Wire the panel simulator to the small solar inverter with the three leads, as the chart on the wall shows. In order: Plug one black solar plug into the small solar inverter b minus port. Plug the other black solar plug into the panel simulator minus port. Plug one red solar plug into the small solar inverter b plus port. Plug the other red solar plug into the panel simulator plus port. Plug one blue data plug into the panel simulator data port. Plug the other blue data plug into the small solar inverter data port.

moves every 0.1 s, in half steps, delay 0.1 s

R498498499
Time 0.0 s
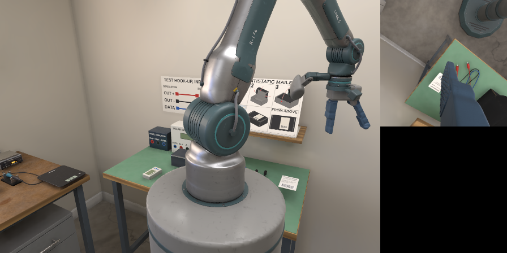C519 R618577447500600501401500513090e550456409

B501503498
B504510494
B507520488
B511530483
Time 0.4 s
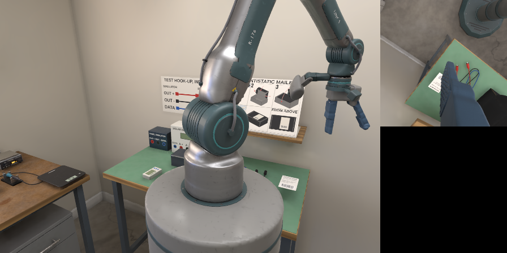C519 R616577447500600501401500514090e549456410

B515539477
B518547472
B521553468
B523558466
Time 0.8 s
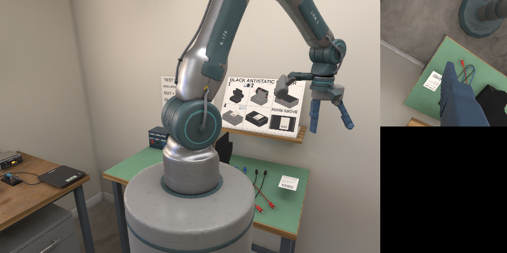C519 R604577449500600501402500521090e536455416

B525562463
B526564462
B526564462
B525562463
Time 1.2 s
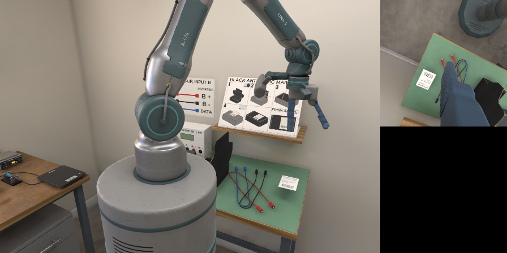C519 R586577454500600501405500532090e515456428

B523559464
B521555467
B519549471
B516542475
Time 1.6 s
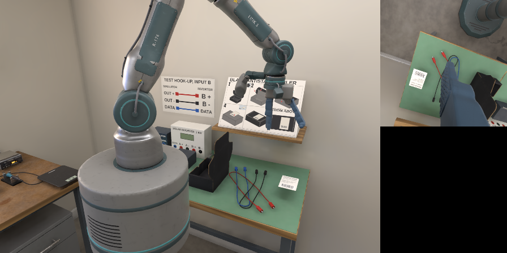C519 R570577459500600501409500542090e497456441

B513533480
B509524486
B505514492
hold
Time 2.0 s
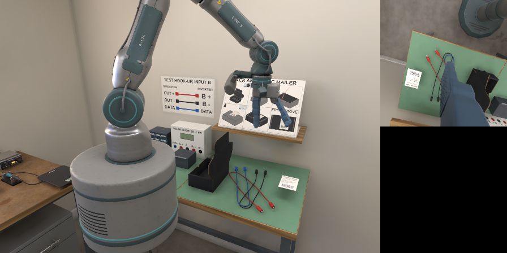C519 R561577463501600500411500546090e486456450

hold
hold
hold
hold
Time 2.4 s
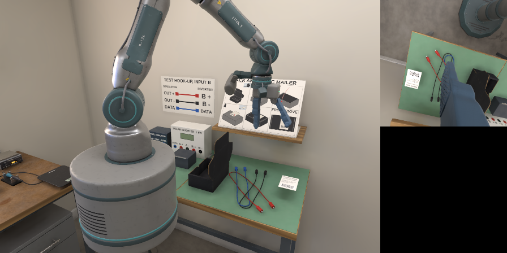C519 R562577462500600501412500547090e485456450

hold
hold
hold
R488506517502500500495
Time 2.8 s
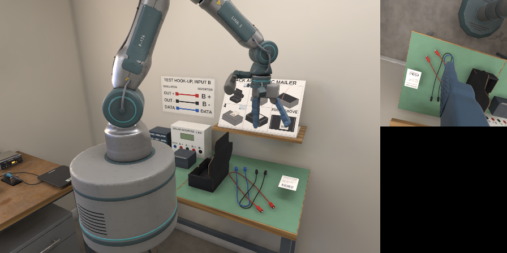C519 R561577463500600500412500547090e485456451

R477514541501500498487
R463524567501500496500
R455530585503500495482
R452534592505500495500
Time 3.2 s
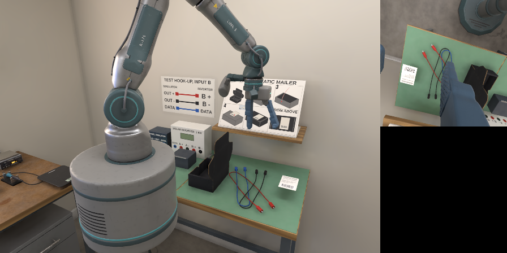C519 R556582473502600501412501547073e484455453

R454534591505500497494
R452534590505500497500
R452534592505500497494
R452534592505500497500
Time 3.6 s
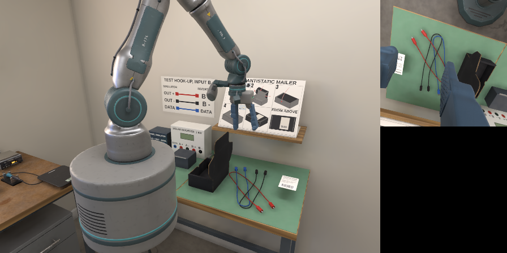C519 R546589493505600503412503547059e483456461

R452536592505500497495
R454538591505500497500
R454538591507500496495
R454538591507500496500
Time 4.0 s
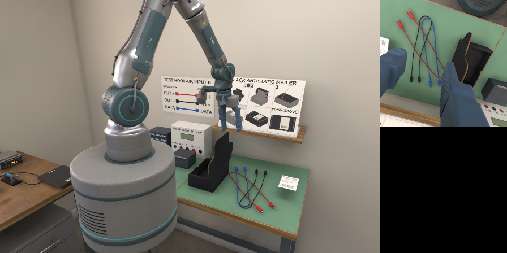C519 R537598513508600506412504547049e484459471

R454538591505500497495
R454540591505500497500
R455540593507500496495
R456542591507500496500
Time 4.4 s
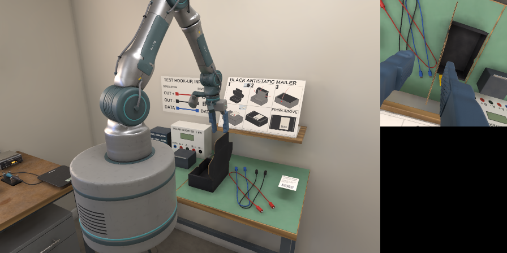C519 R527607532510599509412505548039e484464484

R458544590507500496495
R458546590508498498500
R458546590508498498495
R460548590508500498500
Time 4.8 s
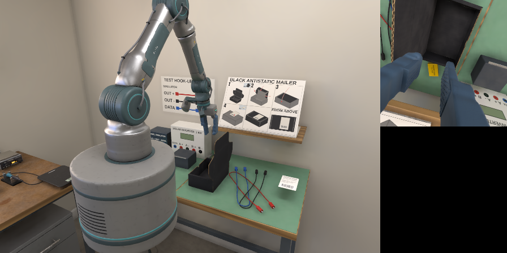C519 R518617552512598513412505547029e483471498

R460548590508500498494
R460548588510498498500
R460550588510498498495
R460550588510500498500
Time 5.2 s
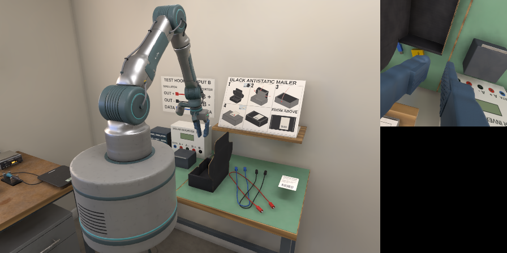C519 R509628571514597518412504547018e480481513

R460550588510500498494
R461550587512498497500
R461552586512498497497
R463554585512500497500
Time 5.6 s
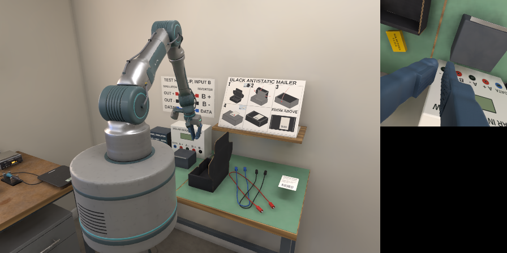C519 R501639590515596524412503547007e475494525

R466558582512500497495
R476560572510498498500
R485558559508498498500
R496550542506500501500
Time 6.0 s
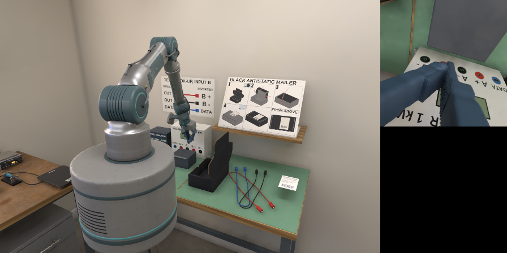C519 R494652607517594529412501547000e471509535

R502538524
R504518509504500499500
hold
R501498498
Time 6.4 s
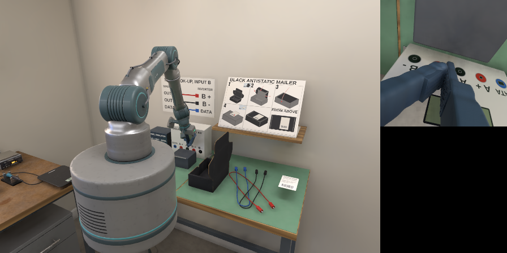C519 R494659612517593531412500547000e470519539

R501498496
R501500498
R499512502
R496528507
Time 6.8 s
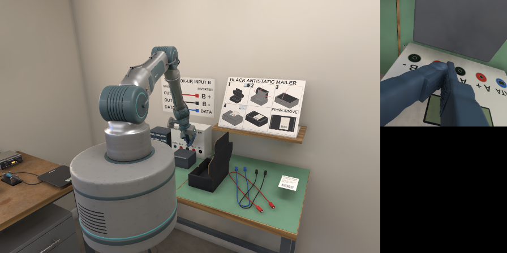C519 R494660612517593532412500547000e470519539

R496536509
R502532510
R503524503
R501512496
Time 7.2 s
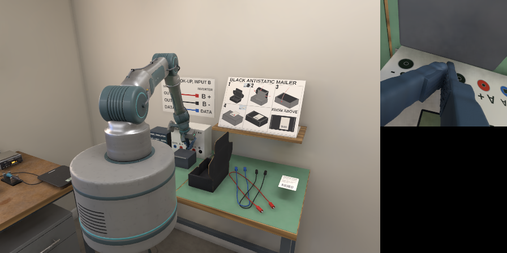C519 R494667615517593531412500547000e470527541

R495502487
R490498478
R491498481
hold
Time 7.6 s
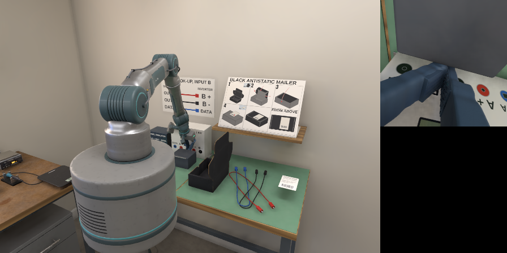C519 R493668614517593532412500547000e470528541

hold
R493496481
R491496480
R491494481
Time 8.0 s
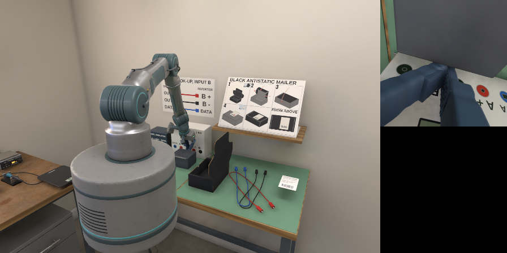C519 R493668613517593532412500547000e470527541

R494496485
hold
hold
R493498479
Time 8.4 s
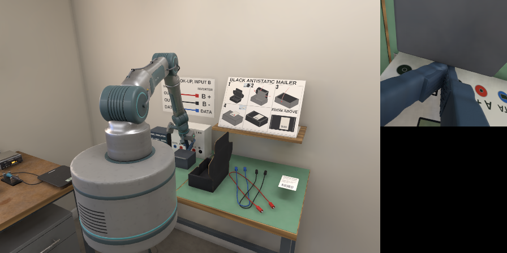C519 R492668612517593532412500547000e470526541

R487498470
R482498459
R480496460
R482496461
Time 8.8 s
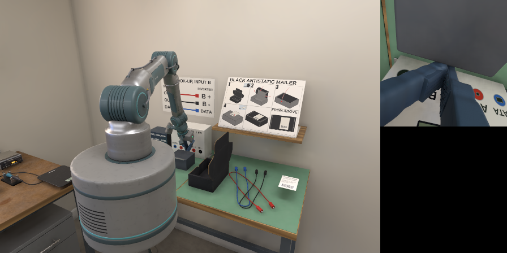C519 R490668609517593532412500547000e469525541

R485498463
R488500468
R490500474
R490500478
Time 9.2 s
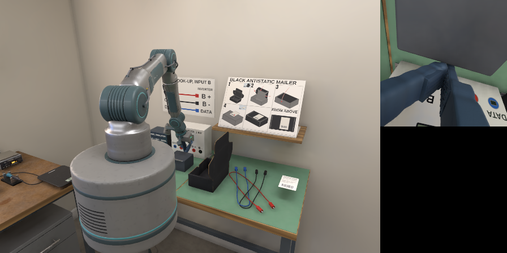C519 R488667605517593532412500547000e468522541

R493502479
hold
hold
R500480475
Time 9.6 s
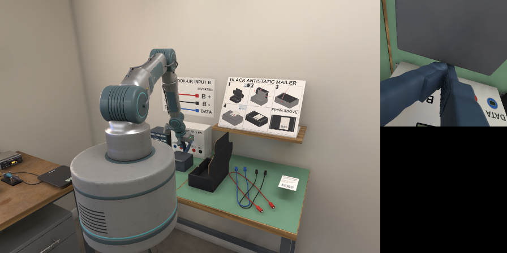C519 R488667605517593532412500547000e468522540

R507456468
R523428459498498499500
R540418453498498499510
R552416450496498499506
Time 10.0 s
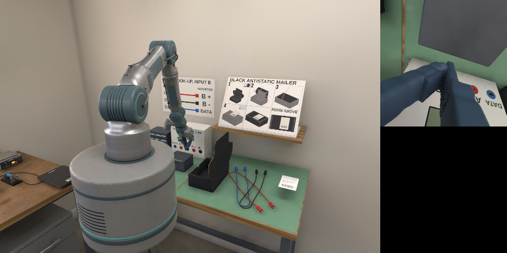C519 R491656599517593531411501546000e469513537

R557418447496498499507
R559420445496496499500
R561422444496496499500
R563424444496496499500
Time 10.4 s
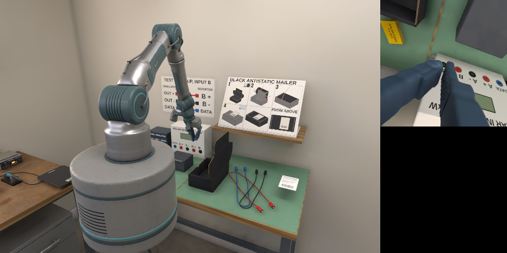C519 R504639590518594530410503544004e476497527

R563426446496496499504
R565430445496496499500
R567432447498496500503
R569434444500494500500
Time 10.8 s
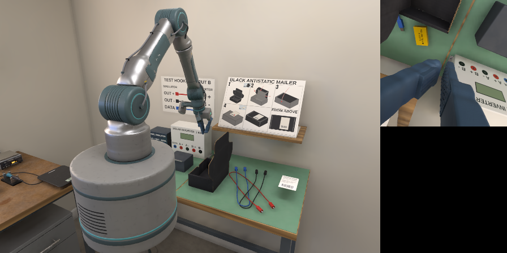C519 R518624578518594529409505541009e482484514

R573438443500494500500
R576446440502494501500
R578454438505492503504
R579466436505490505500
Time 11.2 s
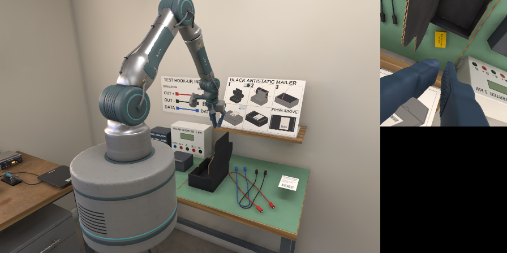C519 R534611567515594531407503537012e488476501

R582480437507490504500
R584502441510492506500
R584524447510492508504
R578548456513492509500
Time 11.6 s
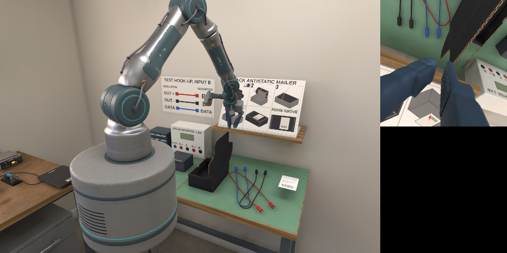C519 R552609554509592538405496531016e499475491

R573564468513494509500
R563576481512498507500
R558584492512500505504
R549590500510500506500
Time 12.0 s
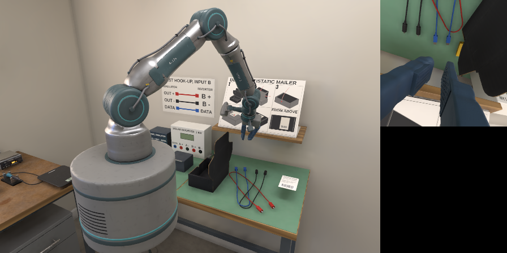C519 R568624548500589546405487527020e516488487

R547594505510500506500
R542596511509502504500
R540596513507502504503
R536596520507502504500
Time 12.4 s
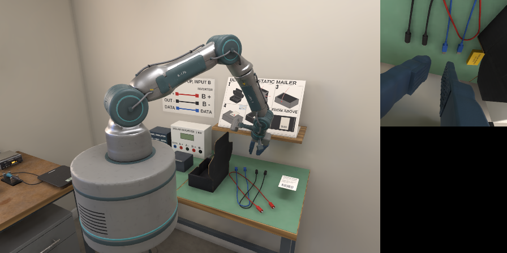C519 R579645549496585552406480526023e530510488

R532596523507504502500
R526590524505504503500
R519580526504504501500
R510562524
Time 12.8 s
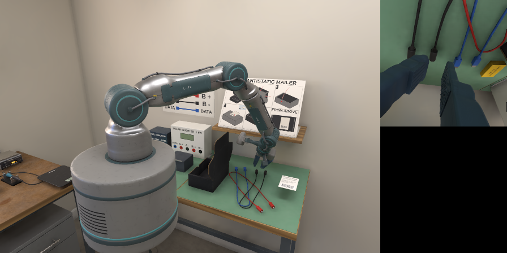C519 R586665554493583555407475526023e537534490

R503542520502502500500
R501518512
R499504504
hold
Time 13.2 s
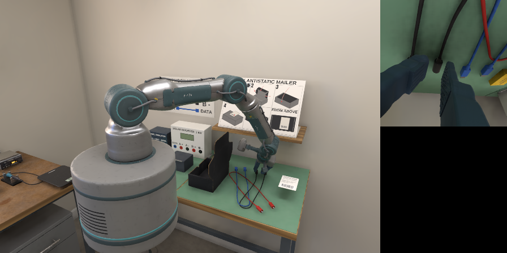C519 R587674558494582556407474527023e537547492

hold
hold
R496496499
R494494499
hold
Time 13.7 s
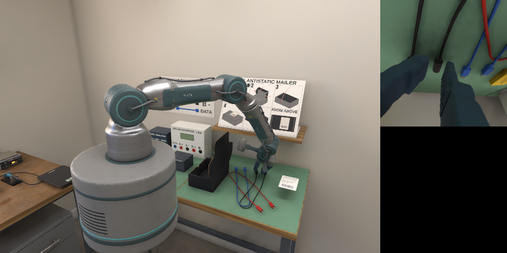C519 R587674558494582556407475527023e537547492

R496494499
hold
hold
R499500506500498500500
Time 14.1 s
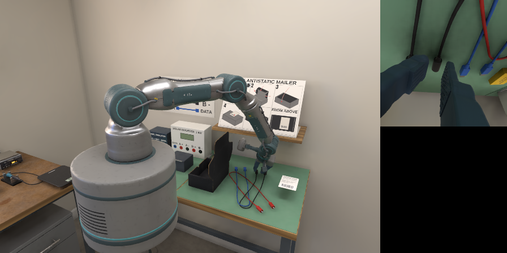C519 R587673558494582556407475527023e537546492

R502506516502496500500
R500520527
R498530533500496498500
R496528528
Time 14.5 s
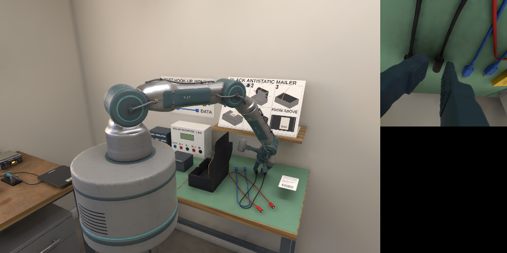C519 R587676562493582557407474525023e536551493

R498518517502500500494
R498512507
R497512503
hold
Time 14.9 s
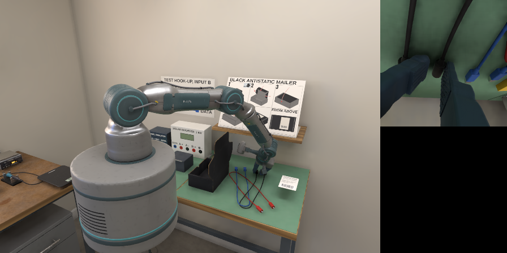C519 R588680565493582557406475524019e535558495

R494508501500500500492
R494508501500500500492
R494508501500500500493
R494508501500500500493
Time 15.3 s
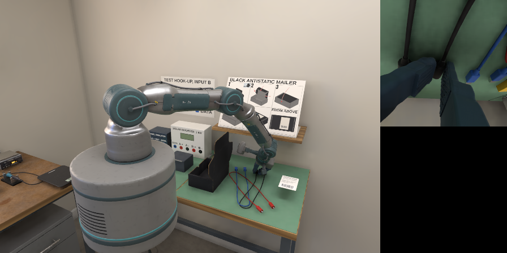C519 R588681566493582557406475524013e535559495

R494508501500500498493
hold
hold
hold
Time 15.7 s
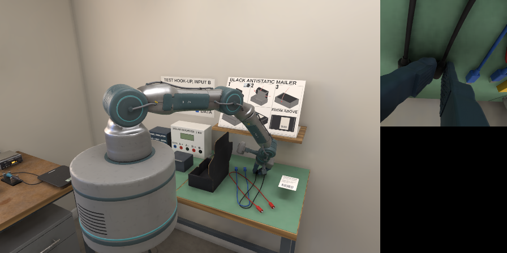C519 R588681566493582557406475524013e535559495

R487494491
R482474476
R477442456502500500500
R476412442504500499500
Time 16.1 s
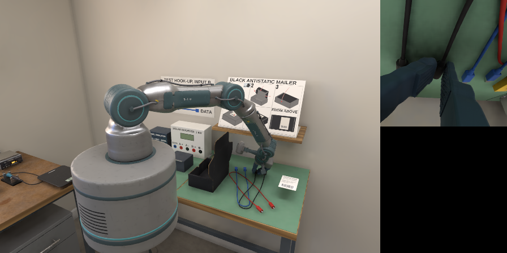C519 R586678563494582557406476525013e535554495

R483400436505504497500
R490398443507506496500
R495394452509506496500
R494390458509504494500
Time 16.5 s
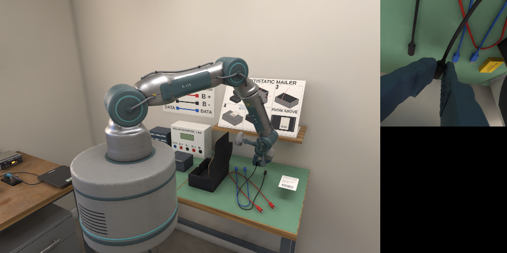C519 R584658550498579561406477527013e537530488

R493388465509506494500
R491386469509506494500
R491386471509506494500
R491386473509506494500
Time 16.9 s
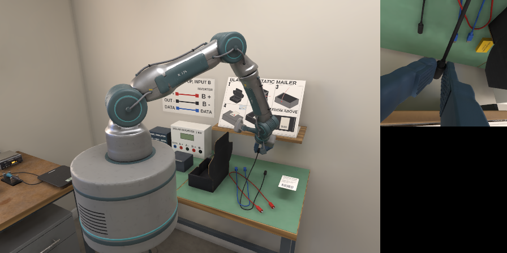C519 R583634543506575566407481530013e532508481

R493386479509506494500
R496384483509506494500
R497384486509506494500
R496384491511506493500
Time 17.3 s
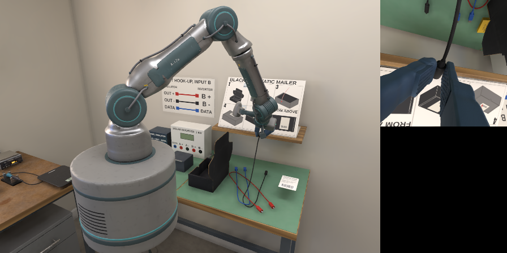C519 R582610538513570570407483534013e523489474

R497384495510506491500
R499384496508504492500
R501384498508504492500
R502384500508506492500
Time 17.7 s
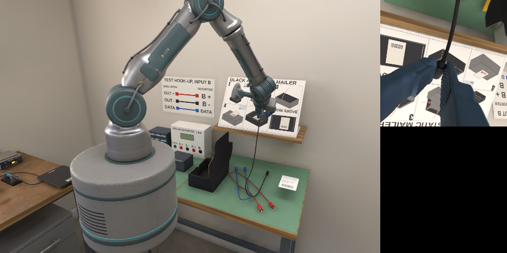C519 R582586537519565574408486536013e511474468

R500384500510506491500
R498382500508504492500
R499384496508504492500
R499384496509504494500
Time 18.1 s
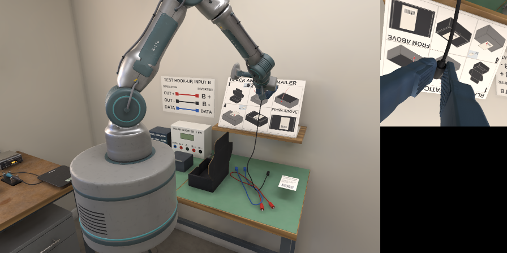C519 R583561537526559577409489539013e498464463

R497384497509504494500
R495384497508504492500
R495384495508504492500
R494384493507504494500
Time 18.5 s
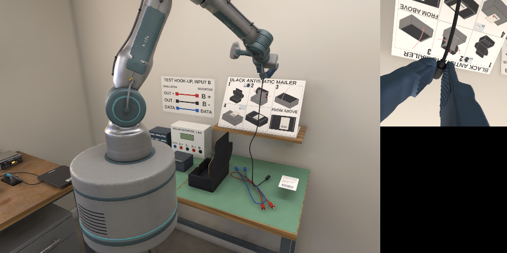C519 R583537537531552579410491542013e486457458

R494384493507504494500
R495384495506504492500
R494384493506506492500
R494386493506506492500
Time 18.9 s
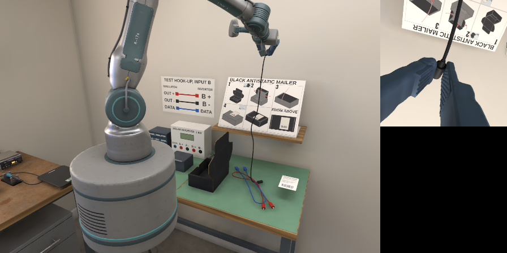C519 R582513535536547580411493544013e474452454

R495402495507504494500
R495424497505502495500
R497456497503500497500
hold
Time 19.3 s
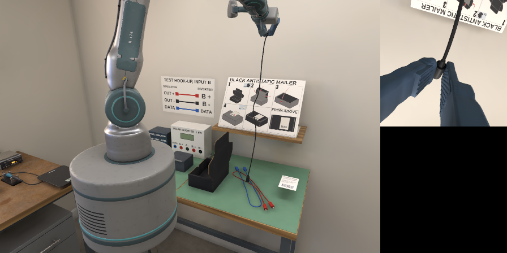C519 R582494535540543581412495546013e467450452

R496498499
hold
hold
hold
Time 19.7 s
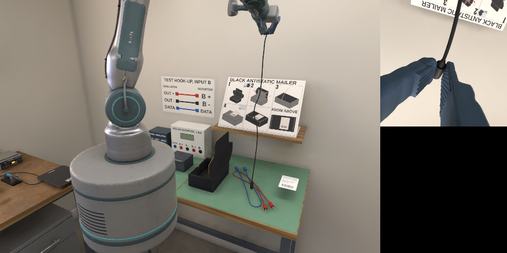C519 R582494535540542581411495546013e467450452

hold
R495498497
hold
hold
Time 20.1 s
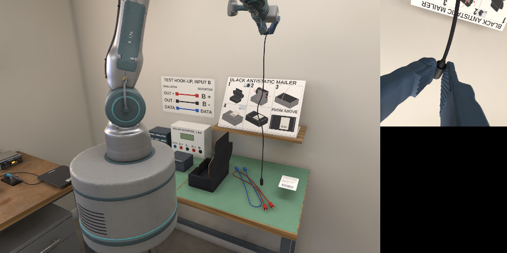C519 R582494534540542581411495546013e467450451

hold
hold
hold
hold
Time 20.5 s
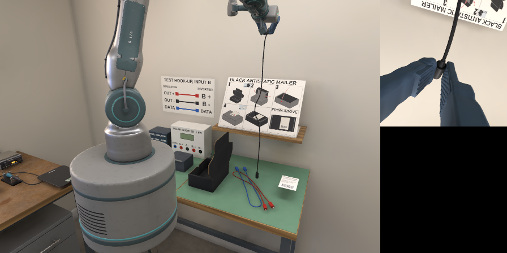C519 R582494534540542581411495546013e467450451

hold
hold
hold
hold
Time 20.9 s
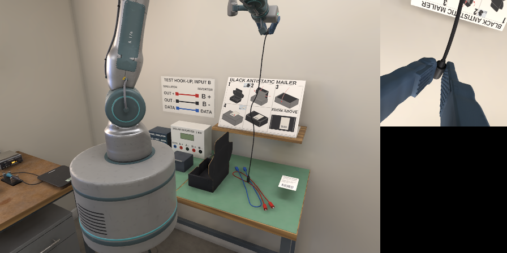C519 R582494534540542581411495546013e467450451

hold
hold
hold
hold
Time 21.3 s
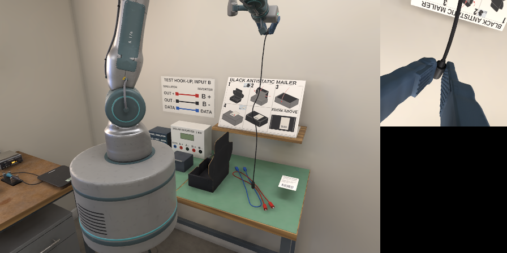C519 R582494534540542581411495546013e467450451

hold
hold
hold
hold
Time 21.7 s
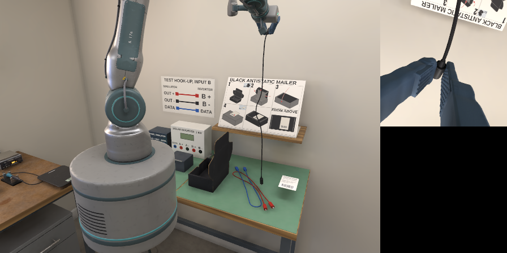C519 R582494534540542581411495546013e467450451

hold
hold
hold
hold
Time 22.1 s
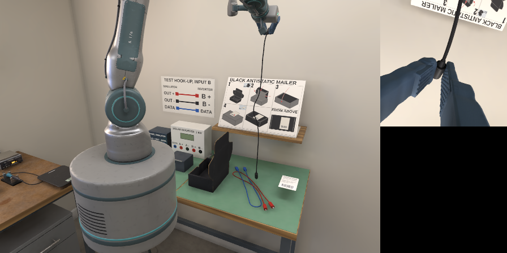C519 R582494534540542581411495546013e467450451

hold
hold
hold
hold
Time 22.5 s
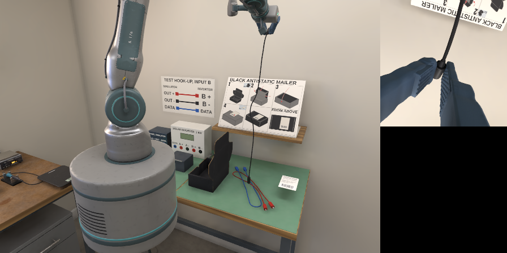C519 R582494534540542581411495546013e467450451

hold
hold
hold
hold
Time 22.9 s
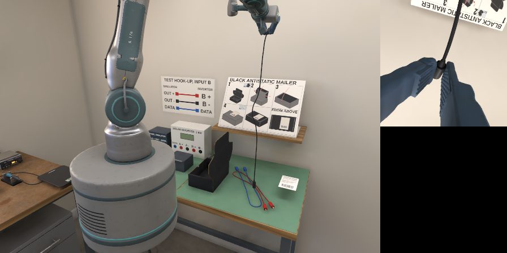C519 R582494534540542581411495546013e467450451

hold
hold
hold
hold
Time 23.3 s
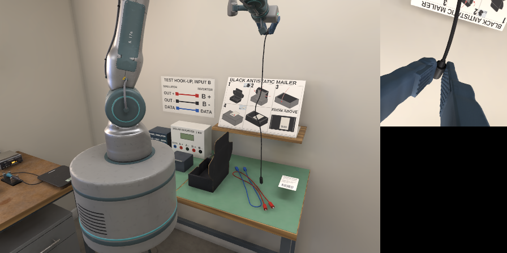C519 R582494534540542581411495546013e467450451

hold
hold
hold
hold
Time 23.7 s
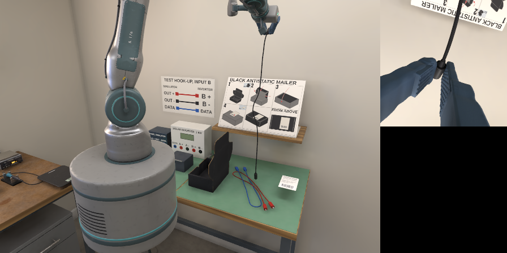C519 R582494534540542581411495546013e467450451

hold
hold
hold
hold
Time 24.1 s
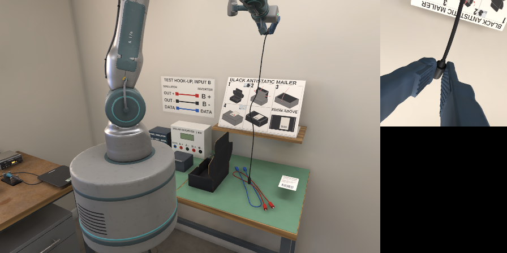C519 R582494534540542581411495546013e467450451

hold
hold
hold
hold
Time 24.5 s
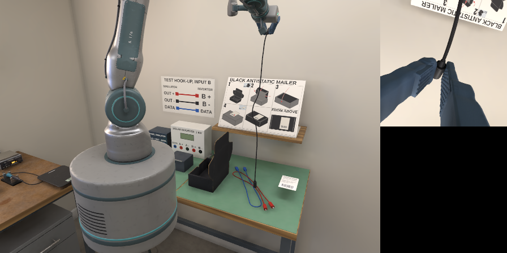C519 R582494534540542581411495546013e467450451

hold
hold
hold
R482494484498502500500
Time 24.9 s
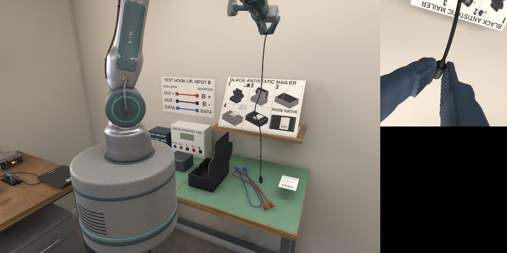C519 R582494534540542581411495546013e467450451

R467490467496504501500
R458486453494504501500
R455488449495504503500
R457490451493504504500
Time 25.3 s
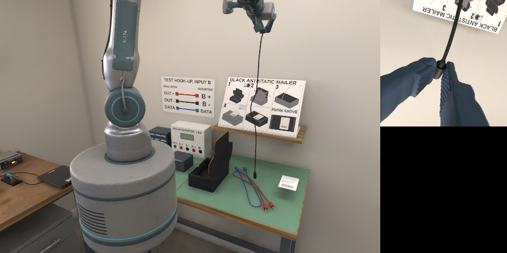C519 R576492527542545579413495549013e460449449

R458490455493504504500
R451490460493502506500
R444490462493502506500
R425488463493502504500
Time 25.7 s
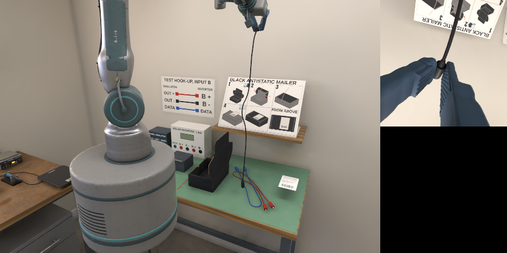C519 R567491518542549576414494551013e449448445

R409486462491502504500
R399486467489502507500
R399488473490500509500
R400490479492498508500
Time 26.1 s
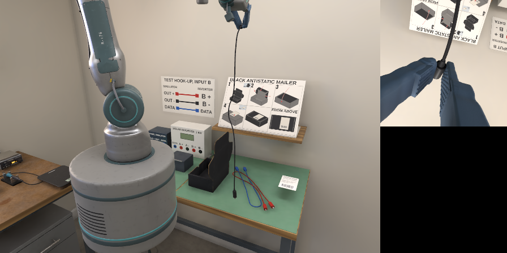C519 R548488511542555572415495553013e431449441

R401492483492498508500
R401490489491498506500
R397490498491496506500
R394492513494494508500
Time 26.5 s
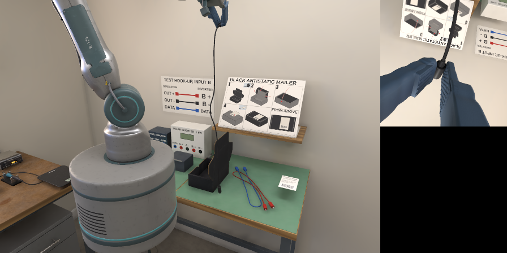C519 R527487508539561569415494553013e414454435

R396494531494492508500
R400496553493490506500
R403496569495488505500
R408498578498486507500
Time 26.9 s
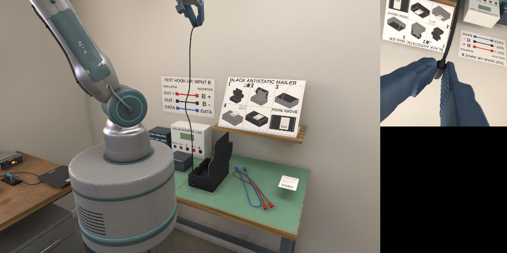C519 R505486516533566567413493549013e407459420

R409498584498486507500
R412498589498486507500
R415498592499484504500
R418500594499484504500
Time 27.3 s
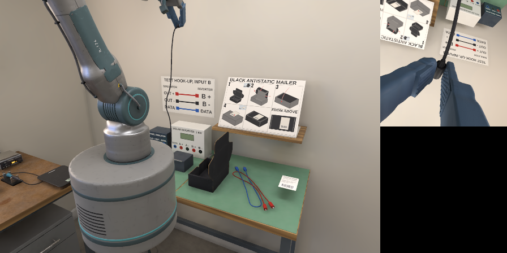C519 R486486533524569568409491541013e424458407

R419500598499484504500
R422500601498484507500
R423498607498484507500
R426498610499484504500
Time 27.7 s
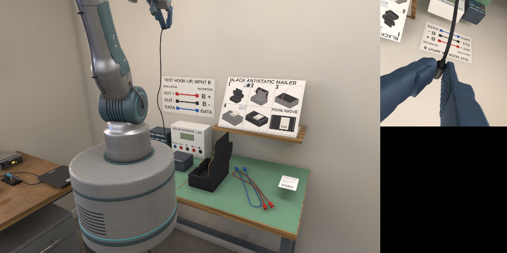C519 R469486553515572568406489532013e440453415

R428500610499484504500
R430500610499484504500
R430500610497486505500
R432500609499486504500
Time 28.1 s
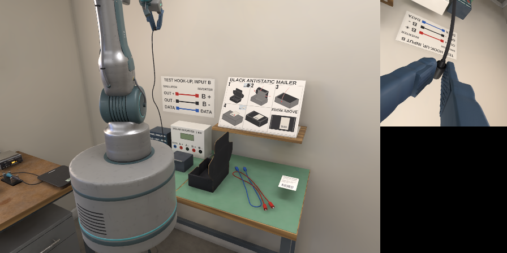C519 R454486576506574567403488522013e446448435

R432502609499486504500
R433510607497486505500
R438520599495488505500
R454538573495490505500
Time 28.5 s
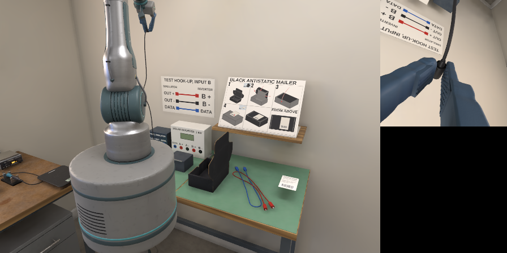C519 R440488599498576565402486514013e446449459

R470550544495494505500
R483550523496496507500
R487548515495496505500
R490550519495496505500
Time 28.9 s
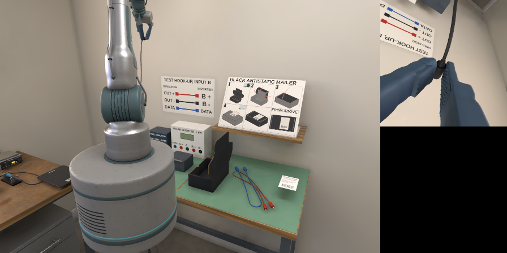C519 R434499609493578562402482511013e445452473

R491552521495498505500
R492560518493500506500
R498570509493500504500
R513586485493500506500
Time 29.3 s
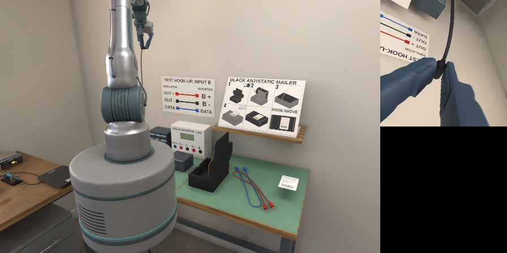C519 R431511614489581558403479511013e445454480

R529598460491502506500
R542600443491504506500
R545600438493506506500
R545600440493506506500
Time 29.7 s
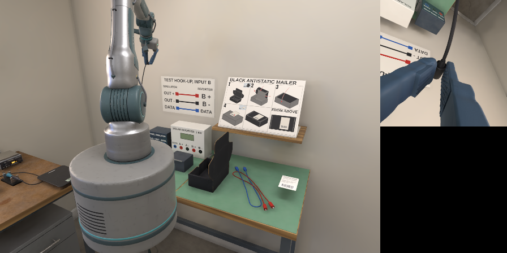C519 R438533606486583553404476514013e446454479

R548602443493506506500
R550606451493506506500
R553608456493506506500
R555608464496504507500
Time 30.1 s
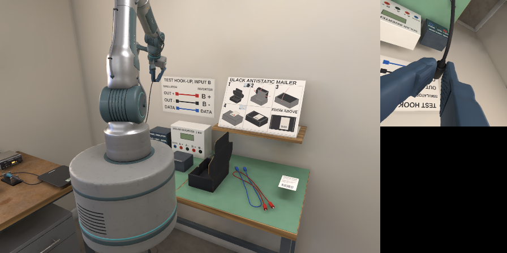C519 R448556595485585551406472519013e450454479

R555606472496504507500
R556608478498506507500
R556608484498506507500
R558608492499506506500
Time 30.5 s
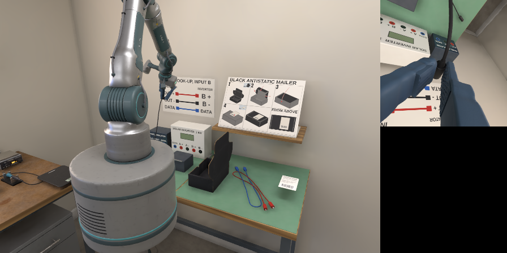C519 R460579591482585549409467524012e456458489

R560608500499504504500
R559608506501506504500
R558608511502506501500
R558608517504508501500
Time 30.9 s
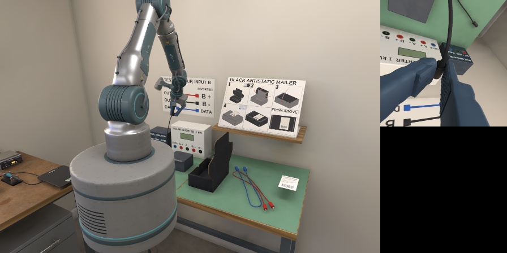C519 R473604592480585549411464528012e467469504

R557606521506508501500
R555606522508510498500
R555608522507510496500
R553608522509510496500
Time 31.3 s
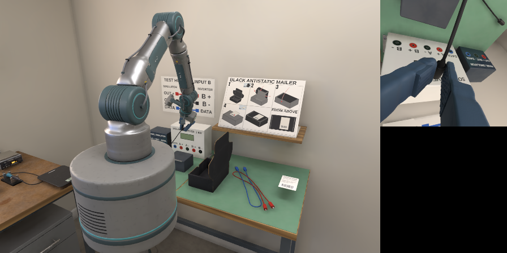C519 R485628596483583553413462532012e478487519

R553608524511512495500
R551610525511512495500
R547608524511512495500
R539596524509510496500
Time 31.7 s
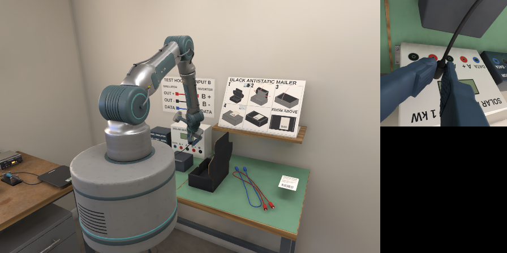C519 R497652601489580559415462536012e487509529

R530580522507508496500
R521556518505504497500
R512536514503502497500
R506518509
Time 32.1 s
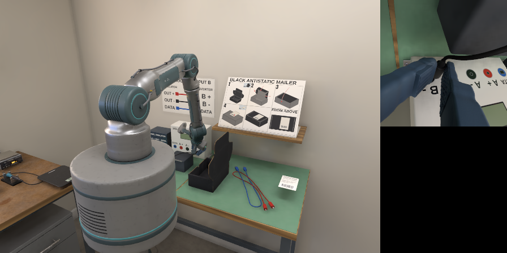C519 R503668605494578562416463538012e492527533

hold
hold
hold
R498496499
hold
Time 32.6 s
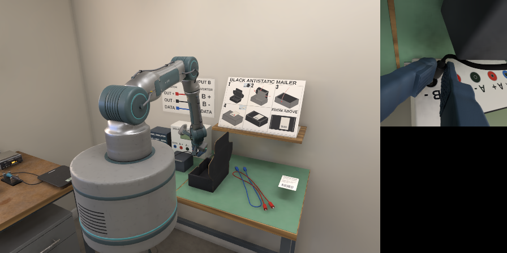C519 R503670606494578563416463539012e492531534

R500496498
R501496498
hold
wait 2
R505498503504502499500
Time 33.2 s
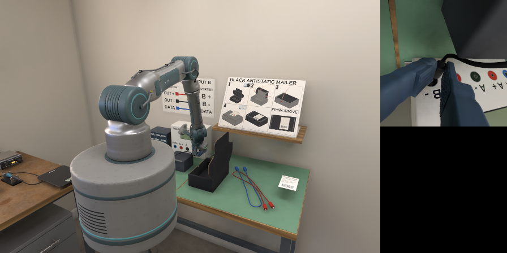C519 R504670606494578563416463539012e492530534

R513498509505504497500
R511498510505502497500
R507498511
R504498509
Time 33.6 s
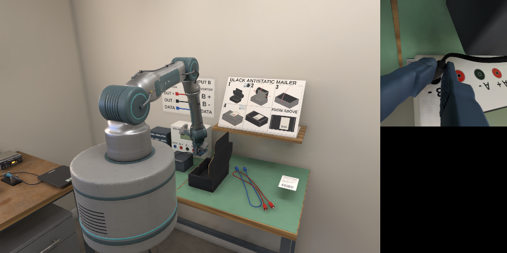C519 R505670608496576565416463539012e492532534

R504498509
R507498511
R508498515
R511498518
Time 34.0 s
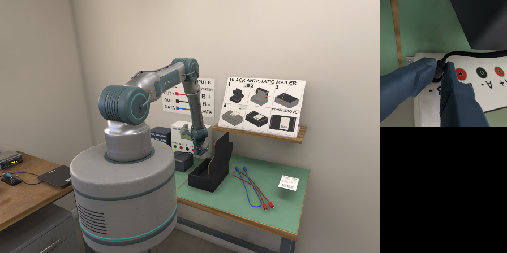C519 R506670609496576565416463539012e493533534

R511498518
R507496513
hold
hold
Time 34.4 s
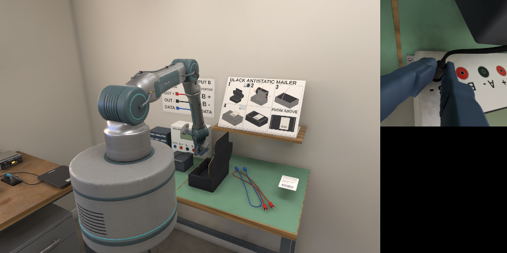C519 R507670610496577564416463539012e493533534

R501496504
R497496497
R497498495
hold
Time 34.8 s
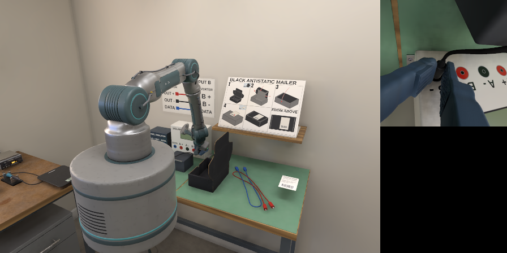C519 R507670610496576565416463539012e493533534

hold
R499498496
R500498498500500500510
hold
hold
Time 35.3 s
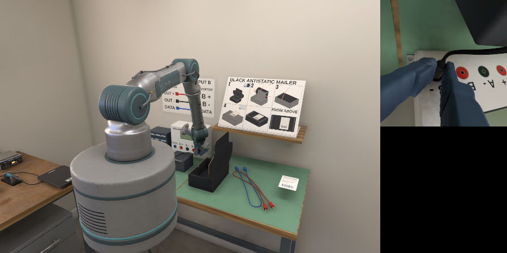C519 R507670610496576565416463539017e493533534

hold
R500496498
R500486490
R498474482
R490464476500496500500
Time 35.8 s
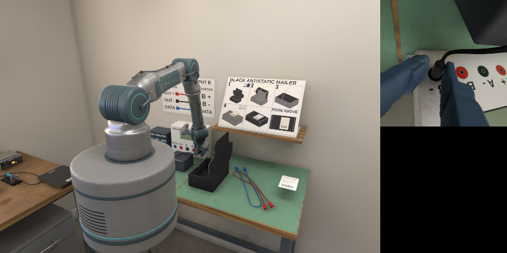C519 R507669610496576565416463539023e493532534

R478458477498490500500
R454460487496480501500
R428464501496470499500
R415472512494464499500
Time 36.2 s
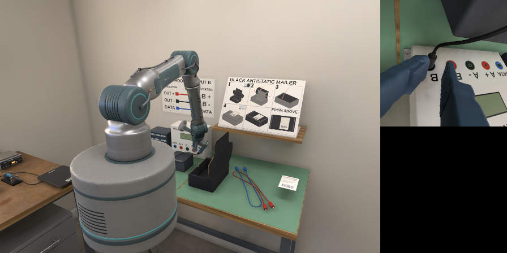C519 R502662606492577564413463533023e492523532

R412482519494462499500
R413490521494462499500
R413494521494464499500
R412496519494464499500
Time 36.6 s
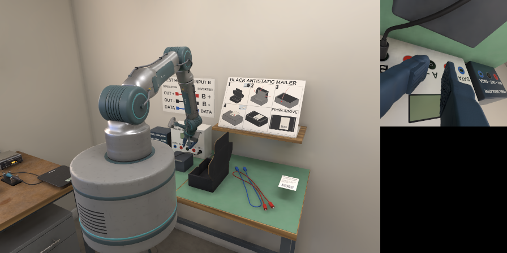C519 R484658610476579556407465510023e484520535

R412498517493464498500
R413500513495462497500
R413500513495462497500
R414502510493464498500
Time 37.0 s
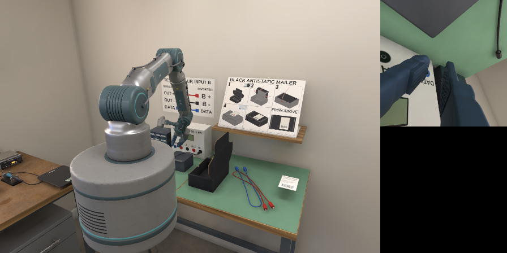C519 R465658614465582544407467486023e475522539

R416506510493464498500
R419508507493464496500
R421508507495464495503
R423510504495464495503
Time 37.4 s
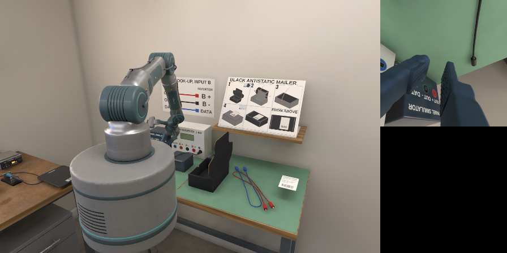C519 R447660617457585529412469463023e465527542

R425512504492464494503
R427516505492464494500
R427520505494466493500
R431528502496468493500
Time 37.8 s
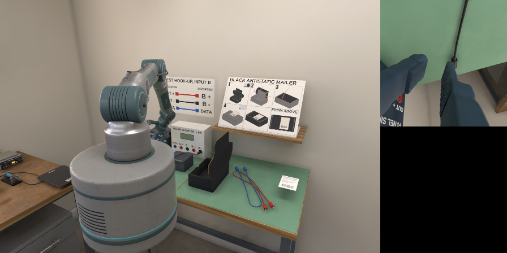C519 R430663619455589513424470443026e455535545

R437530503496472493500
R453532501497482497500
R469528499500492498500
R487516497
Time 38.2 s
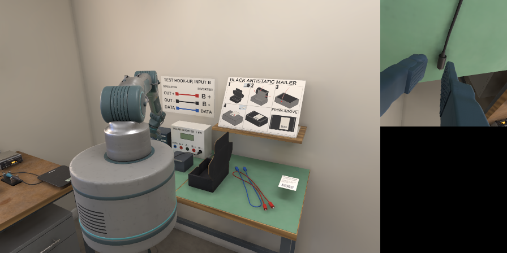C519 R417670620459591501435471430026e445548547

R495502497
hold
hold
R501496498500498500500
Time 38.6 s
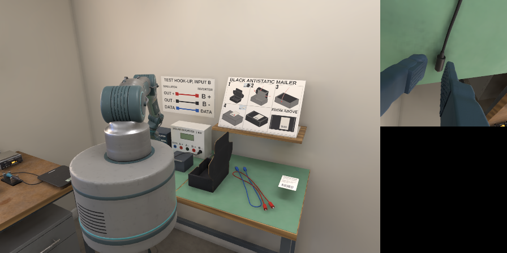C519 R415672620459591501436471429026e444551547

hold
R495510495500494500500
R482534494500486502500
R476544494500486502500
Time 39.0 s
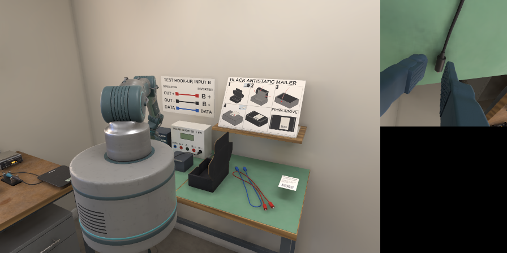C519 R414674620459591499438471427026e444552547

R483532496500492500500
R491518496500498500492
R497514495
R497514495
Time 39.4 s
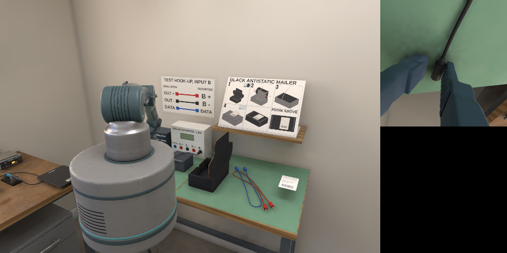C519 R411681620459591497442471424025e442564546

hold
R497506495500500502483
R497506495500500502500
hold
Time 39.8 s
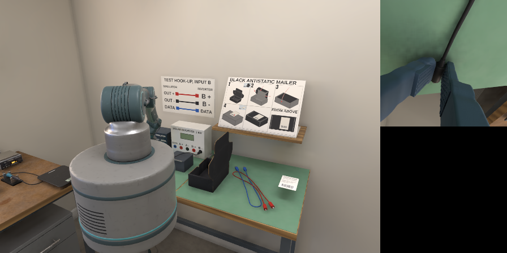C519 R411681620459591497442471424014e442565545

hold
hold
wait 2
R497486497500506500500
R500466498500514500500
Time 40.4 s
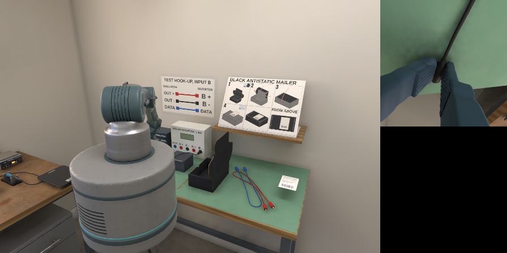C519 R411681620459591496442471424013e442566545

R506442507501530496500
R515434511501548494500
R518442514498560492500
R521462518497562495500
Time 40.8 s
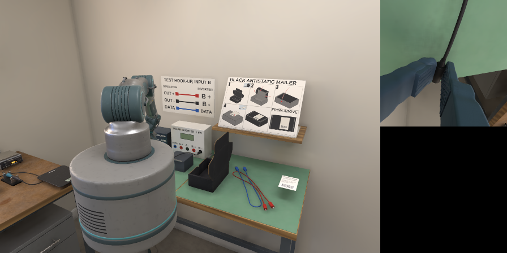C519 R411672622461592505426473438013e441549547

R522476522499562496500
R524484521501562496500
R526490523501562498500
R526496524504562499500
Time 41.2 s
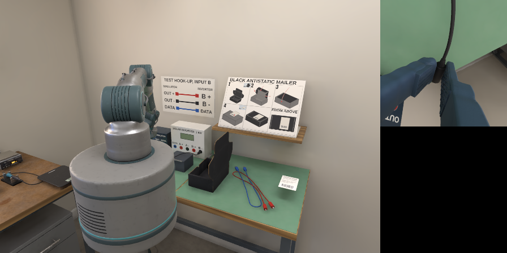C519 R416667626470593520406475478013e440538546

R532502529506562499500
R535508535506560499500
R536512539506552499500
R535514541506542499500
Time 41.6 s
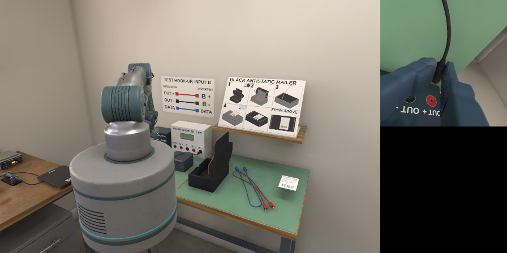C519 R423668633483593533406475522013e439538546

R530510538504526499500
R524506529502514500500
R514502515
hold
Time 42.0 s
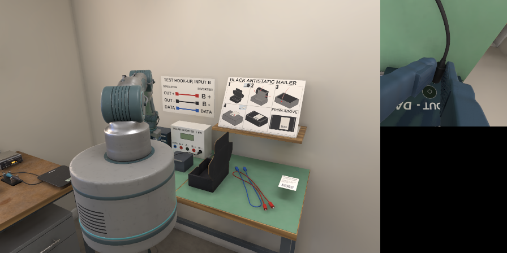C519 R428671642490592537412474541013e440546546

R501494498502500500500
hold
R502496500
R504496507500502500500
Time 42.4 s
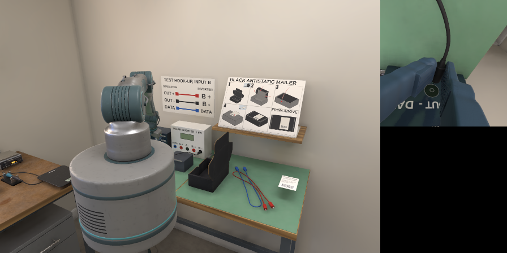C519 R429671642491592538412474541013e440547546

R508494515
R508494515502502501500
R507496511
R506496509
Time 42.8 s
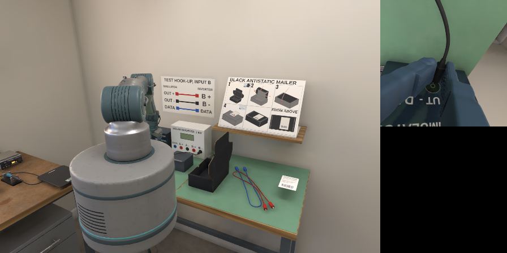C519 R430671645491592538413474542013e441550547

R506496507
R506496507
R506496509
R509496512
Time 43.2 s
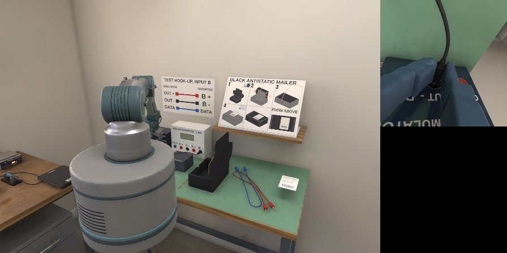C519 R431671647491592539413474542012e442553547

R512496514
R512496516502500500500
R512496518
R510496514
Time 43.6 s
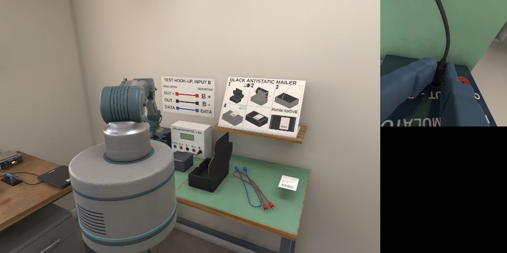C519 R432671649491592538413474542012e442556546

hold
hold
R503496503
R499496494
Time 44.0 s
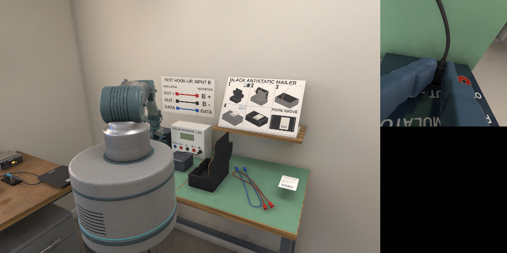C519 R432671649491592537413474542012e443558546

hold
R499496494
hold
hold
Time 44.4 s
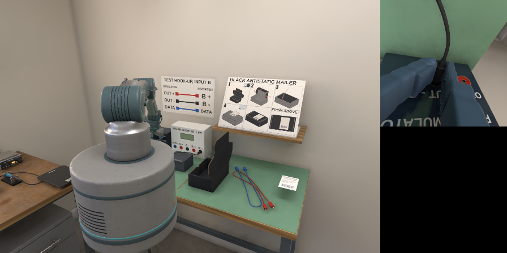C519 R432671649491592539413474542012e442555547

hold
R501496496
R501496498500500500510
hold
hold
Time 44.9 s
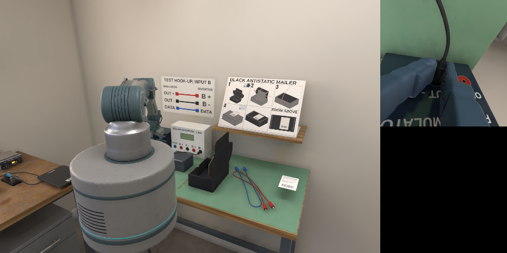C519 R432671649491592539413474542013e442555547

hold
R501494496
R502482491
R503470487
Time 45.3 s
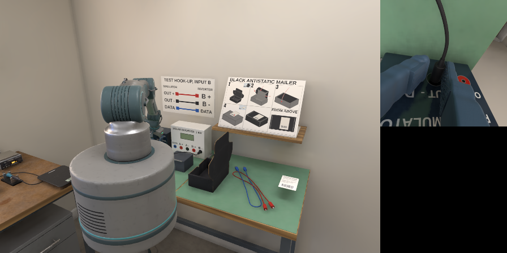C519 R432671649491592539413474542023e442555547

R507458480500502500500
R513452470498504500500
R532442455498512499500
R553434440496520499500
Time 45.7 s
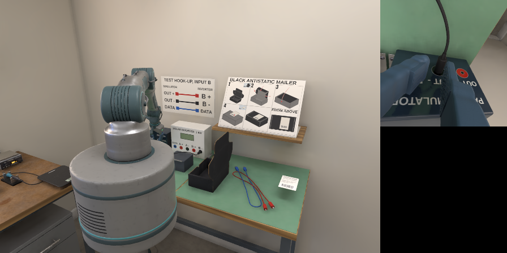C519 R434662645492592539414474544023e443543546

R567434430494526499500
R573440429493530498500
R577448428493532498500
R579450427494532499500
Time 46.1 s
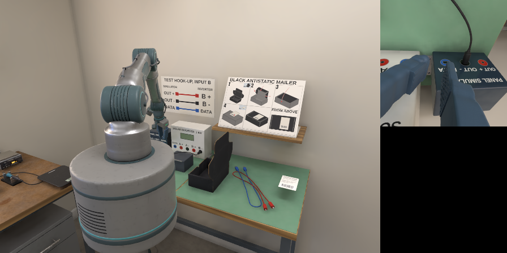C519 R448650631500593536424476561023e447521543

R580450429494532499500
R582450429494532499500
R582450429495534497500
R580450429495532497500
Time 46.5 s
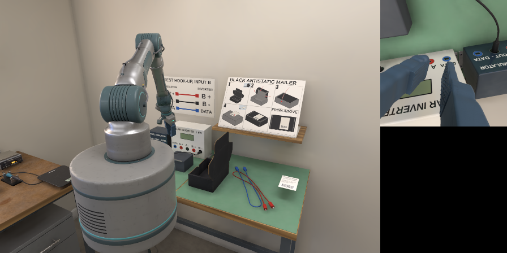C519 R465639616508594532441478578023e454505536

R580450429498532499500
R580450429498532499500
R581450427498532499500
R580452429497532497500
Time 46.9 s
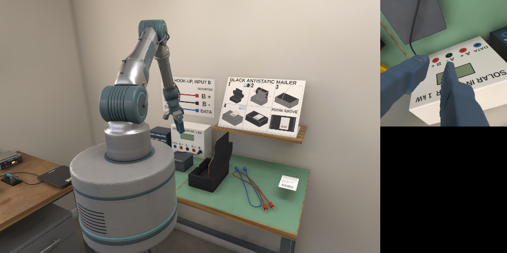C519 R482629602515595528460480589023e461493528

R580452429497532497500
R579452427497532497500
R581452427497532497500
R581454427499532496500
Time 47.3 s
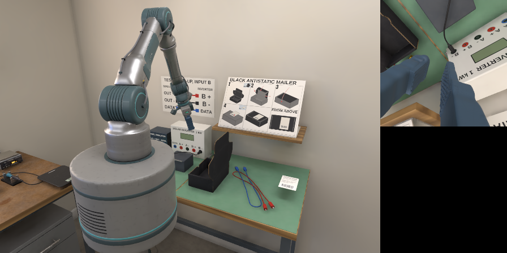C519 R498620587522595523482481596023e467482518

R581458427499534496500
R581460425497534497500
R580464423497534495500
R580468423497534495500
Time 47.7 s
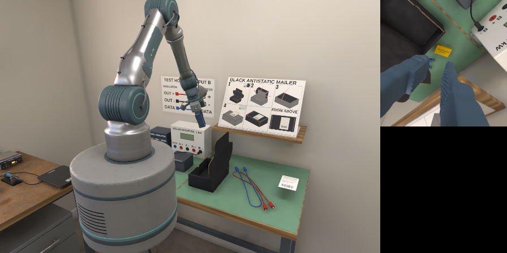C519 R516611572529594516505482598023e473475509

R582474423497534495500
R584480420497534495500
R582492421497534495500
R581500419497536495500
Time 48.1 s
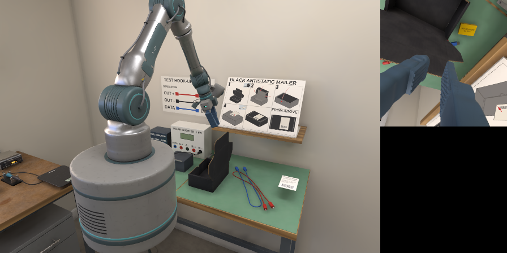C519 R533607555534594507529483594023e480471501

R580512421497536495500
R578520422497536495500
R574534422497536495500
R570544425497534495503
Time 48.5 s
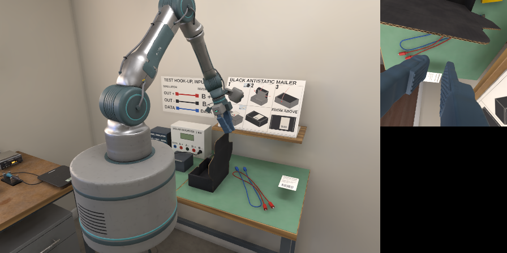C519 R550610539537593495552484584023e489473497

R567554428497534495500
R562562432497534495500
R556570435496534493500
R551576440496532493500
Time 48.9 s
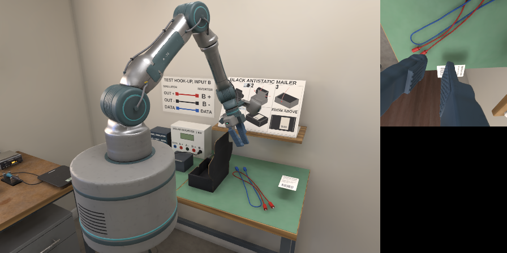C519 R565623524536592484571484568026e501482497

R548582443496532493500
R544584444494532491500
R540586445494534491500
R537588448494534491500
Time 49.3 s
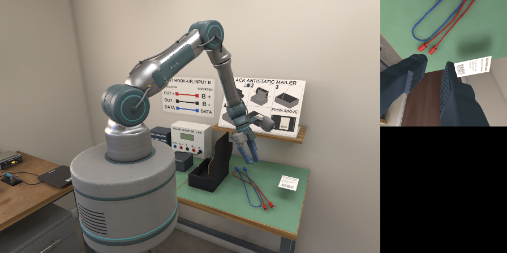C519 R575640511535589472585482549026e515497499

R535590448494532491500
R533590451492530492500
R530586454494526493500
R523576459495520495500
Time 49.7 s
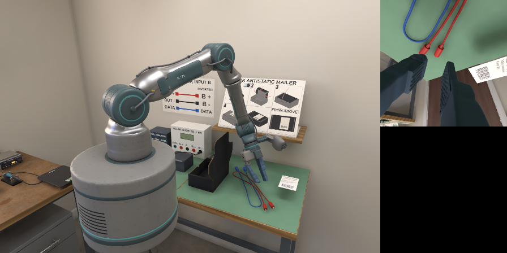C519 R584660500531586459594480529026e526517500

R517558469497514495500
R511542479
R505520488500502498500
hold
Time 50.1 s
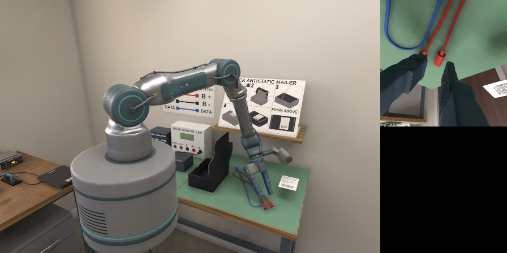C519 R587672494529584455595478521026e531532499

R498498500
hold
R498498500500500500495
R500502498
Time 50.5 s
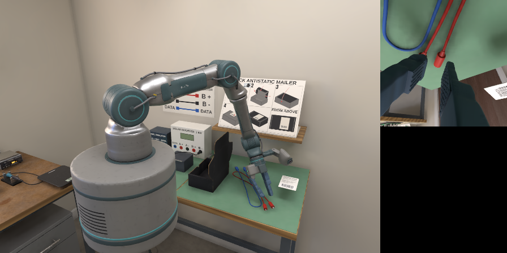C519 R588672494529584455595478521026e531533499

R502510493
R507526486500502500500
R512536481
R510532481502502500500
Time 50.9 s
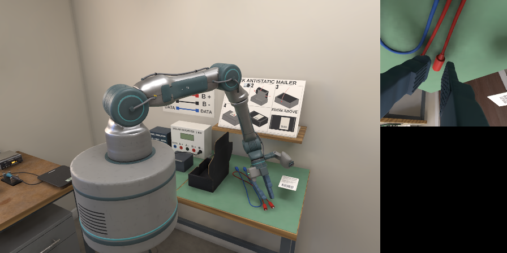C519 R589676492528584454596479520021e532536498

R505520488502500500497
R500514492
R499516494500500498481
R499516496
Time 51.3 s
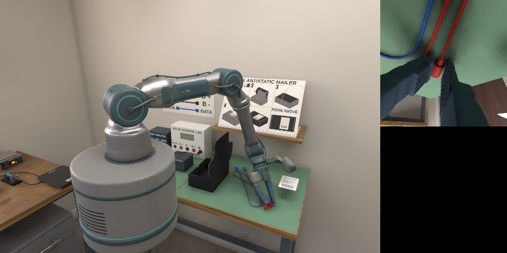C519 R590680490528585455596479519012e534541496

hold
hold
hold
hold
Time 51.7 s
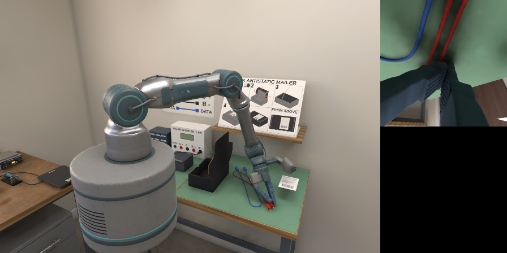C519 R591681491529584455596478519000e534542497

hold
hold
R497498495
R497494495
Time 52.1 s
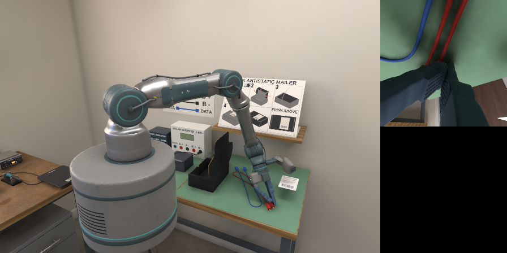C519 R591681491529584455596478519000e534542497

hold
hold
R496482499
R494470501502500501500
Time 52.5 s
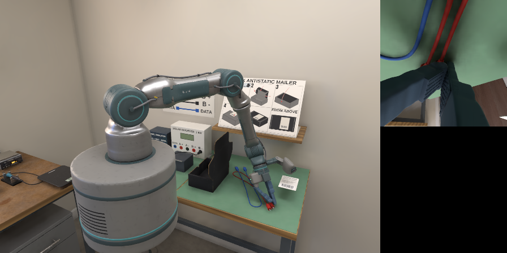C519 R591681490528584455596478519000e534541496

R486472512509500510500
R476482520513502521500
R472484527519502526500
R474486527518502524500
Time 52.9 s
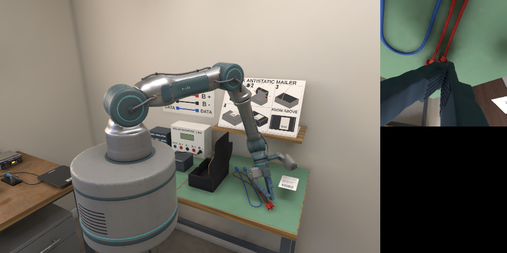C519 R588676493519590461598487517000e534535495

R481488517512502516500
R491494506
hold
hold
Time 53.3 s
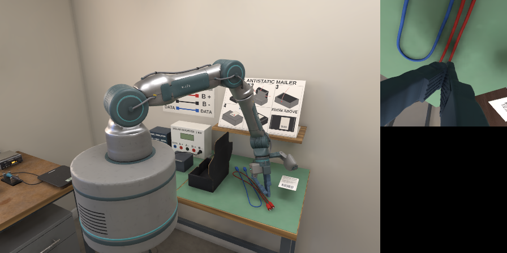C519 R585674496510594467599495516000e535532493

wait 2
Re500506500
Re498506500
Re498506499
Re498506499
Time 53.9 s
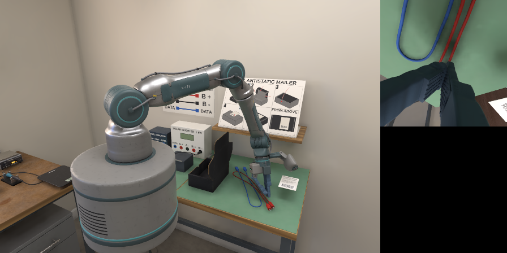C519 R585675496510594467599495516000e535532493

Re498506499
Re496508499
Re495508497
Re493508498
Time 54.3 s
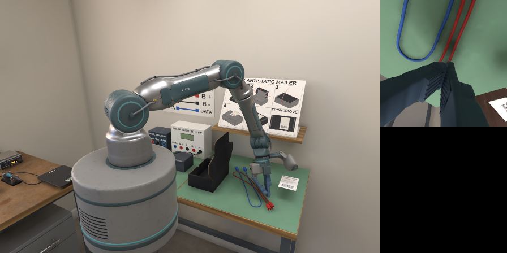C519 R585675496511594467599494516000e534533493

R498494499e493508498
Re493510496
Re493512496
Re491512496
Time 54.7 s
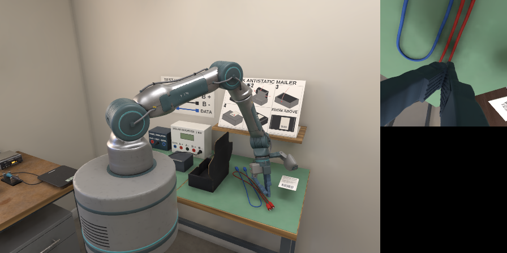C519 R585674496511594467599494516000e532534492

Re491512496
Re491514496
Re491514496
Re491514496
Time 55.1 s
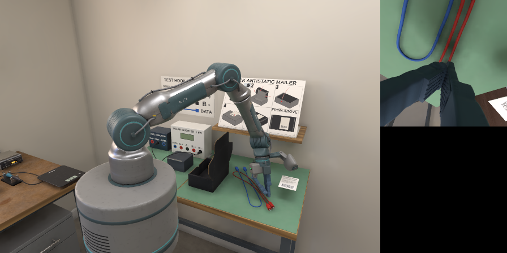C519 R585674496511594467599494516000e530535490

Re491514496
Re491516496
Re490516494
Re488516495
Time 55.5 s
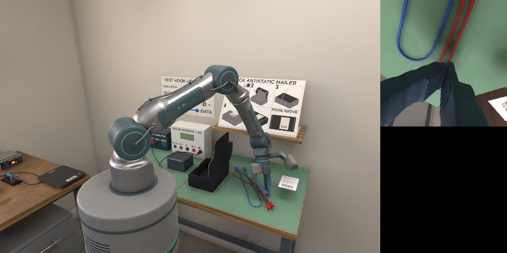C519 R585674496511594467599494516000e528537489

Re488518495
R496498499e488518495
Re488518495
Re488520495
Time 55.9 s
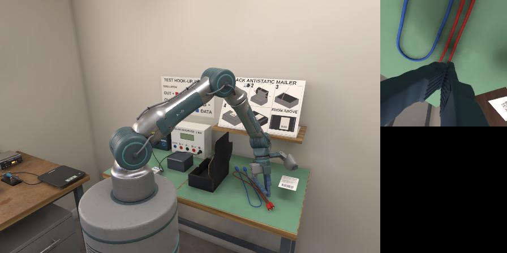C519 R585674496511594467599495516000e525540488

Re490520494
R498498499e493518496
Re495516497
Re496514499
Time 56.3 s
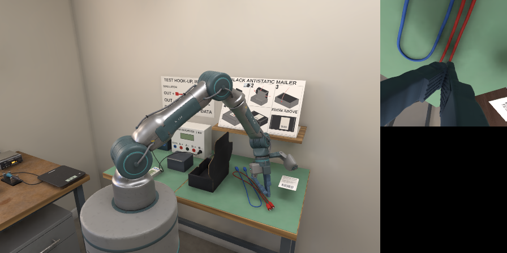C519 R585674496511594467599495516000e522543486

hold
Re500510500
hold
hold
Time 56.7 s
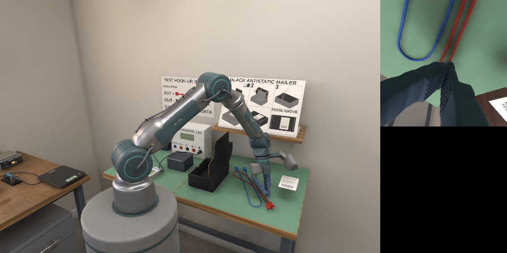C519 R585674496511594467599494516000e521544486

hold
hold
R496512499
R491524498
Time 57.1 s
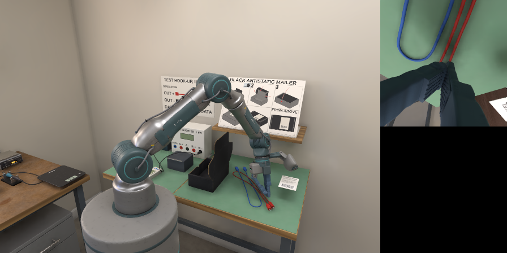C519 R585674496510594467599495516000e521544485

R491528498
R496522499
R498512500
R496504499
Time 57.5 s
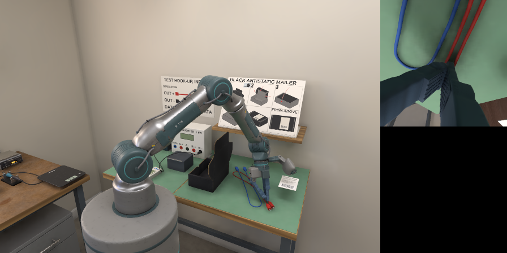C519 R584680496510594467599495516000e523547487

R485500497
R472500494
R462500489
R461500483
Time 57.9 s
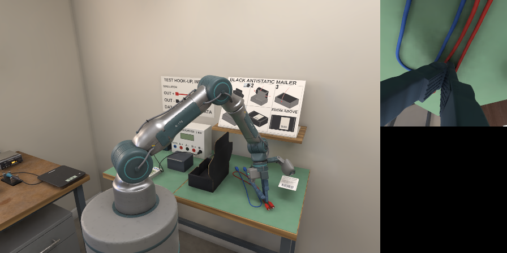C519 R582680496511594467599494516000e522546487

R467500483
R477496489
R489478497
R502458500500500498524
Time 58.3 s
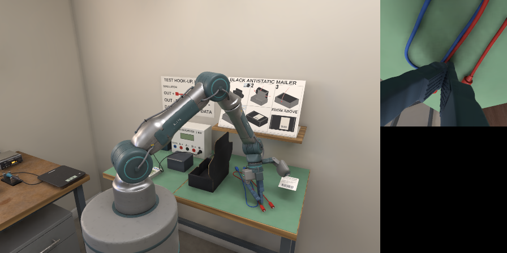C519 R576680493511594467599494516000e520543486

R523458501499500486500
R543470498496500474500
R553486499496500468500
R551496500496500468500
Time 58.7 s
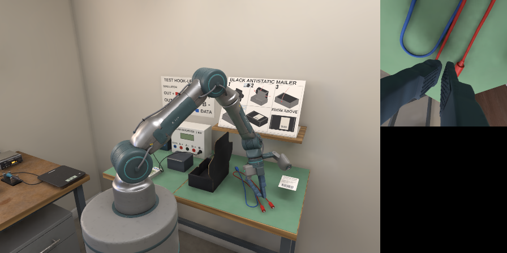C519 R581673493519592466598485516017e517539485

R531500499497500478500
hold
hold
hold
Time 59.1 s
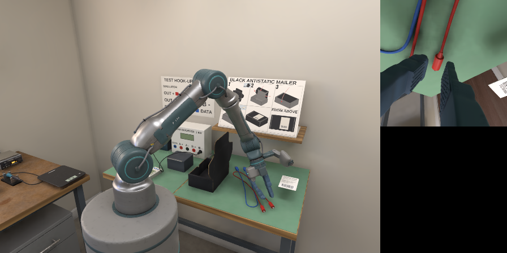C519 R588673493533587464594471516024e517540487

R504518491
R510536483502502500500
R510536483
R507522488500500500493
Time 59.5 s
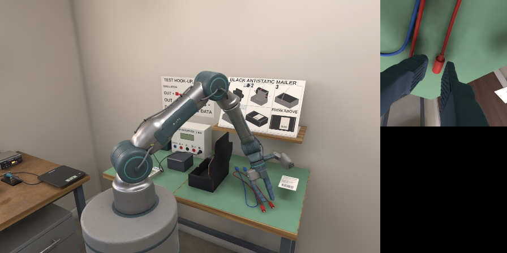C519 R590677492533587464594471515024e520543486

R502514493
R499514496
hold
R500506498500500500484
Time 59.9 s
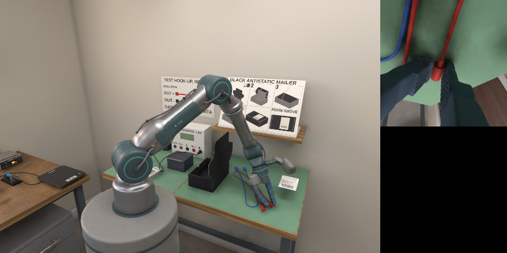C519 R591681490533588464594471515017e522546486

hold
hold
hold
hold
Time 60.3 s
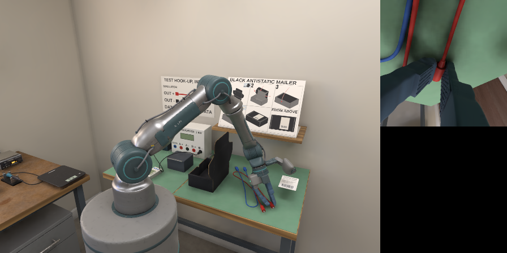C519 R591681490532588464595471515013e522546486

hold
R498484500
R495456503
R490418509500498500500
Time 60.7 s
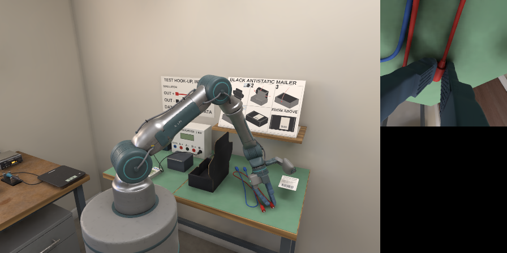C519 R591681490532588464595471515012e522546486

R483394514498494500500
R480388521493486504500
R479390526489480507500
R482390529487474505500
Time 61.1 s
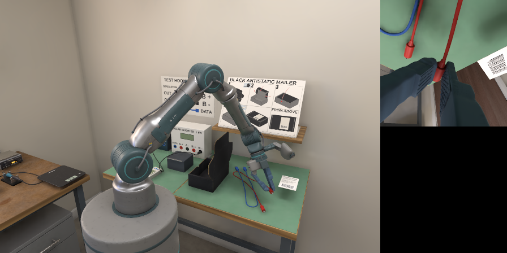C519 R588661493534587464594472521012e512533484

R484390528488470503500
R485394524488466503500
R487396522490464502500
R491400521490464500500
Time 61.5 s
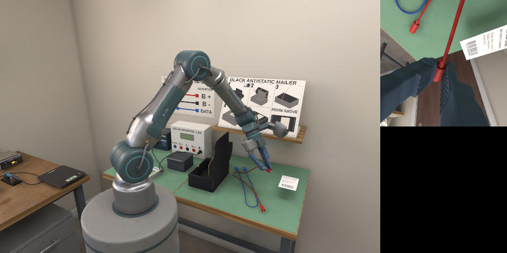C519 R585638499539585465587478544012e500521481

R493402520491464498500
R493404520491464498500
R493402520491464498500
R493402520491464496500
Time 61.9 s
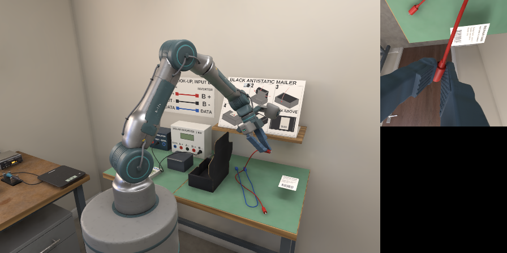C519 R584618504549583471572481567012e488512475

R493404520493464496500
R492404518493464496500
R492404516493464496500
R493404514494464493500
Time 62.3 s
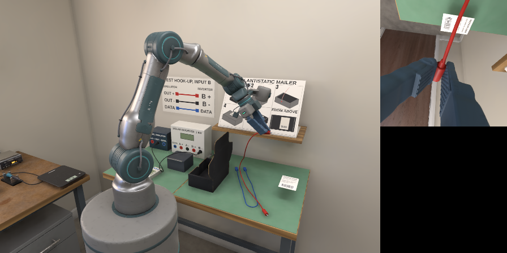C519 R583597508558579481550484585012e477506468

R493404514494464493500
R495404512494464493500
R496404509496462491500
R496406507498462490500
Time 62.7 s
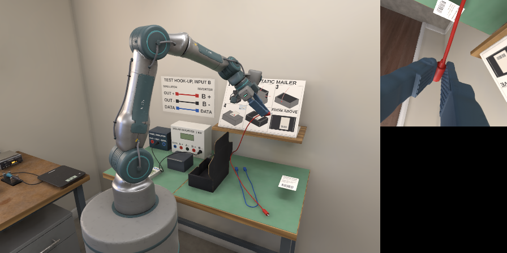C519 R582577512565576494525487596012e467502460

R493406506498464490500
R494404508498464490500
R494404510498464490500
R494406508498464490500
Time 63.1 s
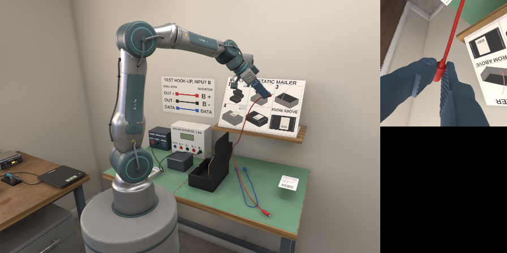C519 R581557513570571511497488599012e458500453

R494404508500462490500
R493400506502462489500
R493398506502462489500
R493396506501464487500
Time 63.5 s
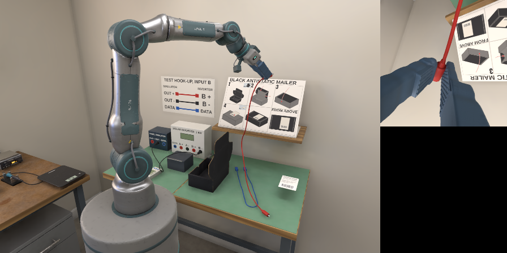C519 R580537515570565530469490595012e453499448

R493394506503464487500
R493392504503464489500
R493390504505464488500
R493390504505464488500
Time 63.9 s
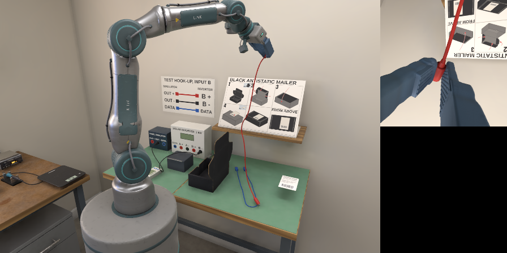C519 R579514516564559549445492583012e453499448

R492392502508464490500
R492408502506468492500
R494428501504476493500
R494460501503488495500
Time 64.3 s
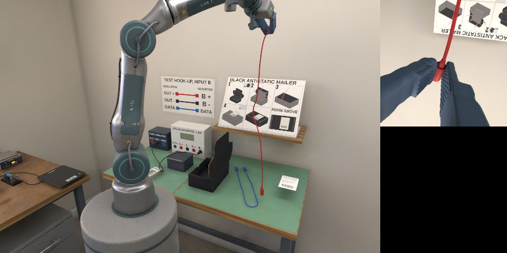C519 R578492517554552566425493566012e462500449

hold
R494496499
hold
hold
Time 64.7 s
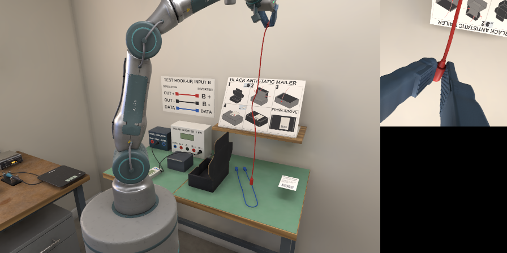C519 R578488517551550570421494561012e465501450

hold
hold
hold
hold
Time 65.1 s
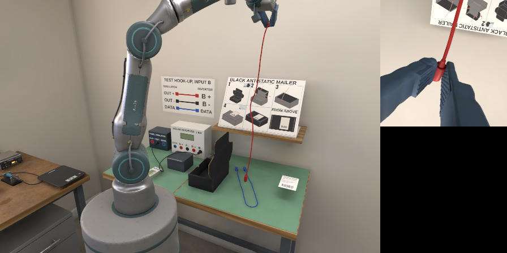C519 R578488517551550570421494561012e465501450

hold
hold
hold
hold
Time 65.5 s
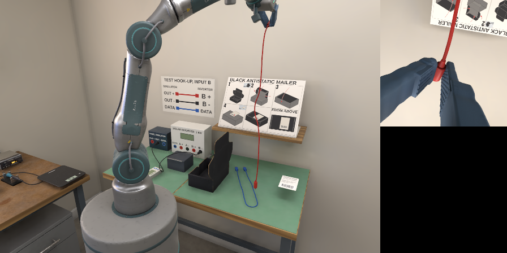C519 R578488517551550570421494562012e465501450

hold
hold
R480496484500498500500
R462494472
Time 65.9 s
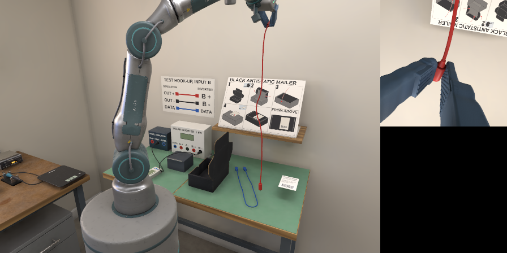C519 R578488517551550570421494562012e465501450

R447492461498498500500
R443494460497498503500
R444496464
R442496473497498503500
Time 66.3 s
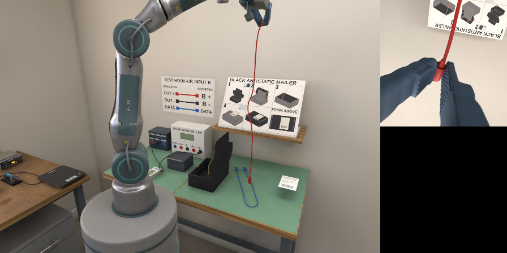C519 R569487510550551570420494560012e456499447

R435496485497496503500
R429496497496496501500
R418496499497496503500
R404496496495494503500
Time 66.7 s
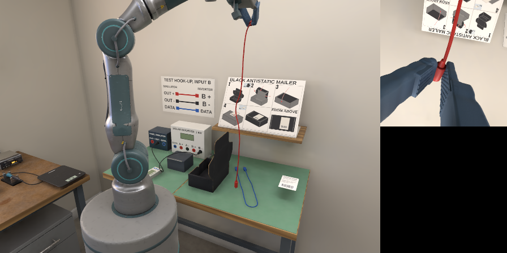C519 R557487507548553570419494559012e445499444

R395496492495494503500
R391496493495494503500
R392494497497492503500
R394494503497492503500
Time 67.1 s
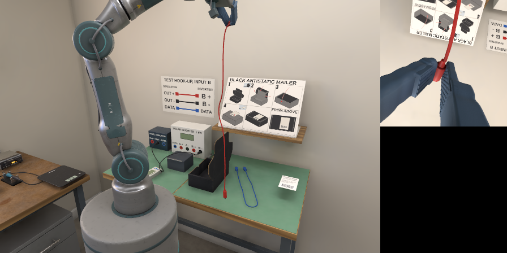C519 R536486506544556570417495556012e429500441

R397496515497492503500
R396498529497490503500
R400498547497490503500
R405498560499490502500
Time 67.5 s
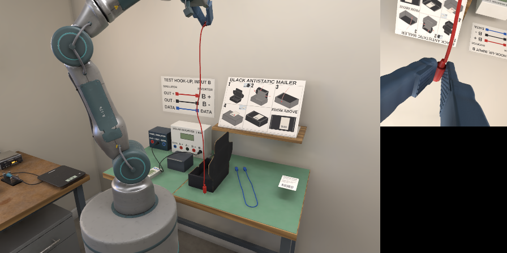C519 R513486509540558571414495552012e418504432

R412496569500488500500
R416496572500488500500
R417496576500488500500
R417498582502488501500
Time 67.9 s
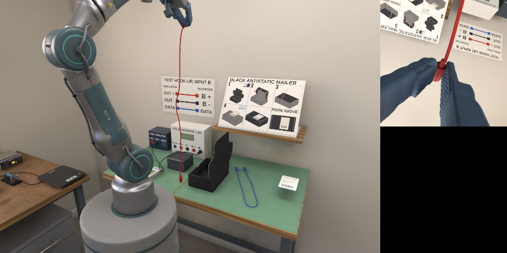C519 R494486523535559573411496546012e425505418

R416498586502488500500
R418498588502486500500
R421498591504486499500
R422498595504486499500
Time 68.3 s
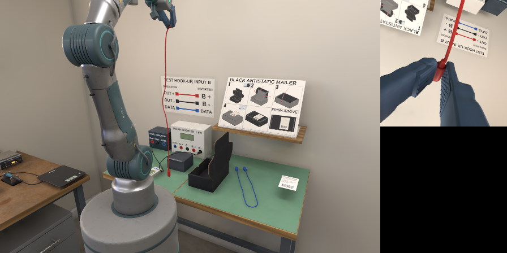C519 R476486540529559575408496539012e440503417

R421498599504486499500
R421500606504486499500
R423500607504486499500
R423500609503488497500
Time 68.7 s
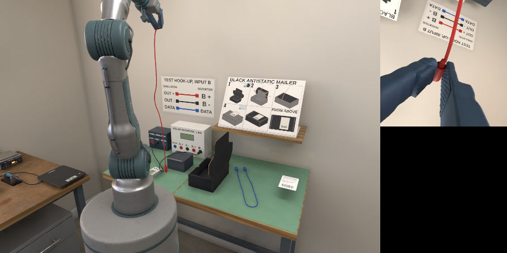C519 R459486561523557579405497530012e447500430

R430510603501488498500
R437524597500488498500
R453538579498490499500
R472548556496494499500
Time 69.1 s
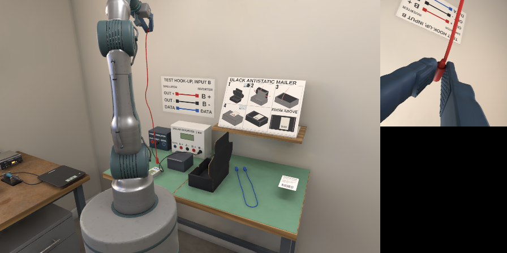C519 R444489583517557580402498522012e446499450

R489554538494496499500
R494554528492496500500
R495556530490498500500
R496556534492500500500
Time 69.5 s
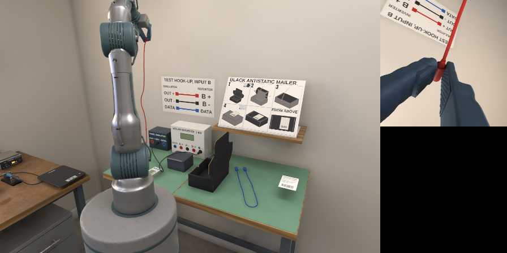C519 R440500594515561578402500519012e445500458

R500568533489500498500
R507580527489500498500
R521596509485502499500
R538606487484506500500
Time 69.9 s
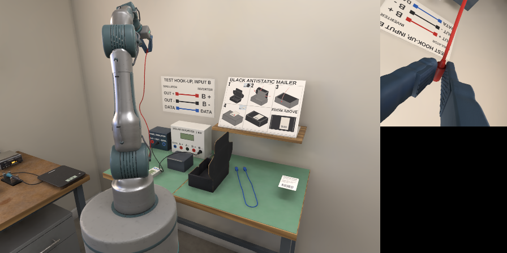C519 R439516602515567573402502518012e444501465

R548612470484508502500
R553612465482510502500
R553612465482510500500
R552614469482510500500
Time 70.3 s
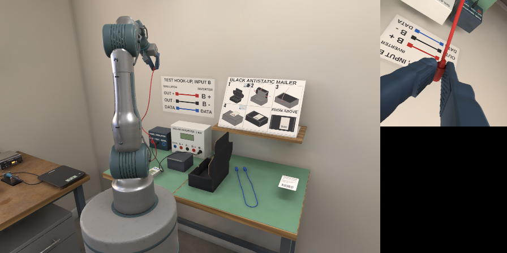C519 R449539598518575564403504523012e445500462

R552614475484508502500
R549612482486508501500
R549612488488508501500
R547614497490508500500
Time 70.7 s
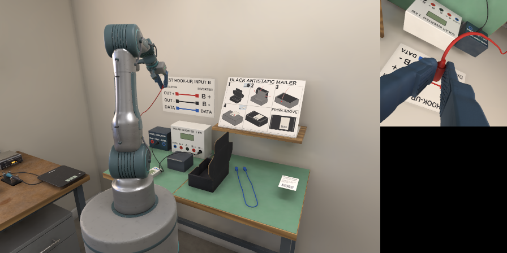C519 R460565593521582553404506529012e447501464

R546614503492508500500
R546612512492508500500
R545610518492506502500
R544612522494506501500
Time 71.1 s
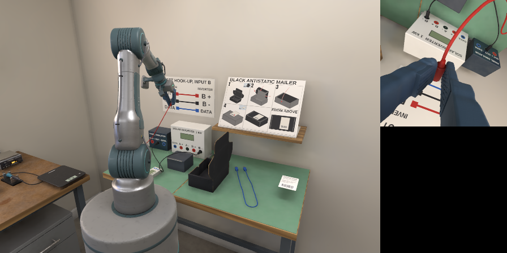C519 R470590595524586546406508534012e449503475

R543612525494506501500
R541610525496506499500
R539610526496506501500
R536612522496504501500
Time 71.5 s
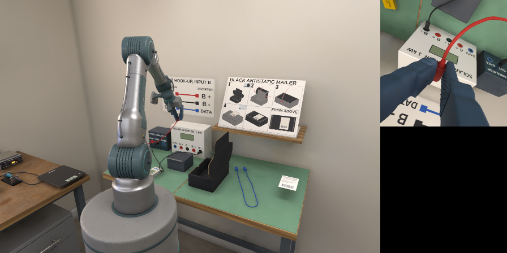C519 R479615601525588540408509538012e453511492

R533614519496504501500
R530616513496504501500
R528618512496504501500
R525618510496504501500
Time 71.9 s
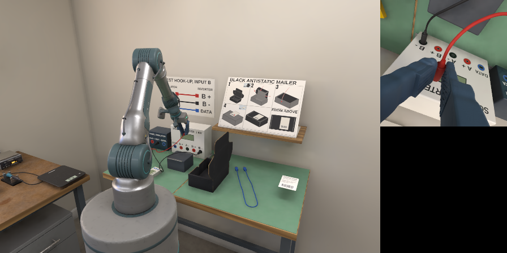C519 R486640605525590535409509541012e458522508

R521608509
R519594510498502500500
R515570511
R511548510
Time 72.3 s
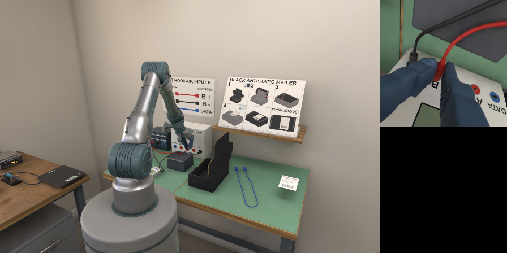C519 R491664608525591532410510542012e462536522

R506526507
hold
hold
hold
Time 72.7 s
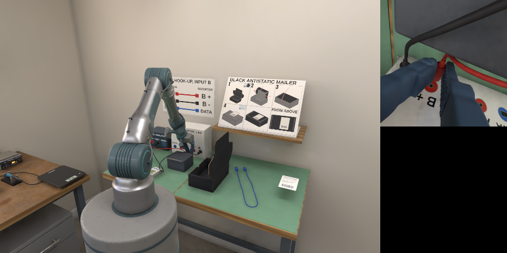C519 R492671610525591532410510543012e463541526

hold
hold
hold
R503498495
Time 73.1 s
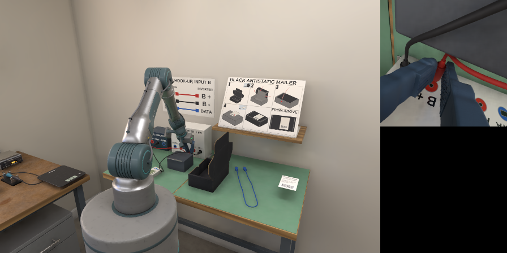C519 R492671610525591532410510543012e463541526

hold
hold
hold
hold
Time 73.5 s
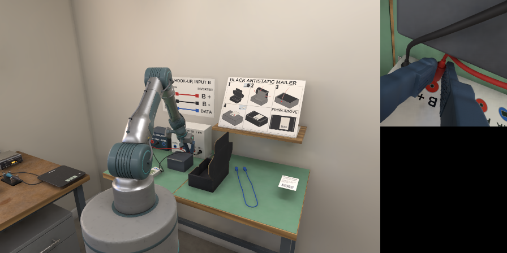C519 R493671610525591532410510543012e464541526

hold
hold
hold
hold
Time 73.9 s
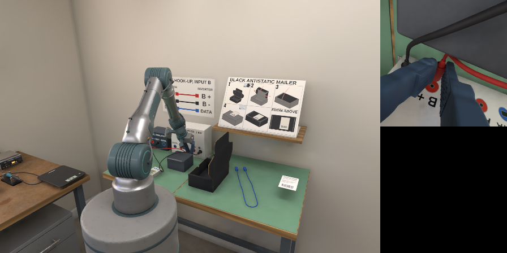C519 R493671610525591532410510543012e464541526

hold
hold
R503496505501500498500
R507496511503500497500
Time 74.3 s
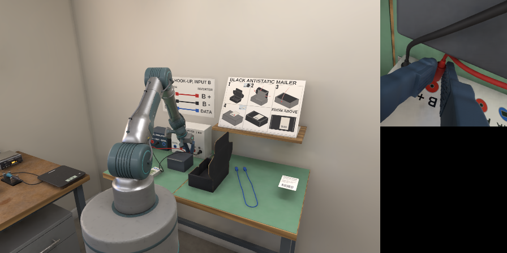C519 R493671610525591532410510543012e464541526

R507498513
R509498510
R506496509
R506496507
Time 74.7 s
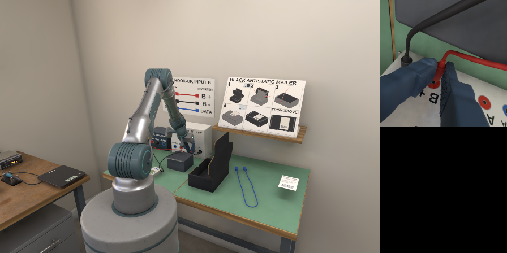C519 R494671612526591533410511543012e464543527

R506496507
R506498509
R509498512
R510498514
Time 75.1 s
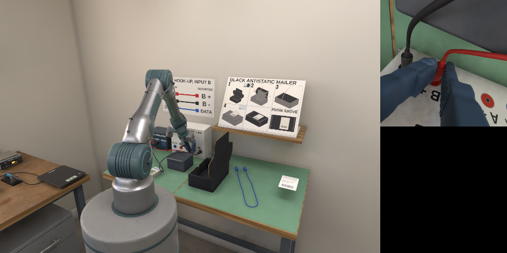C519 R495671614526591533410511543012e464544527

R512498516
R512498518
R512498518
hold
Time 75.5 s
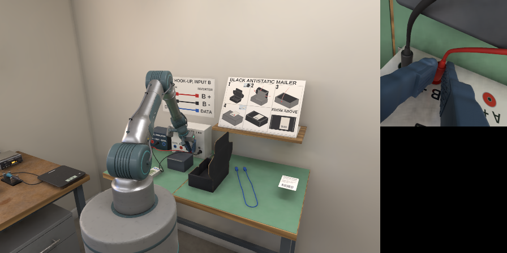C519 R495671616526591532410511543011e465545528

hold
hold
hold
hold
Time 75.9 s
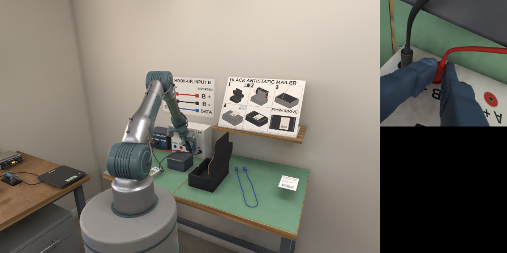C519 R496671616526591532410511543011e465546528

hold
R503496503
R499496496
R497496495
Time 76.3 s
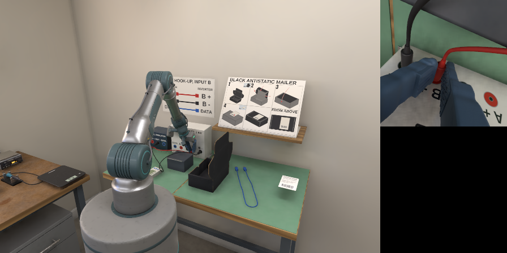C519 R496671616526591532410511543011e465545528

hold
R499496494
hold
hold
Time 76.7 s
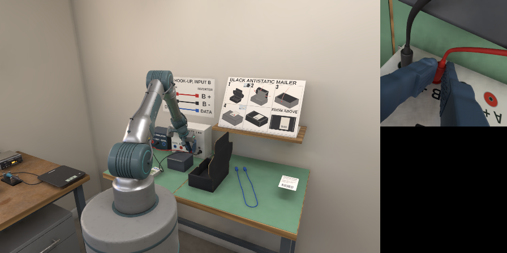C519 R496671616527590533410511543012e465544528

hold
hold
hold
hold
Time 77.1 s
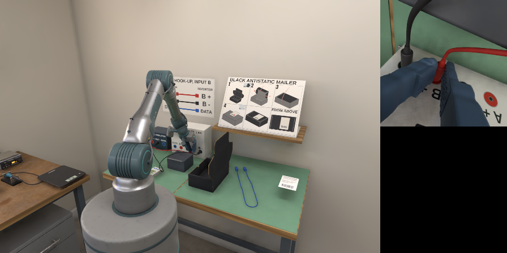C519 R496671616527590533410511543012e465544528

hold
hold
hold
hold
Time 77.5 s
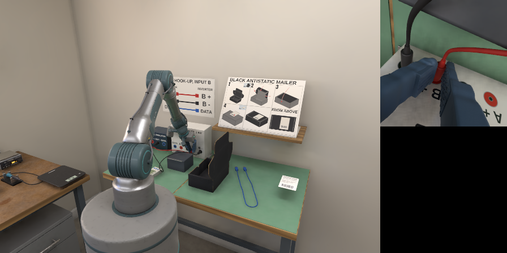C519 R496671616527590533410511543012e465544528

hold
hold
hold
hold
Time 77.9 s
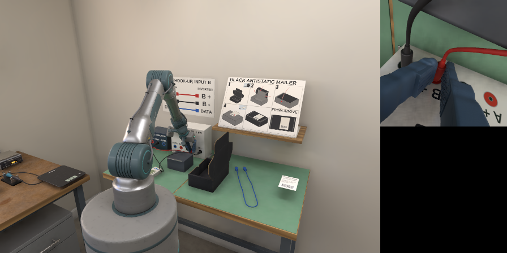C519 R496671616527590533410511543012e465544528

hold
hold
hold
hold
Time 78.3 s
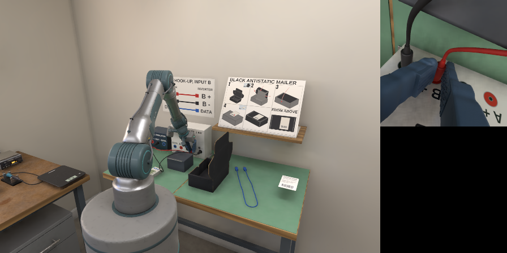C519 R496671616527590533410511543012e465544528

hold
hold
hold
hold
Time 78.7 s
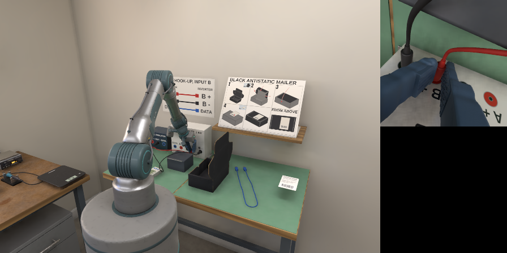C519 R496671616527590533410511543012e465544528

hold
hold
hold
hold
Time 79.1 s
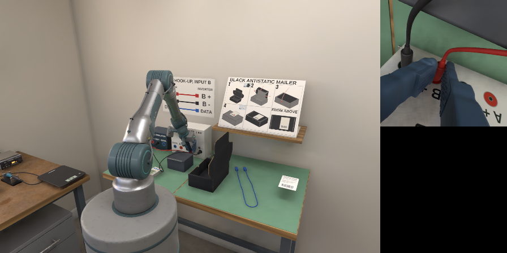C519 R496671616527590533410511543012e465544528

hold
hold
hold
hold
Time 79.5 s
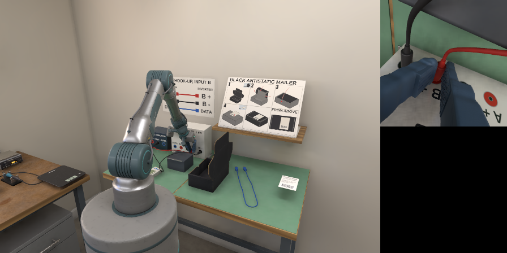C519 R496671616527590534410511543012e465544528

hold
hold
hold
hold
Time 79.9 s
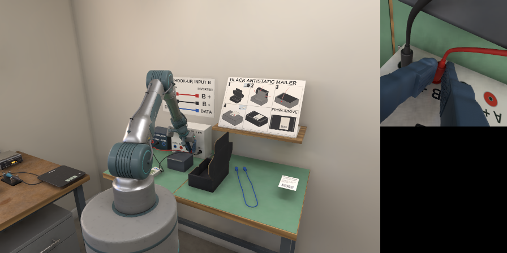C519 R496671616527590534410511543012e465544528

hold
hold
hold
hold
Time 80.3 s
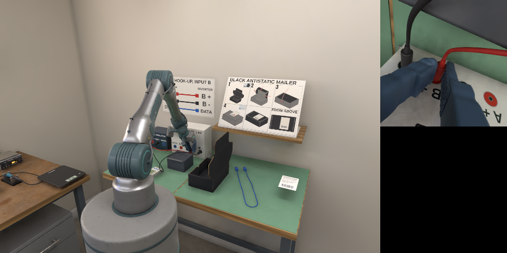C519 R496671616527590534410511543012e465544528

hold
hold
hold
hold
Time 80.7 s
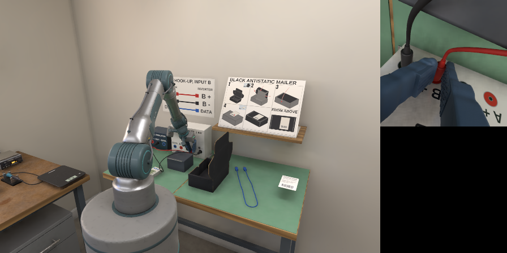C519 R496671616527590534410511543012e465544528

hold
hold
hold
hold
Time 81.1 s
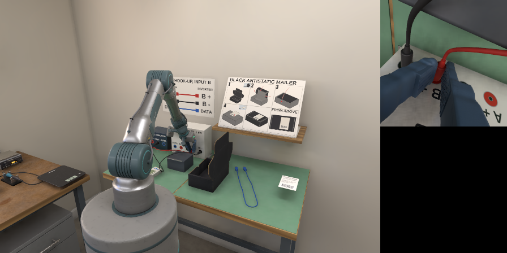C519 R496671616527590534410511543012e465544528

hold
hold
hold
hold
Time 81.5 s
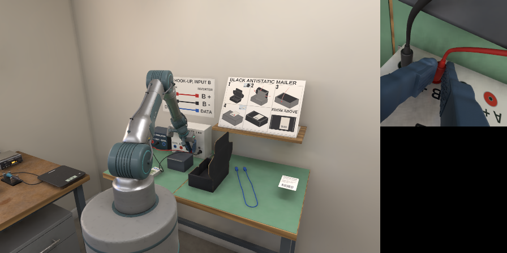C519 R496671616527590534410511543012e465544528

hold
hold
hold
hold
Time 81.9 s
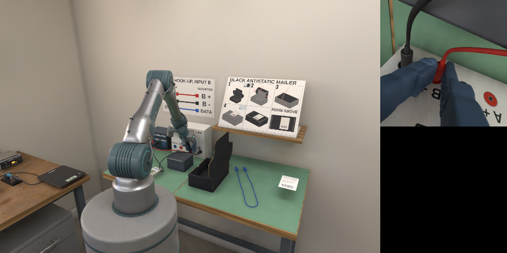C519 R496671616527590534410511543012e465544528

R499496496
R500496498500500500510
hold
hold
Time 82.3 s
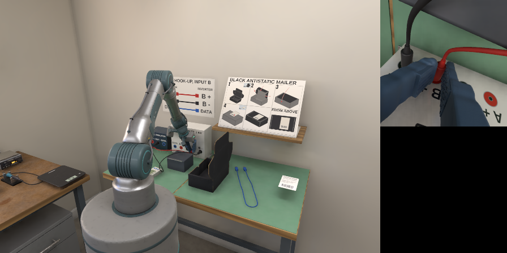C519 R496671616527590533410511543012e465544528

hold
hold
R496486493
R491472488
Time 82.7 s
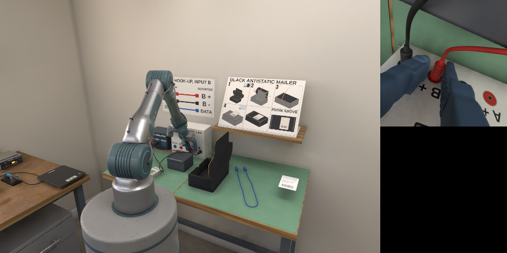C519 R495671616527590533410511543022e465544528

R482458486498496500500
R472452486496488499503
R447448494491470496500
R421448505486450495500
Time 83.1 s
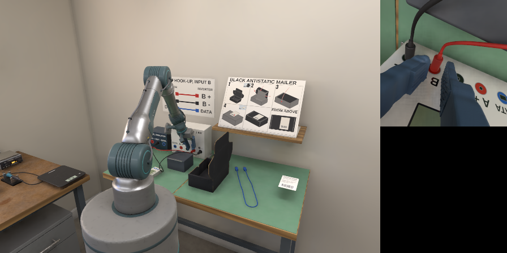C519 R492664614526591533409511539022e462539524

R409458514484438494500
R408474520484434494500
R409486524484432492500
R409492524485432489500
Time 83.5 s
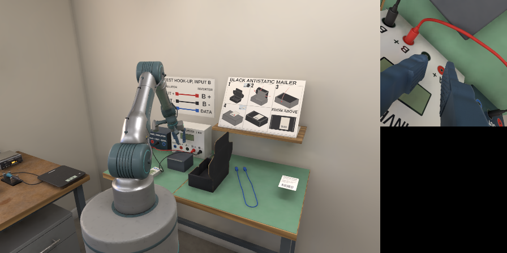C519 R474655616517593533402519497025e455534522

R409496522487432491500
R409498522487432491503
R411500522489432490500
R411506522491432490504
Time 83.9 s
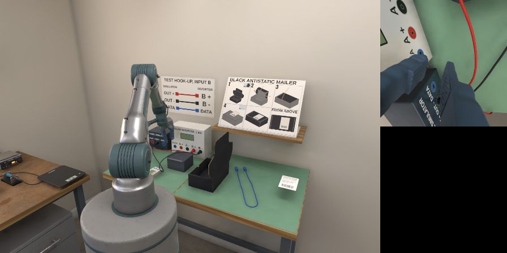C519 R454655622509595529418523448025e448537525

R411508522494430491500
R412510519494430491500
R414512519495432489500
R414518521498432490500
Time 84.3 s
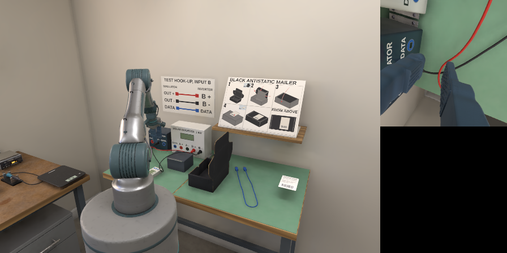C519 R434657627502596526456524414029e440543529

R421524521498436490500
R432528518500446492503
R452532514501462496503
R474530510501478498503
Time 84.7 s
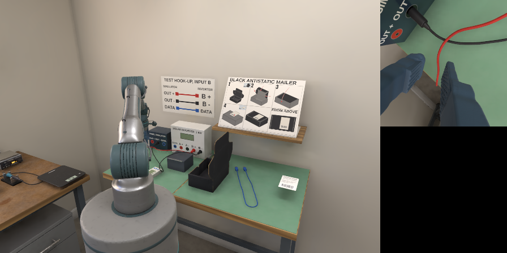C519 R417663631498597524501524403029e433552533

R489518505500490500500
hold
hold
hold
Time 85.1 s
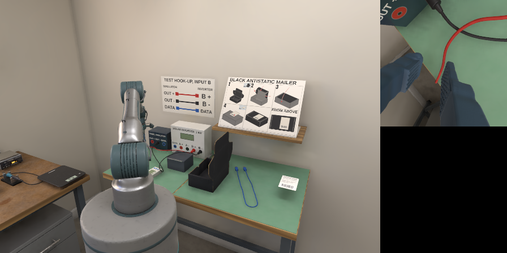C519 R413667633496597524512524404032e431557535

hold
R501498498
hold
hold
R501496498
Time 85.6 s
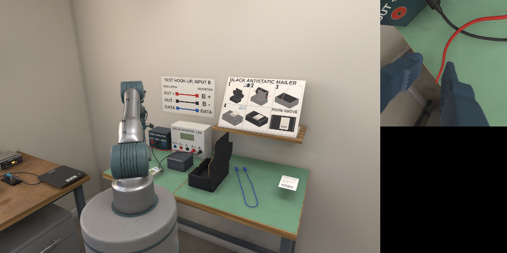C519 R414667633496597524512524404032e431557535

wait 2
R501522498501500498496
R502546500501500498492
R499556504
R500544508500500500487
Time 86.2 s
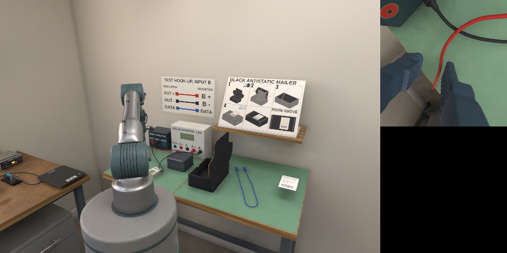C519 R414674633497597524512524404026e430560537

R499526506
R500510502
R500500500
hold
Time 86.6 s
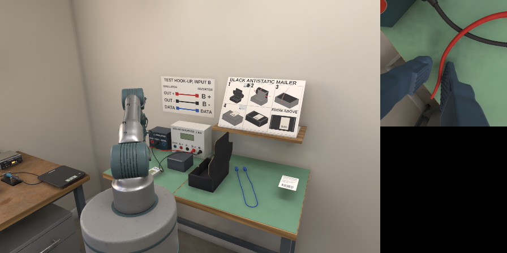C519 R413680635498597524512524404019e430566539

R501496498
R501496498500500500482
hold
hold
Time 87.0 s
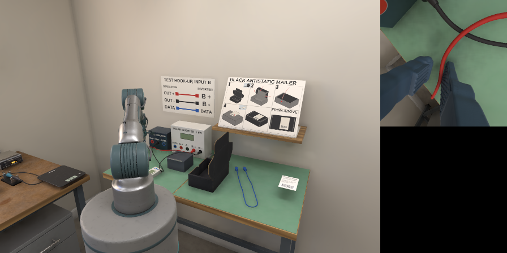C519 R414680635498597524512524404011e430566539

hold
hold
hold
hold
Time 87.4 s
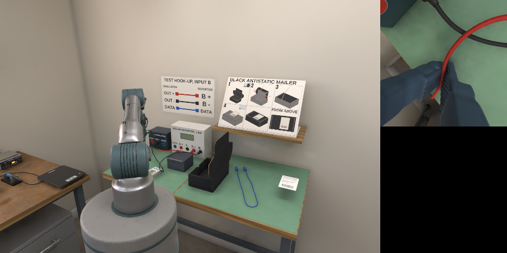C519 R414680635498597524512524404000e430566539

hold
R501476496
R501450494
R498424482
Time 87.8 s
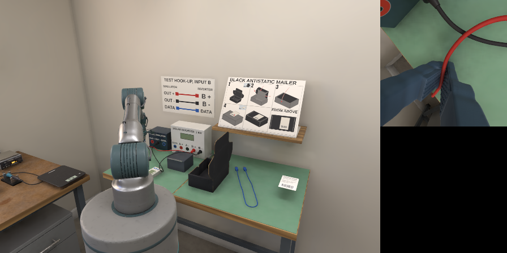C519 R414677635498597524512524404000e430565539

R496410468500504500500
R494402460500506500500
R497404455500506500500
R502408448498506500500
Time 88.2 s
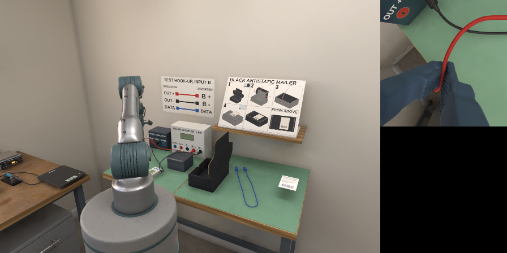C519 R412658629498597525509525404000e430551532

R506412441
R511416436496506501500
R517420432496506501500
R520424429496506501500
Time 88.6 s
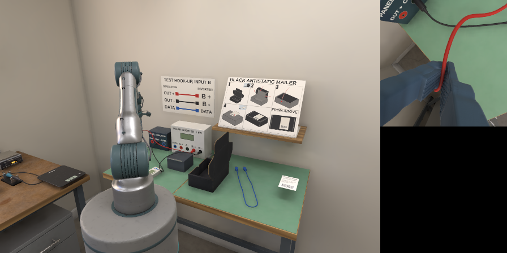C519 R414640617498597524505524403000e432534520

R525430424496506499500
R532438420496506499500
R538446417496506499500
R543458414494508499500
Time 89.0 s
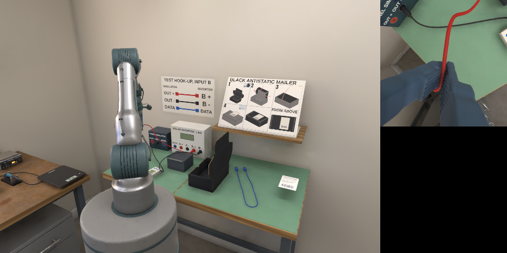C519 R420627601500598522501522402000e435520506

R549470412494508499500
R555484413494508499500
R559494412492508500500
R562504415492508502500
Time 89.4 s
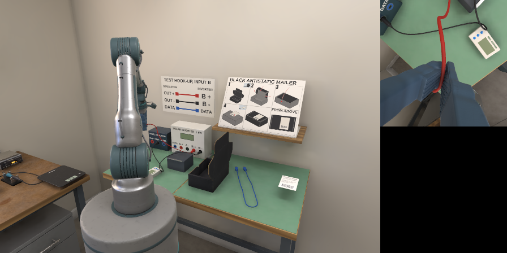C519 R430621583501598519496519402000e440510491

R565512419492510502500
R568522422492510500500
R569532428494510499500
R571542436494508499500
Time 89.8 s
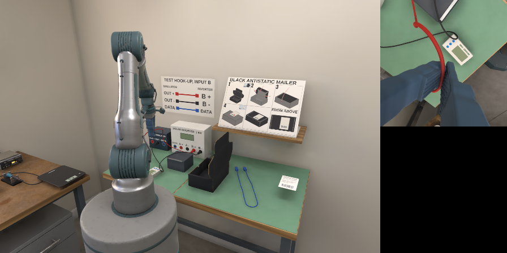C519 R444625567501599514489514402000e445505481

R571548444492508500500
R568556451492510500500
R565564455494510499500
R560570461494508499500
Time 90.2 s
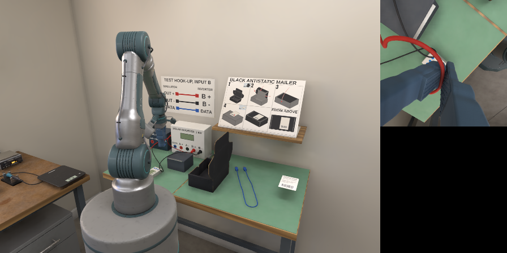C519 R459637556501600509482509402000e450506481

R558574466494508499500
R555578472494506501500
R552580477494506501500
R551584480494506499500
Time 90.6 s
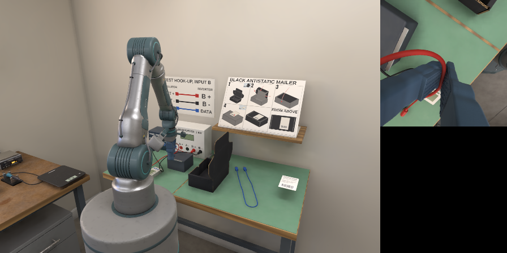C519 R472654549500600505477505403000e457510491

R547584482494506499500
R538580487496506501500
R528572489498504500500
R517558492
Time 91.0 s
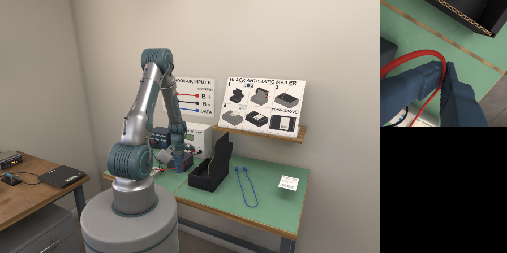C519 R481672546499600501473500404000e467520504

R505542497
R501520498
R500504498
hold
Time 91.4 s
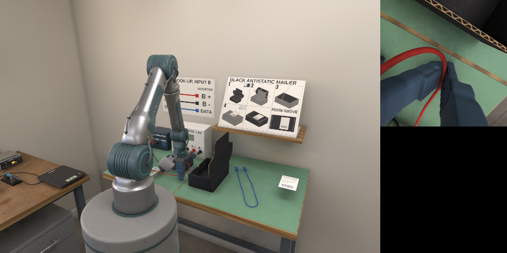C519 R483680546500600500473500404000e471527511

hold
R500498500500500500516
hold
R500498498
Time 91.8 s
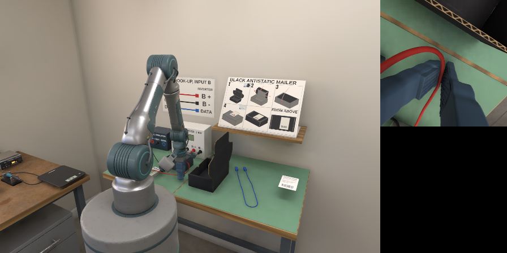C519 R483680546500600500473500404011e471527511

hold
R500496498
R499486496
R499474494
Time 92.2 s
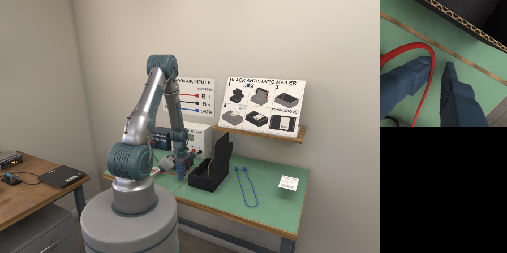C519 R482680546500600500473500404017e471527511

R497460497
R492450500
R476436512497502505500
R456428521496506509500
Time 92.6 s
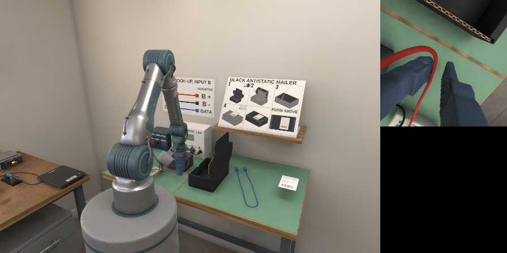C519 R481671546499600500473500404017e468522506

R434438534495508514500
R420458542494508518503
R412478546495508520500
R411490548495510522504
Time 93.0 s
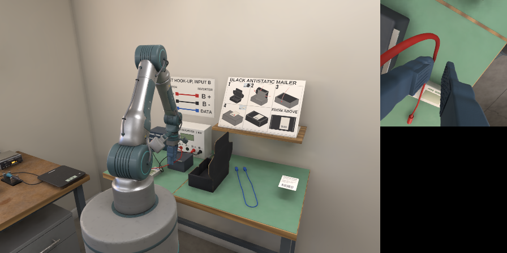C519 R467659554489599497468493406017e462517502

R408500547495510522500
R409506549495510522500
R409512549495512522500
R409516549497512521503
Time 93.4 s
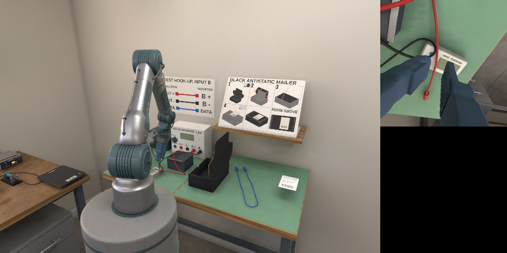C519 R447660564475596493463484409021e457522508

R410522546497512521500
R414526543497512521500
R423532537498512519500
R433536531499510515500
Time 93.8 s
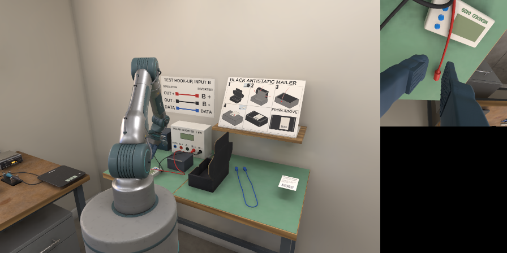C519 R428665574461592493458475413024e452530518

R451536518500506510500
R469530508
R488518501500502502500
hold
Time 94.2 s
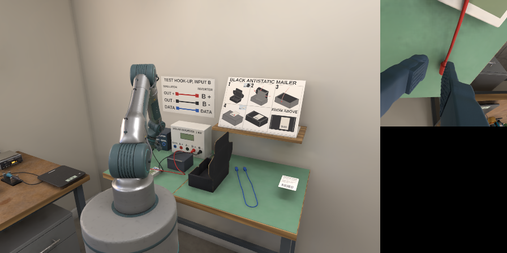C519 R419672578455589494456472415024e448537524

hold
hold
R500498498
R498498499
R486504495500492502500
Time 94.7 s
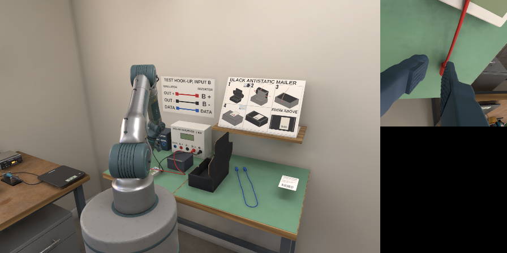C519 R419672578455589494456472415024e448538525

R475508492500482502500
R469510491502478501500
R469510493502482500500
R482506494500488500500
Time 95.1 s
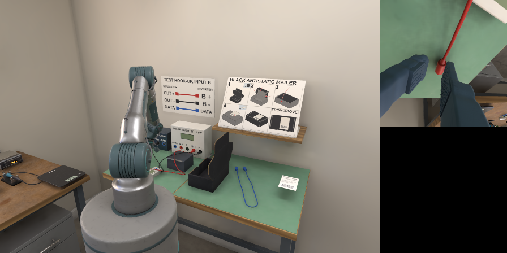C519 R414674577455589490465472411024e445540527

R495500497
hold
hold
R490516494
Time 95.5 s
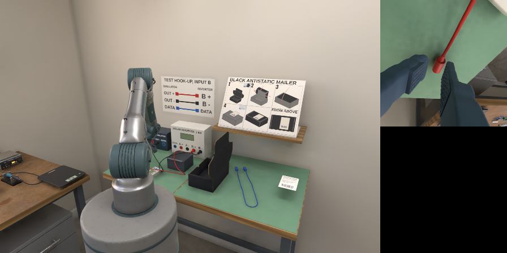C519 R412675577456589487470472409024e443541528

R483536490502502500494
R486534491
R495518495
R499508496
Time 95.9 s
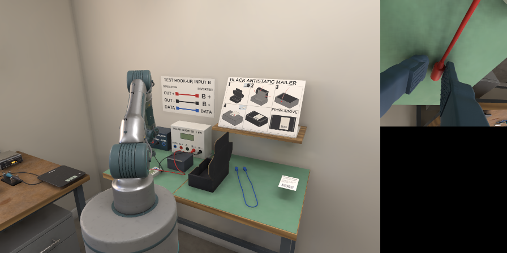C519 R410681576456589488469473409018e442544529

R499506496498500500491
R499506496498500500491
R499506496500500500493
R499506496500500500493
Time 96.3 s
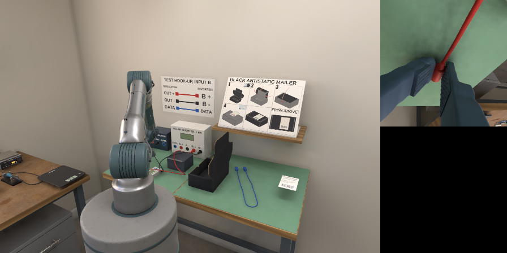C519 R409681576456589488469472409014e442545530

R499506496500500500493
hold
hold
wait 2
R500482498
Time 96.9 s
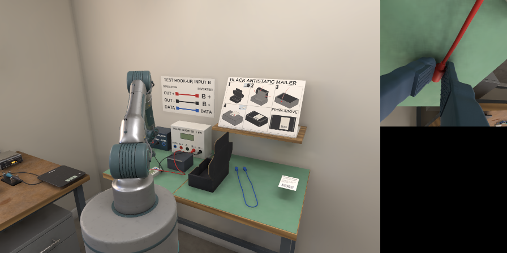C519 R409681576457589487469472409014e442545530

R500456500502502500500
R502422510502508500500
R505400519503516497500
R506398542504530493500
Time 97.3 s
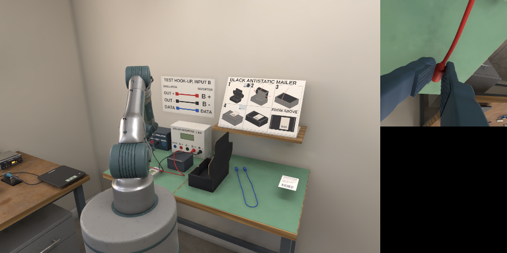C519 R409670577456590490465473410014e442539526

R508408558503540489500
R508426576505552486500
R511442588507560486500
R511460590507566486500
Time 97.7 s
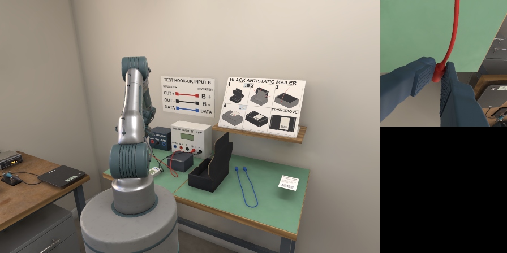C519 R411653591464593506436480426014e441529517

R511474590507566488500
R509492588508566490500
R509504588511566493500
R506518583513566495500
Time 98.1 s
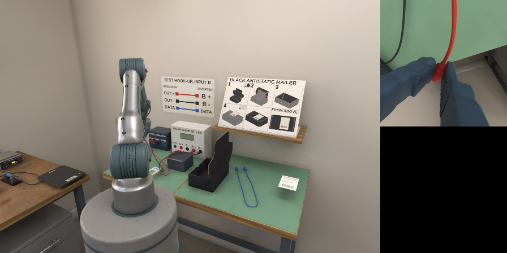C519 R413649611479595524407488464014e438530518

R507528579516562496500
R505536571516556498500
R506540567516552498500
R505544565517548496500
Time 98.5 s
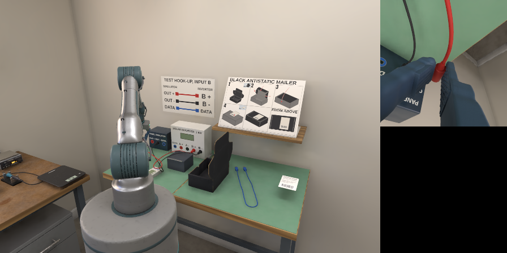C519 R414655628495592538401491507014e433539525

R507550564517544496500
R511552563517538496500
R517552560513532495500
R518542549509520496500
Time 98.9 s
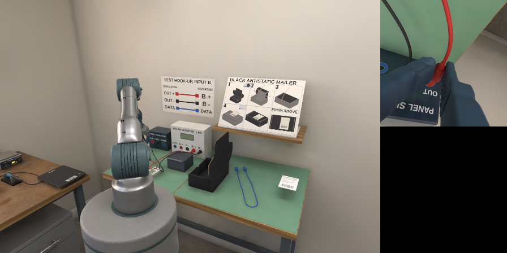C519 R415666642510588547407492536014e427553533

R517530535506510499500
R512514516504504499500
hold
hold
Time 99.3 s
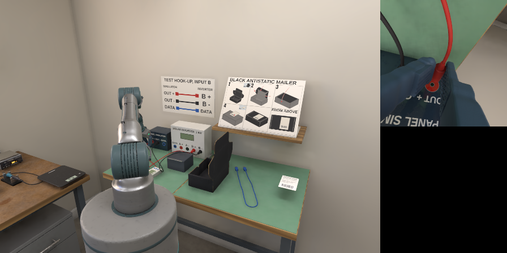C519 R418672649515586549410491542014e426564538

hold
hold
hold
R501498498
hold
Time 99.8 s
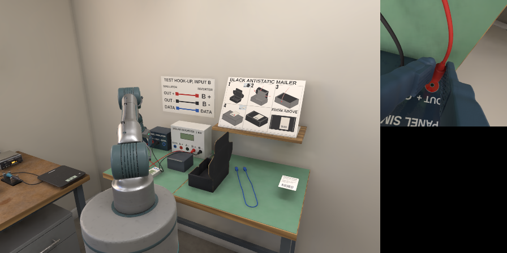C519 R418672649515586549410492542014e426564538

hold
hold
R505496503
R509494510
R509494512499502502500
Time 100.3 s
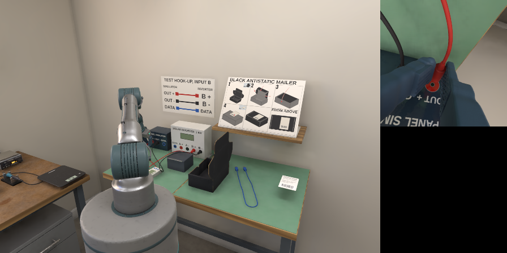C519 R418672650515586549410492542014e426565538

R507496511
R506496509
R506496507502500500500
R506496507
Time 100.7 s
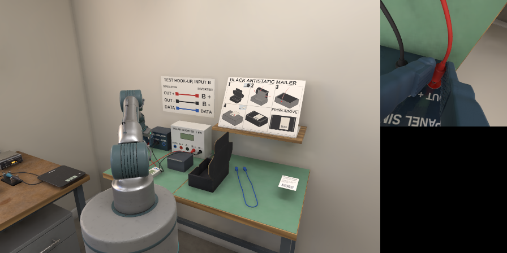C519 R420672652514586548410491543014e428568539

R506496509
R509496510
R510496514
R510498516
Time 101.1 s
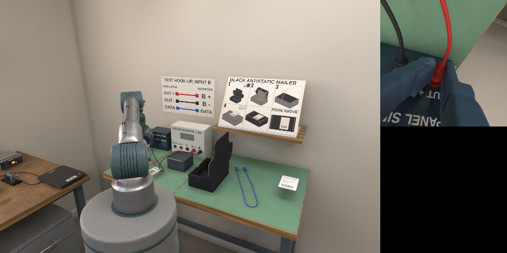C519 R421671654515586548410491543014e428570540

R510498516
R509498512
hold
hold
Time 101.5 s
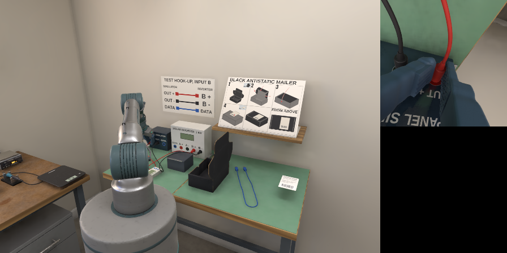C519 R421672655515587548410491543014e428572541

R502496501
R499496494
R498496492
R500496492
hold
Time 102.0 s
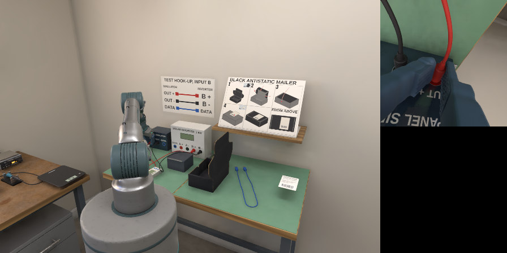C519 R421672655515586549410491543014e428571540

hold
R501496496
R501496498500500500510
R501496498500500500508
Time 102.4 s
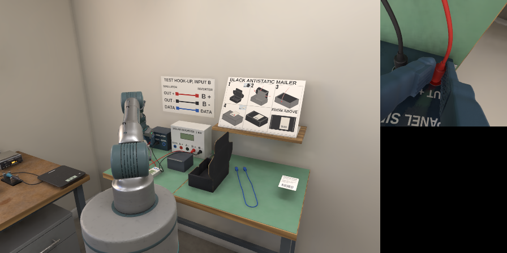C519 R421672655515586549410491543014e428570540

hold
hold
R501496496
R500486490
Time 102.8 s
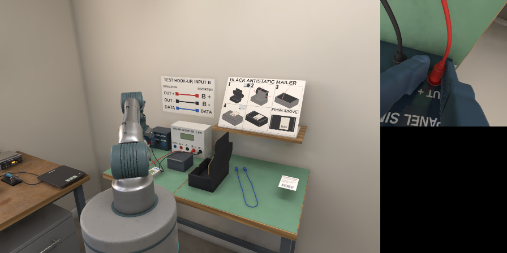C519 R421672655514586549410491543022e428571540

R496472483
R498454474
R502446465498500500500
R509444461496498501500
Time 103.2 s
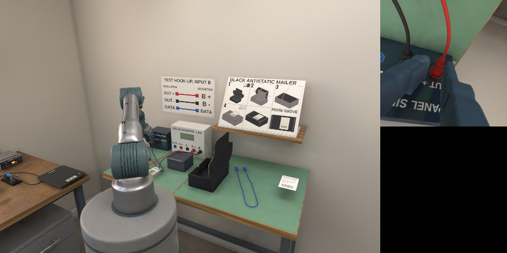C519 R420666652514586549410491542022e428565538

R517448459496496501500
R521450458496498501500
R521450458495498503500
R521452458495498503500
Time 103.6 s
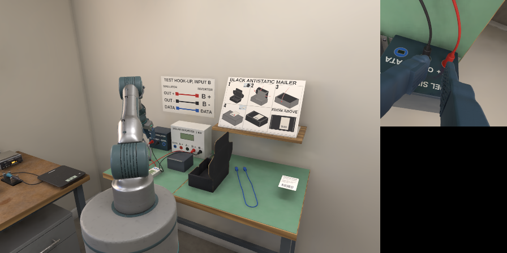C519 R424655643513587547409491541022e431551532

R525454457494496501500
R526456455494496501500
R528456454497498503497
R530458454497498503500
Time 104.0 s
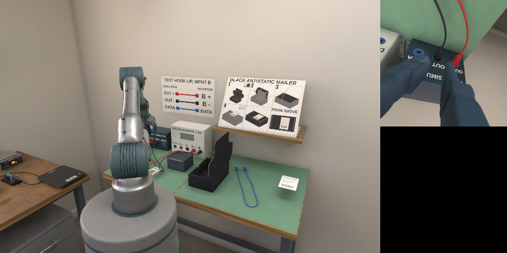C519 R429646635510589545408491539022e435540526

R530460454494496501500
R530462454494496501500
R531462451494496501500
R531464449494496501500
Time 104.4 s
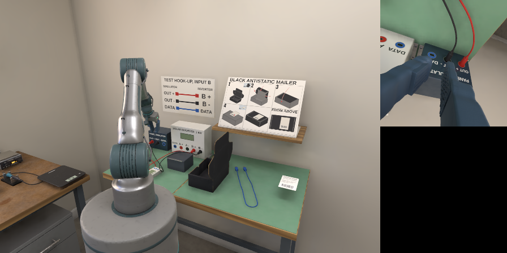C519 R435638625507590542407491536019e439530518

R533468449494498501500
R533470449494498501500
R533470449494496501500
R533472449494496501500
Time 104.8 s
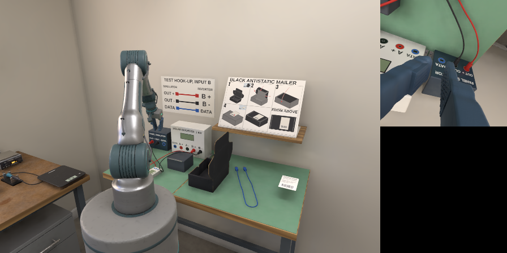C519 R442631615506592539407491534019e443522509

R532476447
R534478446496498501500
R534478444495496503497
R534480444
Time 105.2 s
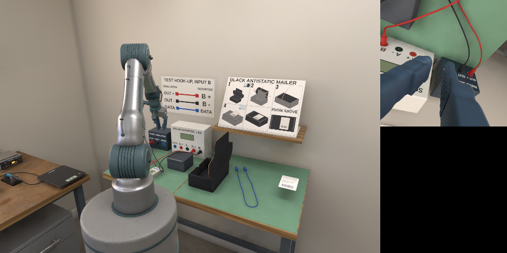C519 R449627604504593537406491532019e447516501

R534482444496498501500
R534484444496498501500
R534484444494496501500
R535486442
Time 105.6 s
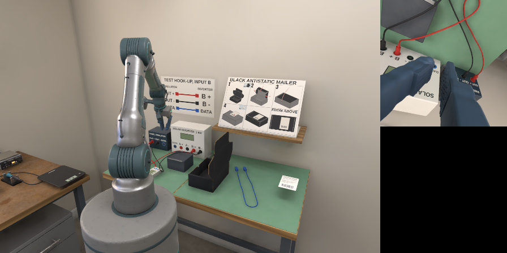C519 R457624593502594535405490530016e450510492

R535488442496498501500
R533488443496498501500
R534488444496498499500
R534490444496498499500
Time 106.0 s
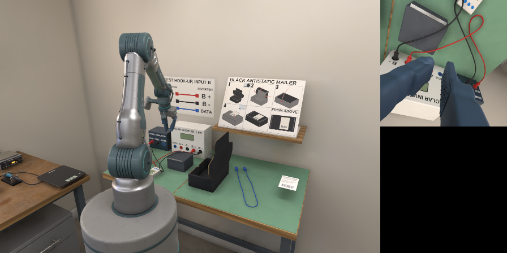C519 R464621581500595532405490529016e452507483

R535490442496498501497
R535490442496498501500
R533490443496498501500
R534492444496498501500
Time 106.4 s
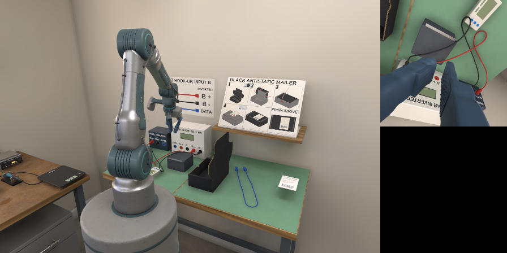C519 R472619570499595530404491527013e454504475

R534494444496498499500
R534494444496498499500
R533492443
R535494442498498500500
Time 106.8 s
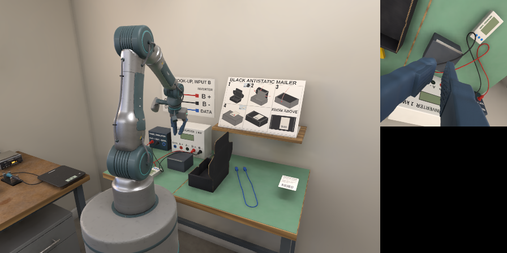C519 R479619558499596528404491526013e454502467

R536496444498496500500
R536496446496498499500
R536496444496498499503
R536496444496498501503
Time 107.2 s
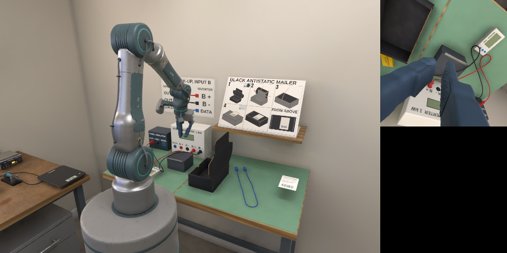C519 R487618547498596526403491524013e454500460

R536498446498498500497
R536498446498498499500
R536498446496498499500
R536500446496498499500
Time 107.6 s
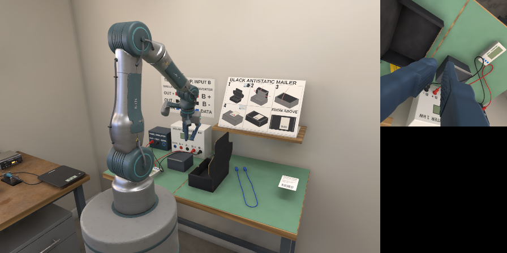C519 R495618535497597525403491522011e454500455

R539502449
R539502449498498499500
R539502447496498499500
R539506449496498499503
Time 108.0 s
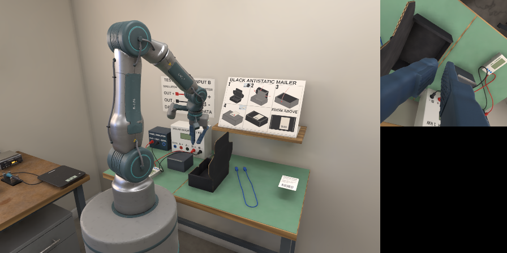C519 R504618524497597524403492521011e454499453

R540508451496498501503
R540508453498498500503
R542510453498496499503
R543514455496496499495
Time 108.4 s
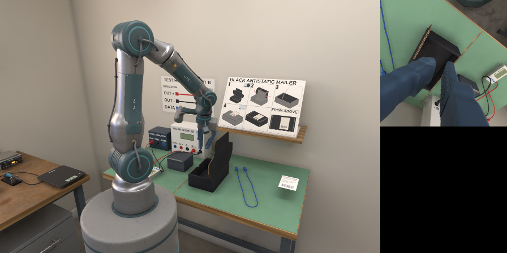C519 R513620514496597522402491519015e456500453

R543516457
R544518459498498499500
R544520461498498499500
R545524464496496499500
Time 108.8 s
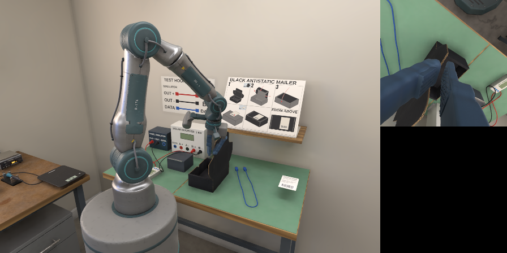C519 R523624505495598520402492517007e462500454

R546528468
R544530469497498497500
R544530471497498497500
R543534475496498499504
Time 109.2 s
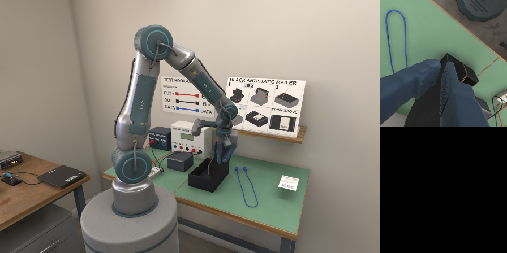C519 R533631499495598518401493515007e471503457

R542538479496498499503
R543540483495498497503
R539536484495498497496
R524522490
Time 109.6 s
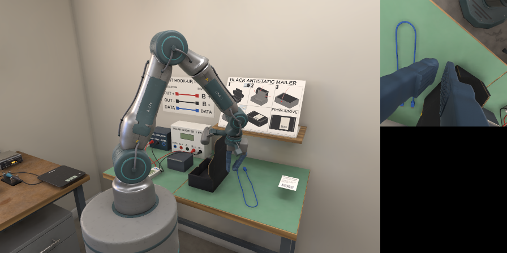C519 R543640495495599515401493513006e483507459

hold
hold
R496496499
hold
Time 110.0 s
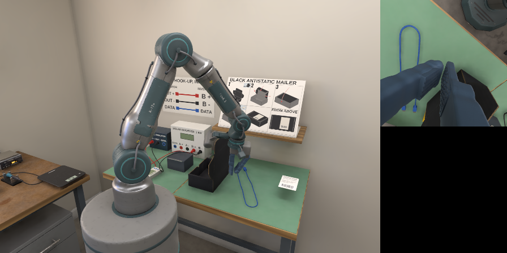C519 R545642494496599514401494513004e487508460

hold
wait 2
R494496501
R492496502
hold
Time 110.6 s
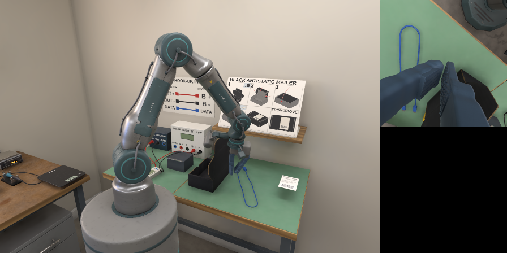C519 R545642494496599514401494513004e487508460

hold
hold
R516518496498498499500
R534536496493498498500
R544546495
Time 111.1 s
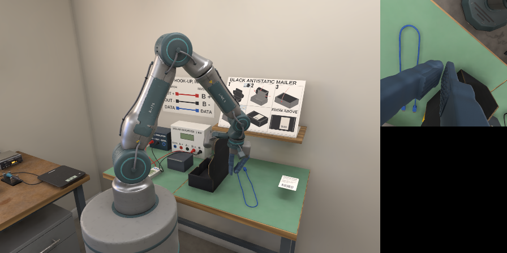C519 R546643494496599514401495513004e488509461

R542546496493500498500
R536546497493500498500
R535546502493500498495
R535548502493500498500
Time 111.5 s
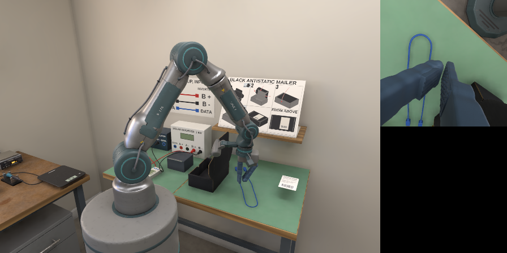C519 R555654493497600509401496513004e500516465

R535552502493500496500
R538566505493502496500
R537578508491502496500
R526572506
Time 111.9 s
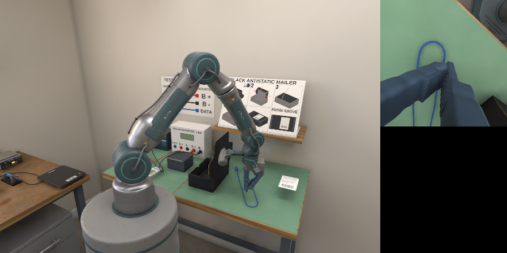C519 R563666494499600503401498513000e511526470

R513554503497500497500
R502536500
R498526499
R498520499
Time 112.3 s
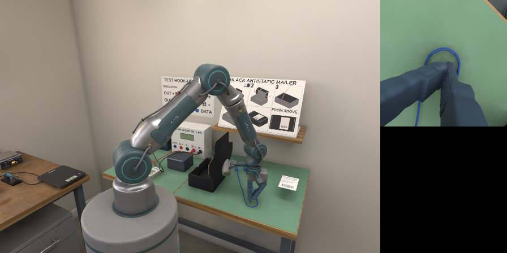C519 R568679495500600500401500514000e519535474

R498516499
hold
hold
R498498484
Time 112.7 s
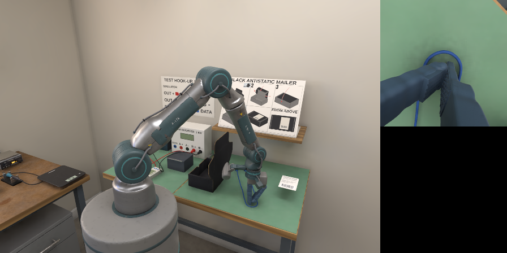C519 R568683495500600500401500514000e520537475

R504496466
R519496444
R536496429
R550496424
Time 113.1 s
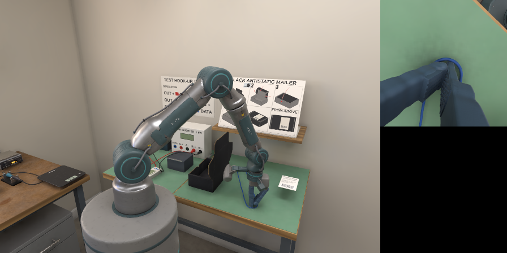C519 R570682489500600500401500514000e522537471

R556496425
R560496426
R559494428
R551482438
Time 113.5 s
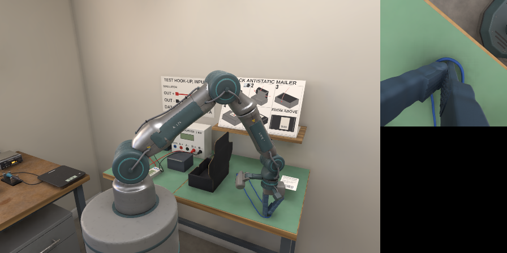C519 R582682473500600500401500514000e527540461

R538466454
R517452477
R498446500500500500510
R488450526502498501506
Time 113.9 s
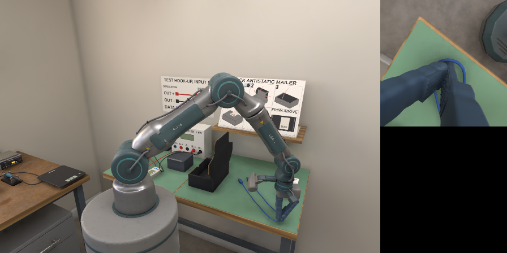C519 R590677463500600500401500514000e528540454

R483460547505494503508
R479470573508492506500
R474476595510490508506
R472482606513488509500
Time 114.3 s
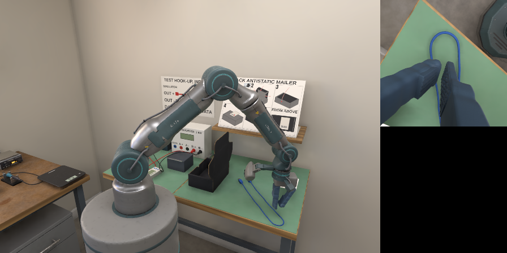C519 R587668473497600504401497510006e523535458

R472486607514488509505
R476490607515488511500
R477496608515488513503
R479500610513490513500
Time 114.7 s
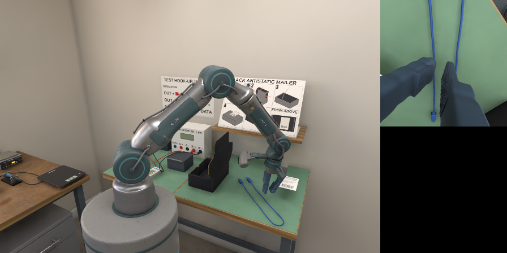C519 R582665495490599512401490501014e522536467

R481504609513490513504
R485506609513490513500
R487510606513490513503
R489514599513492513500
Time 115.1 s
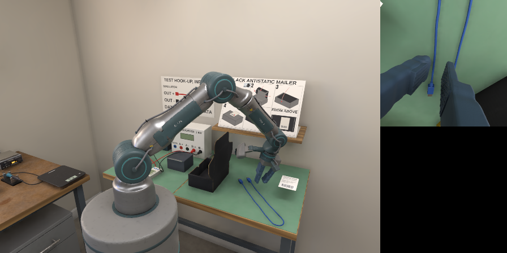C519 R578666519479596519402480491020e524543477

R490516587511494512500
R493514565508494508500
R496512544506496507500
R497506523
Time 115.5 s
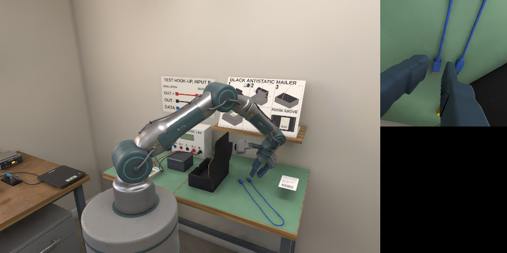C519 R577670538469592524405472484023e527554486

hold
R498496499502500500500
hold
hold
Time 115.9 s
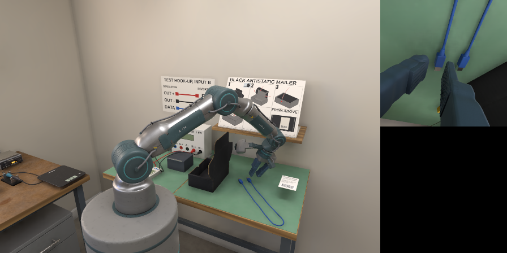C519 R576671541467591525406471483023e528557487

R494506499
R488516501502498500500
R481530505
R480540509500498498500
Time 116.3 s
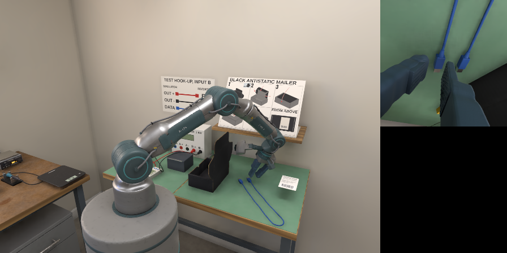C519 R576673541467591525406471482023e529558487

R481536509500498498500
R487526505500500500494
R492516502
R496512501
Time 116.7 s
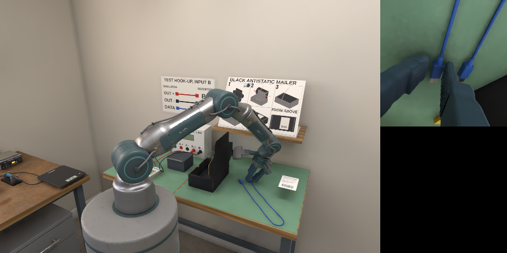C519 R572681542467591525406471482023e529561490

R496510501500500500483
hold
hold
hold
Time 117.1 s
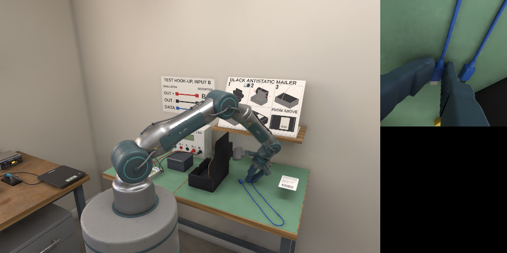C519 R572681542467591525406471482015e529562490

hold
hold
R496484499
R496456499
R495416497503500497500
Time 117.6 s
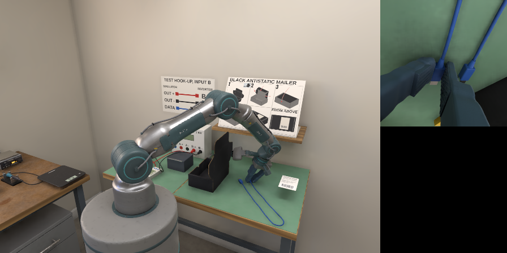C519 R572681543467591525406471482015e529561490

R492392492504502499500
R489382488506506501500
R488384486508506500500
R488386486510506500500
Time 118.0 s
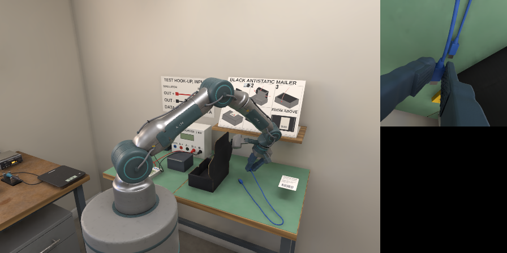C519 R571661541469591529405473483014e523547485

R488386486510508500500
R488386486512510499500
R487384487512508499500
R487384489512508499500
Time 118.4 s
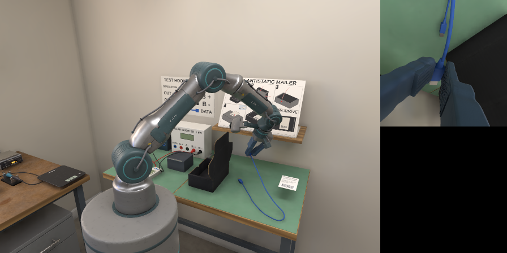C519 R569637538472588538404475487014e514531477

R487386491514510499500
R487386491516510498500
R489384490516510498500
R489384490514510499500
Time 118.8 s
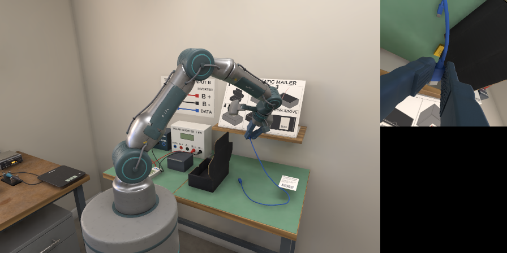C519 R567613536476584548403477491014e503519469

R489386490514510499500
R488386493516510498500
R487386491516510498500
R487384489516510496500
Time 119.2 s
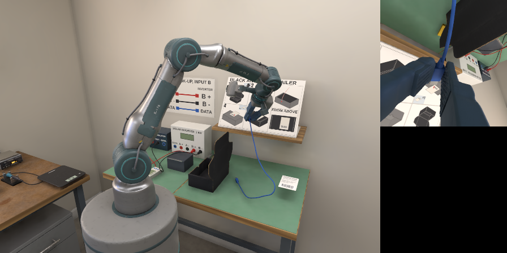C519 R566588534481579559402479496014e492511462

R487384489514510497500
R487386487514508497500
R488386486514508497500
R487386487512508499500
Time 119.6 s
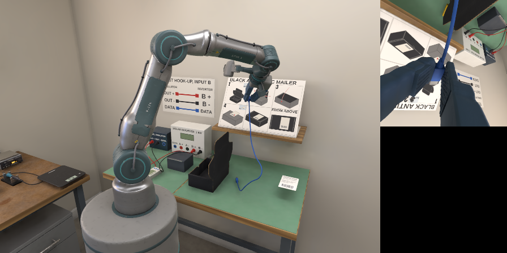C519 R563564532488572568402482501014e482506457

R487384487512510497500
R484386485512510497500
R484386485512508497500
R486386485512508497500
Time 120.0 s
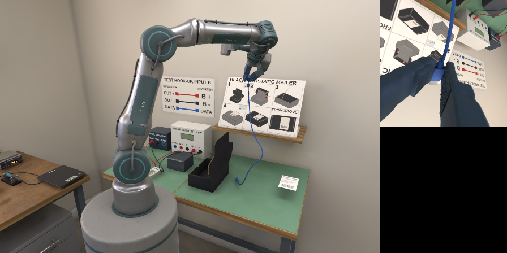C519 R561540529494566575402483507014e474503453

R486386485512508497500
R484386485511508495500
R484386485511510495500
R484384485513510495500
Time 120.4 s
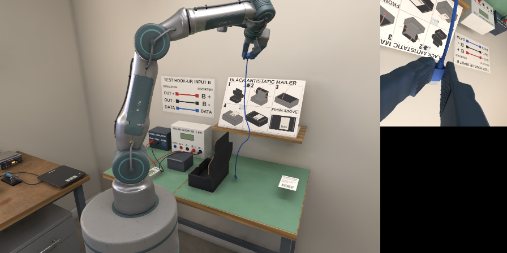C519 R559516526500561580402485511014e470502451

R486388485512508497500
R487404487510506498500
R489426490507504496500
R492458494505504497500
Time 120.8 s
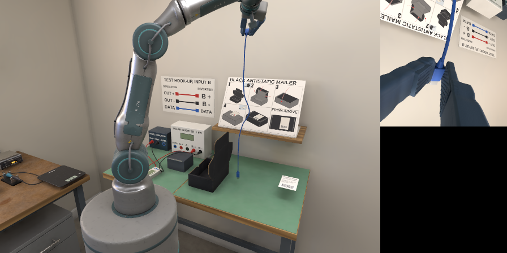C519 R556493523506555584402486516014e470502450

hold
hold
hold
hold
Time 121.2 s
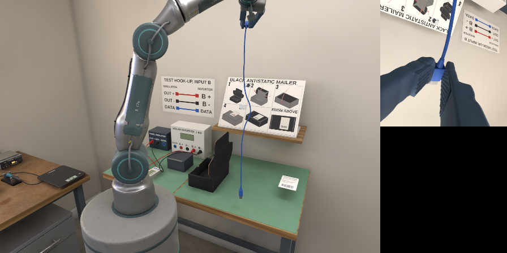C519 R556488522508552585403487518014e470502450

hold
hold
hold
hold
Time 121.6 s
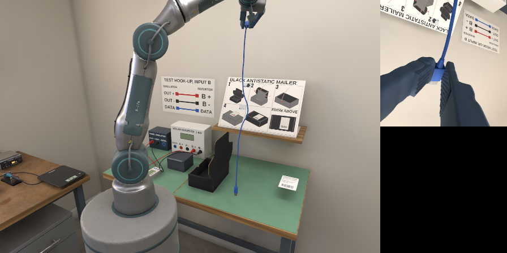C519 R556488522508552585403487518014e470502450

hold
hold
hold
hold
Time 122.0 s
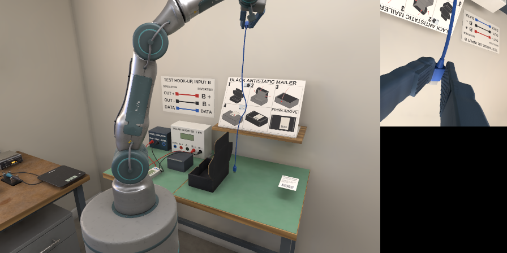C519 R556488522508552585402487518014e470502450

hold
hold
hold
hold
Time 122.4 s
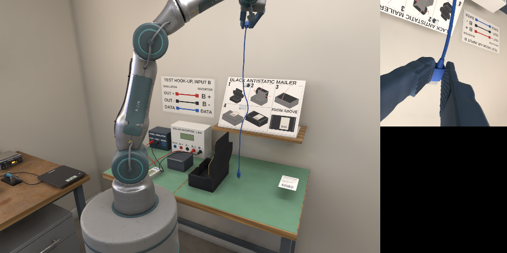C519 R556488522508552585402487518014e470502450

hold
hold
hold
hold
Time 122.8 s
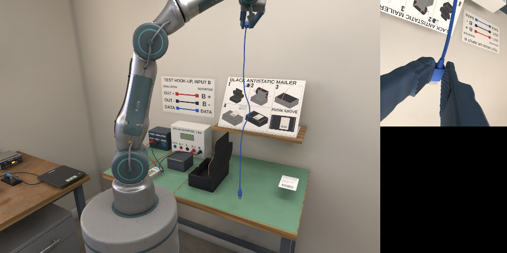C519 R556488522508552585402487518014e470502450

hold
hold
hold
hold
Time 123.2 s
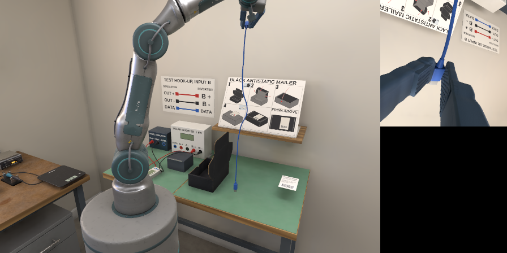C519 R556488522508552585402487518014e470502450

hold
hold
hold
hold
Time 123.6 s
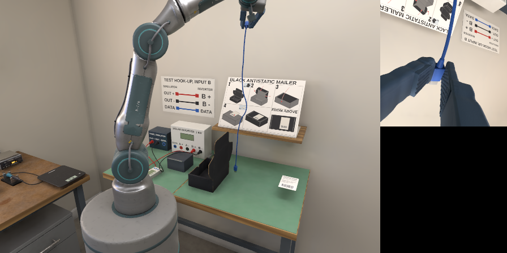C519 R556488522508552585402487518014e470502450

hold
hold
hold
hold
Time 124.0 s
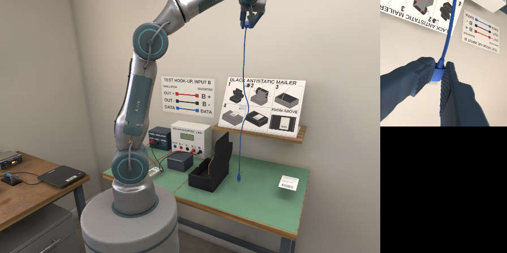C519 R556488522508552585402487518014e470502450

hold
hold
hold
hold
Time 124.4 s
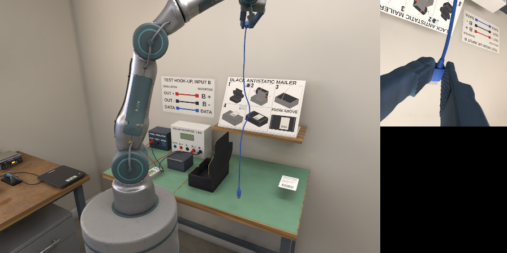C519 R556488522508552585402487518014e470502450

hold
hold
hold
hold
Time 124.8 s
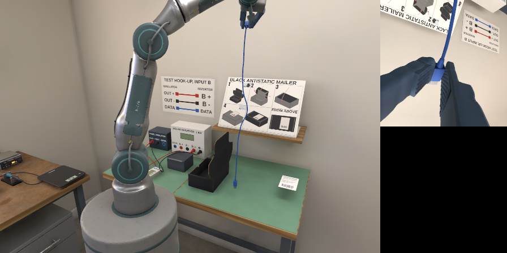C519 R556488522508552585402487518014e470502450

hold
hold
hold
hold
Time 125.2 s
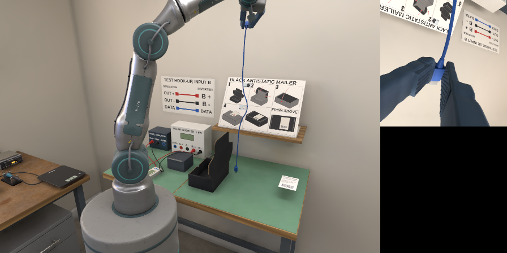C519 R556488522508552585402487518014e470502450

hold
hold
hold
hold
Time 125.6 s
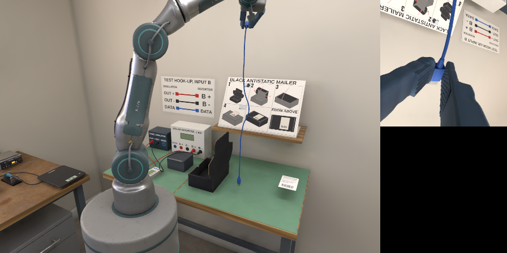C519 R556488522508552585402487518014e470502450

hold
hold
hold
hold
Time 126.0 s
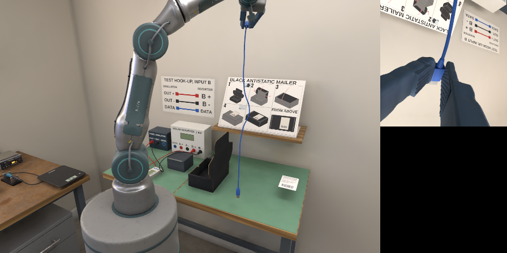C519 R556488522508552585402487518014e470502450

hold
hold
hold
hold
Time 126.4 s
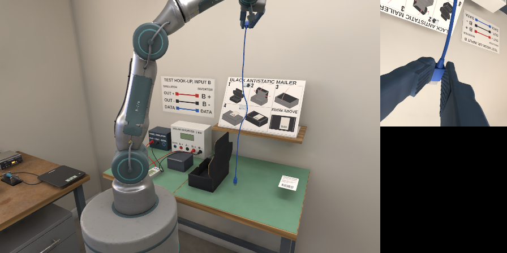C519 R556488522508552585402487518014e470502450

hold
hold
hold
hold
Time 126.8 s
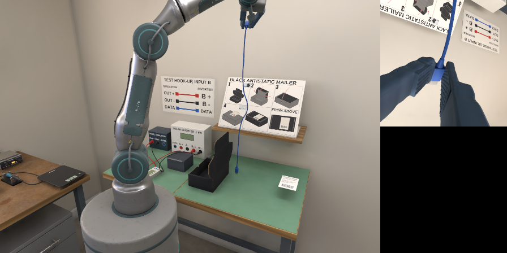C519 R556488522508552585402487518014e470502450

hold
hold
hold
hold
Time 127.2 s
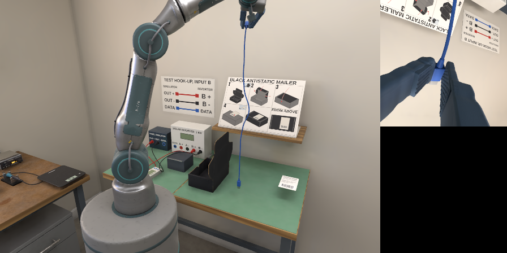C519 R556488522508552585402487518014e470502450

hold
hold
hold
hold
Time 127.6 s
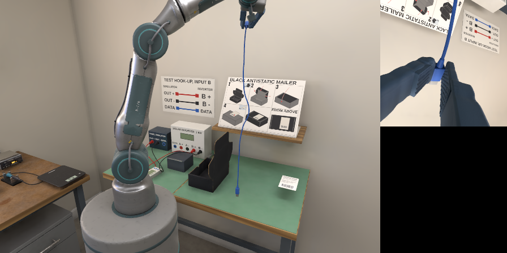C519 R556488522508552585402487518014e470502450

hold
hold
hold
hold
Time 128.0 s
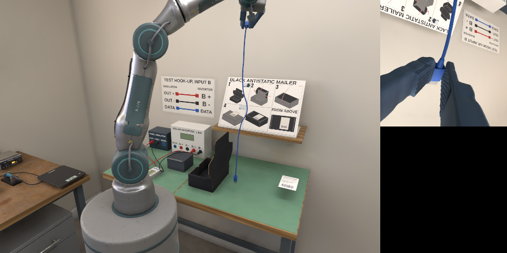C519 R556488522508552585402487518014e470502450

hold
hold
hold
hold
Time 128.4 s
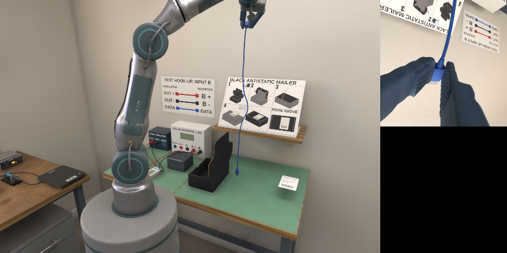C519 R556488522508552585402487518014e470502450

hold
hold
hold
hold
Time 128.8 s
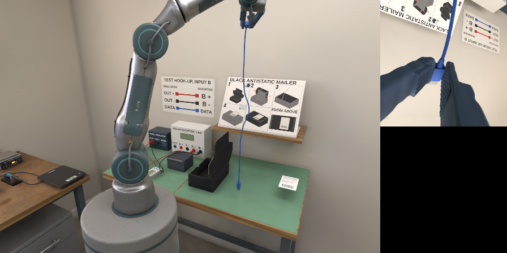C519 R556488522508552585402487518014e470502450

hold
hold
hold
hold
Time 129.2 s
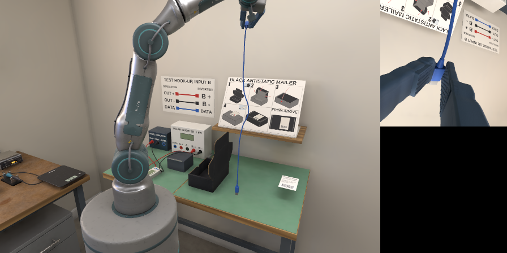C519 R556488522508552585402487518014e470502450

hold
hold
hold
hold
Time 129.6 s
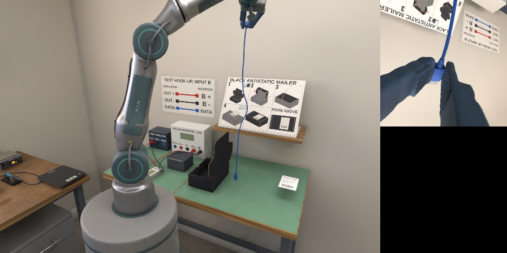C519 R556488522508552585402487518014e470502450

hold
hold
hold
hold
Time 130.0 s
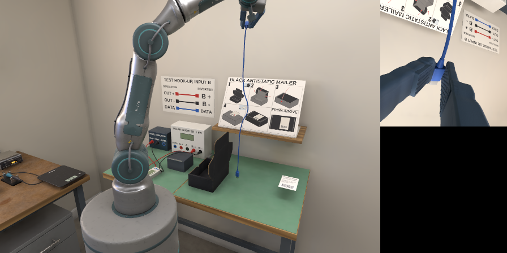C519 R556488522508552585402487518014e470502450

hold
hold
hold
hold
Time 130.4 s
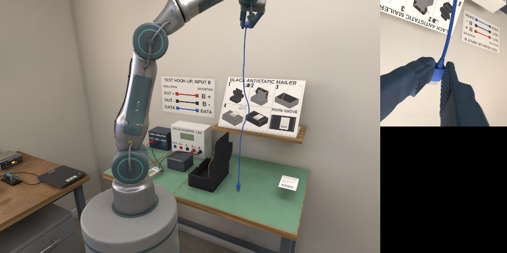C519 R556488522508552585402487518014e470502450

hold
hold
hold
hold
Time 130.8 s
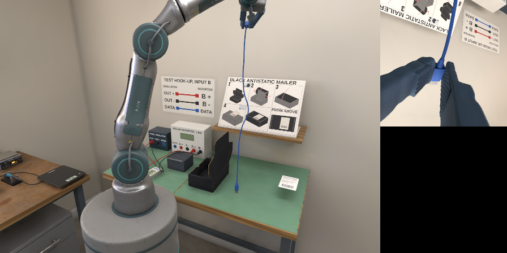C519 R556488522508552585402487518014e470502450

hold
hold
hold
hold
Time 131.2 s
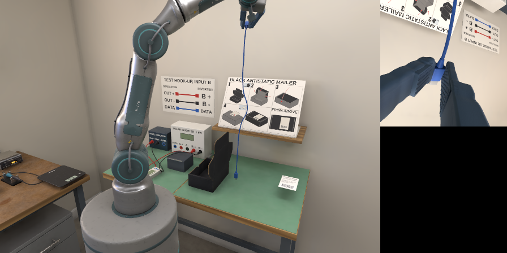C519 R556488522508552585402487518014e470502450

hold
hold
hold
hold
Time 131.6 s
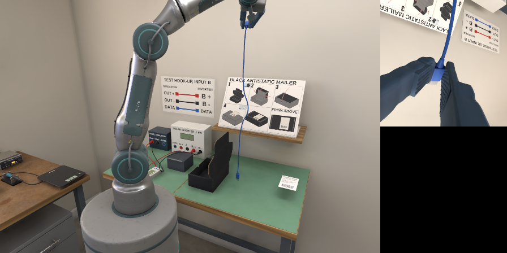C519 R556488522508552585402487518014e470502450

hold
hold
hold
hold
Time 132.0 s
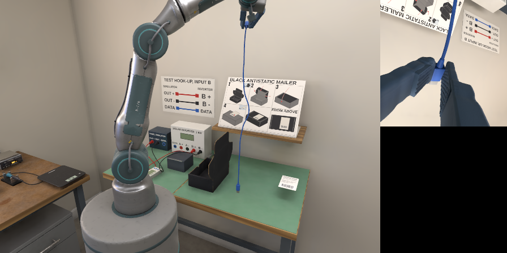C519 R556488522508552585402487518014e470502450

hold
hold
hold
hold
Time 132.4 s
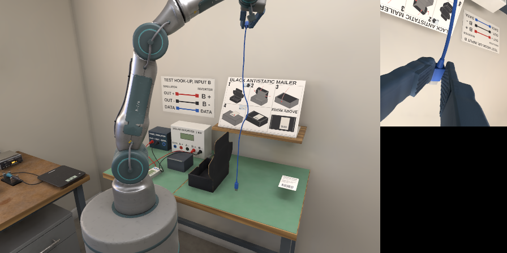C519 R556488522508552585402487518014e470502450

hold
hold
hold
hold
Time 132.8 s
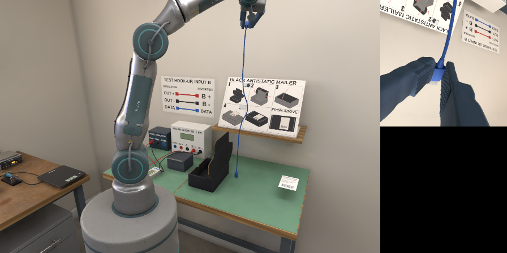C519 R556488522508552585402487518014e470502450

hold
hold
hold
hold
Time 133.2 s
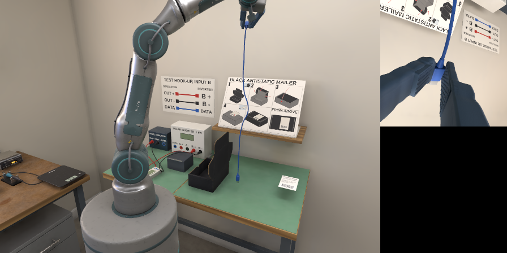C519 R556488522508552585402487518014e470502450

hold
hold
hold
hold
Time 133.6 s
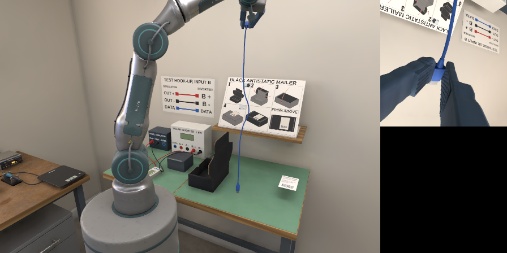C519 R556488522508552585402487518014e470502450

hold
hold
hold
hold
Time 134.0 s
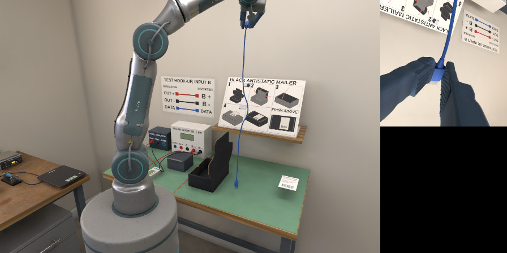C519 R556488522508552585402487518014e470502450

hold
hold
hold
hold
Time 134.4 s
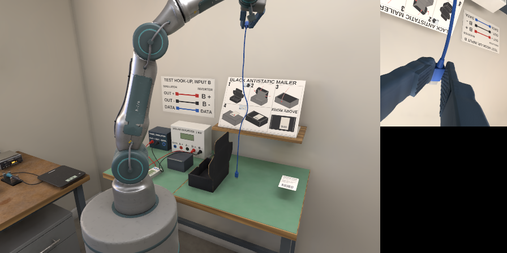C519 R556488522508552585402487518014e470502450

hold
hold
hold
hold
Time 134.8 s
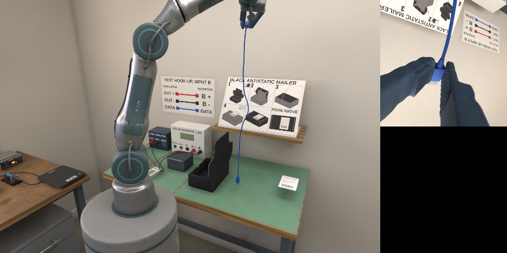C519 R556488522508552585402487518014e470502450

hold
hold
hold
hold
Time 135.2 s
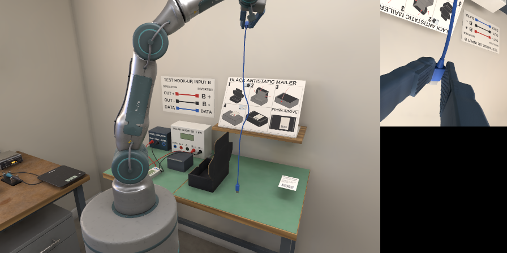C519 R556488522508552585402487518014e470502450

R489496497500498500500
R483494496
R474494494500498500500
R468494493500498500500
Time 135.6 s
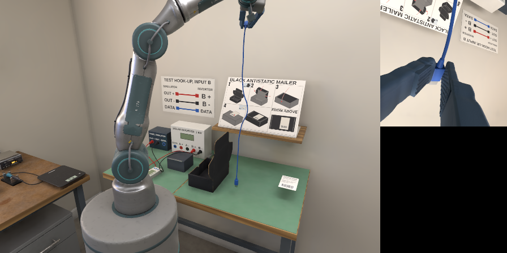C519 R554488522507552585402486517014e469502450

R459494491500496500500
R451496491
R442496491498496500500
R432496492498494500500
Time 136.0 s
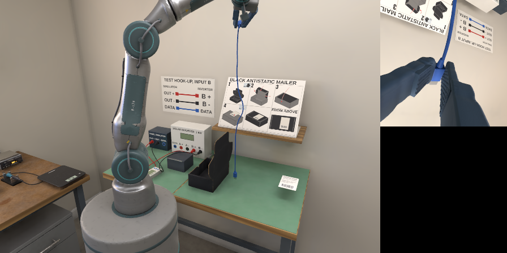C519 R547487520506552585402486515014e462500448

R423496490498492500500
R416498485498492500500
R408498485496490501500
R403498489496488501500
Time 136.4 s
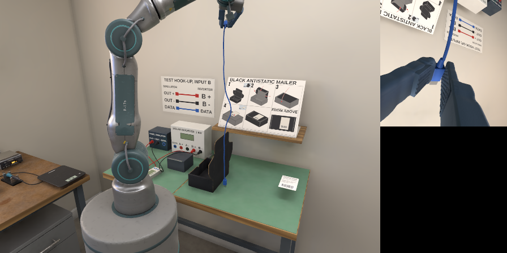C519 R532487518502553585402486510014e450499446

R398500496496486501500
R396504503498486500500
R394506513498484500500
R395506523497484503500
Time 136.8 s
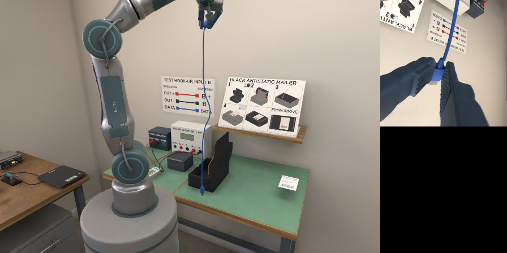C519 R511488518494555584401486502014e436500442

R398512539495484503500
R401518551494482501500
R404526562496482501500
R408534570494484501500
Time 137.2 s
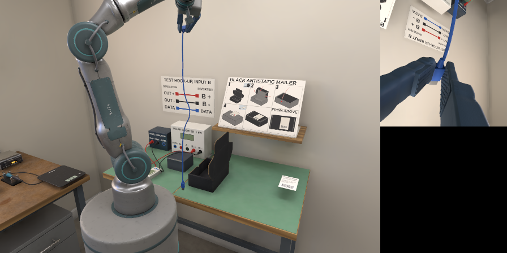C519 R489491526484557580402485491014e428501435

R411544575494484501500
R414550578494484501500
R414556580494486501500
R416558580492486502500
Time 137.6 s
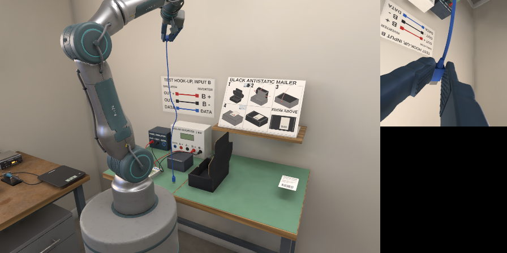C519 R470500541475561575403484480014e432502427

R418562577492486502500
R420568577492488500500
R422578570492490500500
R427584565490492500500
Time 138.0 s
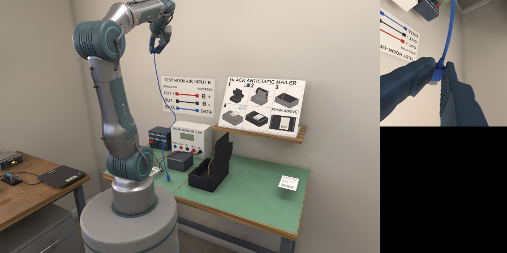C519 R452514558468566568405482473014e441500429

R432592558490496500500
R435598555487498499500
R436602548487500499500
R439604546487502499500
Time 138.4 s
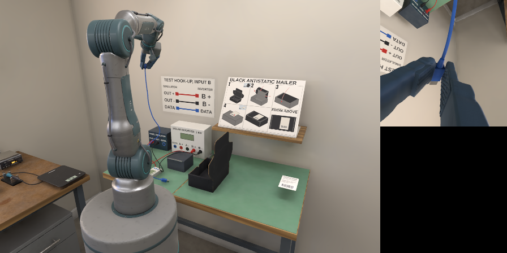C519 R437534571466572561406480471014e446499438

R441606539489504498500
R446604534489506498500
R450604533488508501500
R457606535488508501500
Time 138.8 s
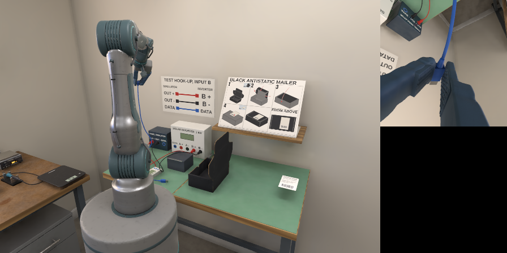C519 R424556580469577555405479475014e447499449

R464608538490510500500
R472608538490514500500
R479608540492516502500
R488610542492516502500
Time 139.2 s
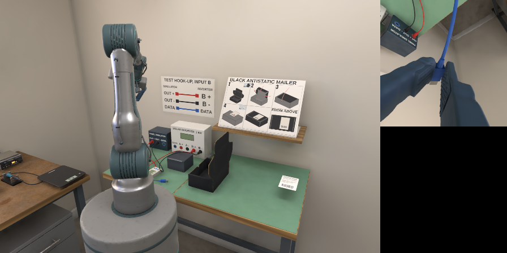C519 R416580588473582550404477485014e444501464

R498610544492518502500
R507608548492520502500
R515604552493520504500
R523602554493520504500
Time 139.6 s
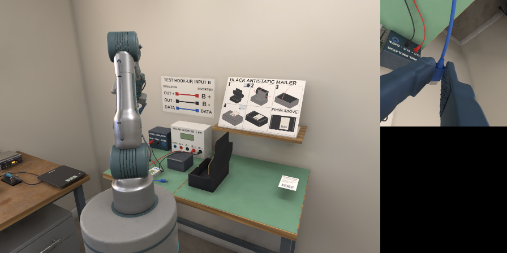C519 R414604598478585548403475499014e441506483

R532600554493520504500
R538598555493520504500
R542596556493520504500
R545594557495520503500
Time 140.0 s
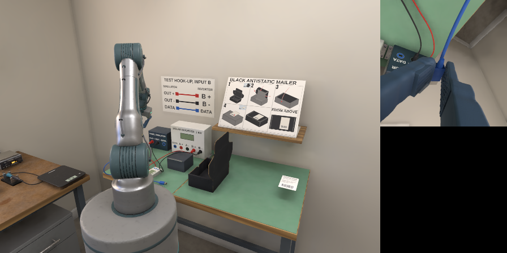C519 R420626610482588545405473515014e441517502

R547592559495520503500
R547592557495520505500
R547594557497520505500
R544592555497518503500
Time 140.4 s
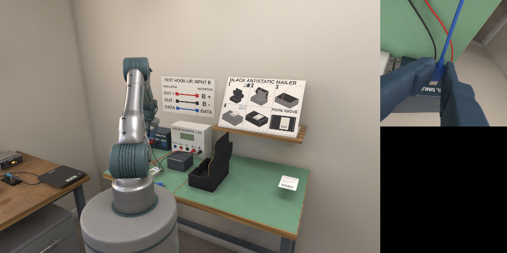C519 R429647623485590542409471530014e443532520

R538582548497514503500
R532570540499512502500
R523550527
R514532517
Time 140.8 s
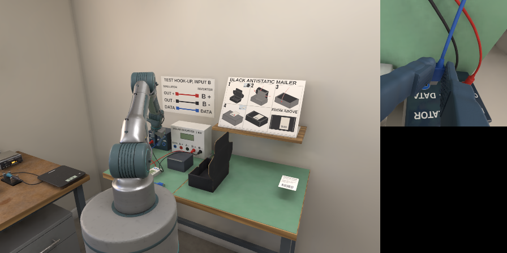C519 R437666634487591540414470541014e446548532

R508514506502502500500
hold
hold
hold
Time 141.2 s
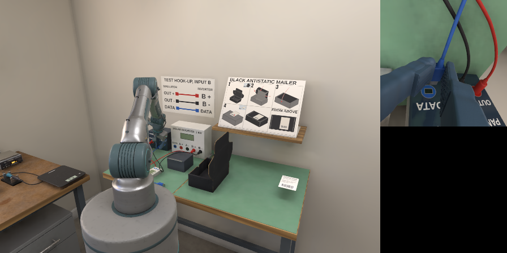C519 R438671637488590541414470542014e447553535

hold
R503496497
R505496497
hold
hold
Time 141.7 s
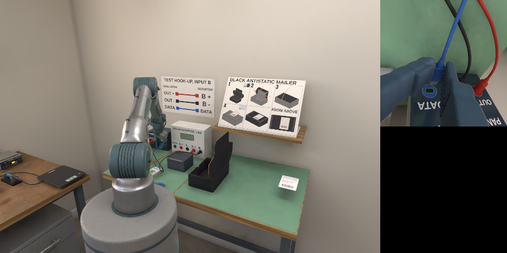C519 R439671636488590541414470542014e447553535

hold
R502494501500498502500
R506494507
R509494510499498502500
R508494508499498502500
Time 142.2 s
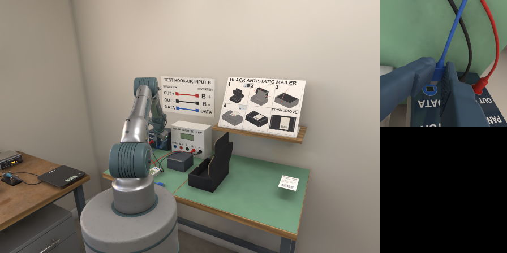C519 R440670637487590541414469541014e448553535

R505494505500498502500
hold
hold
R502496500500500498500
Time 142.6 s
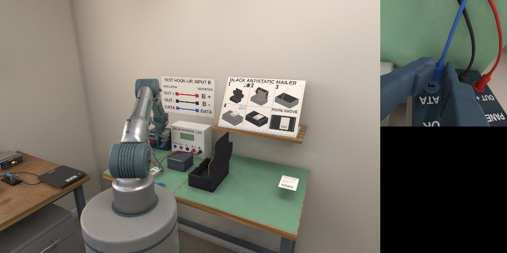C519 R441670639486590540414468540014e449555536

R504496501499502494500
R505496505
R503496505
R506498507
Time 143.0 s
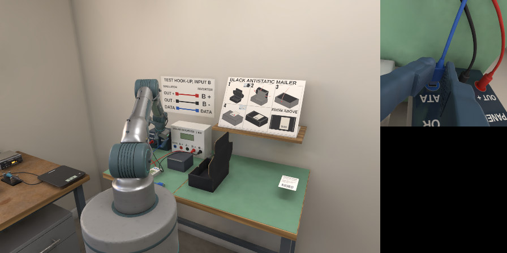C519 R441670640488591540414471541014e448555536

R508498508
R509498510
R512498514
R512498518502500500500
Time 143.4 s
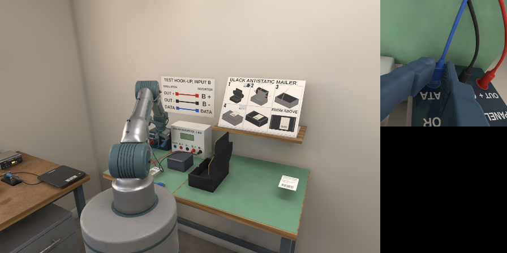C519 R442670642488591539414471541014e449557537

R512496518
R512496518
hold
hold
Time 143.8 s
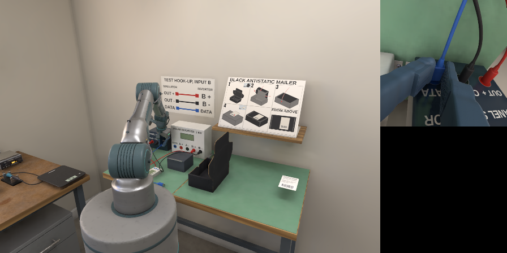C519 R443670643488591539414471541014e449560538

hold
R502496501
R499496494
R498496492
hold
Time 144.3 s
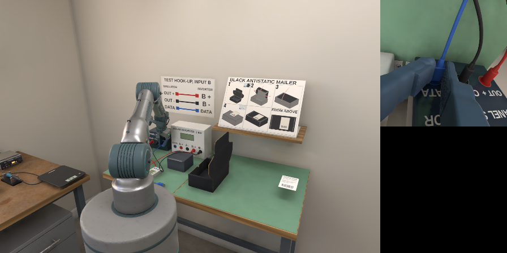C519 R443670643488591540414471541014e449559538

hold
R501496496
R501496498500500500510
R501496498500500500508
hold
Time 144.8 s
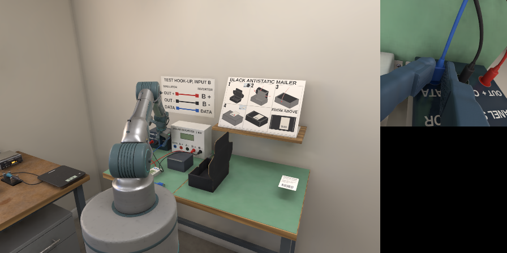C519 R443670643488591540414471541014e449558537

hold
R501494498
R501484494
R501470487
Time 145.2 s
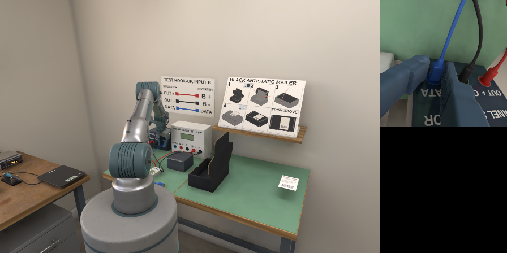C519 R443670643488591540414471541022e449558537

R504458474500502500500
R507452461498508500500
R510444440498520500500
R510442421496530499500
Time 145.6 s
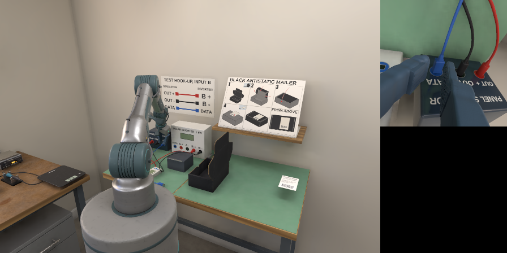C519 R444661638490591540416471545022e449550533

R510448413496534499500
R510458415496536499500
R509466418496536499500
R509468418494536499500
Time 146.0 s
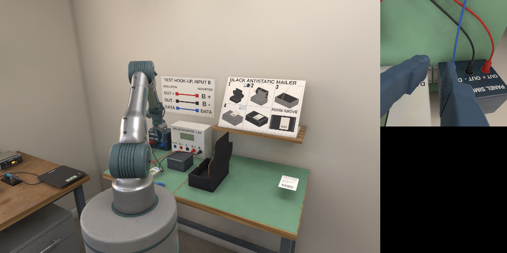C519 R446652620500592540430472565022e447533521

R509470418496536501500
R508470416496538501500
R508470416496538501500
R508470416498536499500
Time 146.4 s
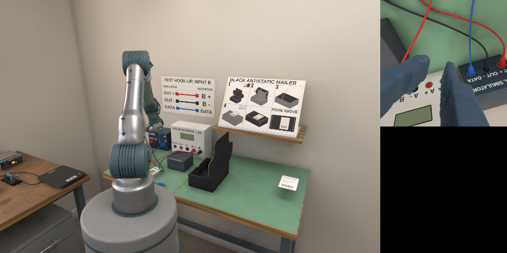C519 R447646603509593536450473582022e445522510

R508472414498536499500
R506472412498536500500
R508470414498538500500
R508470414500538498500
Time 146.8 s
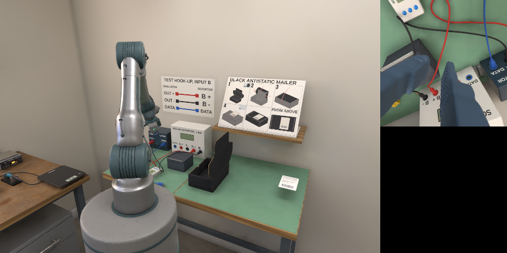C519 R449640585518593532474473593022e443514498

R506472412500536498500
R505472410500536498503
R507472412501536498500
R506474412501536498500
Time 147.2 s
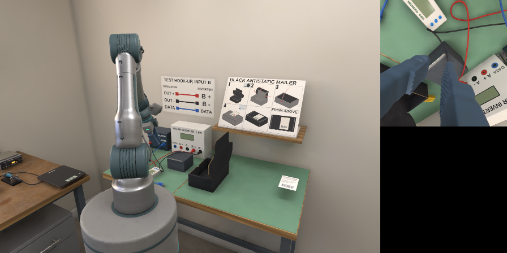C519 R450634567526593526499473596022e442507485

R506474412499538496500
R504474413499538496500
R505474417499534496500
R504476421499532496500
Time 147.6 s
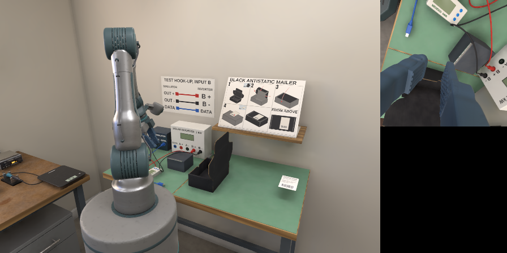C519 R451629549534592519524471593025e442503472

R503480436499528496500
R503486452500520498500
R502492473500512498500
hold
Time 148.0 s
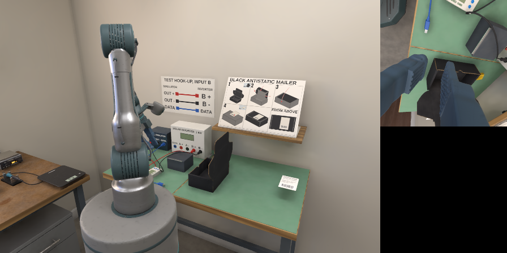C519 R452626536539591513540470587025e443500462

hold
R500498498
hold
hold
hold
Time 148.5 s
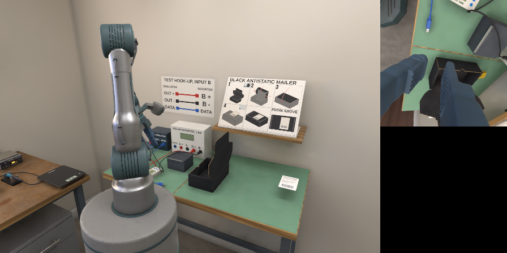C519 R452626536540591512540471587025e443500462

R499498496
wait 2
R501498498
hold
R501502498
R501510498e500512500
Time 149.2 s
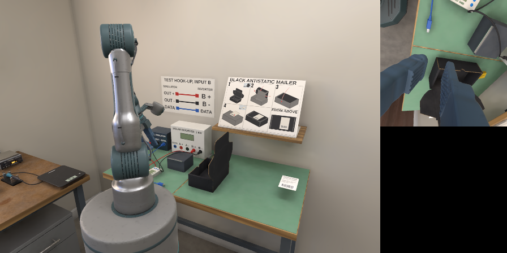C519 R452626536540591512540471587025e443500462

R501520498e501526498
R499530496e501538496
R499540496e500542500
R501550498e498544509
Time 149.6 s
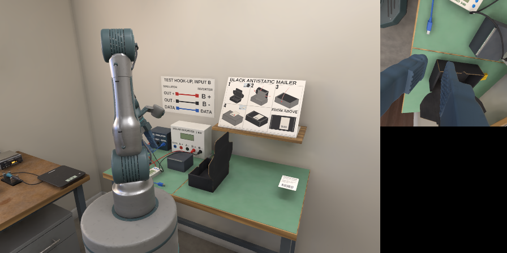C519 R452630536540591512540471587025e443505462

R501550498e498544509
R500546498e499544504
R500540498e500544500
R501540498e500542500
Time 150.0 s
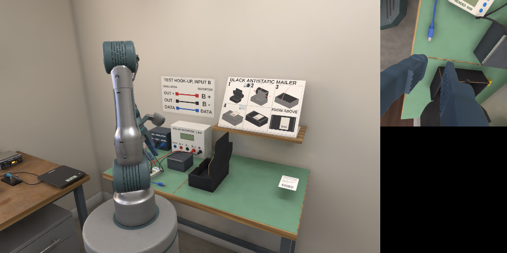C519 R452641536540591512540471587025e442515463

R501538498e501542498
R500542498e500544500
R500542498e500544500
R500542498e500544500
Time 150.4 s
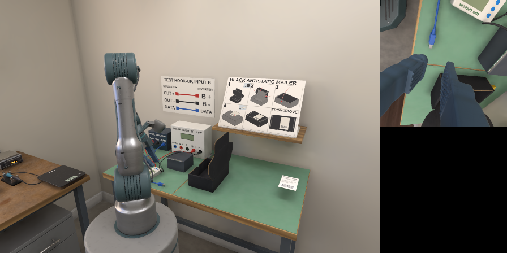C519 R452650536540591512540471587025e442524463

R501542498e500544500
R501540496e502544500
R501538496e502542500
R500538498e500540500
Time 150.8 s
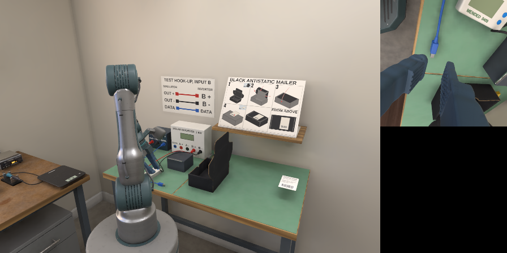C519 R452660536540591512540471587025e442533463

R500540498e500542502
R500538498e500542500
R501532498e502540493
R501522498e503536489
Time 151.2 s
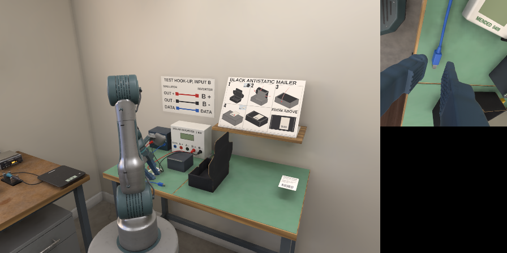C519 R452669536540591512540471587025e442542463

R501510498
hold
hold
hold
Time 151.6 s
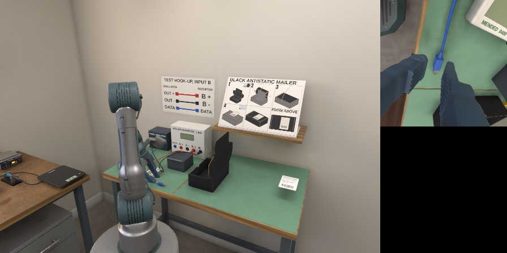C519 R452672536540591512540471587025e443547461

hold
R524514498498500500500
R545530499498502500500
R543536500
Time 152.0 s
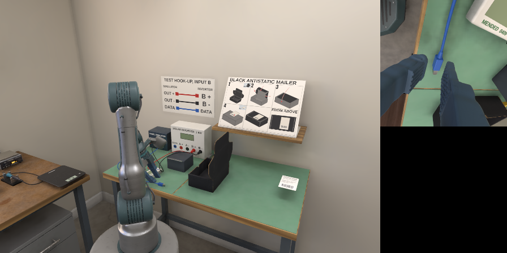C519 R453673536540591512540471587025e443547463

R527530500
R513518501
R505506505
R504498507
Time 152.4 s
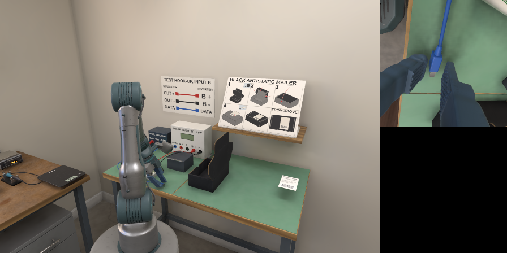C519 R460680537540591511541472587025e443548468

R506496509
R507494511
R507490513
R507486513
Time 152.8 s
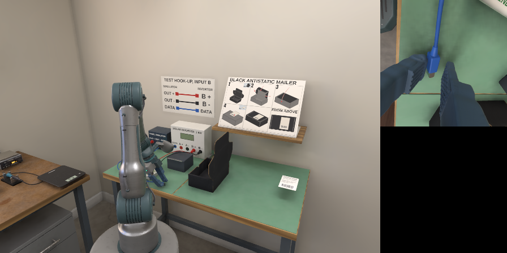C519 R461679539540591511541472587025e444549470

R507486511
R499484504
R489482498
R473492492
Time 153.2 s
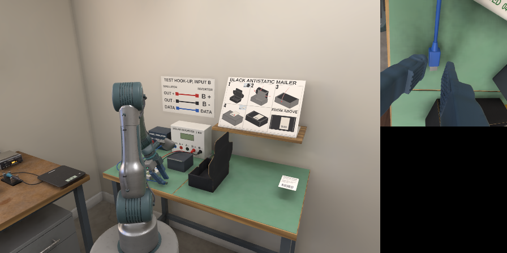C519 R462677541540591511541472587025e444548470

R462504489
R473506490
R490500494
hold
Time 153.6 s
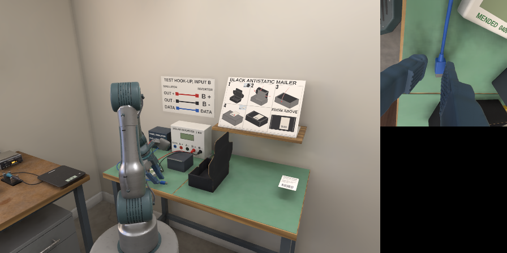C519 R456677540540591511541471586025e442548469

hold
hold
hold
R500496500500492500500
R500496502500484500500
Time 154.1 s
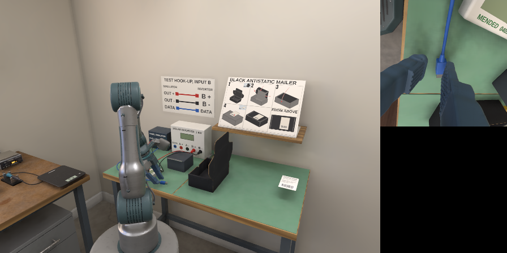C519 R456677540540591511541471587025e442548469

R505506505500480502500
R510518508500480502500
R512522505
R509520502502496500492
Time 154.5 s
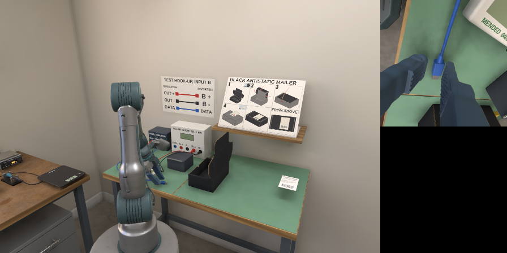C519 R457678541537591516530472591025e443548468

R506516501
R504516501
hold
hold
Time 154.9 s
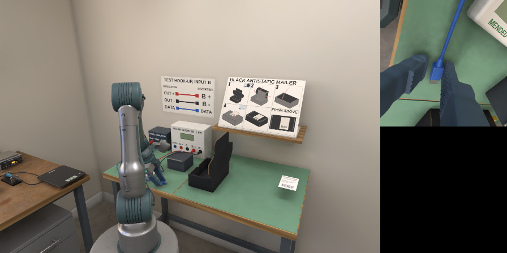C519 R458681542536592517528472592024e443549471

hold
R506512507505500497479
hold
R507510502
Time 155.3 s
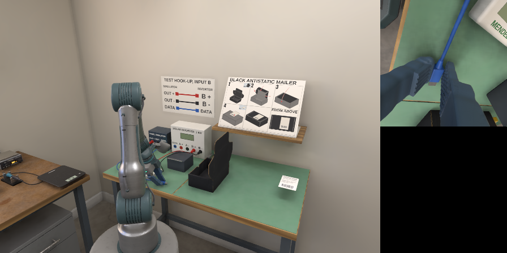C519 R458681541536592517528472592015e443549471

R507510502500502498500
hold
hold
hold
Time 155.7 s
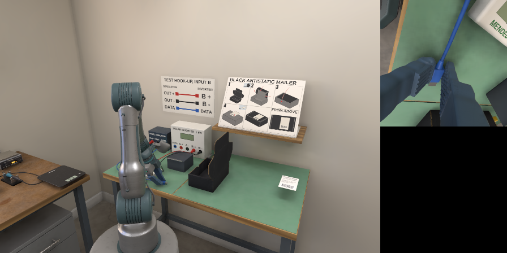C519 R458681542536591517528471592014e443549471

hold
R504486501500500498500
R505460505500498498500
R500424510500494500500
R498400517500488500500
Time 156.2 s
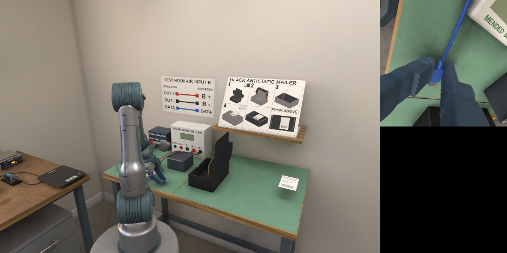C519 R458678543537591517527471592014e443548468

R496396534500478500500
R494408551500468502500
R494430561500464502500
R493446563500464502500
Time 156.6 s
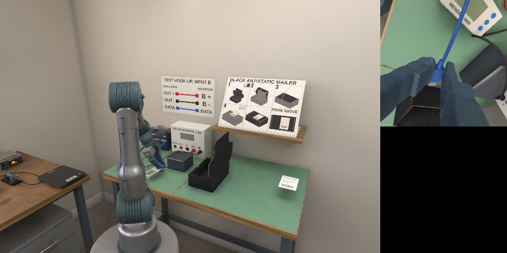C519 R457658550533592523513472595014e445546457

R492462568500462500500
R492472568500462500500
R492480570502462501500
R491484572502462501500
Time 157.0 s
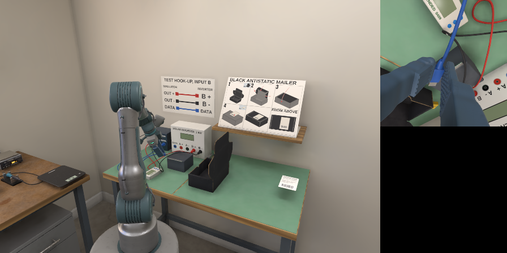C519 R456649565526592530486473595014e446547460

R491490574500462502500
R492496576500462502500
R494506576502460501500
R496514575502460501500
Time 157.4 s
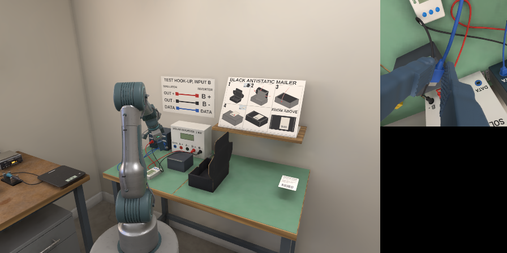C519 R454647581515592536461472588014e446549471

R499522572502462501500
R500528570502462501500
R501534565504462501500
R505540565504462501500
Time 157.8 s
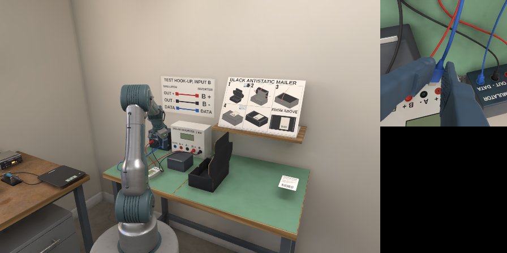C519 R453652597504592539437472573014e448553485

R508548566502462501500
R513550569502462501500
R516550568505466503500
R522544565505472503500
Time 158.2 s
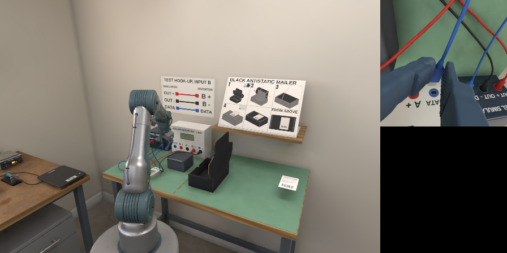C519 R454663612492591540420470552014e452562500

R521530553502482501500
R518516539502492500500
R509504519
hold
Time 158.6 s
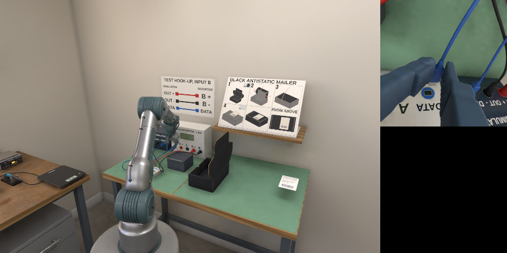C519 R459670624485591540414469540014e456571512

R501496498
hold
R501498498
hold
R502498500500498502500
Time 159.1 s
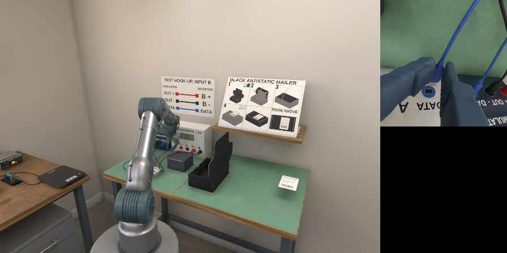C519 R459671625486590540414469540014e457572513

R505496505501498504500
R509496510503498503500
R509494510503498505500
R506494507
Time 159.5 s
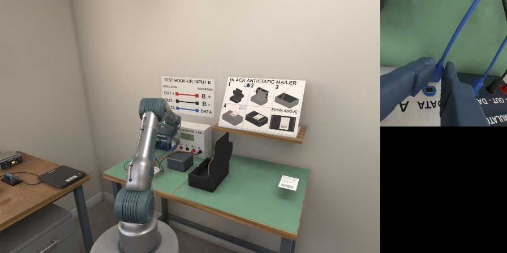C519 R460671627484590541414467538014e458573514

R503494503502500501500
hold
hold
R501498496
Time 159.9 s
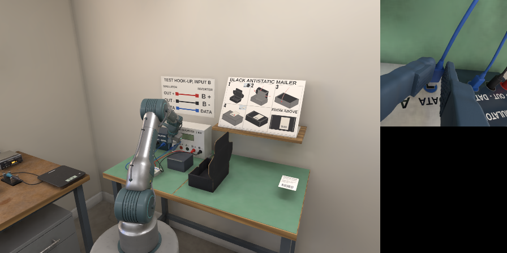C519 R461670628482589542414465537014e458574514

hold
R501496498
R502496501
R505496503
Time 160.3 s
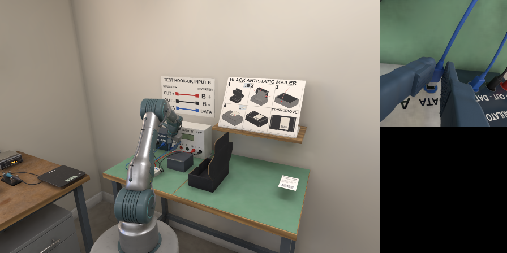C519 R461670628482589542414465537014e458574514

R505498505
R506498507
R506498509500500498500
R508496508
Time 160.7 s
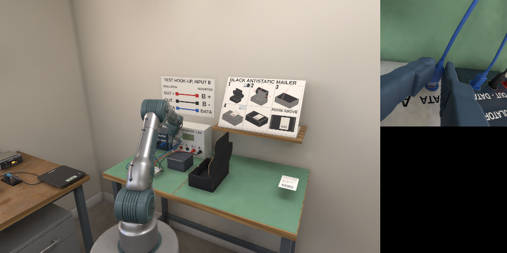C519 R461670630482589542414465537014e459575516

R509496512
R512496518
R513496520
R513496521
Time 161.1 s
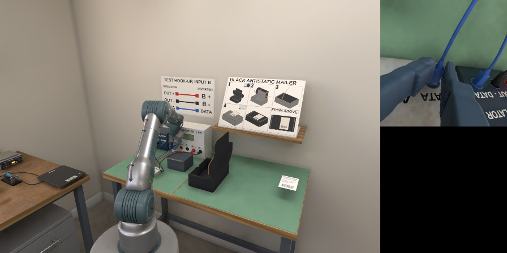C519 R462670631482590541414466538014e459577517

hold
hold
hold
R503498503
R499498494
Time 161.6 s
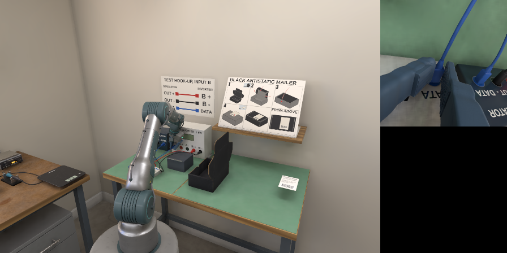C519 R463670632482590540414466538014e460578519

R498498492
hold
hold
R501496496
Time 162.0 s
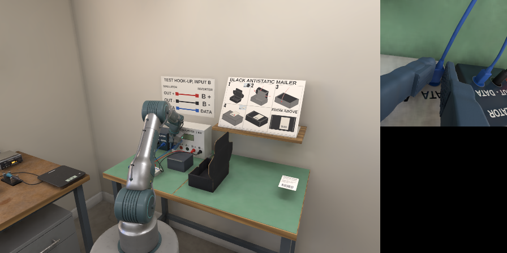C519 R463670632483589542414466537014e459577517

R501496498500500502510
R501496498500500502508
R501496498500500500500
hold
R501496498
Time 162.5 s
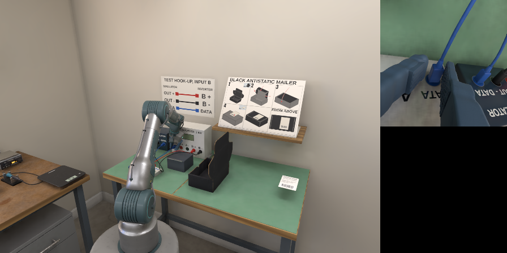C519 R463670632482589542414465537024e460577517

R502486493
R503472487
R505458478
R501448471500500500506
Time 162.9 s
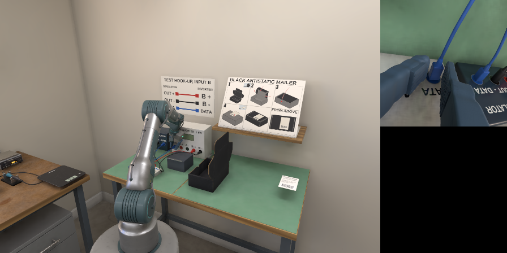C519 R463668631482589542414465537022e459575516

R492432457
R478418444500500500514
R466414436
R460420436500500500506
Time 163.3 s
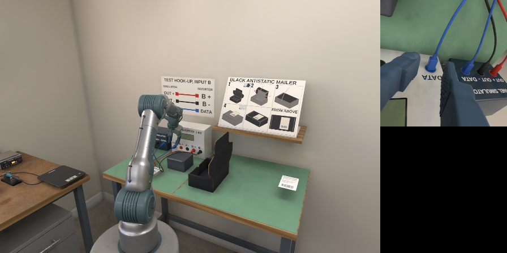C519 R461655623482589542414465537036e457566506

R461428440
R464436445498500500503
R471450458
R480464470
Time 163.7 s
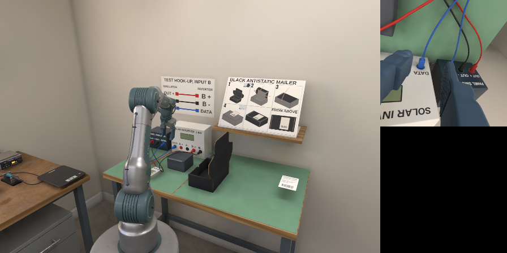C519 R453639610483589542414465538045e453557491

R492480483
hold
hold
hold
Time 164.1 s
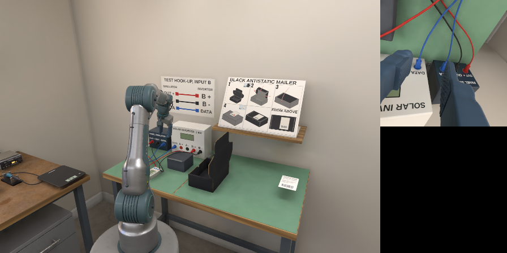C519 R450635606482589542414465538045e452555487

hold
hold
hold
hold
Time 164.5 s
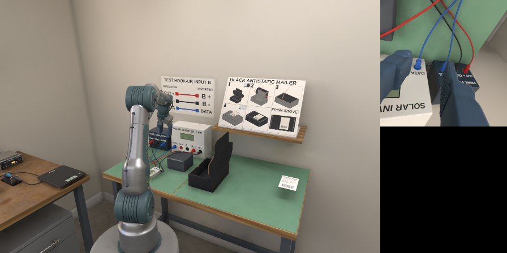C519 R450635607482589542414465538045e452555487

hold
hold
hold
hold
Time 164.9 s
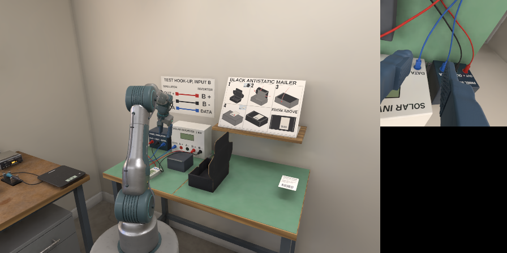C519 R450635607482589542414465538045e452555487

done
